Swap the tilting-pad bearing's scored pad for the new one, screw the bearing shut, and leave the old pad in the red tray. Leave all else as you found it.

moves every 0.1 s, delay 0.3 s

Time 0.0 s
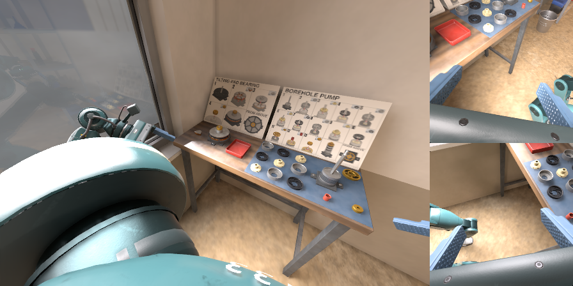C537 R571569271452564560567482572110e616567172 L463579342583556506500511401110e404588276 E548537

hold
R500497500 L500497500
R500490500e500491500 L500490500e500491500
R500482500e500482500 L500482500e500482500
R500477500e500477500 L500477500e500478500
R500476500e501477501 L500476500e499478501
R500478500e500479501 L500478500e499479501
R500485500e499483498 L500485500e501482498
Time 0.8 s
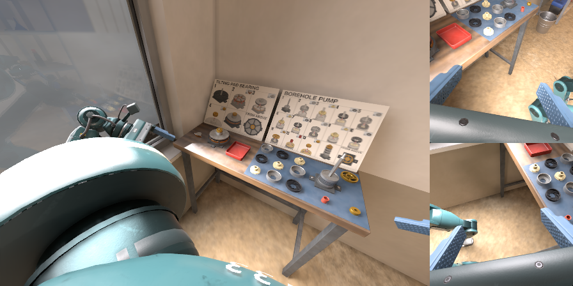C537 R571568271452564560567482572110e616568173 L463578342583556506501511401110e404589277 E548537

Re499490498 Le502490497
hold
hold
hold
hold
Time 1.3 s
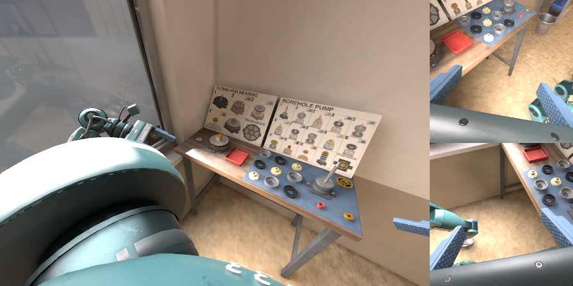C537 R571570271452565560567482572110e616567172 L463579342583556506501511401110e404588276 E548537

hold
B501500505
B504500512
B507501521
B509501528
B511502536
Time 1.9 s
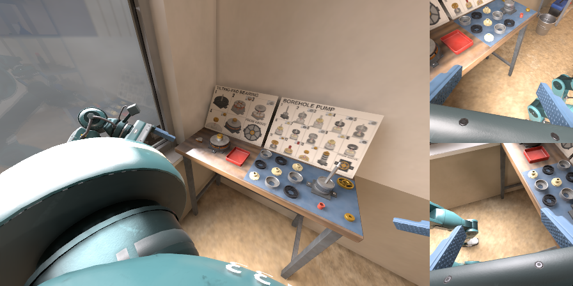C537 R571569271452564560567482572110e615567171 L463579342583556506500511401110e405588277 E548537

B514502544
B516502550
B518502556
B520503562
B521504569
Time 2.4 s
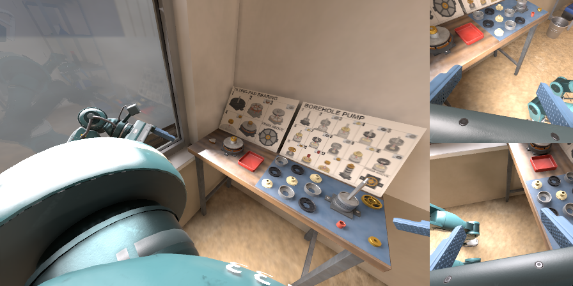C537 R571570271452565560567482572110e614567169 L463579342583556506501511401110e405588277 E548537

B522504572
B524504576
B525504579
B526504582
B526505582
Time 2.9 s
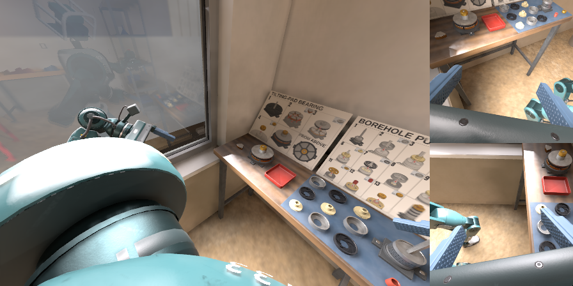C537 R571569271452564560567482572110e613567168 L463579342583556506501511401110e405588278 E548537

B526505584
B526505583
B526504583
B525504581
B524504578
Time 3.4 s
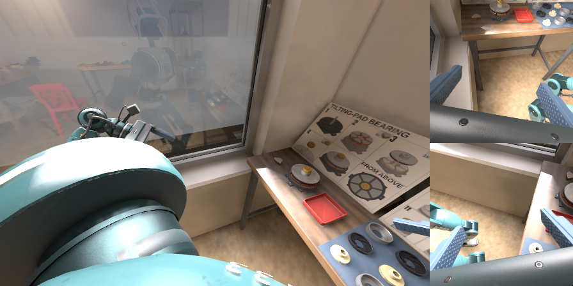C537 R571569271452565560567483573110e613567168 L463579342583556506501511401110e405588278 E548537

B523504574
B523504571
B521503565
B519503560
B517503554
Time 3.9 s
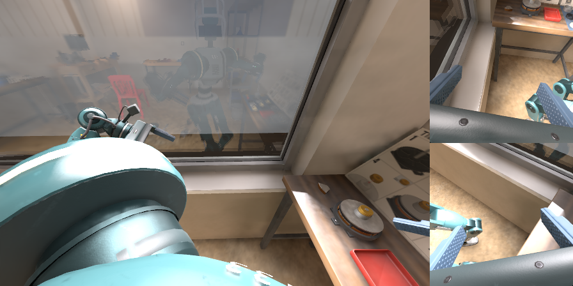C537 R571570271452565559567483573110e614567169 L463579342583556506501511401110e405588277 E548537

B515502548
B513501541
B510501533
B508501526
B505501518
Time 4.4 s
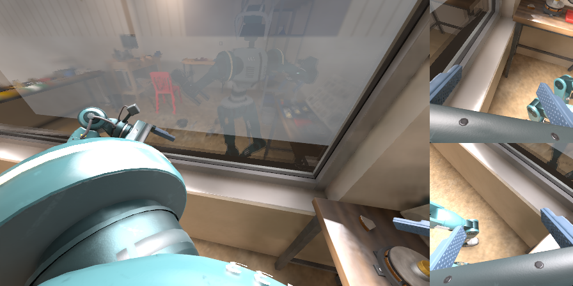C537 R571570271452565560567483573110e615567170 L463579342583556506501511401110e405588277 E548537

B503501509
hold
hold
hold
hold
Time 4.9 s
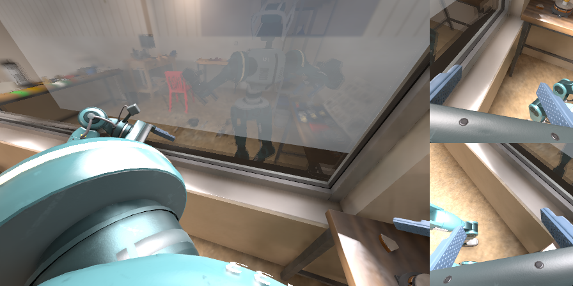C537 R571569271452565560567482572110e616567172 L463579342583556506501511401110e404588276 E548537

hold
E493500
E474501
E445501
E412502
E383503
E361504
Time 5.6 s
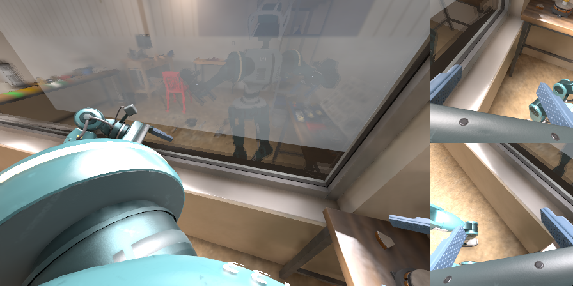C537 R569569274449564557562482576110e619567179 L457579339582556511506511401110e402588270 E545537

E348504
E345504
E354504
E371503
E398502
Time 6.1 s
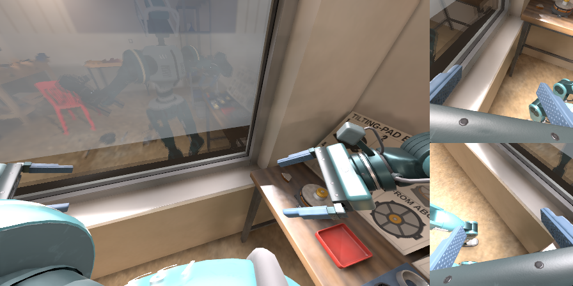C538 R519569308424565506493482598110e621566273 L393578278552556565573511432110e400588191 E502538

E432501
hold
hold
hold
hold
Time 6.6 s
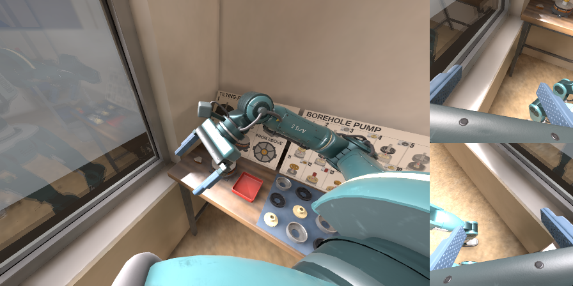C539 R477569306431565467445482582110e583566327 L383578217513556582597511477110e433588145 E472539

hold
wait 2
R502503506494506497460
R504506512487513493460
R506510519480520489460
R507512524474526485464
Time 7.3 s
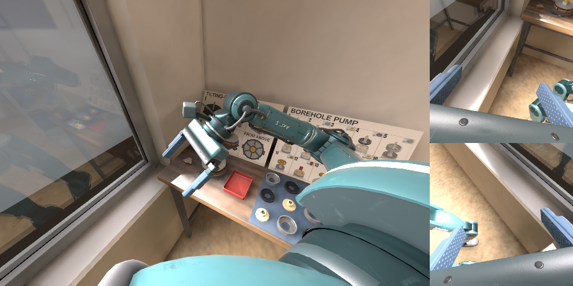C539 R476569306431565466444483581109e582566328 L383578215512556582597511479110e434588144 E471539

R508513527471530483500
R509514528471531483500
R510515528473532482500
R510515528474533480500
R509514528475533480500
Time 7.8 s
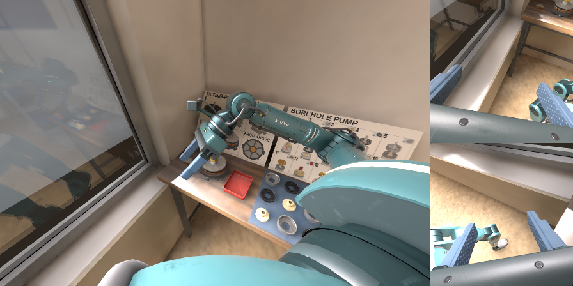C539 R480576319434568468493538592060e586564326 L383578215512556582597511479110e434588144 E471539

R509515528475533481500
R510515528477535481500
R510515528480536479500
R510515528481537478500
R510515528482537479500
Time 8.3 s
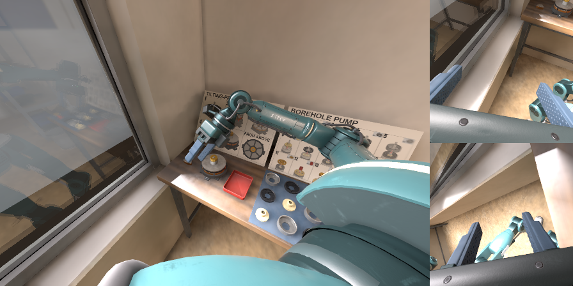C539 R484583333441576472554563555060e586562327 L383578215512556582597511479110e434588144 E471539

R511515528485538480500
R511515528487540479500
R511515528490541479500
R511516528492541480500
R511517526494542480500
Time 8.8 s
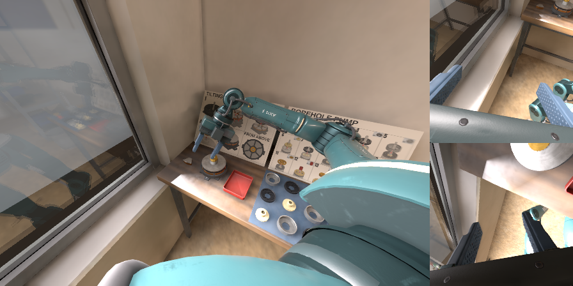C539 R490592350459590482590536475060e580560331 L383578215512556582597511479110e434588144 E471539

R511519523496542481500
R510521519499541482500
R509522516501538483500
R506518512502530486500
R504512508502521490500
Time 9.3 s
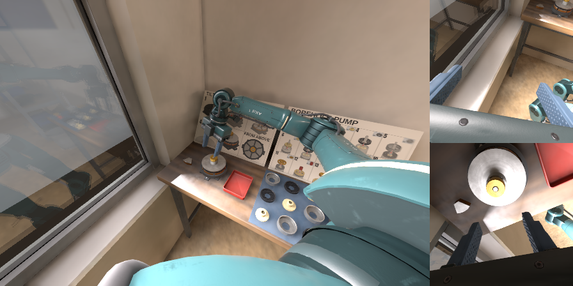C539 R496601362482598493557505418060e572559334 L383578215512556582597511479110e434588144 E471539

R503506504502512495500
R501502502501504498500
hold
hold
R500502499500505500488
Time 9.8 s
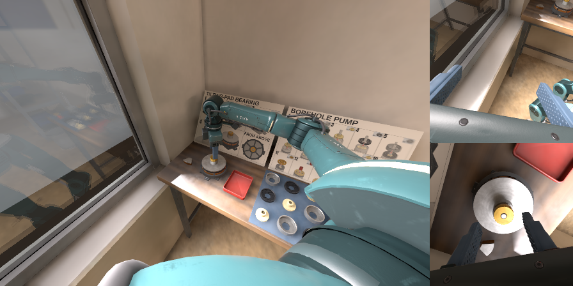C539 R498608367500600500520500402060e566560335 L383578215512556582597511479110e434588144 E471539

R500504498500511501500
R500507498500516501500
R500508498500518500500
R499510498500516500500
R499510498500511500500
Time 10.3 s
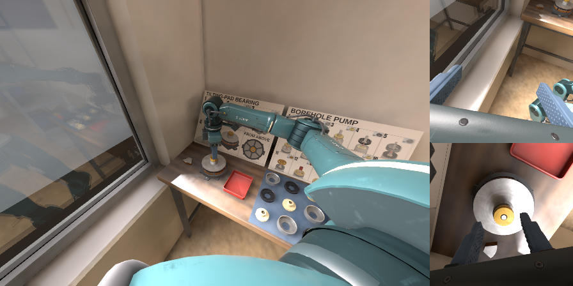C539 R498609367500600500509500400048e567561335 L383578215512556582597511479110e434588144 E471539

R500511499
R500511499500501500460e501500500
R500507500500500500460
R500502500500500500460
R500500500500500500461
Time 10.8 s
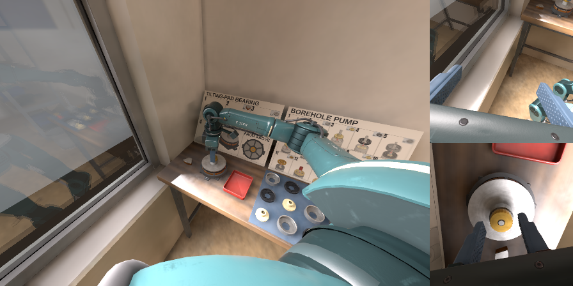C539 R498614366500600500488500401048e567563334 L383578215512556582597511479110e434588144 E471539

hold
hold
R500500500500496500500
R500500500500477500500
R500500500500456500500
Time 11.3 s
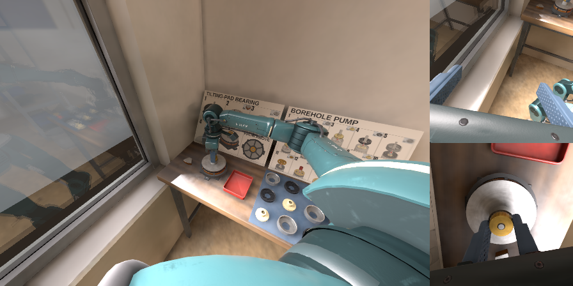C539 R498615366500600500488500401033e567563335 L383578215512556582597511479110e434587144 E471539

R500500500500446500500
R500500500500446500500
R500500500500445500500
R500500500500445500500
R500500501500444500500
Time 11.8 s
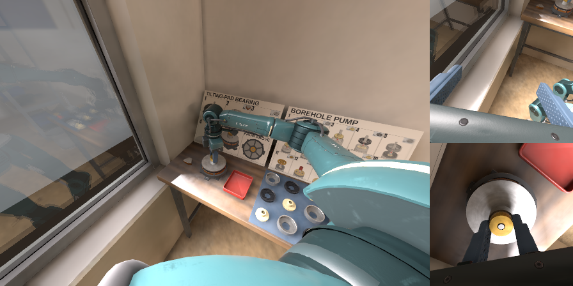C539 R498615366500600500550500414033e567561335 L383578216512556582597511479110e434587144 E471539

R500500501500444500500
R500500501500445500500
R499500501500445500500
R499500501500445500500
R499500501500444500500
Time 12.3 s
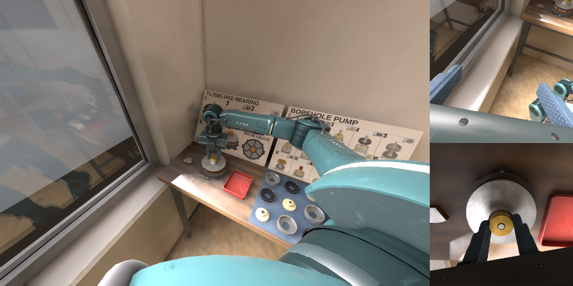C539 R498615366500600500600500509033e567559335 L383578216512556582597511479110e434587144 E471539

R499500501500444500500
R499500500500445500500
R499500500500445501500
R499500500499444501500
R499500500499444500500
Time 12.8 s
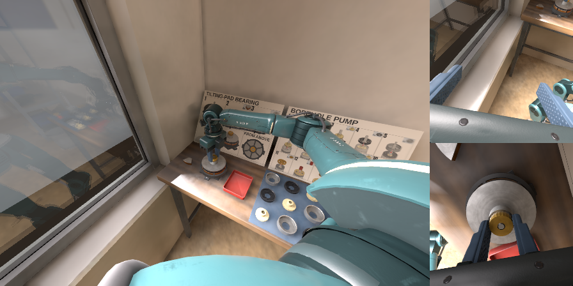C539 R498615366500600500544500590033e567558336 L383578215512556582597511479110e434587144 E471539

R499500500500444500500e500494501
R499500500500445500500
R499500500499444500500
R499500500499445500500
R499500500500445500500
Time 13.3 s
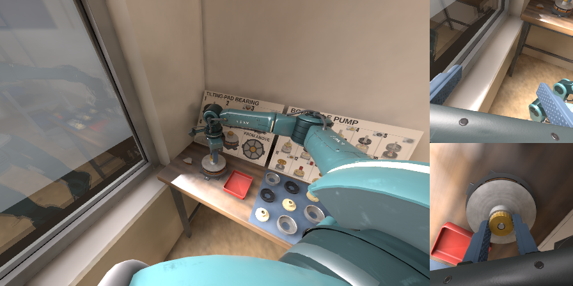C539 R498615366500600500445499584033e568556336 L383578215512556582597511479110e434587144 E471539

R499500500500444500500
R499500499500444500500
R499500499500444500500
R499500499500444500500
R499500499500445500500
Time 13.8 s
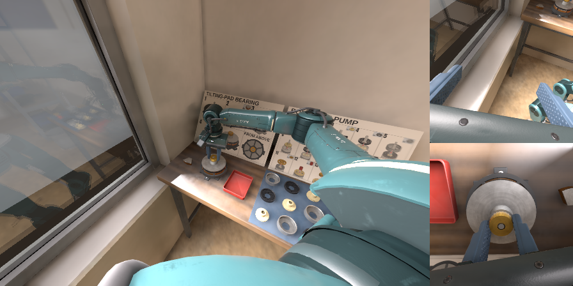C539 R498615366500600500400500497033e567555336 L383578215512556582597511479110e434588144 E471539

R500500499500448500500
R500500500500467500500
hold
hold
hold
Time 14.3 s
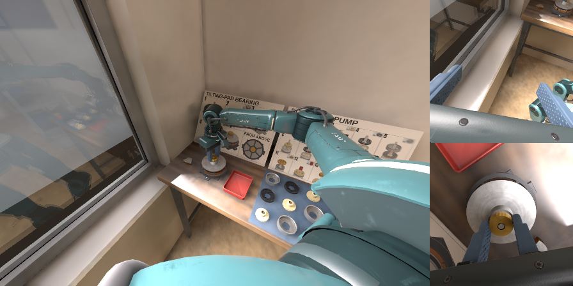C539 R498615366500600500441500419033e568554336 L383578215512556582597511479110e434588144 E471539

R500500500500500500510
R500500500500500500508
hold
hold
R500500500500512500500
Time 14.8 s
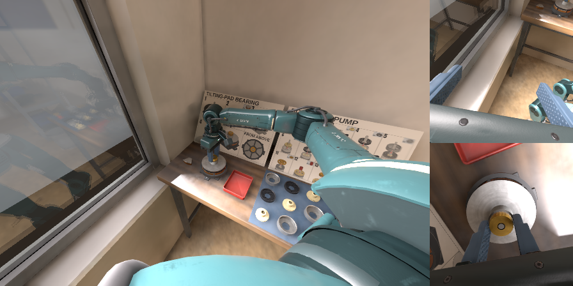C539 R498615366500600500442500419042e567554336 L383578215512556582597511479110e434588144 E471539

R500500500500534500500
R500500500500550500500e498499501
R500500500500555500500
R500500500500555500500
R500500499500555500500
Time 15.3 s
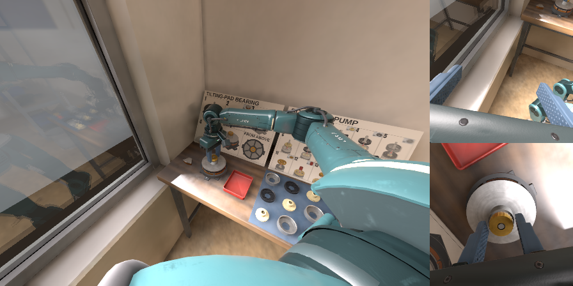C539 R498615366500600500419500442041e567554336 L383578215512556582597511479110e434588144 E471539

R500500500500555500500
R500500500500556500500
R500501500500555500500
R500500500500555500500
R500500500500555500500
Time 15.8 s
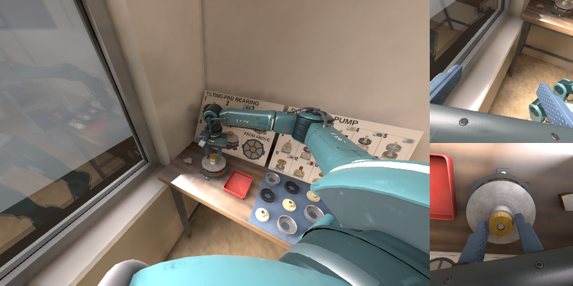C539 R498615366500600500413500549041e567555336 L383578215512556582597511479110e434587144 E471539

R500500500500555500500
R500500500500554500500
R500500500500555500500
R500500500500555500500e500500500
R500500500500555500500
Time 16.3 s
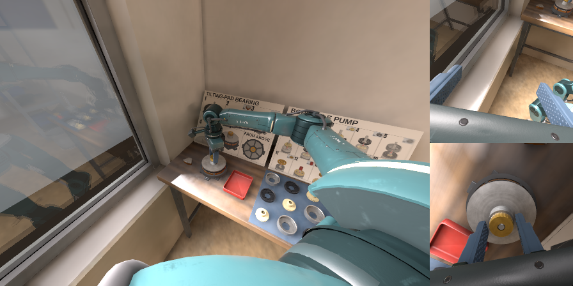C539 R498615366500600500496500600041e567557336 L383578215512556582597511479110e434587144 E471539

R500500500500555500500
R500500500500555500500
R500500500500555499500
R500500500500555499500
R500500500500555500500
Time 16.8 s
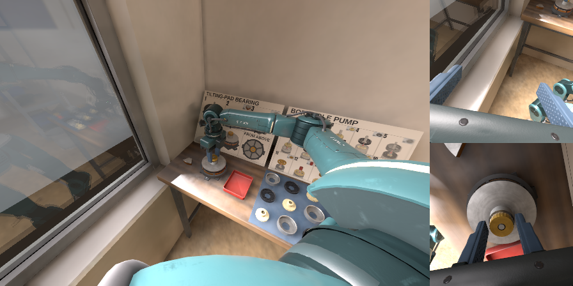C539 R498615366499600500577501564041e568558335 L383578215512556582597511479110e434588144 E471539

R500500500500555500500
R500500500500556500500
R500500500500555500500
R500500500500555500500
R500500500500555499500
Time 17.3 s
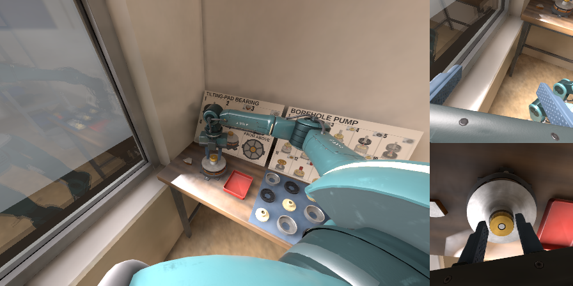C539 R498615366499600500594500467041e567561335 L383578215512556582597511479110e434588144 E471539

R500500500500555499500e499501500
R500500500500555500500
R500500500500542500460
R500500500500521500500
hold
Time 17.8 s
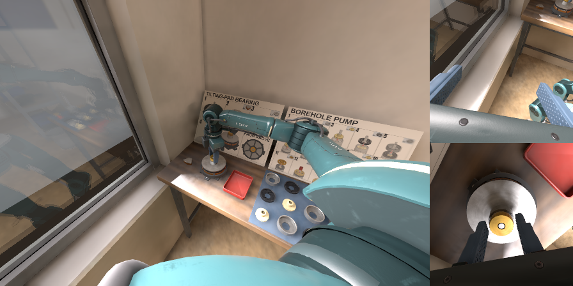C539 R498615366500600500520500402041e567562335 L383578215512556582597511479110e434588144 E471539

hold
hold
hold
R500500500500488500500
R500500500500466500500
R500500500500450500500
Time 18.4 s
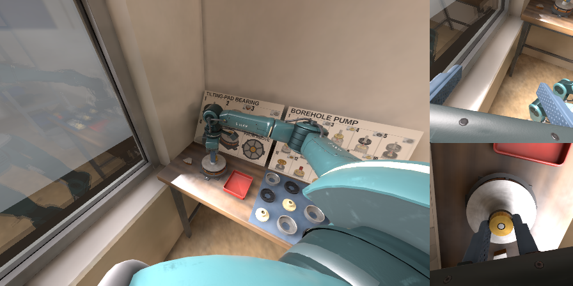C539 R498615366500600500492500400033e567563334 L383578215512556582597511479110e434587144 E471539

R500500500500445500500
R500500500500445500500
R500500500500445500500
R500500501500444500500
R500500501500444500500
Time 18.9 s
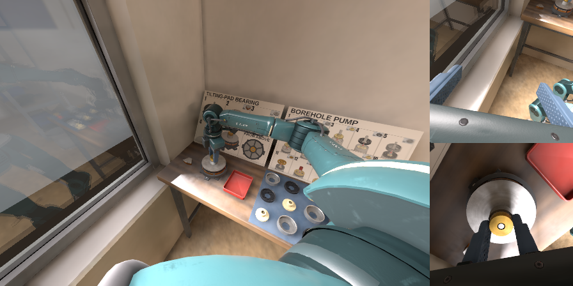C539 R498615366500600500568500427033e567561335 L383578216512556582597511479110e434588144 E471539

R500500501500444500500
R500500501500445500500
R499500501500445500500
R499500501500445500500
R499500501500445500500
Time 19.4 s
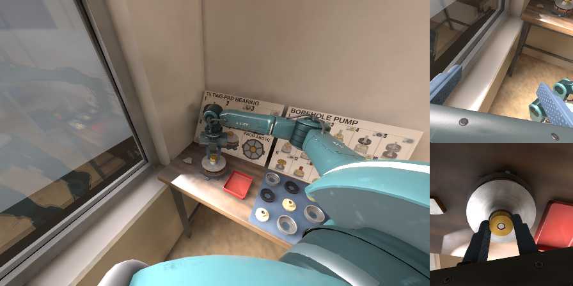C539 R498615366500600500599500512033e567559335 L383578216512556582597511479110e434588144 E471539

R499500501500445500500
R499500500500445500500e501493501
R499500500500445500500
R499500500500444500500
R499500500499444501500
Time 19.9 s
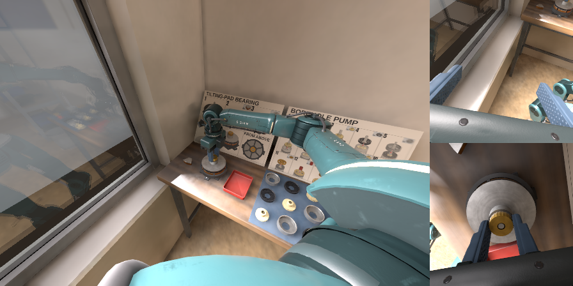C539 R498615366500600500541500591033e567557336 L383578216512556582597511479110e434587144 E471539

R499500500499444500500
R499500500500445500500
R499500500500444500500
R499500500499444500500
R499500499499445500500
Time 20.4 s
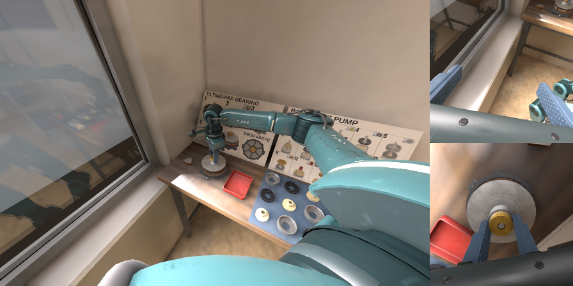C539 R498615366500600500435500576033e568555336 L383578215512556582597511479110e434588144 E471539

R499500499500444500500
R499500499500444500500
R499500499500444500500
R499500499500445500500
R500500499499445500500
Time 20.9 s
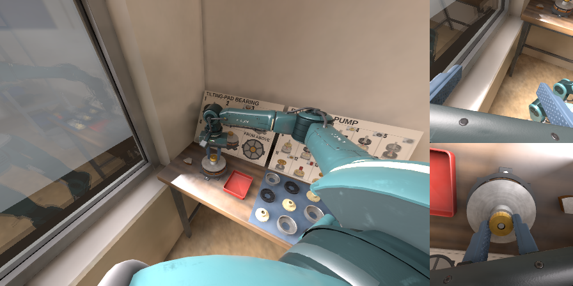C539 R498615366500600500402500483033e567554336 L383578215512556582597511479110e434588144 E471539

R500500499499456500500
R500500499500478500500
hold
hold
R500500500500501500510
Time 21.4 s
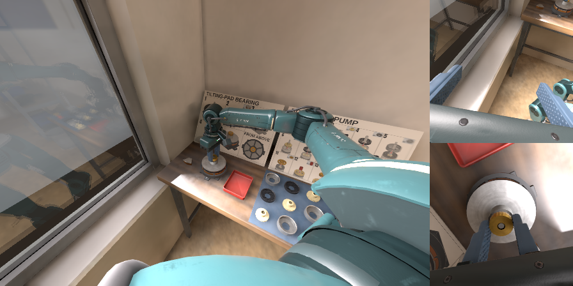C539 R498615366500600500444500417033e567554336 L383578215512556582597511479110e434588144 E471539

R500500500500500500508
hold
hold
R500500500500505500500
R500500500500524500500
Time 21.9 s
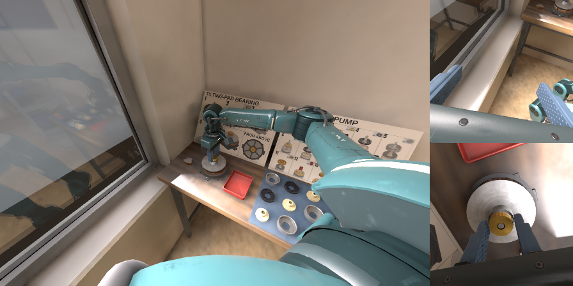C539 R498615366500600500445500416041e567554336 L383578215512556582597511479110e434588144 E471539

R500500500500543500500e500500500
R500500500500553500500
R500500500500555500500
R500500500500555500500
R500500500500555500500
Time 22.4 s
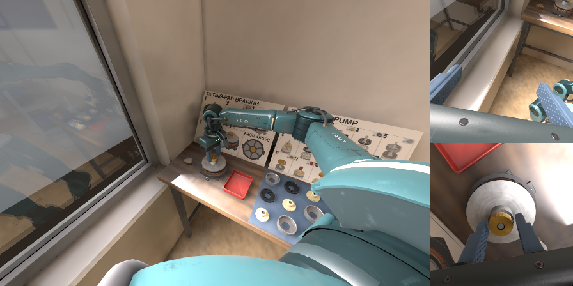C539 R498615366500600500415500448041e567554336 L383578215512556582597511479110e434588144 E471539

R500500500500555500500
R500500500500556500500
R500500500500556500500e501499500
R500500500500555500500
R500500500500555500500
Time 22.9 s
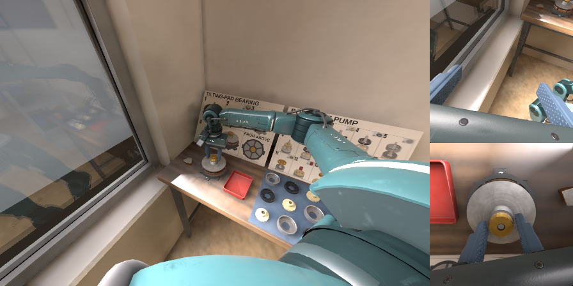C539 R498615366500600500411500546041e567556336 L383578215512556582597511479110e434588144 E471539

R500500500500556500500
R500500500500555500500
R500500500500555500500
R500500500500555500500
R500500500500555499500
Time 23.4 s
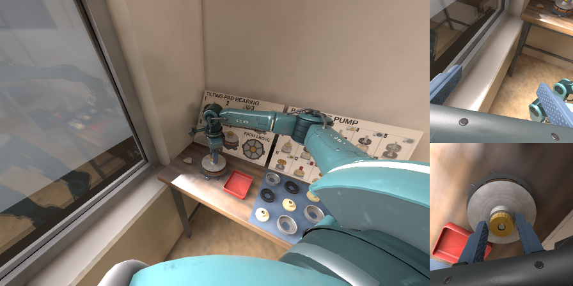C539 R498615366499600500505500600041e567556336 L383578215512556582597511479110e434587144 E471539

R500500500500556499500
R500500500500555500500
R500500500500555500500
R500500500500555500500
R500500500500556500500
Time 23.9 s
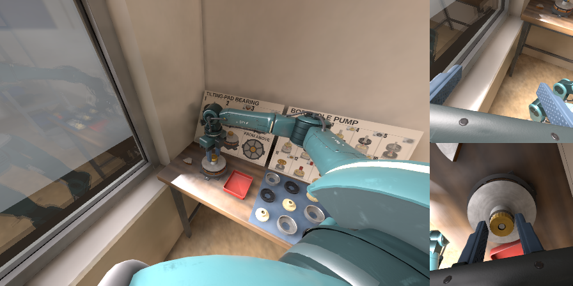C539 R498615366500600500588501547041e567558335 L383578215512556582597511479110e434587144 E471539

R500500500500555499500
R500501500500556499500e499500500
R500500500500555500500
R500499500500555500500
R500500500500556500500
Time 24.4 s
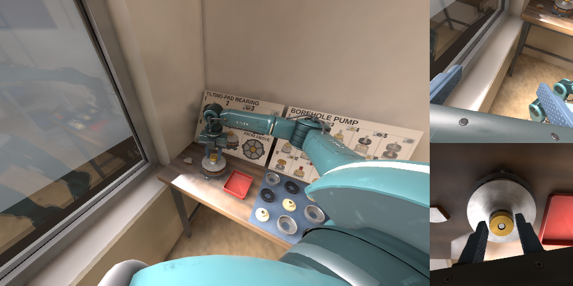C539 R498615366500600500591500458041e567560335 L383578215512556582597511479110e434587144 E471539

R500500500500556500500
R500500500500552500460
R500500500500532500500
R500501500500511500500
hold
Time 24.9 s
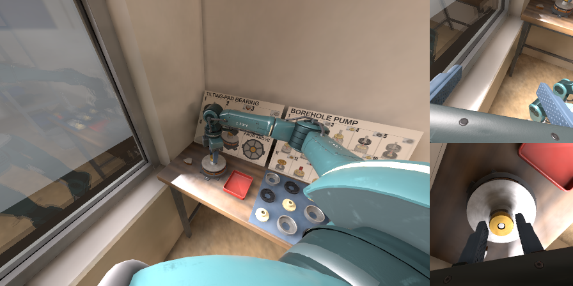C539 R498615366499600500502500400041e567562335 L383578215512556582597511479110e434588144 E471539

R500500500500496500500
R500500500500477500500
R500500500500457500500
R500500500500447500500
R500500500500444500500
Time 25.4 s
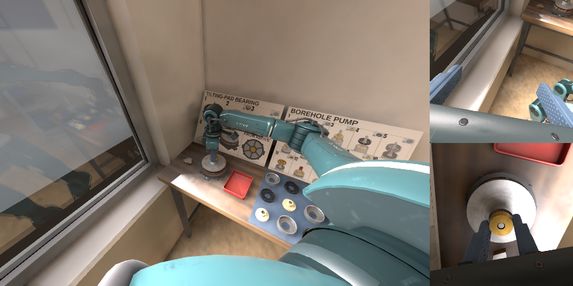C539 R498615366499600500498500400033e567562335 L383578215512556582597511479110e434588144 E471539

R500500500500444500500
R500500501500445500500
R500500501500445500500
R500500501500444500500
R500500501500445500500
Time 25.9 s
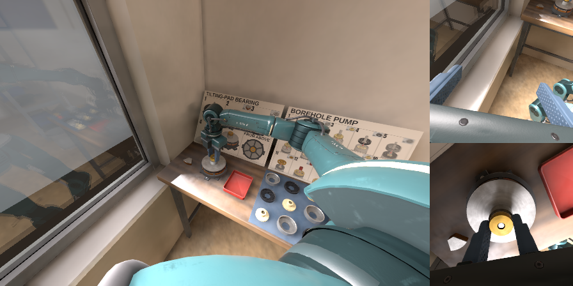C539 R498615366500600500588500452033e567560335 L383578216512556582597511479110e434588144 E471539

R499500501500445500500
R499500501500444500500
R499500501500445501500
R499500501500445501500e502493501
R499500501500444501500
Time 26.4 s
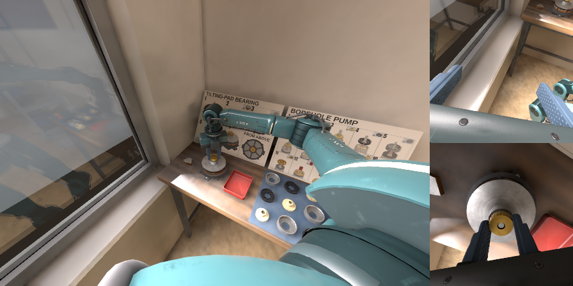C539 R498615366500600500586500551033e567559336 L383578216512556582597511479110e434588144 E471539

R499500501500444501500
R499500500500445501500
R498500500500444501500
R498500500499445500500
R499500500499444500500
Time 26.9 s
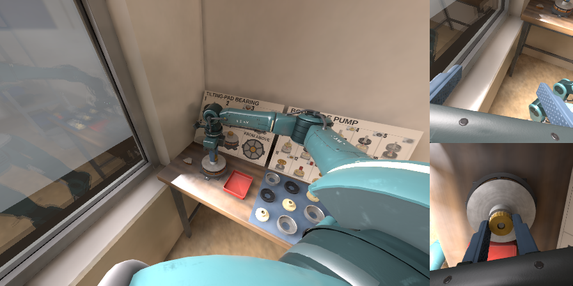C539 R498614366500600500501500600033e568556336 L383578216512556582597511479110e434587144 E471539

R499500500499444501500
R499500500499444500500
R499500499500444500500
R499500499500444500500
R499500499500444500500
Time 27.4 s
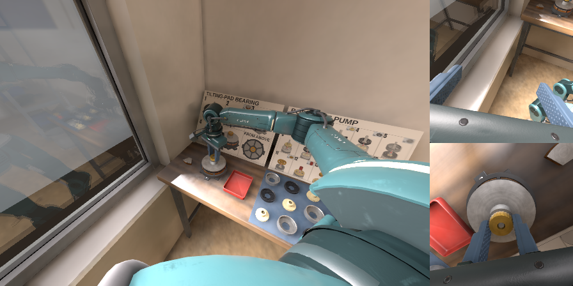C539 R498614366500600500415500552033e567555336 L383578215512556582597511479110e434587144 E471539

R499500499500445500500
R499500499500445500500
R499500499499444500500
R500500499499448500500
R500501499500467500500
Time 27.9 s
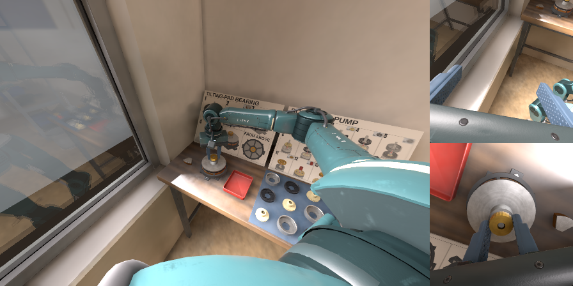C539 R498614366500600500411500454033e567554336 L383578215512556582597511479110e434587144 E471539

hold
hold
hold
R500501499500500500510
R500501500500500500508
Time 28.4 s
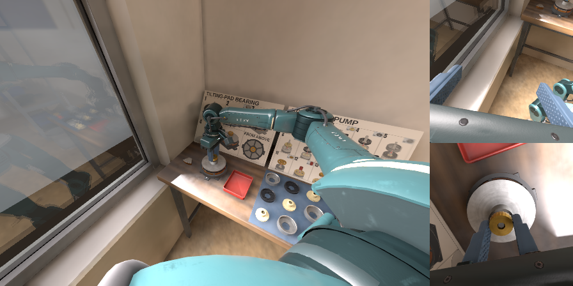C539 R498614366500600500444500417033e567553336 L383578215512556582597511479110e434588144 E471539

R500500500
hold
R500500500500512500500e501497500
R500500501500534500500
R500500501500550500500
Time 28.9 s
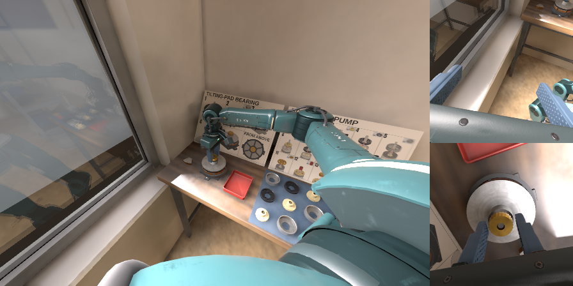C539 R498614366500600500445500417041e567553336 L383578215512556582597511479110e434587144 E471539

R500500500500556500500
R500500500500556500500
R500500500500556500500
R500500500500555500500
R500500500500555500500
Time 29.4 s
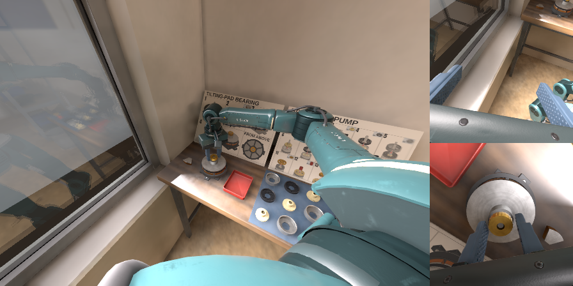C539 R498615366500600500403500477041e567554336 L383578215512556582597511479110e434587144 E471539

R500500500500555500500
R500500500500555500500
R500500500500555500500e501499500
R500500500500556500500
R500500500500555500500
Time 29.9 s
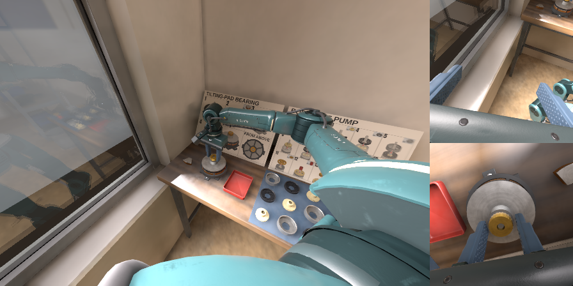C539 R498615366500600500437500578041e567556336 L383578215512556582597511479110e434588144 E471539

R500500500500555500500
R500500500500556499500
R500500500500556499500
R500500500500556500500
R500500500500555500500
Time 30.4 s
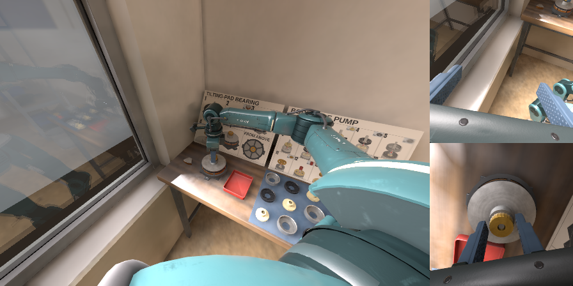C539 R498614366500600500535500594041e567556336 L383578215512556582597511479110e434587144 E471539

R500500500500555500500
R500500500500555499500
R500500500500555499500
R500500500500556500500
R500500500501556500500
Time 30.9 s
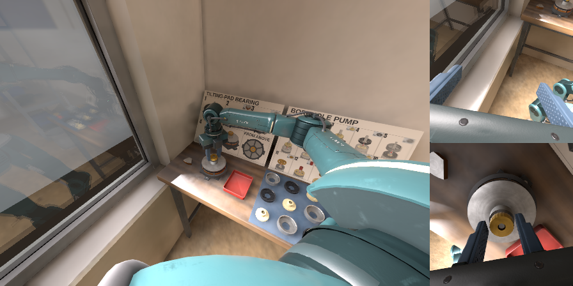C539 R498614366499600500596501528041e567558335 L383578215512556582597511479110e434587144 E471539

R501500500500555499500
R500500500500555500500
R500500500500555500500e499501500
R500500500500555500500
R500500500500556500500
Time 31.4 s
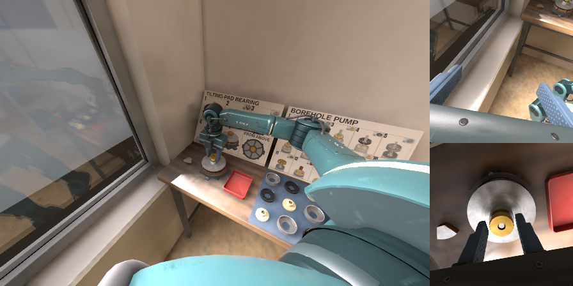C539 R498614366500600500566500425041e567561335 L383578215512556582597511479110e434587144 E471539

R500501500500543500460
R500500500500521500500
hold
hold
R500500500500487500500
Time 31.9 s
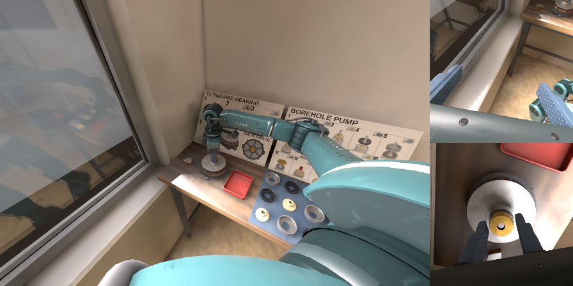C539 R498615366500600500492500400033e567562335 L383578215512556582597511479110e434588144 E471539

R500499500500465500500
R500499500500450500500
R500499500500445500500
R500499500500445500500
R500499500500444500500
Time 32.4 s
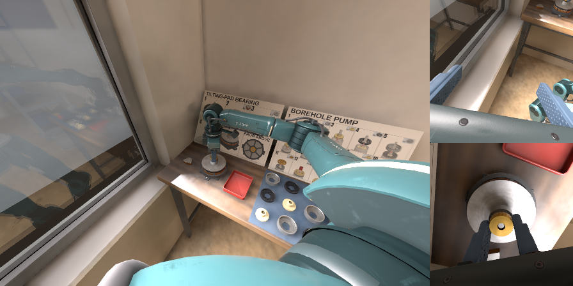C539 R498615366500600500535500406033e567561335 L383578215512556582597511479110e434588144 E471539

R500499500500445500500
R500499500500445500500
R500499500500444500500
R499499500500445500500
R499500500500445500500
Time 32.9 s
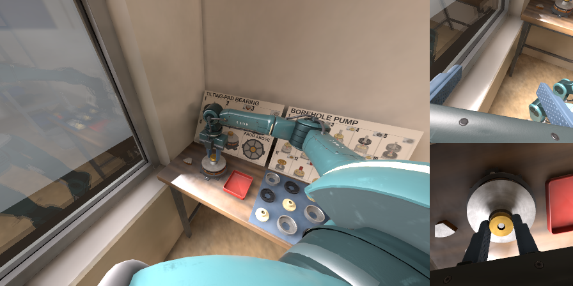C539 R498614366500600500598500481033e567560335 L383578215512556582597511479110e434587144 E471539

R499500500500444500500e499493502
R499500500500444500500
R499500500500445500500
R499500500500445500500
R499500500499445500500
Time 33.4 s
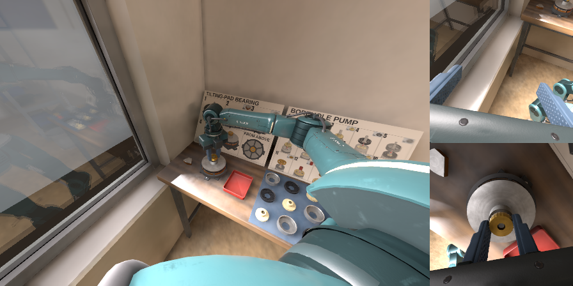C539 R498614366500600500574500567033e567557336 L383578215512556582597511479110e434588144 E471539

R499500500499444500500
R499500500500444500500
R499500500500444501500
R499500500499445500500
R499500500500444500500
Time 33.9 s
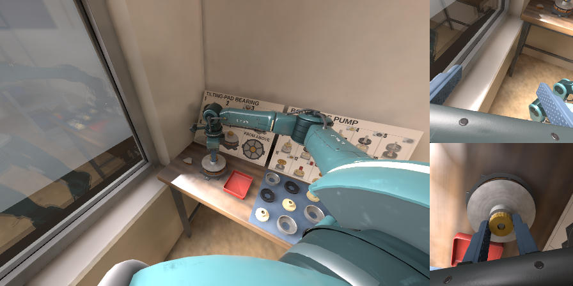C539 R498614366500600501470500595033e567556336 L383578215512556582597511479110e434587144 E471539

R499500500500445500500
R499500500499445500500
R499500500499445500500
R499500500500445500500
R499500500500444500500
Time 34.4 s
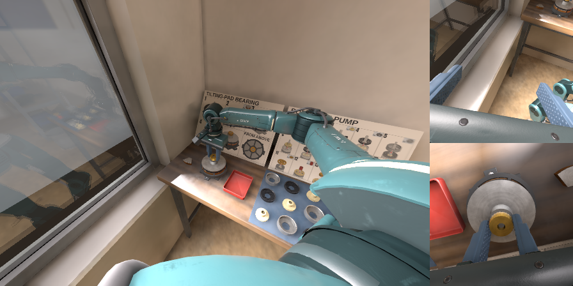C539 R498614366500600500403500524033e567554336 L383578215512556582597511479110e434588144 E471539

R499500500500444500500
R499500500500444501500e500494501
R500500500500457501500
R500500500500479500500
hold
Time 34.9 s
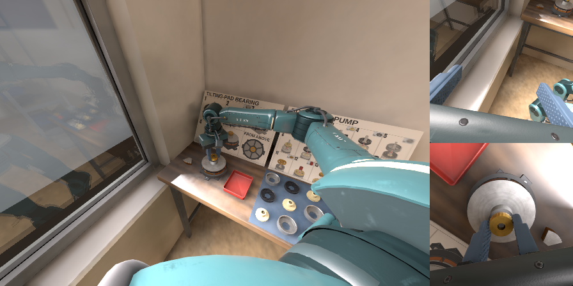C539 R498614366500600500430500428033e567553337 L383578215512556582597511479110e434587144 E471539

hold
R500500500500500500510
R500500500500500500508
hold
R500500500
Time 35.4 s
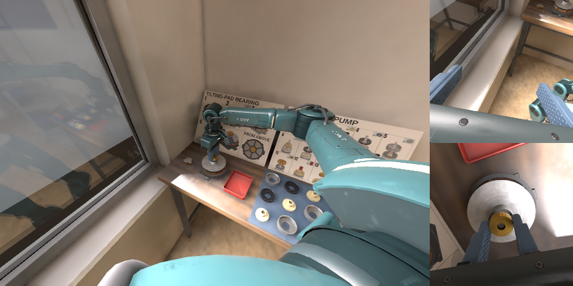C539 R498614366500600500445500417035e567552337 L383578215512556582597511479110e434588144 E471539

R500500500500504500500
R500500500500523500500
R500500500500543500500
R500500500500552500500
R500500500500555500500
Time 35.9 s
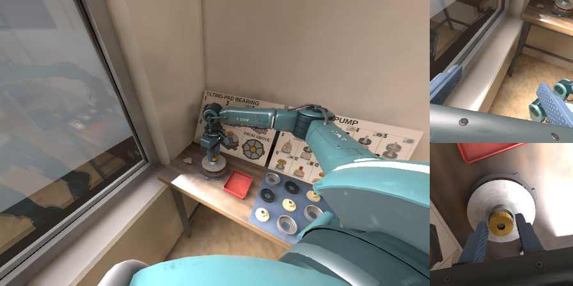C539 R498614366500600500433500426041e567553337 L383578215512556582597511479110e434588144 E471539

R500500500500555500500
R500500500500554500500
R500500500500555500500
R500500500500555500500
R500500500500555500500
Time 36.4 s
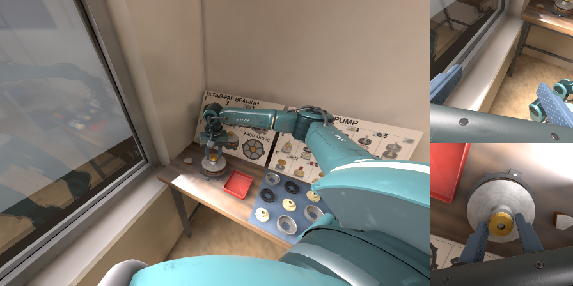C539 R498614366500600500401500516041e567554336 L383578215512556582597511479110e434588144 E471539

R500500500500555500500
R500500500500554500500
R500500500500554500500
R500500499500555500500e500500500
R500500499500555500500
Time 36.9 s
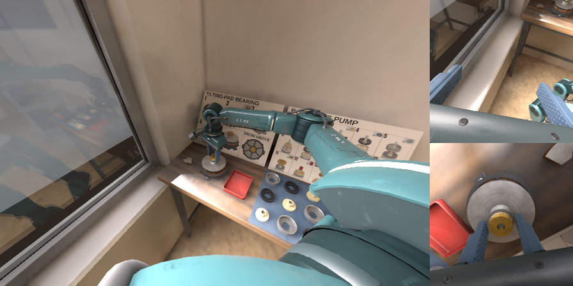C539 R498614366500600500462500592041e567556336 L383578215512556582597511479110e434587144 E471539

R500500500500555500500
R500501500500551500460
R500500500500532500500
hold
hold
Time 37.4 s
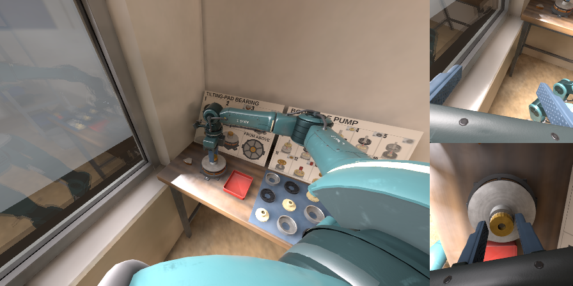C539 R498614366499600500550500586041e568557336 L383578215512556582597511479110e434588144 E471539

R500500500500496500500
R500500500500477500500
R500500500500457500500
R500500500500448500500
R500500500500445500500
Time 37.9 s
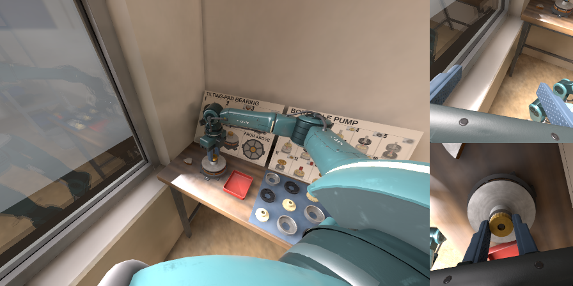C539 R498614366499600500554500584032e568557336 L383578215512556582597511479110e434588144 E471539

R500500500500445500500
R500500500500445500500
R500500500500445500500
R500500500500445500500
R500500500500445500500
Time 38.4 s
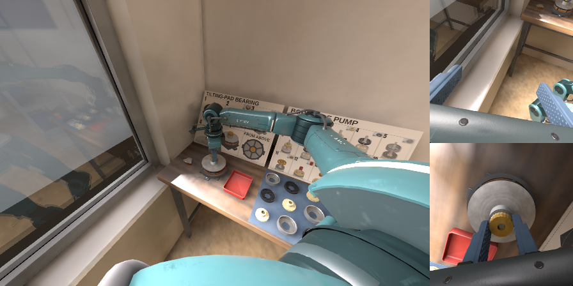C539 R498614366500600500458500591032e567556336 L383578215512556582597511479110e434588144 E471539

R500500500500445500500
R500500500500445500500e500495501
R499500500500445500500
R500500500500446500500
R500500500500445500500
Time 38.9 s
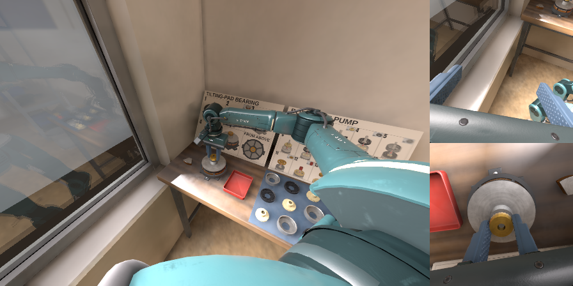C539 R498614366500600500401500511032e568554336 L383578215512556582597511479110e434588144 E471539

R500500500500445500500
R500499500499449500500
R499497500499468500500
R499495500500488500500
R499494500
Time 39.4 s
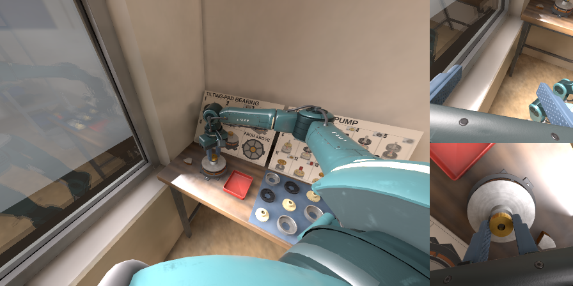C539 R498614366500600500436500423032e567553336 L383578215512556582597511479110e434588144 E471539

R500493500
R500493500
R500494500
hold
hold
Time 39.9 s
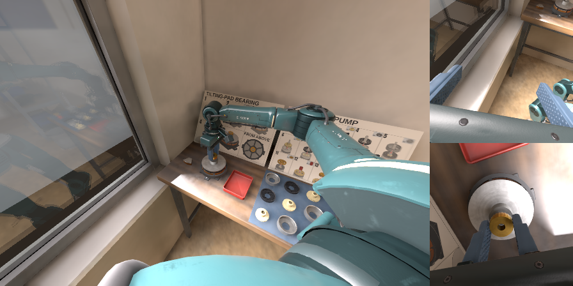C539 R498611366500600500445500417032e568552337 L383578215512556582597511479110e434588144 E471539

hold
R499495493500509500500
R497490483500520500500
R495493472500530500500
R493500464500538500500
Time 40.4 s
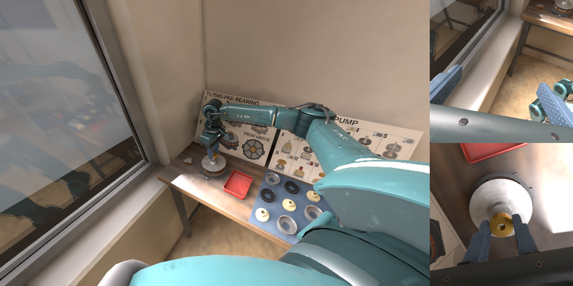C539 R498610365500600500441500420032e568551336 L383578215512556582597511479110e434588144 E471539

R491504459500542500500e502503499
R491507458500545500500e499503500
R493516464499546500500
R495526473499546500500
R497536484500545500500
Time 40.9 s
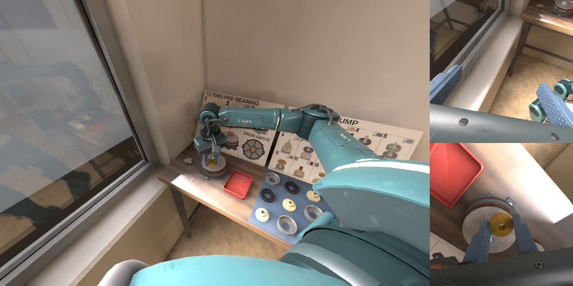C539 R494610346500600501403500477032e569552336 L383578215512556582597511479110e434588144 E471539

R498539491500542500500
R499534495500534500500
R499526497500524500500
R500518499500514500500
R500514499500505500522
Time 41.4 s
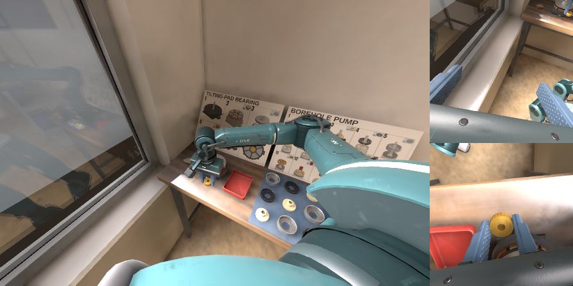C539 R493627337500600500414500551032e567562335 L383578215512556582597511479110e434587144 E471539

hold
R500502500
hold
hold
hold
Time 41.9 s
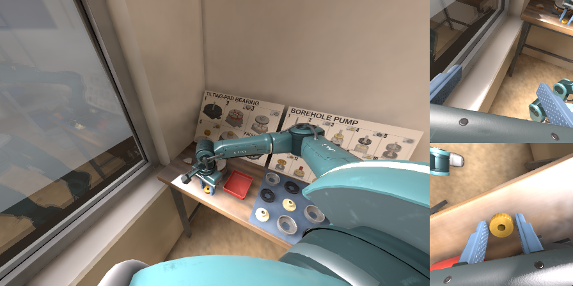C539 R492633336500600500421500561049e567565334 L383578215512556582597511479110e434587144 E471539

R500490500501502501500
R500479501502505502506
R500472506506517505500
R500471510510531509500
R501472513512538511500
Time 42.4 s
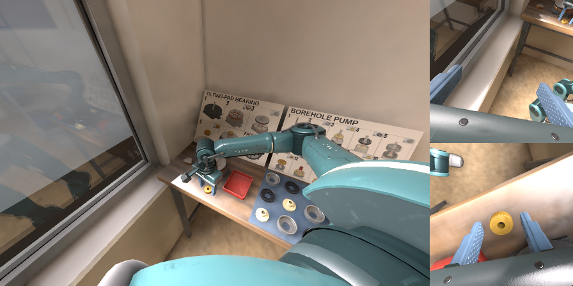C539 R492627337498600502425497566059e568563334 L383578215512556582597511479110e434588144 E471539

R501473513512540513500
R501475514509541515500
R502476515507541517500
R503482519505540519500
R505489523504540521500
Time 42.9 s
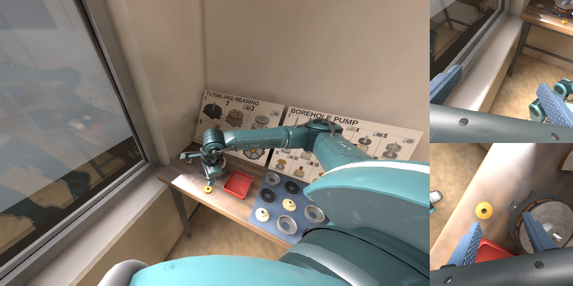C539 R493612344485595528491471595060e576560332 L383578215512556582597511479110e434588144 E471539

R507495526503539522500e515501492
R507497528503538523500
R507499529502536524500
R507499528501533524500
R506500521500525520500
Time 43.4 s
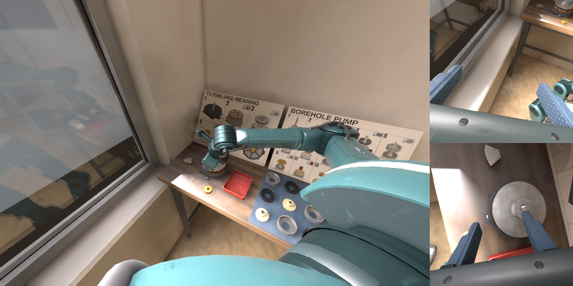C539 R495608356476586546560476576060e584561328 L383578215512556582597511479110e434588144 E471539

R505500515500518514500
R503500508500510507500
hold
hold
hold
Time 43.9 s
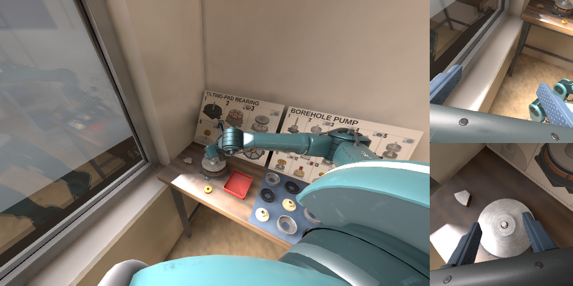C539 R498608366472578557590500544060e588564325 L383578215512556582597511479110e434587144 E471539

hold
R498508501500499500492
R498516503
R499518503
R499516502
R500515500
R500514500
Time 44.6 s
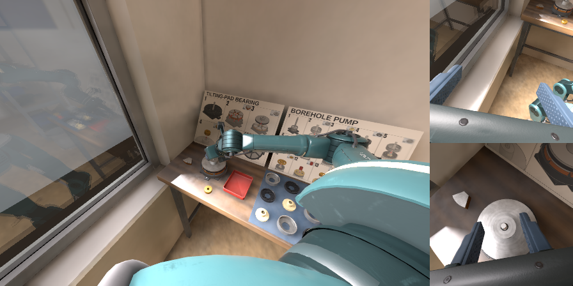C539 R497612367472578556590500544052e587566325 L383578215512556582597511479110e434587144 E471539

R500508500
R500503500
hold
R500500500500500500460
R500500500500500500460
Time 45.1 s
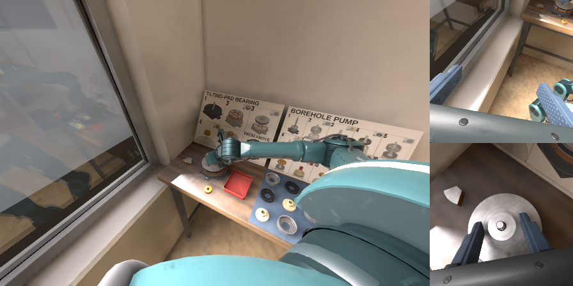C539 R497618367472578557590500544052e587568324 L383578215512556582597511479110e434588144 E471539

R500500500500500500460
R500500500500500500460
R500500500500500500490
R500500500500500500490
R500496500500500500490
R500491500
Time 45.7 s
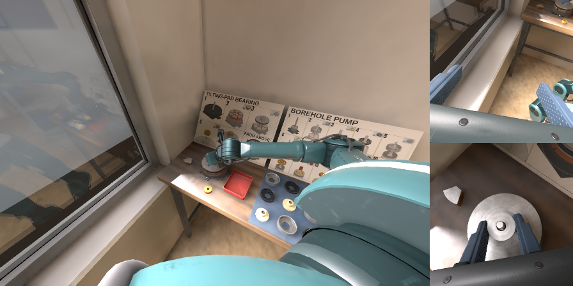C539 R497618367472578557590500544038e587568324 L383578215512556582597511479110e434587144 E471539

R499482500
R499474500
R500471500501500501500
R500470500
R500477499e501489503
R500488500
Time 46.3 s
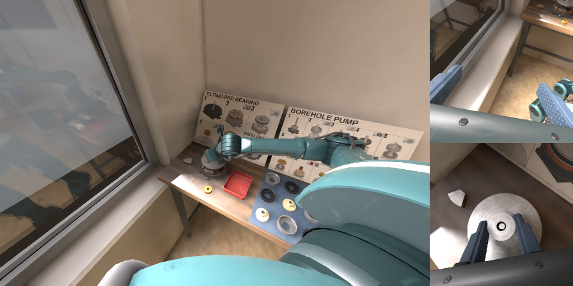C539 R497610367472578556590500544038e587565325 L383578215512556582597511479110e434587144 E471539

R500496500
hold
hold
R490498495500498500500
R480498490500495500500
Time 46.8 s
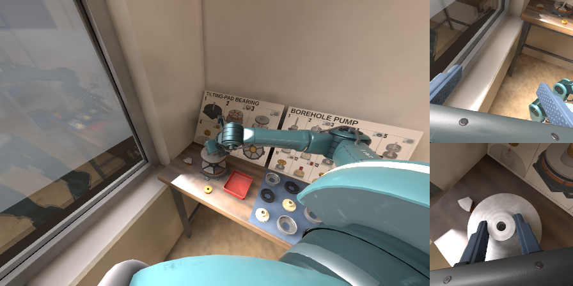C539 R497604367472577557590500544038e588563326 L383578215512556582597511479110e434588144 E471539

R468498484501491500500
R460497480501489500500
R455498477500488500500
R455502478500488501500
R462516481500490501500e473512505
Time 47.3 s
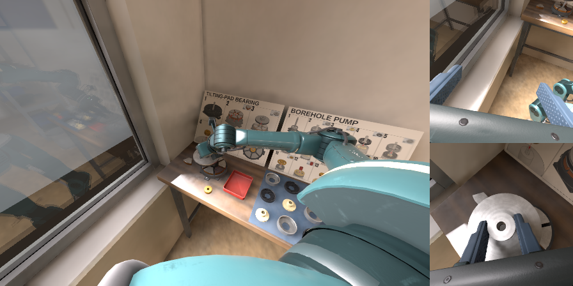C539 R485604361466577553584500554038e579566329 L383578215512556582597511479110e434588144 E471539

R473530485500492500500e480514500
R486539492e490517495
R496540497e497516493
R501532499
R502522499
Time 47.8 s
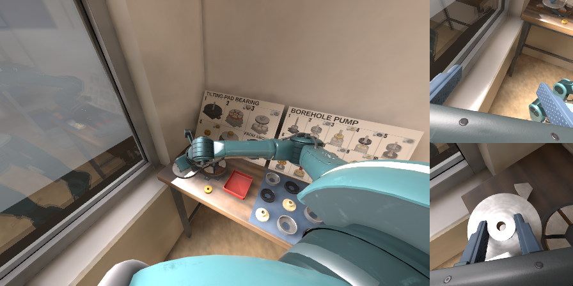C539 R467618352458578547574500567038e566574330 L383578215512556582597511479110e434587144 E471539

R501515500
R501513500500500500523
R501507500
hold
hold
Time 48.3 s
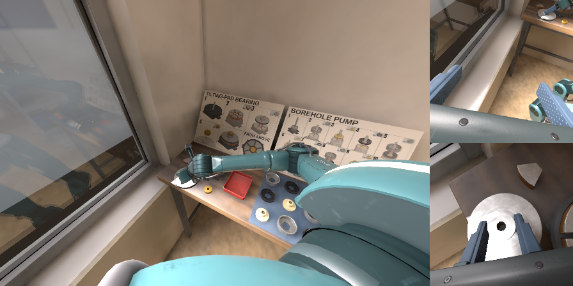C539 R467628352457577547574500567045e566579328 L383578215512556582597511479110e434588144 E471539

hold
hold
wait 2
R500489500500499500500
R502477500500496500477
R509471501499485499500
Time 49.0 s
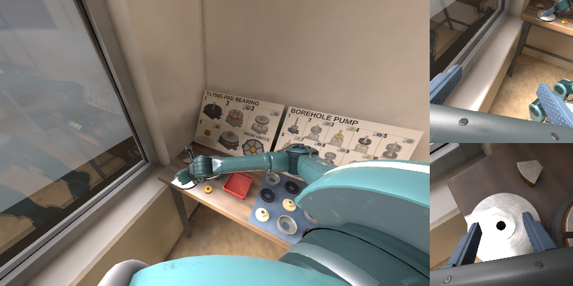C539 R467628352458577547574500567061e566579328 L383578215512556582597511479110e434588144 E471539

R518473502499473498500
R525479502499466498500
R529488501498464497500e538463496
R531494501498465498500e531468494
R532498501499467498500
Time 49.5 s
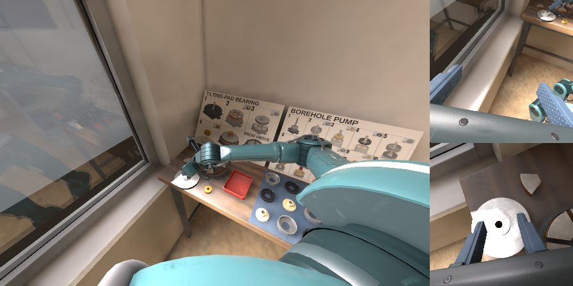C539 R473617353448579533553499585038e579567329 L383578215512556582597511479110e434588144 E471539

R533500501500467498500
R535500501500465497500
R535500500500464498500
R535500500500464498500
R527506502500472498500
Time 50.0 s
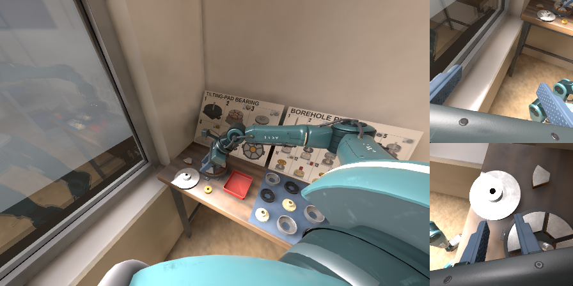C539 R492615353444582493486499599038e590557326 L383578215512556582597511479110e434588144 E471539

R513514505500484499500
R503515504500493499500
R501508502
hold
hold
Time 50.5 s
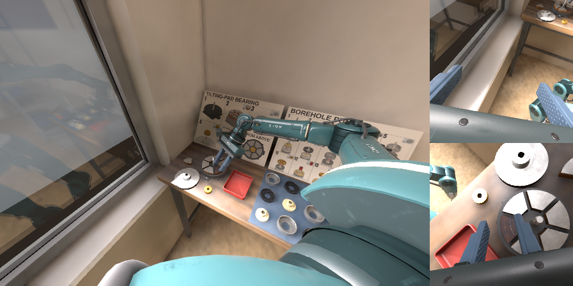C539 R503619355453583471447500585038e588558326 L383578215512556582597511479110e434588144 E471539

hold
R499501501
R499503502
R498504503
R499504504
R499505503
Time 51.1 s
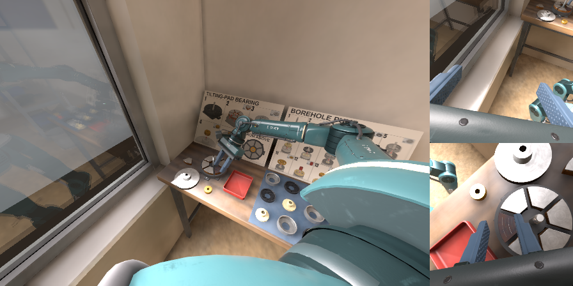C539 R503620355454584471447500585038e588559327 L383578215512556582597511479110e434588144 E471539

R499505502
R499505501
R500506500
R500506500
R500506500
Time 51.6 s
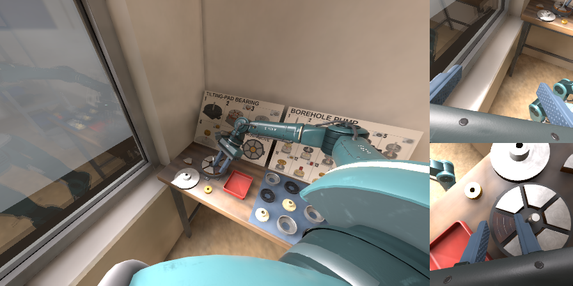C539 R503623357454584471447500585038e586560327 L383578215512556582597511479110e434588144 E471539

R500504500
R500502500500499500500
R500500500500499500463
hold
hold
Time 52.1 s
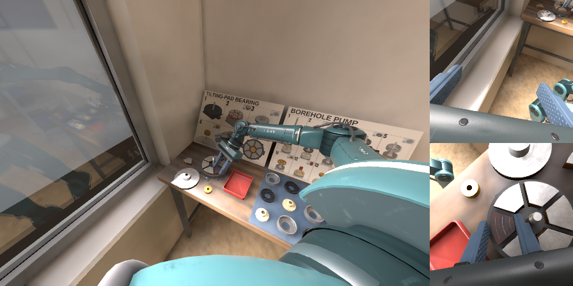C539 R502625357454584471447500585038e586561327 L383578215512556582597511479110e434588144 E471539

hold
hold
R500498500
R500496500
R500493500
R500493500
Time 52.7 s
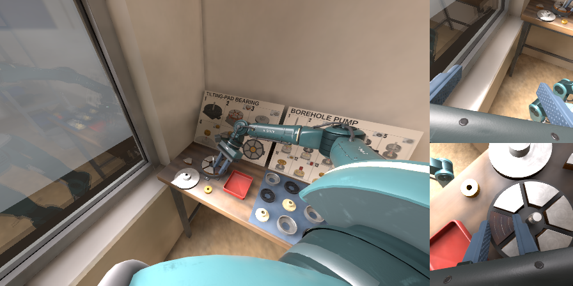C539 R502625357454584471446500584033e586561327 L383578215512556582597511479110e434588144 E471539

R500493500
R500493500
R500493500
R500495500
hold
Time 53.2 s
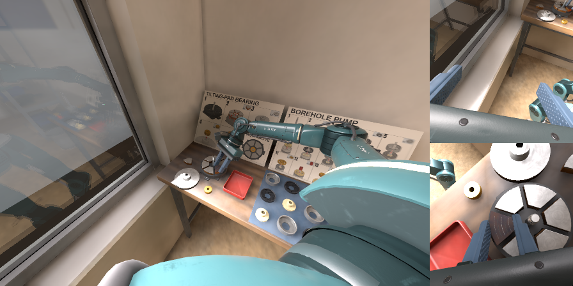C539 R502621357454584471446500584033e586560327 L383578215512556582597511479110e434588144 E471539

hold
hold
R503491496500502500500
R507483491500505500500
R513486489500515500500
R517495488500526500500
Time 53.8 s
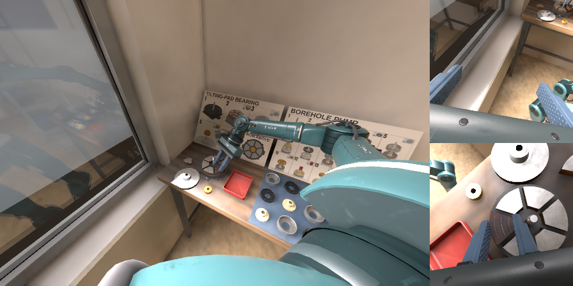C539 R503619356454584471447500585033e588559327 L383578215512556582597511479110e434588144 E471539

R520501488500533500500
R521502489500535500500
R521504490500535500500
R521505491500535500500
R521507491500534500500
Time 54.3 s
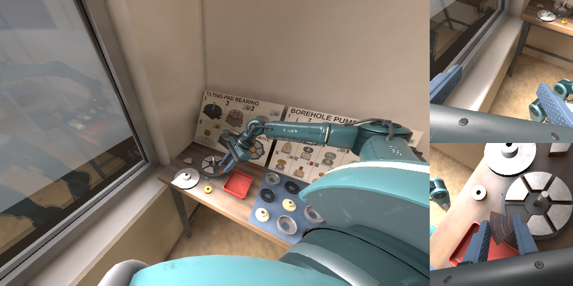C539 R512616351446584496492499600033e604551315 L383578215512556582597511479110e434588144 E471539

R519508491499532501500
R515507493499526501500
R511506496500518500500
R506503499500510500500
hold
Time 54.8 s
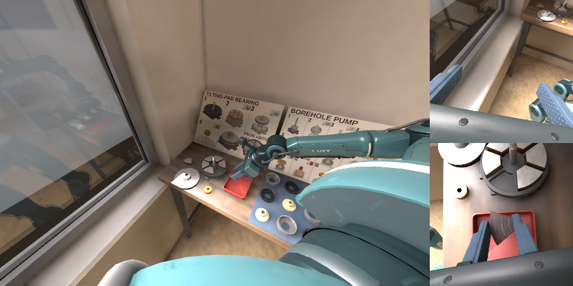C539 R522620346452584526548500588033e613545305 L383578215512556582597511479110e434588144 E471539

R500500500
hold
R500501499
R501505497
R502510495
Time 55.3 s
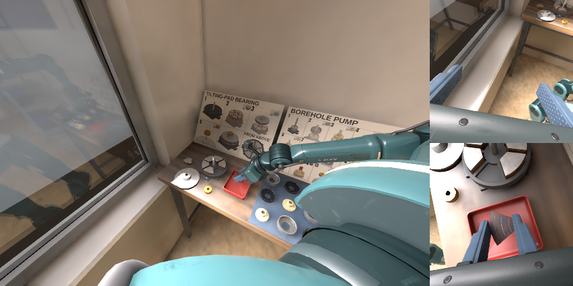C539 R524621346454584530556500583033e614544305 L383578215512556582597511479110e434588144 E471539

R502513497
R501514499
R500514500
R500513499500500499522
R500507499
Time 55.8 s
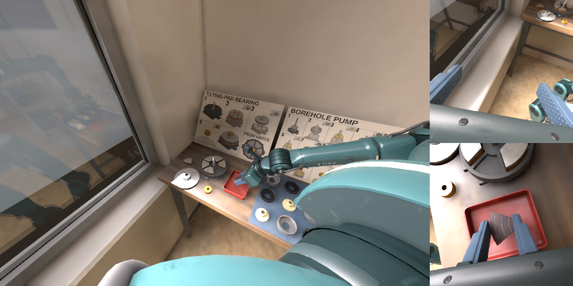C539 R524626344454584530556500583033e613546306 L383578215512556582597511479110e434588144 E471539

hold
hold
R500500500
hold
hold
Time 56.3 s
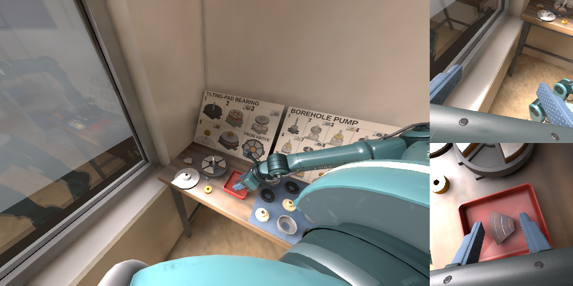C539 R524630344455584530556500583055e612547307 L383578215512556582597511479110e434588144 E471539

hold
R500490500
R499479501500501501505
R496468505501506501500
R490461509501512501500
R484461514501517501500
R477465518501520501500
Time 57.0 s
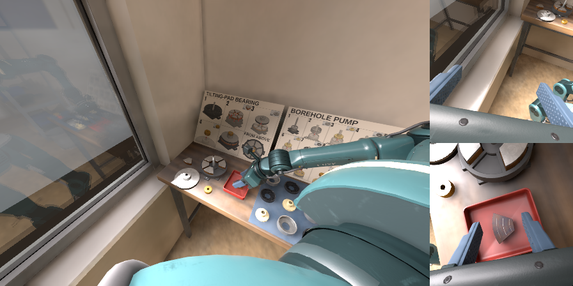C539 R524622345455583532559500581060e613545305 L383578216512556582597511479110e434588144 E471539

R470476524502521501500e471519534
R465488528502521501500
R462495530502520501500
R462500529501520501500
R464508528502520500500
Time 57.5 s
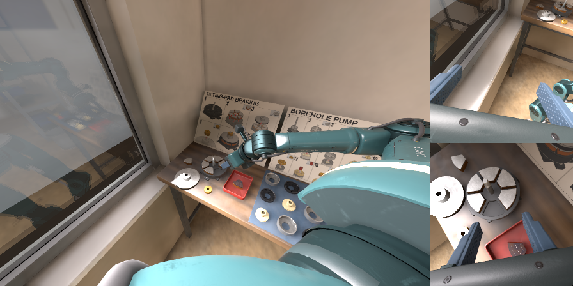C539 R508606357470582549585500552060e602552318 L383578215512556582597511479110e434588144 E471539

R466517526502521500500
R473527521502520500500e453522515
R481533516502518500500e460518509
R487529511502514500500e470515504
R492522507501509500500e480514500
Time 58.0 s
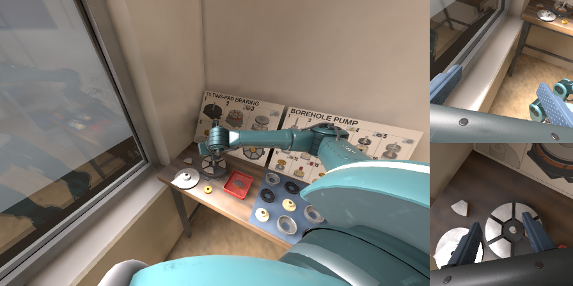C539 R491613369488580558598500520060e573565332 L383578215512556582597511479110e434588144 E471539

R496519502499504501500e491510498
R496519501
hold
hold
R496509500
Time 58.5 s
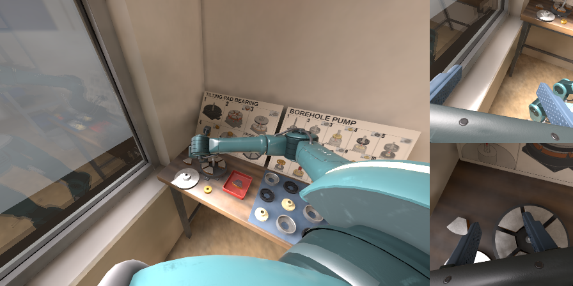C539 R488618374500578562600497504061e563569334 L383579216512555582597511479110e434588145 E471539

R495499500
R493487501499497504500
R494476503501494503500
R487480505501485501500
R477491508500475500500
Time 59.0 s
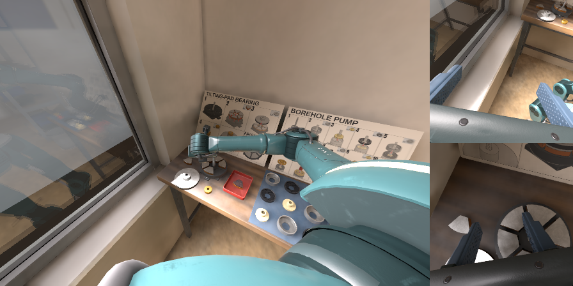C539 R486613373496579561600499507060e563568333 L383578215512556582597511479110e435588144 E471539

R471499509499470500500
R471503508500468501500
R474508506500467501500
R478513504500467501500
R483518503500469500500
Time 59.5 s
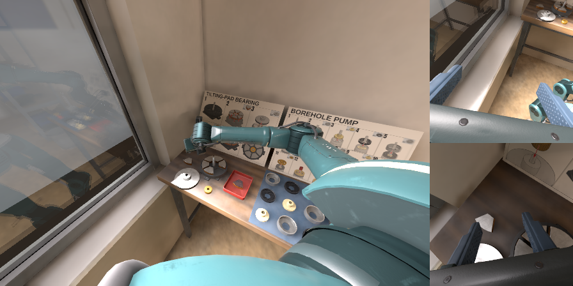C539 R473611377468579552585500553060e565564335 L383578215512556582597511479110e434588144 E471539

R488522501500471500500
R492519500500477501500
R495513499500484501500e498499501
R497506499500492500500
R499501500500497500500
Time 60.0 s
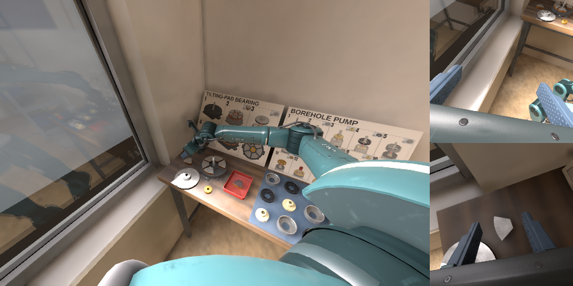C539 R466619378447579531551500586060e565565334 L383578215512556582597511479110e434588144 E471539

hold
hold
hold
hold
R500501500
hold
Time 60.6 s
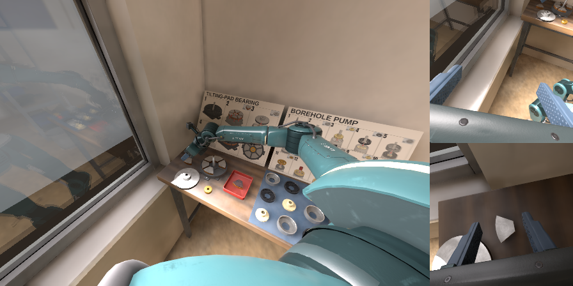C539 R465621377445579527544500590060e564564335 L383578215512556582597511479110e434588144 E471539

R500501499
hold
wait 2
R500507501500500500484
R499514502500501500500
R499516501
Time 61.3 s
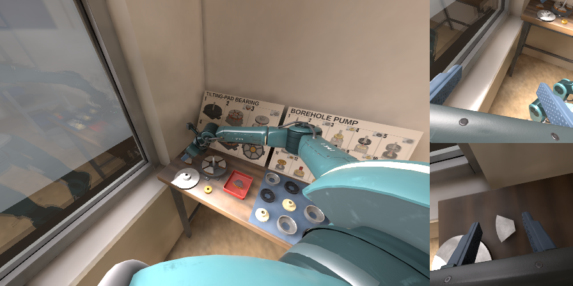C539 R465621377445579527544500590060e565564335 L383578215512556582597511479110e434588144 E471539

R500513501
R500512500
R500511500
R500506500
R500502500
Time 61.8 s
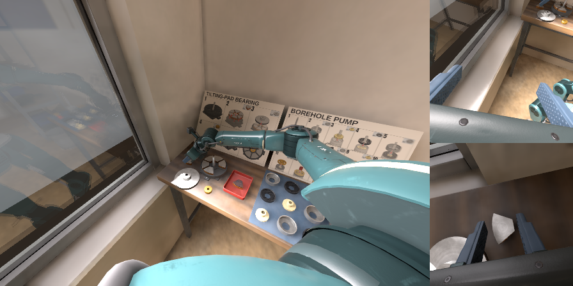C539 R465628378445579527545500589044e563568334 L383578215512556582597511479110e434588144 E471539

hold
R500500500500500499460
R500500500500500499460
R500500500500500500461
R500500500
hold
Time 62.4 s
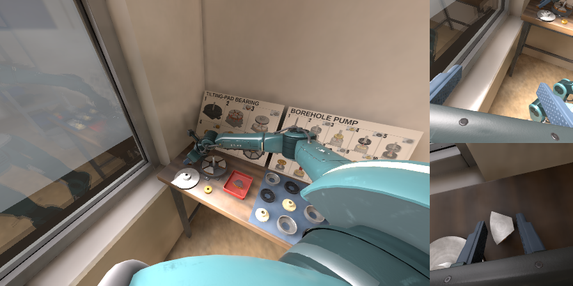C539 R465630378446579527545500589035e562568334 L383578215512556582597511479110e434588144 E471539

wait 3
R500489500
R501477499500498500500
R506464496500489500500
R514458491500480500500
R522457486500474501500
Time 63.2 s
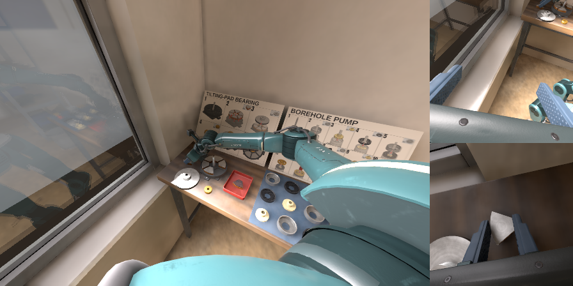C539 R465625377445579527544500590033e563566334 L383578215512556582597511479110e434588144 E471539

R529462480499470501500
R536475475499469500500
R542487472500469500500
R546496471500470500500
R548499471499471500500
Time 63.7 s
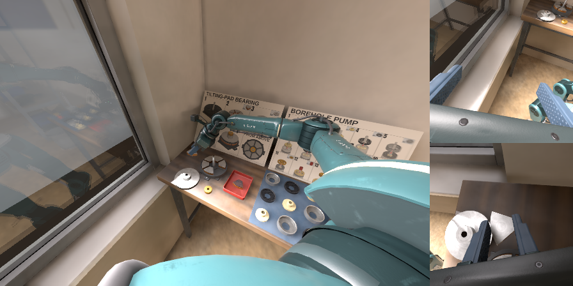C539 R478606369439579499498500600033e577558332 L383578215512556582597511479110e434588144 E471539

R545503473499474500500
R539508477499477500500
R523519487499485500500
R508529497
R500531501
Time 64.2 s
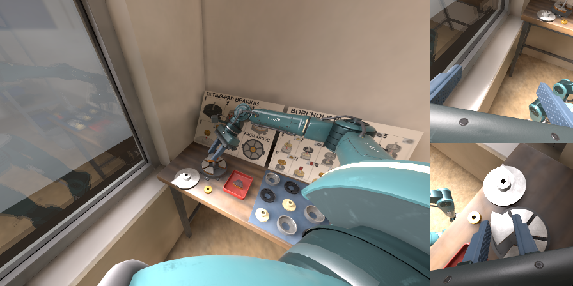C539 R502607355447579471451500587033e591556326 L383578215512556582597511479110e434588144 E471539

R499524502
R500513502
R500505501
hold
hold
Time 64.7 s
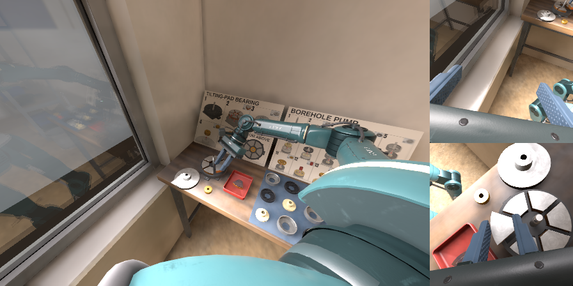C539 R503619355448579467447501585033e589561326 L383578215512556582597511479110e434588144 E471539

hold
hold
hold
R500498501
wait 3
R499501500
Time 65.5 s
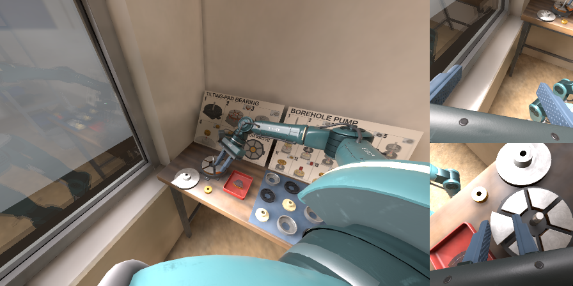C539 R503619355448579467447500585033e589561326 L383578215512556582597511479110e434588144 E471539

R499502502
R499503503500499500500
R498504503
R498505502
R499505501
R500505501
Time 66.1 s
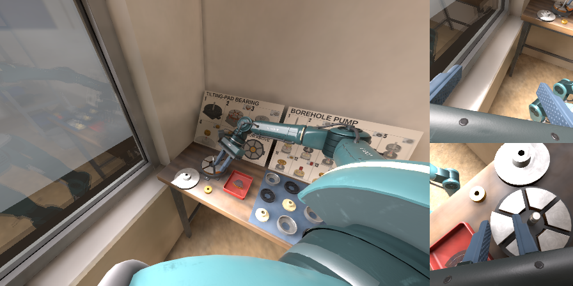C539 R503621357449579467446500584033e587562326 L383578215512556582597511479110e434588144 E471539

R500505501
R500506500
R500505500
R500504500
hold
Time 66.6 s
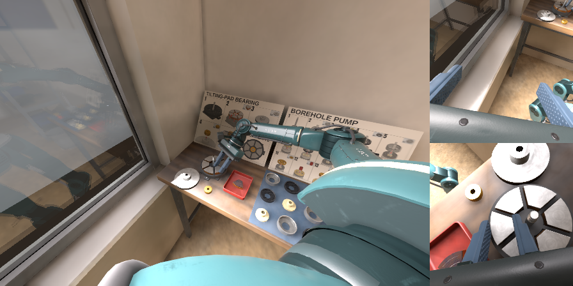C539 R502624357449579467446500584033e586563327 L383578215512556582597511479110e434588144 E471539

hold
R500500500
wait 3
R500500500500500500510
R500500500500500500504
hold
R500495500
R501489499
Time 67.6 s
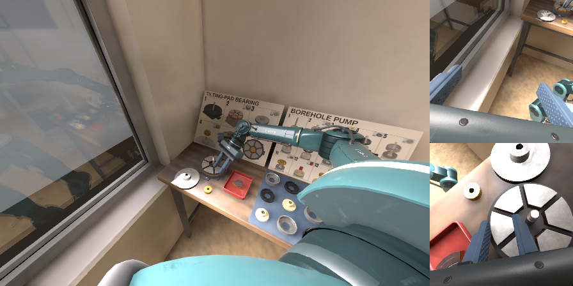C539 R502624357449579467446500584041e586563327 L383578215512556582597511479110e434588144 E471539

R502481497
R502475495500500500524
R500467493500503500500
R496464492500508500500
R483475494500518500500
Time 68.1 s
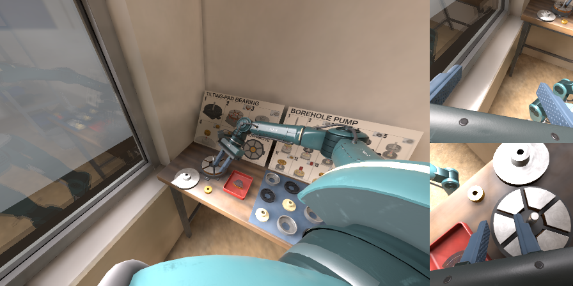C539 R503618356449579467446500584038e588560326 L383578215512556582597511479110e434588144 E471539

R470492497500528500500
R463502499500533501500
R463504499500533501500
R465504499500533501500
R466504499500533501500
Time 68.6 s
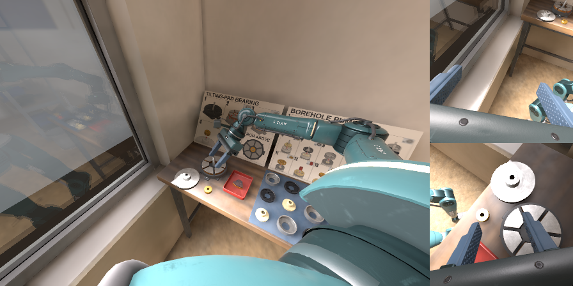C539 R494607353441580485475500597061e592557325 L383578215512556582597511479110e434588144 E471539

R469508499500533501500
R472514499501533501500
R476519500501533501500
R480521501501532501500
R486519501501527501500
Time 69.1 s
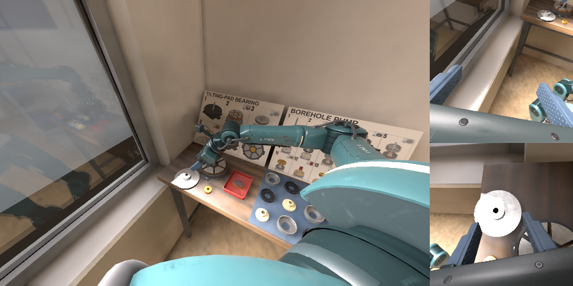C539 R476610352442579521535500594061e581563329 L383578215512556582597511479110e434588144 E471539

R490515500501520501500
R495508500501511500500
R499503500500504500500
hold
hold
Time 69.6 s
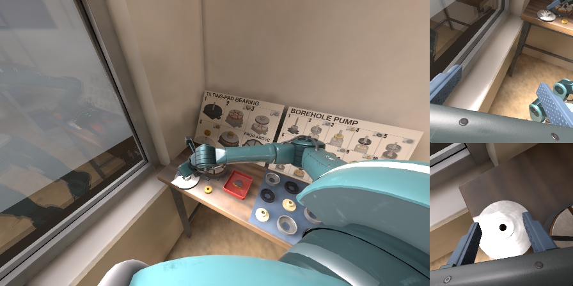C539 R467620352458577547574500567061e566575330 L383578215512556582597511479110e434588144 E471539

R499506500500500500492
R498513501
R499515500
R500514500
R500513500
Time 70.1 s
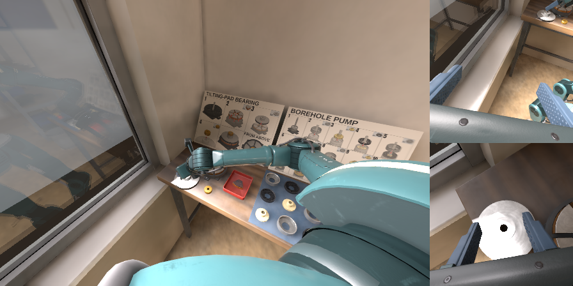C539 R467622352458577547574500567052e566576329 L383578215512556582597511479110e434588144 E471539

R500512500
R500507500
hold
hold
R500500500500499500460
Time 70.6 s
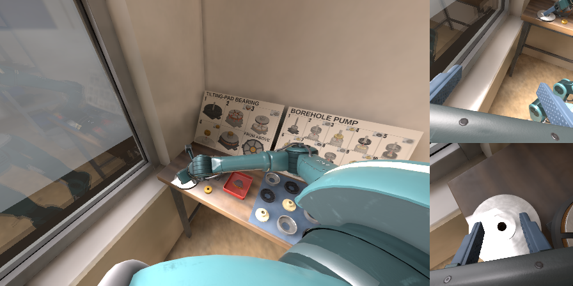C539 R467629352458577547575500567053e566579328 L383578215512556582597511479110e434588144 E471539

R500500500500499500460
R500500500500500500460
R500500500500500500460
hold
hold
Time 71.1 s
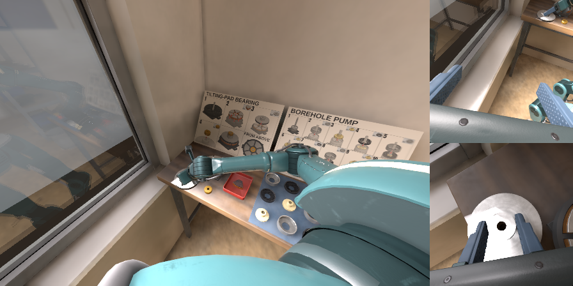C539 R467629352457577547574500567038e566579328 L383578215512556582597511479110e434588144 E471539

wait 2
R500490500
R500479500
R499463501
R501455501500501500500
R507452504501502500500
R515456508501504500500e510479506
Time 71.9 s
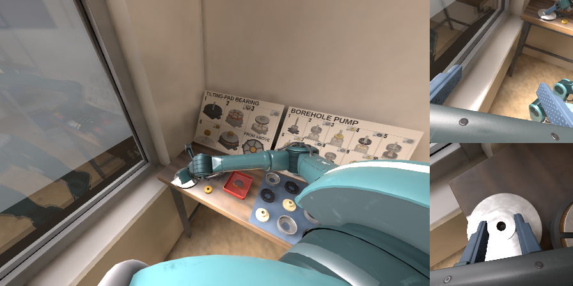C539 R467621352458578546574500567038e566576329 L383578215512556582597511479110e434588144 E471539

R528469514501508501500e521481501
R539483520500511501500e530485496
R546493522500512500500e534489491
R544495521501511500500e532489489
R539497518501510500500e527488490
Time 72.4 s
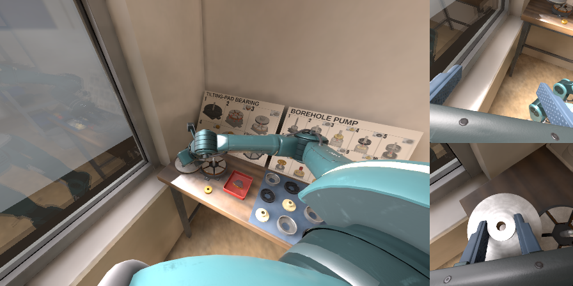C539 R479603358463578551581500559038e574567331 L383578215512556582597511479110e434588144 E471539

R532499515501509500500
R519506509500505500500
R508511504500502500500
R502508501
hold
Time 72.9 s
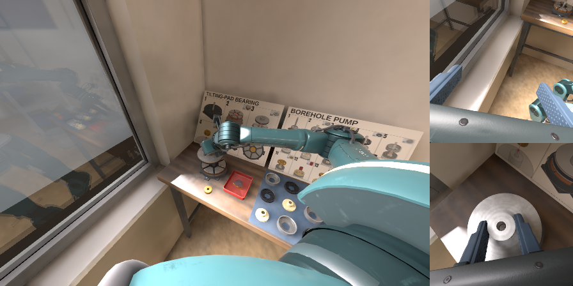C539 R497604367472578556589500545038e587562326 L383578215512556582597511479110e434588144 E471539

R500498499
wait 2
R500501499
R501503499
R501504499
R501504500
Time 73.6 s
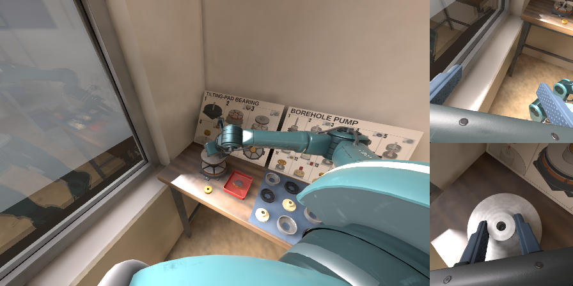C539 R497607367472578557590500544038e587563326 L383578215512556582597511479110e434588144 E471539

R500504500
R500504499
R500504499
R500504499
R500504499
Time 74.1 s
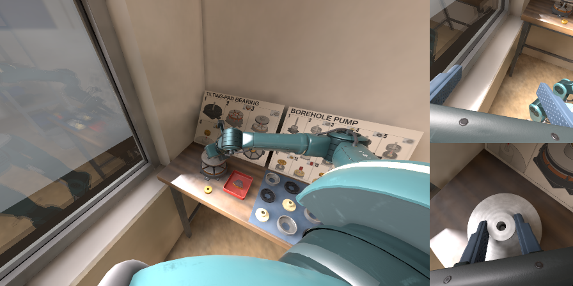C539 R498610367472578557590500544038e588564325 L383578215512556582597511479110e434588144 E471539

R500504500
R500504500
R500504500
R500504500
R500504500
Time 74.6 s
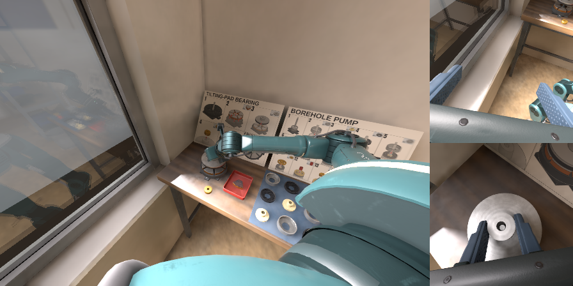C539 R497613367472578556590500544038e587566325 L383578215512556582597511479110e434588144 E471539

R500504500501500501500
R500504500
R500504500
R500504500
R500504500
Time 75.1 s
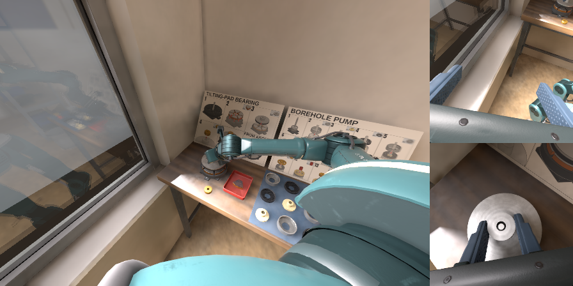C539 R497616367472577557590500544038e587567324 L383578215512556582597511479110e434588144 E471539

R500504500
R500504500
hold
hold
R500499500
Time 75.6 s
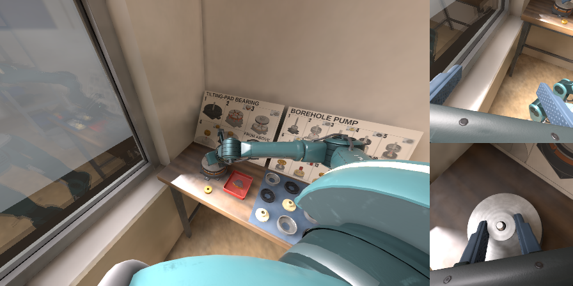C539 R497619367472577557590500544038e587568324 L383578215512556582597511479110e434588144 E471539

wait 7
R500500500500500500519
hold
hold
hold
R500499499
R500492499
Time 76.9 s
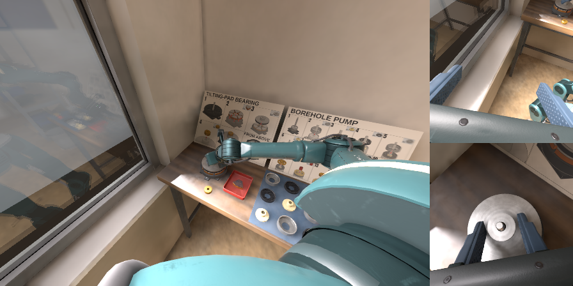C539 R497619367472577557590500544055e587568324 L383578215512556582597511479110e434588144 E471539

R500482500500500499500
R500475498500497498500
R499474494501493495500
R497483486503483486500
R494493477504473479500
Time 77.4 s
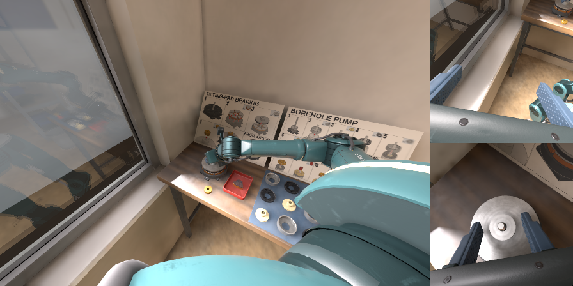C539 R497612367472578556589499546057e588566325 L383578215512556582597511479110e434588144 E471539

R493500472502467476500
R493503471500465475500
R493504471498464475500
R494505472497464476500e484491511
R495509474495463478500
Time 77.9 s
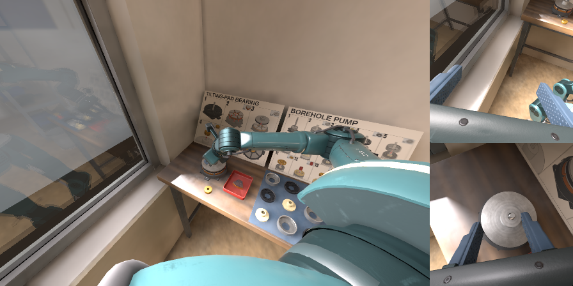C539 R495608355476585547551470580057e584562328 L383578216512556582597511479110e434588144 E471539

R496514478492462480500
R498520483490462482500
R499523486490462483500
R500524488488463486500
R500522489487465489500
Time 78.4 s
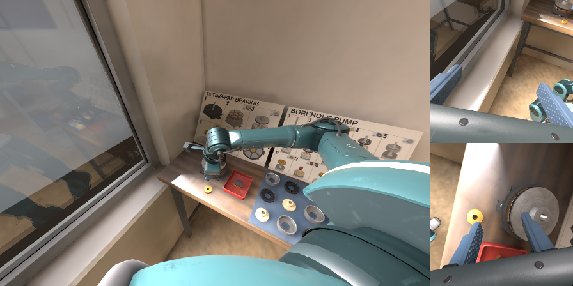C539 R493613343485595527482470594057e575559333 L383578215512556582597511479110e434588144 E471539

R500517491489472492500
R500512493492480494500
R500507496496489497500
R500502499
hold
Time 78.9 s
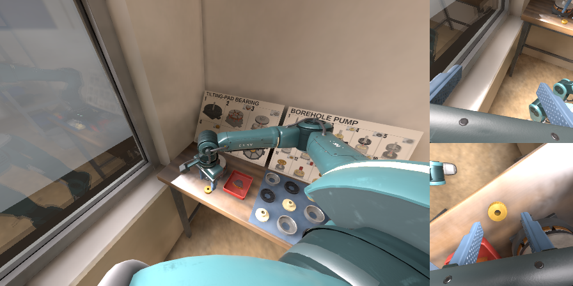C539 R493624337498600502427497568057e568561334 L383578215512556582597511479110e434588144 E471539

hold
R500506501500500500489
R501512501
R501514500
R500512500
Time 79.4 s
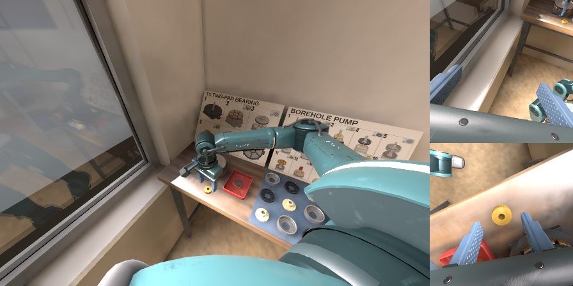C539 R493626337500600500423500564053e568562335 L383578216512556582597511479110e434588144 E471539

R500511500
R501511500
R500507500
hold
hold
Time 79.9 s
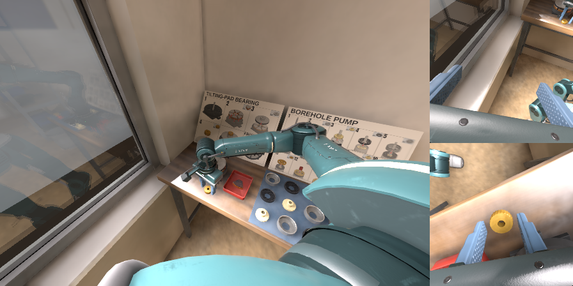C539 R493633337500600500423500563046e567565334 L383578215512556582597511479110e434588144 E471539

R500500500500501500460
R500500500500501500460
R500500500500500500460
R500500500500499500465
hold
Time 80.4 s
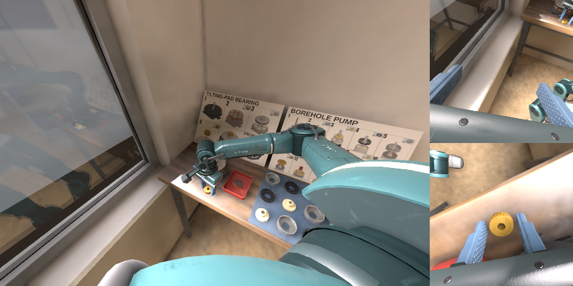C539 R493633337500600500423500564033e567565334 L383578215512556582597511479110e434588144 E471539

hold
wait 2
R501490501501498500500
R501479502501493500500
R500469505500480500500
R501463507499467499500
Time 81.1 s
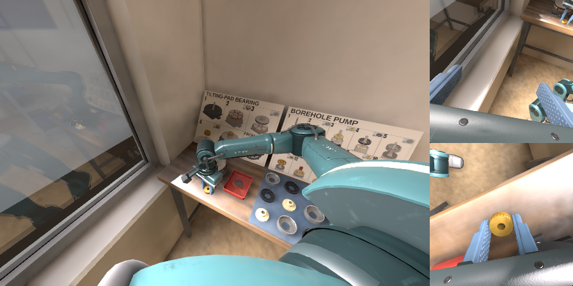C539 R493632337500600500422500563032e567564334 L383578215512556582597511479110e434588144 E471539

R501459509499460500500
R502460511500458500500
R505471520500458500500
R506483531500457500500
R507492538500457500500
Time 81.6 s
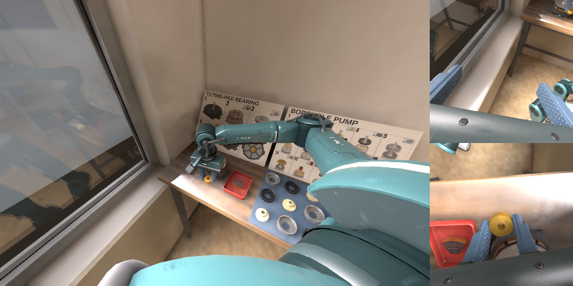C539 R493615340500600500401500517032e569555336 L383578215512556582597511479110e434588144 E471539

R508496541500457500500
R508498539500461500500e496493502
R506500533500467500500
R504506520501479500500
R502511509501490500500
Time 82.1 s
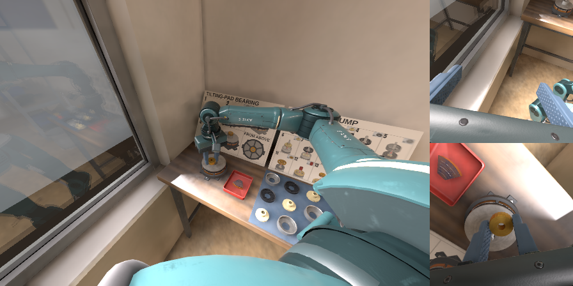C539 R497607358500600500418499442032e569550336 L383578215512556582597511479110e434588144 E471539

R501509503501496499500
R500503501
R500500500500500500500
hold
hold
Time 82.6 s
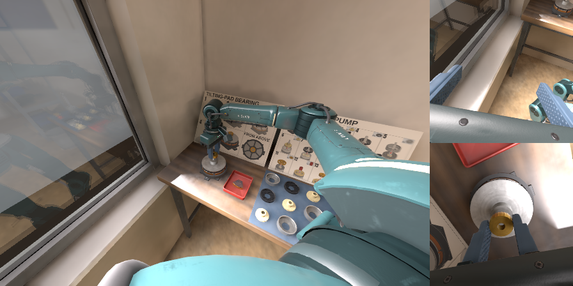C539 R498611366500600500437501422032e568551337 L383578215512556582597511479110e434588144 E471539

R499502500
R499504500
R499506500
R499506500
R500505500
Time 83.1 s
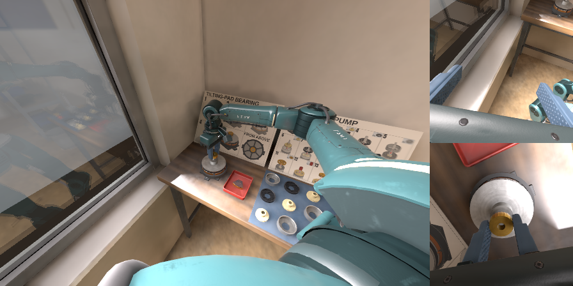C539 R498612366500600500437500422032e567552337 L383578215512556582597511479110e434588144 E471539

R500505500
R500504500
hold
hold
R500502501500522501500
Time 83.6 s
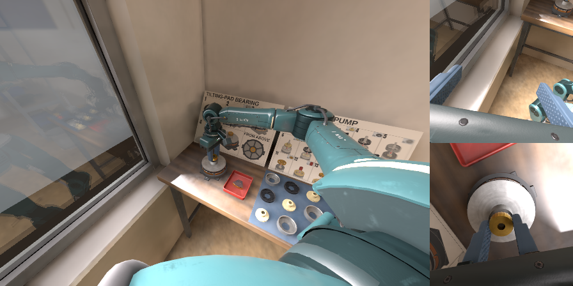C539 R498615366500600500437500422032e567553337 L383578216512556582597511479110e434588144 E471539

R500502501500545501500
R499502501500555500500
R499502501500555500500
R499502501500555500500
R499502501500555500500
R499502501501555500500
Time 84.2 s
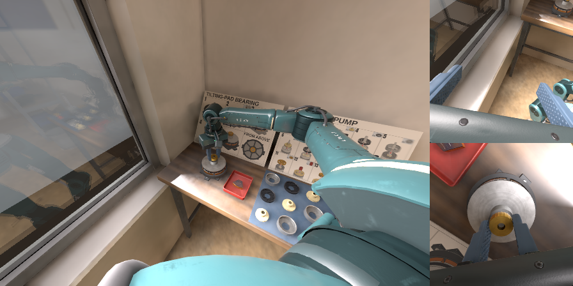C539 R498615366500600500403500474032e567554337 L383578216512556582597511479110e434588144 E471539

R499502501501556500500
R499502501500556500500e500500500
R499502501500555500500
R499502501501556500500
R499502501500555500500
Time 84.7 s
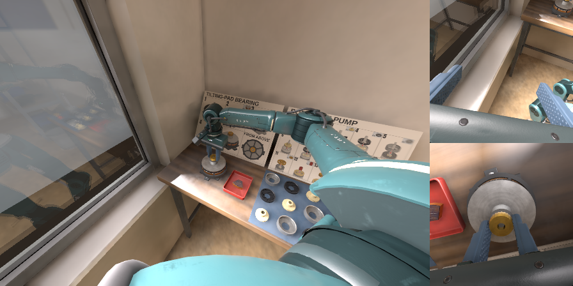C539 R498615366500600500427500568032e567555336 L383578216512556582597511479110e434588144 E471539

R499502501500555500500
R499502501501556500500
R499502501500556500500
R499502501500555500500
R499502501501555500500
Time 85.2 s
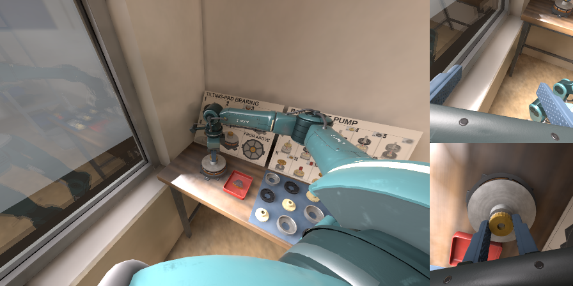C539 R498615366500600500519500598032e567556336 L383578216512556582597511479110e434588144 E471539

R499502502500555500500
R499502502500555499500
R499502502501555499500
R499502502501555500500e499501500
R499502502501556500500
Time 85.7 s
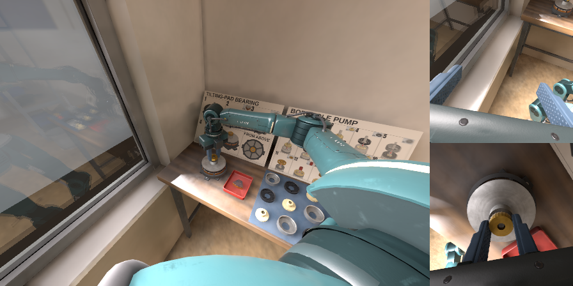C539 R498615366499600500593501535032e567559336 L383578216512556582597511479110e434588144 E471539

R499502502500555499500
R499501502500555500500
R499501502501556500500
R500501502501556499500
R500501502500555500500
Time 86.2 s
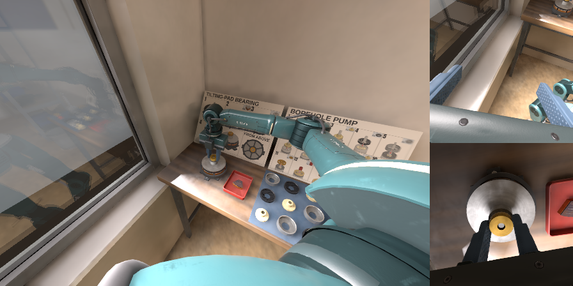C539 R498615366499600500573500432032e567560335 L383579216512556582597511479110e434588144 E471539

R500501502500552500500
R500501501500532500500
R500501501500513500500
hold
hold
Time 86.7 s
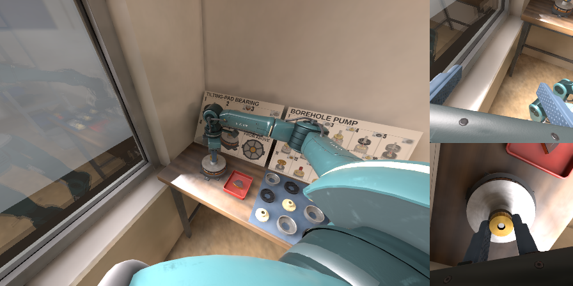C539 R498615366500600500496500400032e567563335 L383579216512556582597511479110e434588144 E471539

R500502501500500500510
R500502501500500500509
hold
hold
R500499500500496500500
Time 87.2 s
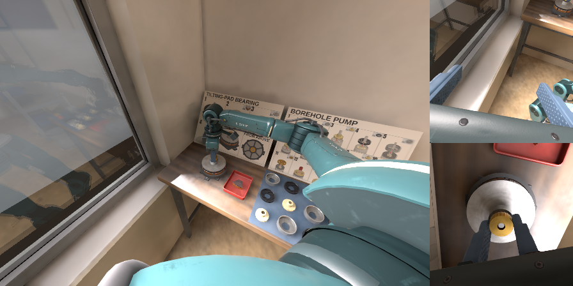C539 R498615366500600500491500400040e567563335 L383579215512556582597511479110e434588144 E471539

R500499500500477500500
R500500500500457500500
R500500500500447500500
R500500500500445500500
R500499500500446500500
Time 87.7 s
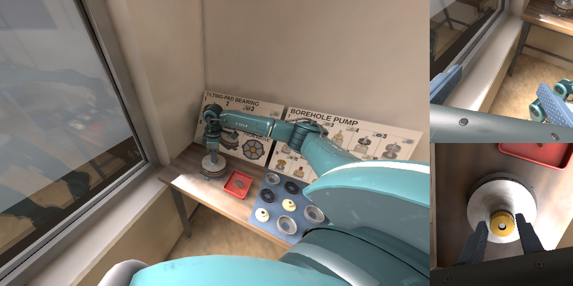C539 R498615366500600500524500403041e567562335 L383579215512556582597511479110e434588144 E471539

R500500500500445500500e501492502
R500500500500445500500
R500499501500445500500
R500500500500445500500
R500500500500445500500
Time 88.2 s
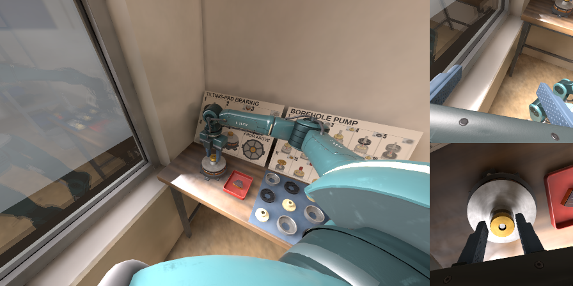C539 R498615366500600500595500470041e567559336 L383578215512556582597511479110e434588144 E471539

R500500500500445500500
R500500500499444500500
R500500500499445500500
R500499500500445501500
R500499500500445501500
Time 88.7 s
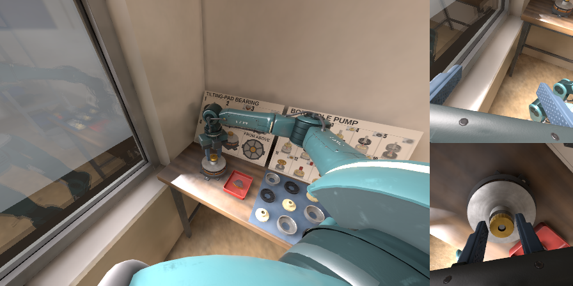C539 R498615366500600500575500566041e567557336 L383578215512556582597511479110e434588144 E471539

R500500500500445500500
R500500500500445500500
R500500500500445500500
R500500500500445500500
R500500500500445500500
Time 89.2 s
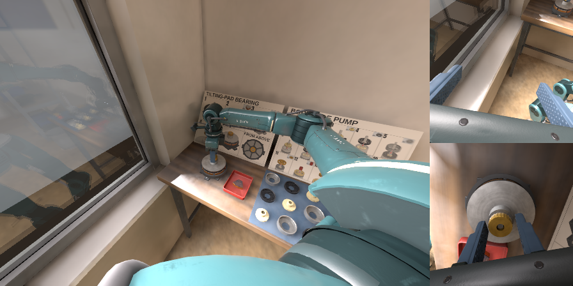C539 R498615366500600500482500598041e567556336 L383578215512556582597511479110e434588144 E471539

R500500500500445500500
R500500500500445500500
R500499500500445500500
R500499500500445500500e500494501
R500500500500444500500
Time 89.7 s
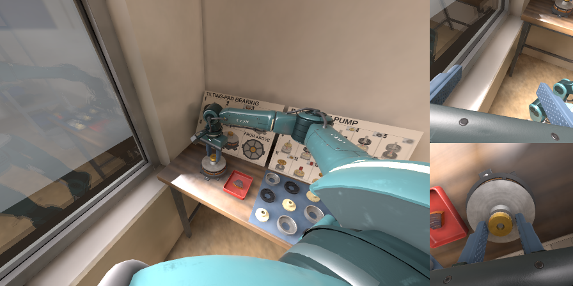C539 R498615366500600500411500545041e567555336 L383578215512556582597511479110e434588144 E471539

R500500500500445500500
R500500500500445499500
R500500500500449499460
R500500500499467500500
hold
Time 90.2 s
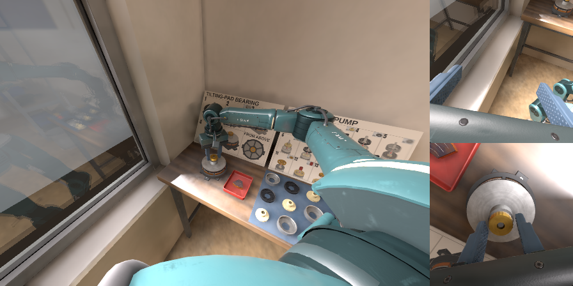C539 R498614366500600501421500439041e567553337 L383578215512556582597511479110e434588144 E471539

hold
R500500500500504500500
R500500500500523500500
R500500500500543500500
R500500500500554500500
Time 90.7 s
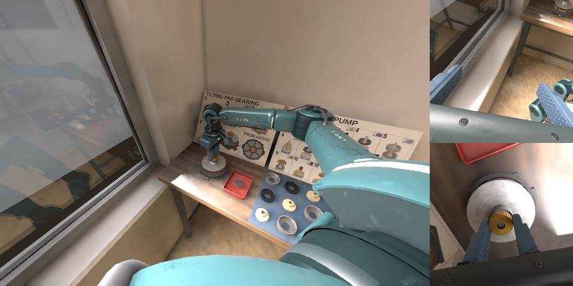C539 R498615366500600500440500420033e567553337 L383578215512556582597511479110e434588144 E471539

R500500500500555500500
R500500500500555500500
R499500500500555500500
R499500500500555500500e500500500
R499500500500555499500
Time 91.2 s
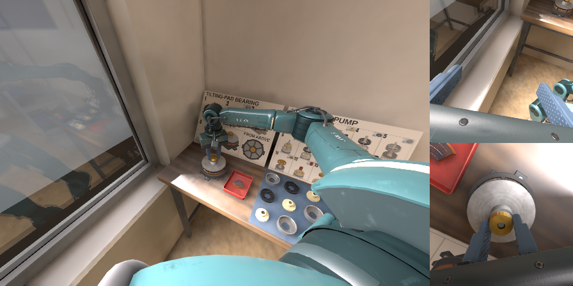C539 R498615366500600500400500499033e567554336 L383578215512556582597511479110e434588144 E471539

R499500500500554499500
R499500500500555500500
R498500500500555500500
R498500501500555500500
R498500501500555500500
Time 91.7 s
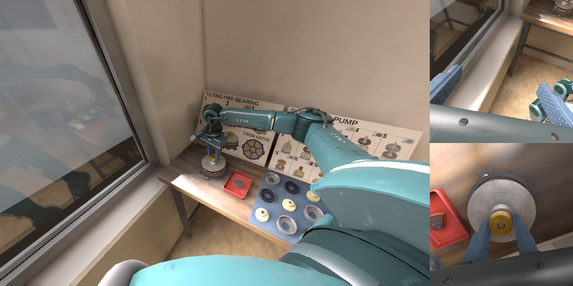C539 R498615366500600500439500579033e567555336 L383578215512556582597511479110e434588144 E471539

R498500501501556500500
R498500501501555500500
R498500501501555500500
R498500502501555500500e500500500
R498500502501555500500
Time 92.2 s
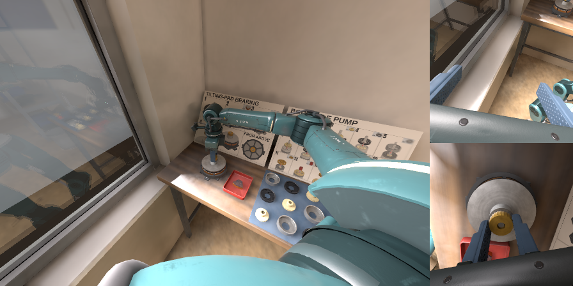C539 R498615366500600500537500593033e567557336 L383578216512556582597511479110e434588144 E471539

R498500502501555500500
R499500502501555500500
R499500502501555500500
R499500502501555499500
R499500502501555499500
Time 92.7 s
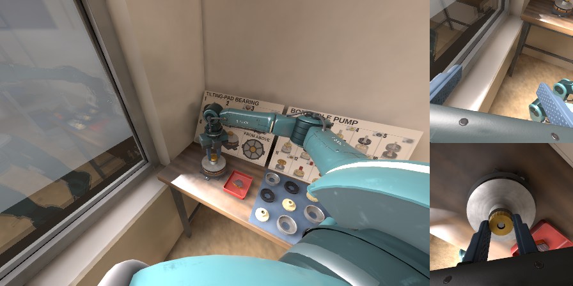C539 R498615366500600499598501517033e567558336 L383578216512556582597511479110e434588144 E471539

R499500502501556500500
R500500502500555500500
R500500502500556500500
R500500502501555500500
R500500502500552499500e499500500
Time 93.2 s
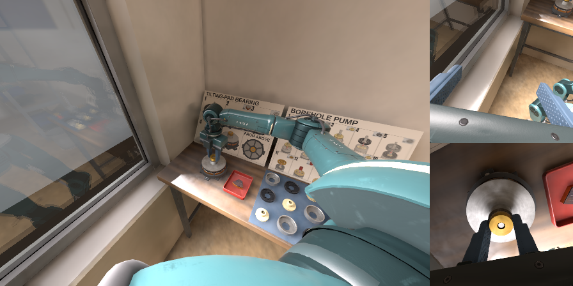C539 R498615366500600500566500425033e567561335 L383578216512556582597511479110e434588144 E471539

R500500502500532500500
R500500501501512500500
hold
R500500501500500500500
hold
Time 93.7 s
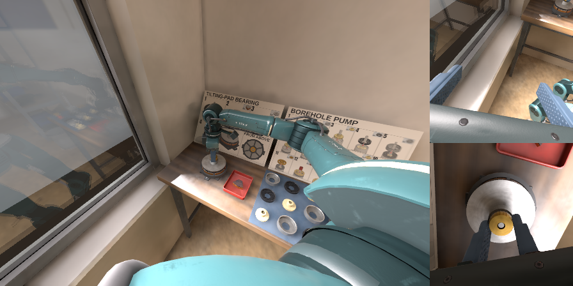C539 R498615366500600500492500400033e567561335 L383578216512556582597511479110e434588144 E471539

hold
R500500501500500500510
R500500501500500500509
hold
hold
R500500500500496500500
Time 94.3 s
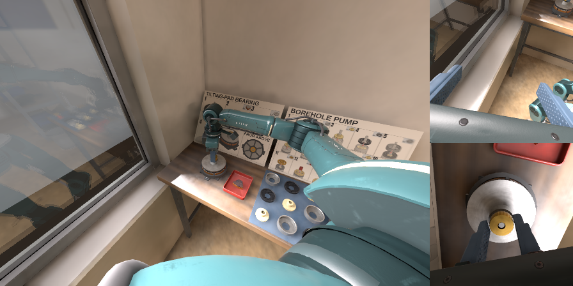C539 R498615366500600500491500400042e567561335 L383578215512556582597511479110e434588144 E471539

R500500500500477500500
R500500500500457500500
R500500500500447500500
R500500500500445500500
R500500500500445500500
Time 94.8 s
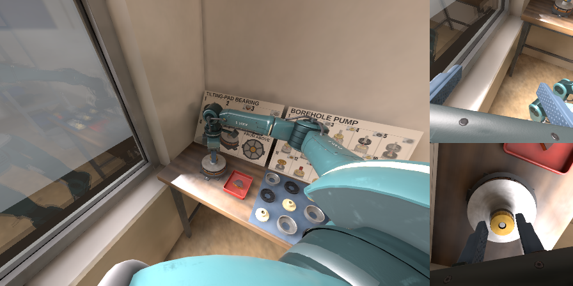C539 R498615366500600500534500406042e567561335 L383578215512556582597511479110e434588144 E471539

R500500500500445500500
R501500500500444500500
R501500500500445500500
R500500500500445500500
R499500500500445500500
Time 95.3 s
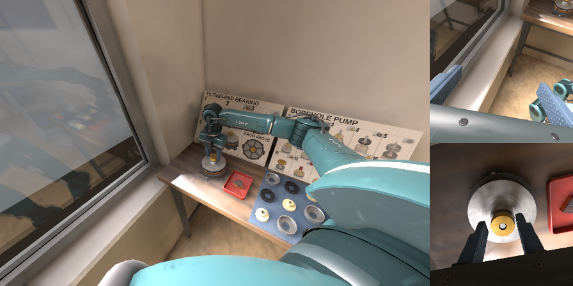C539 R498615366500600500598500481042e567559335 L383578215512556582597511479110e434588144 E471539

R500500500500446500500
R500500500499445500500
R500500500499445500500
R500500500500445501500
R500500500500445501500
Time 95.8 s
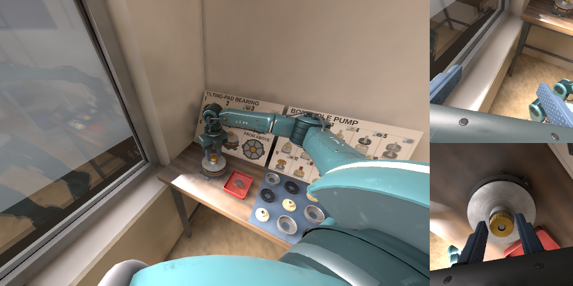C539 R498615366500600500568500574042e567557336 L383578215512556582597511479110e434588144 E471539

R500500500500445500500e501492501
R499500500500445500500
R500500500500445500500
R500500500500445500500
R500500500500445500500
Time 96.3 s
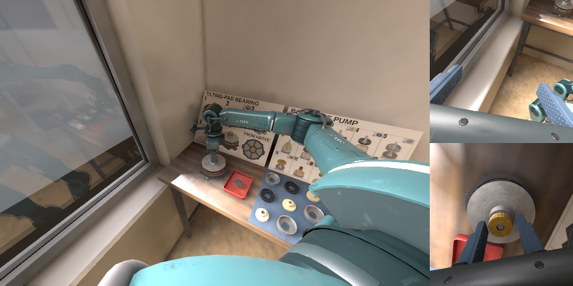C539 R498615366500600500472500596042e567555336 L383578215512556582597511479110e434588144 E471539

R500500500500445500500
R500500500500445500500
R500500500499445500500
R500500500499445500500
R500500500500445500500
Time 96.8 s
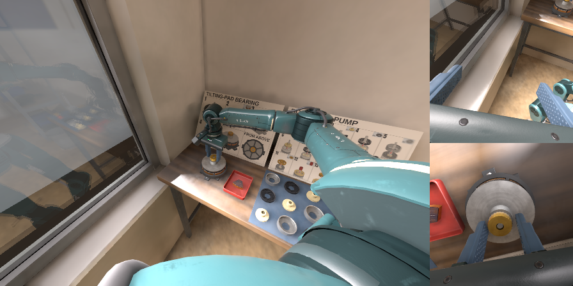C539 R498615366500600500403500525042e567554336 L383578215512556582597511479110e434588144 E471539

R500500500500445500500
R500500500500445500500
R500500500500449500460
R500500500500468500500
R500500500500489500500
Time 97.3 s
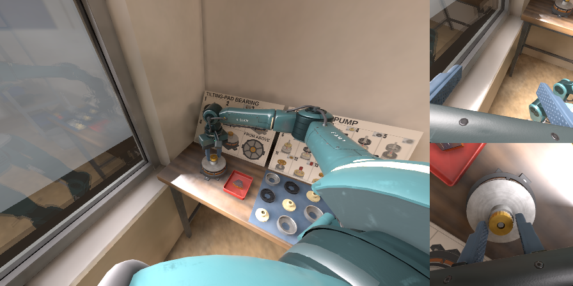C539 R498615366500600500421500438042e567553337 L383578215512556582597511479110e434588144 E471539

hold
R500500500500504500500
R500500500500523500500
R500500500500543500500
R500500500500553500500
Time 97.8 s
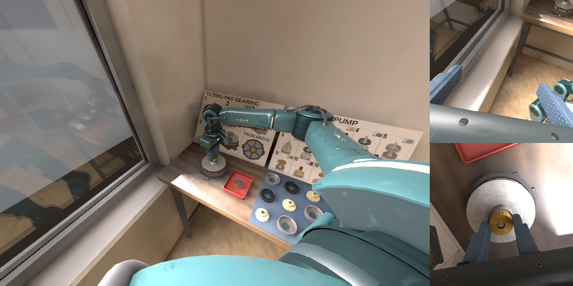C539 R498615366500600500440500420033e567553337 L383578215512556582597511479110e434588144 E471539

R500500500500555500500
R500500500500555500500e501498500
R500500499500555500500
R499500499500555499500
R499500499500555499500
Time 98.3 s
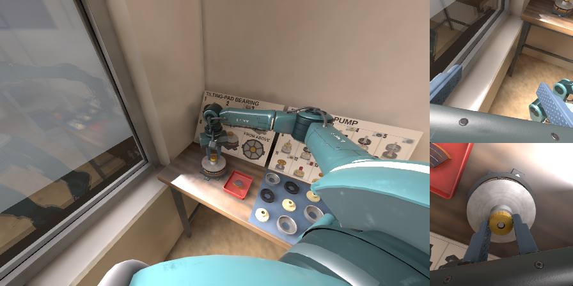C539 R498615366499600500400499499033e567554336 L383578215512556582597511479110e434588144 E471539

R499500500500555500500
R498500500500555500500
R498500500500556500500
R498500500500555500500
R498500501500555500500
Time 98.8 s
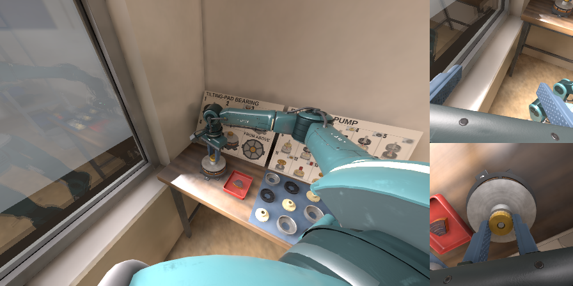C539 R498615366500600500448500585033e567555336 L383578216512556582597511479110e434588144 E471539

R498500501501555501500
R498500501501555501500
R498500502501555500500
R498500502501555500500
R498500502501555500500
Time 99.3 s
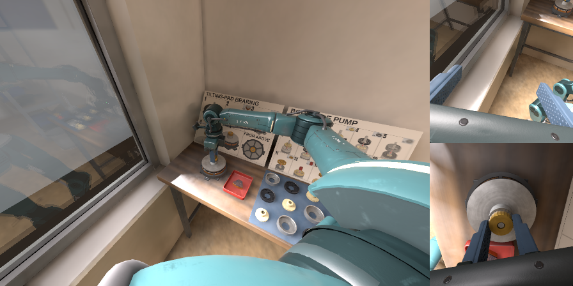C539 R498615366500600500545500589033e567557336 L383578216512556582597511479110e434588144 E471539

R498500502501555500500e500500500
R498500503501556500500
R499500503501556500500
R499500503501555499500
R499500503501555499500
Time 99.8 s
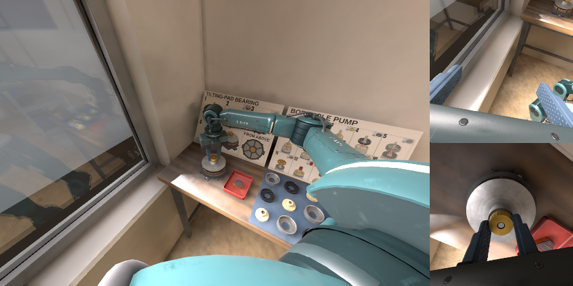C539 R498615366499600499600500497033e567558336 L383578216512556582597511479110e434588144 E471539

R500500503501556499500
R500500503501555500500
R500500502501555500500
R500500502501555500500
R500500502501552500500
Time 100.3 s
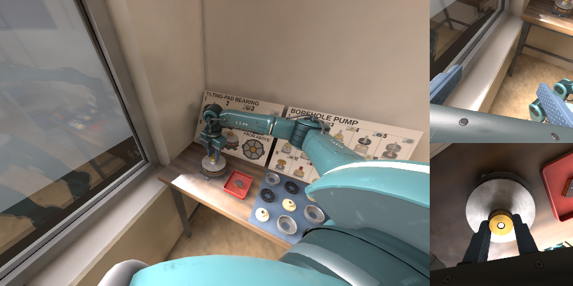C539 R498615366500600500558500418033e567560335 L383578216512556582597511479110e434588144 E471539

R501500502500533500500
R501500501500512500500
hold
hold
R501500501500500500510
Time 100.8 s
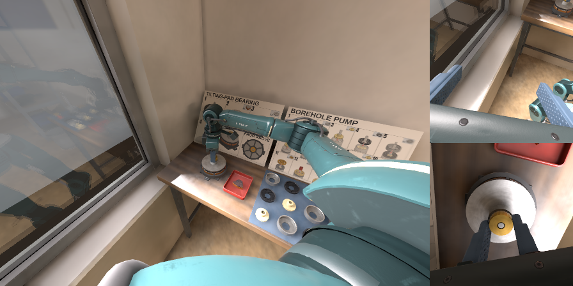C539 R498615366500600500491500400033e567562335 L383578216512556582597511479110e434588144 E471539

R501500501500500500509
hold
hold
R499500500500496500500
R500500500500477500500
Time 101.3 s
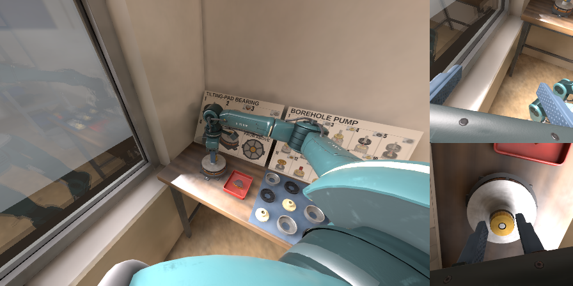C539 R498615366500600500491500400042e567562335 L383578215512556582597511479110e434588144 E471539

R500500500500456500500
R500500500500447500500
R500500500500446500500
R500500500500445500500e500492502
R500500500500445500500
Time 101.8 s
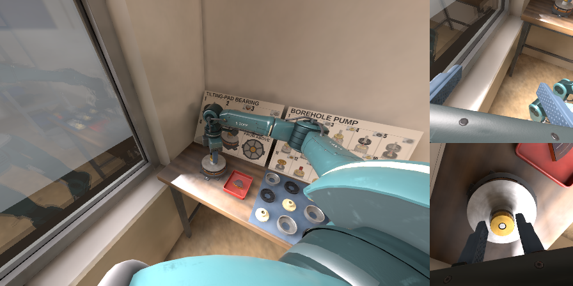C539 R498615366500600500552500415042e567561335 L383578215512556582597511479110e434588144 E471539

R500499500500445500500
R500500500500445500500
R500500500500445500500
R500500500500445500500
R500500500500446501500
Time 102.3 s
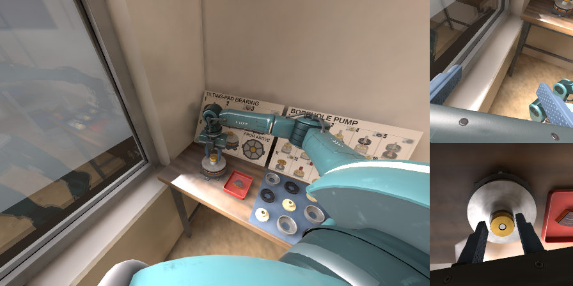C539 R498615366500600500600500501042e567558336 L383578215512556582597511479110e434588144 E471539

R500500500500445500500
R500500500500445500500
R499500500500445500500
R500500500500446500500
R500500500500445500500
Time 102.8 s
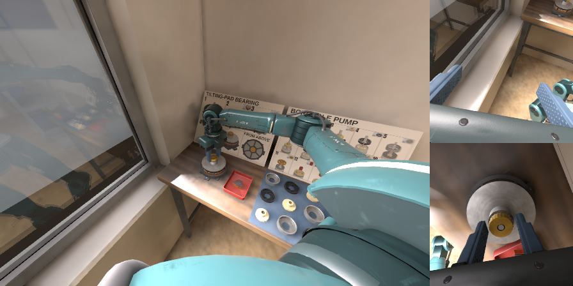C539 R498615366500600500560500580042e567557336 L383578215512556582597511479110e434588144 E471539

R500500500499445500500
R500500500499445500500
R500500500500445500500
R500500500500444500500
R500500500500445500500
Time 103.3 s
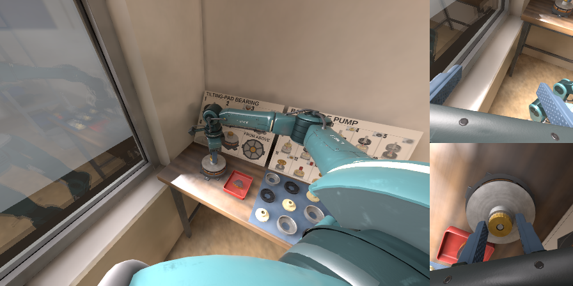C539 R498615366500600500453500588042e567556336 L383578215512556582597511479110e434588144 E471539

R500500500500445500500e500494501
R500500500500446500500
R500500500500445500500
R500500500499445500500
R500500500499445500500
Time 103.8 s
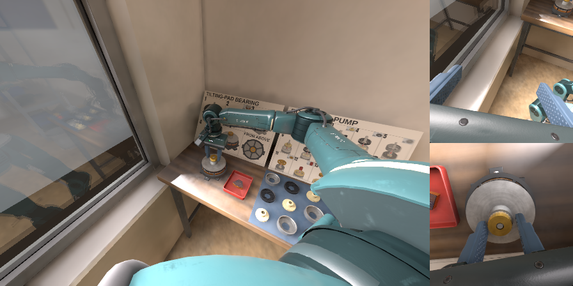C539 R498615366500600501400500506042e567554336 L383579215512556582597511479110e434588144 E471539

R500500500500444500500
R500500500500448500460
R500500500500468500460
R500500500500489500461
hold
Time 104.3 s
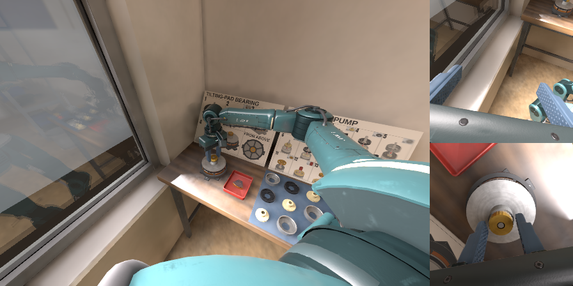C539 R498615366500600500439500421035e567553337 L383578215512556582597511479110e434588144 E471539

R500500500500504500500
R500500500500523500500
R500500500500543500500
R500500500500553500500
R500500500500555500500
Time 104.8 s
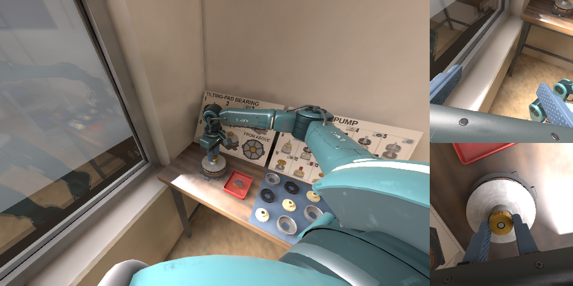C539 R498615366500600500425500434033e567553337 L383578215512556582597511479110e434588144 E471539

R500500500500554500500
R500500499500555500500e501499500
R499500499500555500500
R499500499500555499500
R499500500500555499500
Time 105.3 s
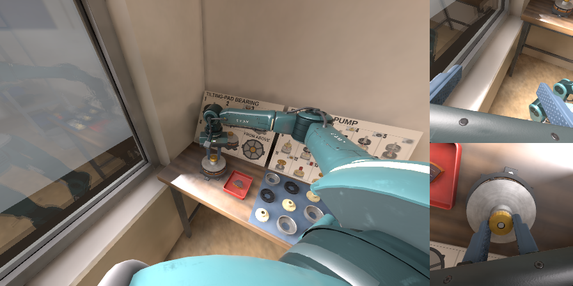C539 R498615366499600500404499529033e567554336 L383578215512556582597511479110e434588144 E471539

R498500500500556500500
R498500500500556500500
R498500500500554500500
R498500501500555500500
R497500501500556501500
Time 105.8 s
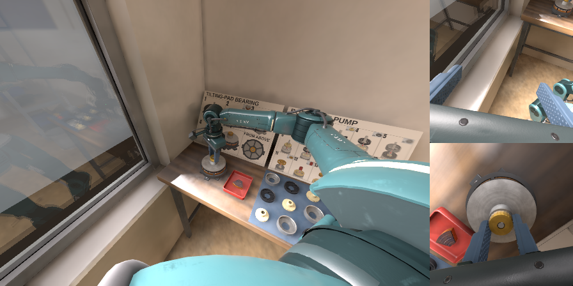C539 R498615366500600500476500597033e567555336 L383578216512556582597511479110e434588144 E471539

R497500501501555501500
R497500502501554500500
R498500502501555500500
R498500502501555500500e500500500
R498500503502556500500
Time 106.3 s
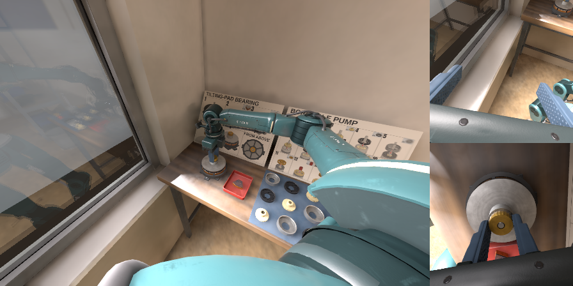C539 R498615366501600499570500571033e567558336 L383578216512556582597511479110e434588144 E471539

R498500503502555500500
R499500503501555500500
R499500503501555500500
R499500503501555499500
R500500503501555499500
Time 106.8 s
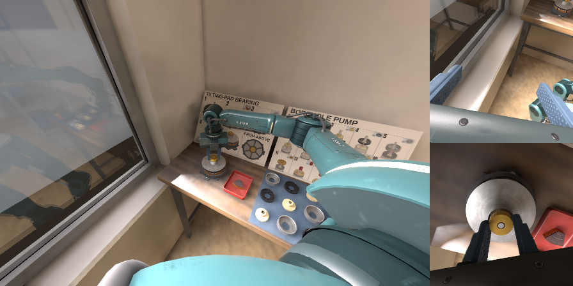C539 R498615366500600499599500487033e567559336 L383578216512556582597511479110e434588144 E471539

R500500503501556500500
R500500503501556500500
R500500502500555500500
R501500502500551500500
R501500502500533499500
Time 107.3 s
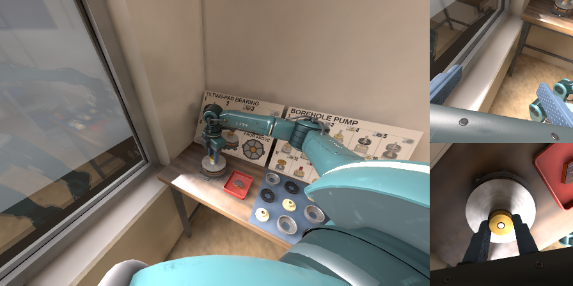C539 R498615366500600500540500408033e567561335 L383578216512556582597511479110e434588144 E471539

hold
R501500501500502500500
hold
R501500501500500500510
R501500501500500500508
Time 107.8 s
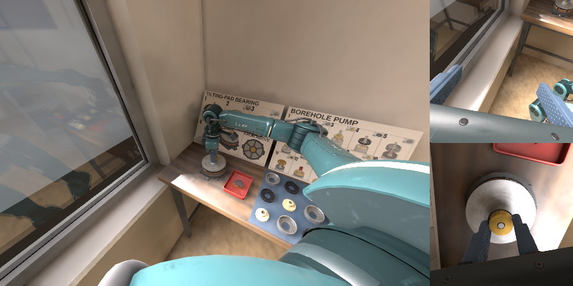C539 R498615366500600500491500400033e567563335 L383578215512556582597511479110e434588144 E471539

hold
hold
R500500500500496500500
R500500500500477500500
R500500500500456500500e500493502
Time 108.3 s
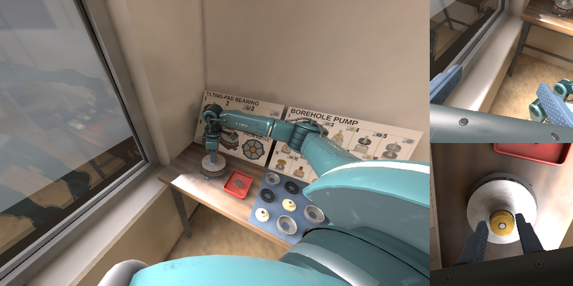C539 R498615366500600500491500400041e567562335 L383578215512556582597511479110e434588144 E471539

R500500500500446500500
R500500500500445500500
R500500500500445500500
R500500500500444500500
R500500500500445500500
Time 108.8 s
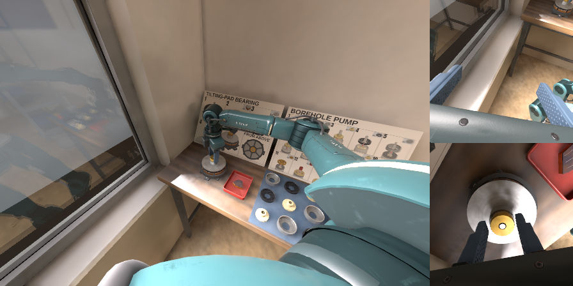C539 R498616366500600500560500420041e567560335 L383578215512556582597511479110e434588144 E471539

R500500500500445500500
R500500500500445500500
R500500500500445500500
R500500500500445500500
R500500500499445500500
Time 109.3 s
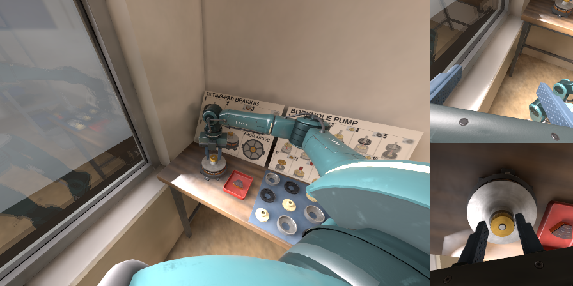C539 R498616366500600500598500522041e567559336 L383578215512556582597511479110e434588144 E471539

R500500500499446500500
R500500500500445501500
R500500500500445501500
R500500500500445500500
R500500500500445500500
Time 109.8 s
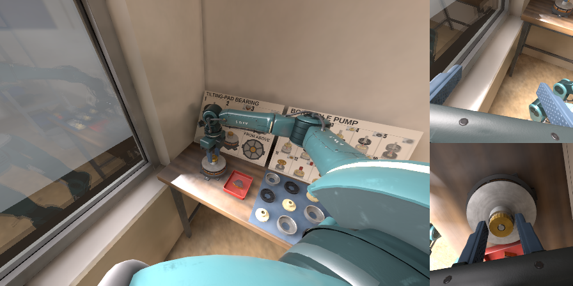C539 R498616366500600500542500591041e567557336 L383578215512556582597511479110e434588144 E471539

R500500500500445500500e500495501
R500500500500445500500
R500500500500449500460
R500500500500467500500
hold
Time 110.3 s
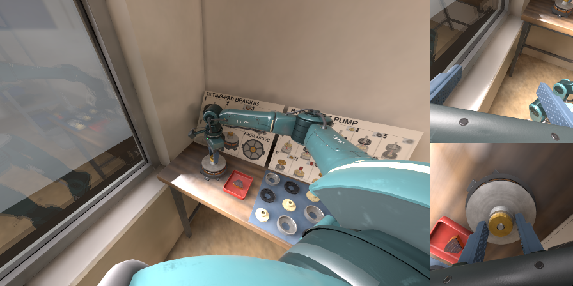C539 R498616366500600500436499577040e567555336 L383578215512556582597511479110e434588144 E471539

hold
R499500501500504500500
R499500501500523500500
R499500501500543500500
R500500501500554500500
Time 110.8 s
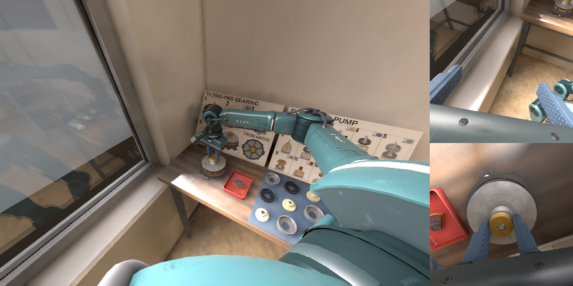C539 R498616366500600500424500565033e567555336 L383578216512556582597511479110e434588144 E471539

R500500501500556500500
R499500501500556500500
R499500501500556500500e499501500
R499500501500556500500
R500500501500555500500
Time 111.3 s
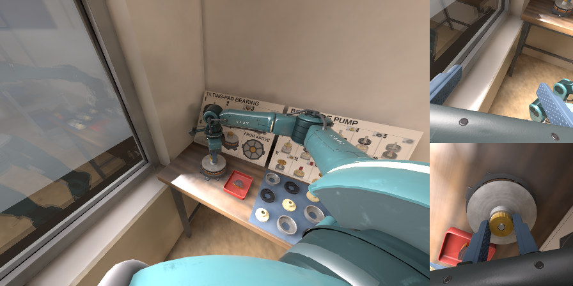C539 R498616366500600500515500599033e567557336 L383578216512556582597511479110e434588144 E471539

R500500501500556500500
R499500501500554500500
R499500501500545500500
R499500501500537500500
R499500501500533500500
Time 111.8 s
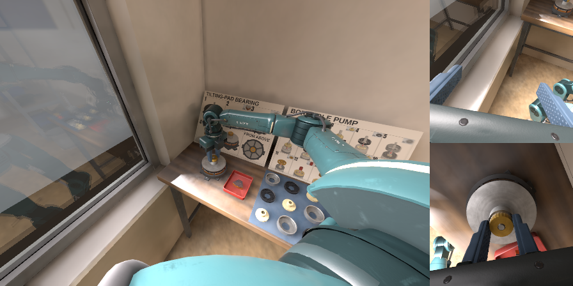C539 R498616366500600500591500542033e567558336 L383578216512556582597511479110e434588144 E471539

R499500501500532500500
R499500501500531500500
R499500501500532500500e499498501
R499500501500533500500
R499500500500531500500
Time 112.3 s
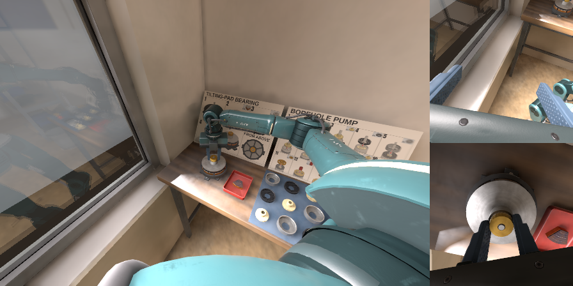C539 R498616366500600500600500490033e567560335 L383578216512556582597511479110e434588144 E471539

R499500499500523500500
R498500499500516500500
R500500500500494500500
hold
hold
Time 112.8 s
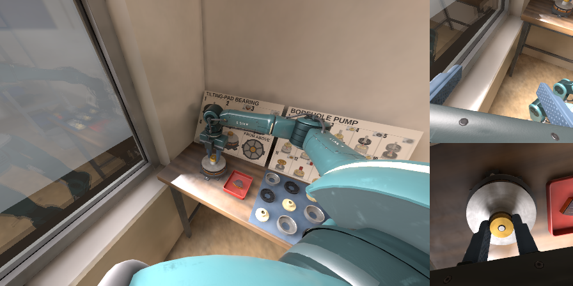C539 R498616366500600500585500448032e567559335 L383578215512556582597511479110e434588144 E471539

hold
hold
R500500500500507500500
R500500500500515500500
R500500500500521500500
R500500500500522500500
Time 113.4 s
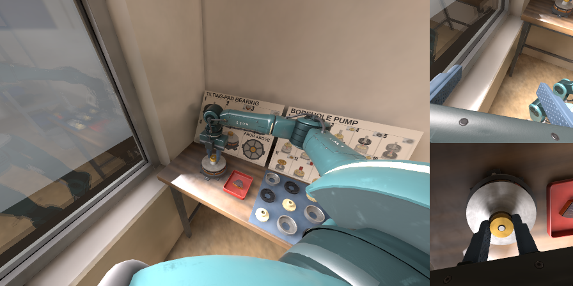C539 R498616366500600500587500450032e567559335 L383578215512556582597511479110e434588144 E471539

R500500501500522500500
R500500501500521500500
R499500501500514500500
R499500500
hold
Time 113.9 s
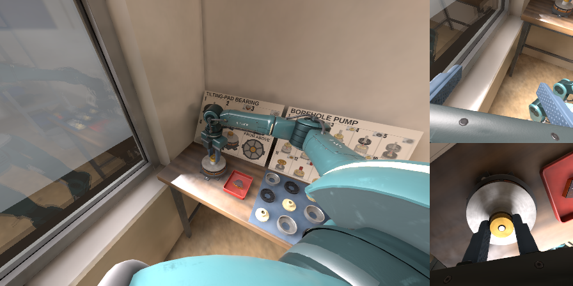C539 R498616366500600500566500425034e567560335 L383578215512556582597511479110e434588144 E471539

hold
R499500501500501500523
hold
R499500500
hold
hold
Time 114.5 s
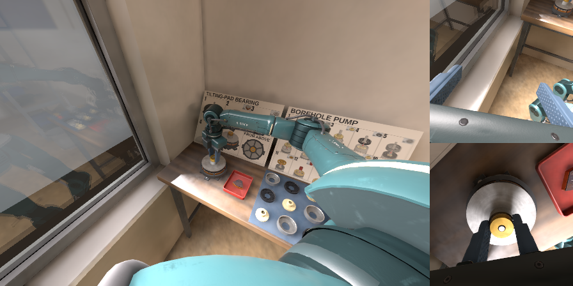C539 R498616367500600500563500422041e567560335 L383578215512556582597511479110e434588144 E471539

hold
R500495500
R500485500
R501477499502496501540
R503475495506487502540
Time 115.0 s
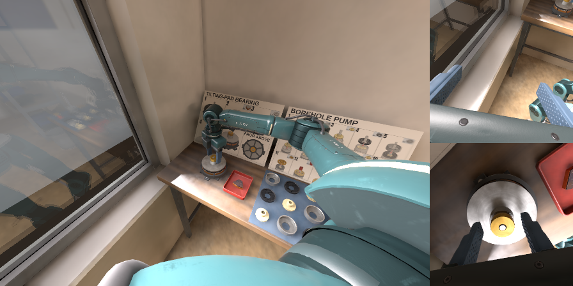C539 R498615366500600500562500422056e567560335 L383578215512556582597511479110e434588144 E471539

R505476491511478503540
R507479488515470503540
R507481486518465502500
R507481485519464501500
R507482485520465498500
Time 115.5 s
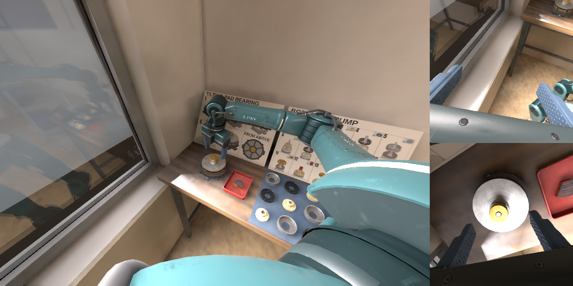C539 R501602362492598517586515451093e576555334 L383578215512556582597511479110e434588144 E471539

R507481485522465496500
R507481485522467494500
R507481486523470492500
R506484488521475492500
R504488490516481493500
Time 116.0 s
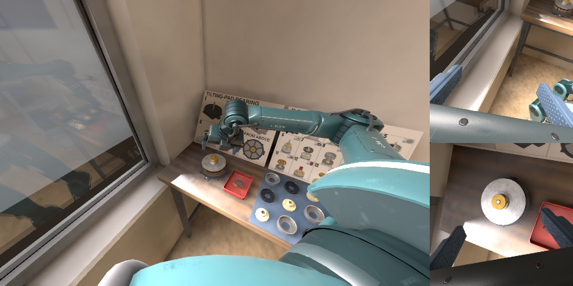C539 R505591354477586546597515520110e591550326 L383578215512556582597511479110e434588144 E471539

R502493494509488495500
R501497498504495498500
hold
hold
hold
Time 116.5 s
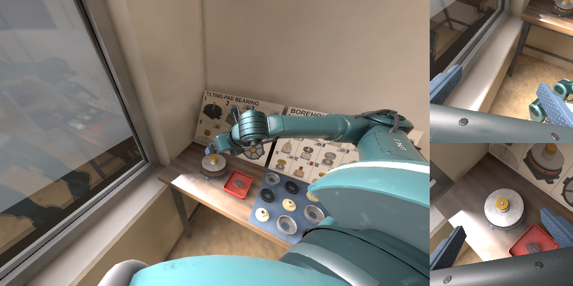C539 R506586351472577557589500545110e597548322 L383578215512556582597511479110e434588144 E471539

hold
hold
hold
hold
hold
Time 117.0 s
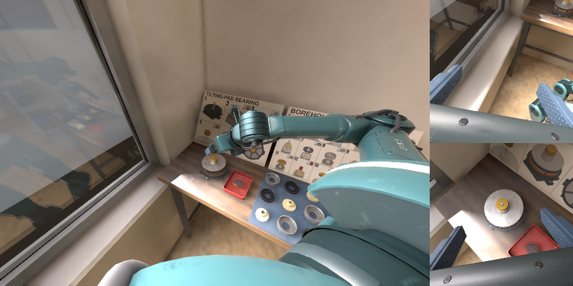C539 R506587351472577557589500545110e597549322 L383578215512556582597511479110e434588144 E471539

hold
hold
hold
hold
hold
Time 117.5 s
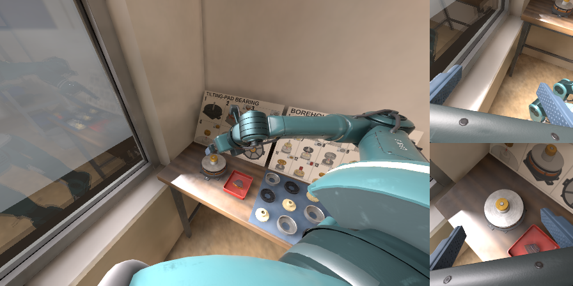C539 R506587351472577557589500545110e597549322 L383578215512556582597511479110e434588144 E471539

done
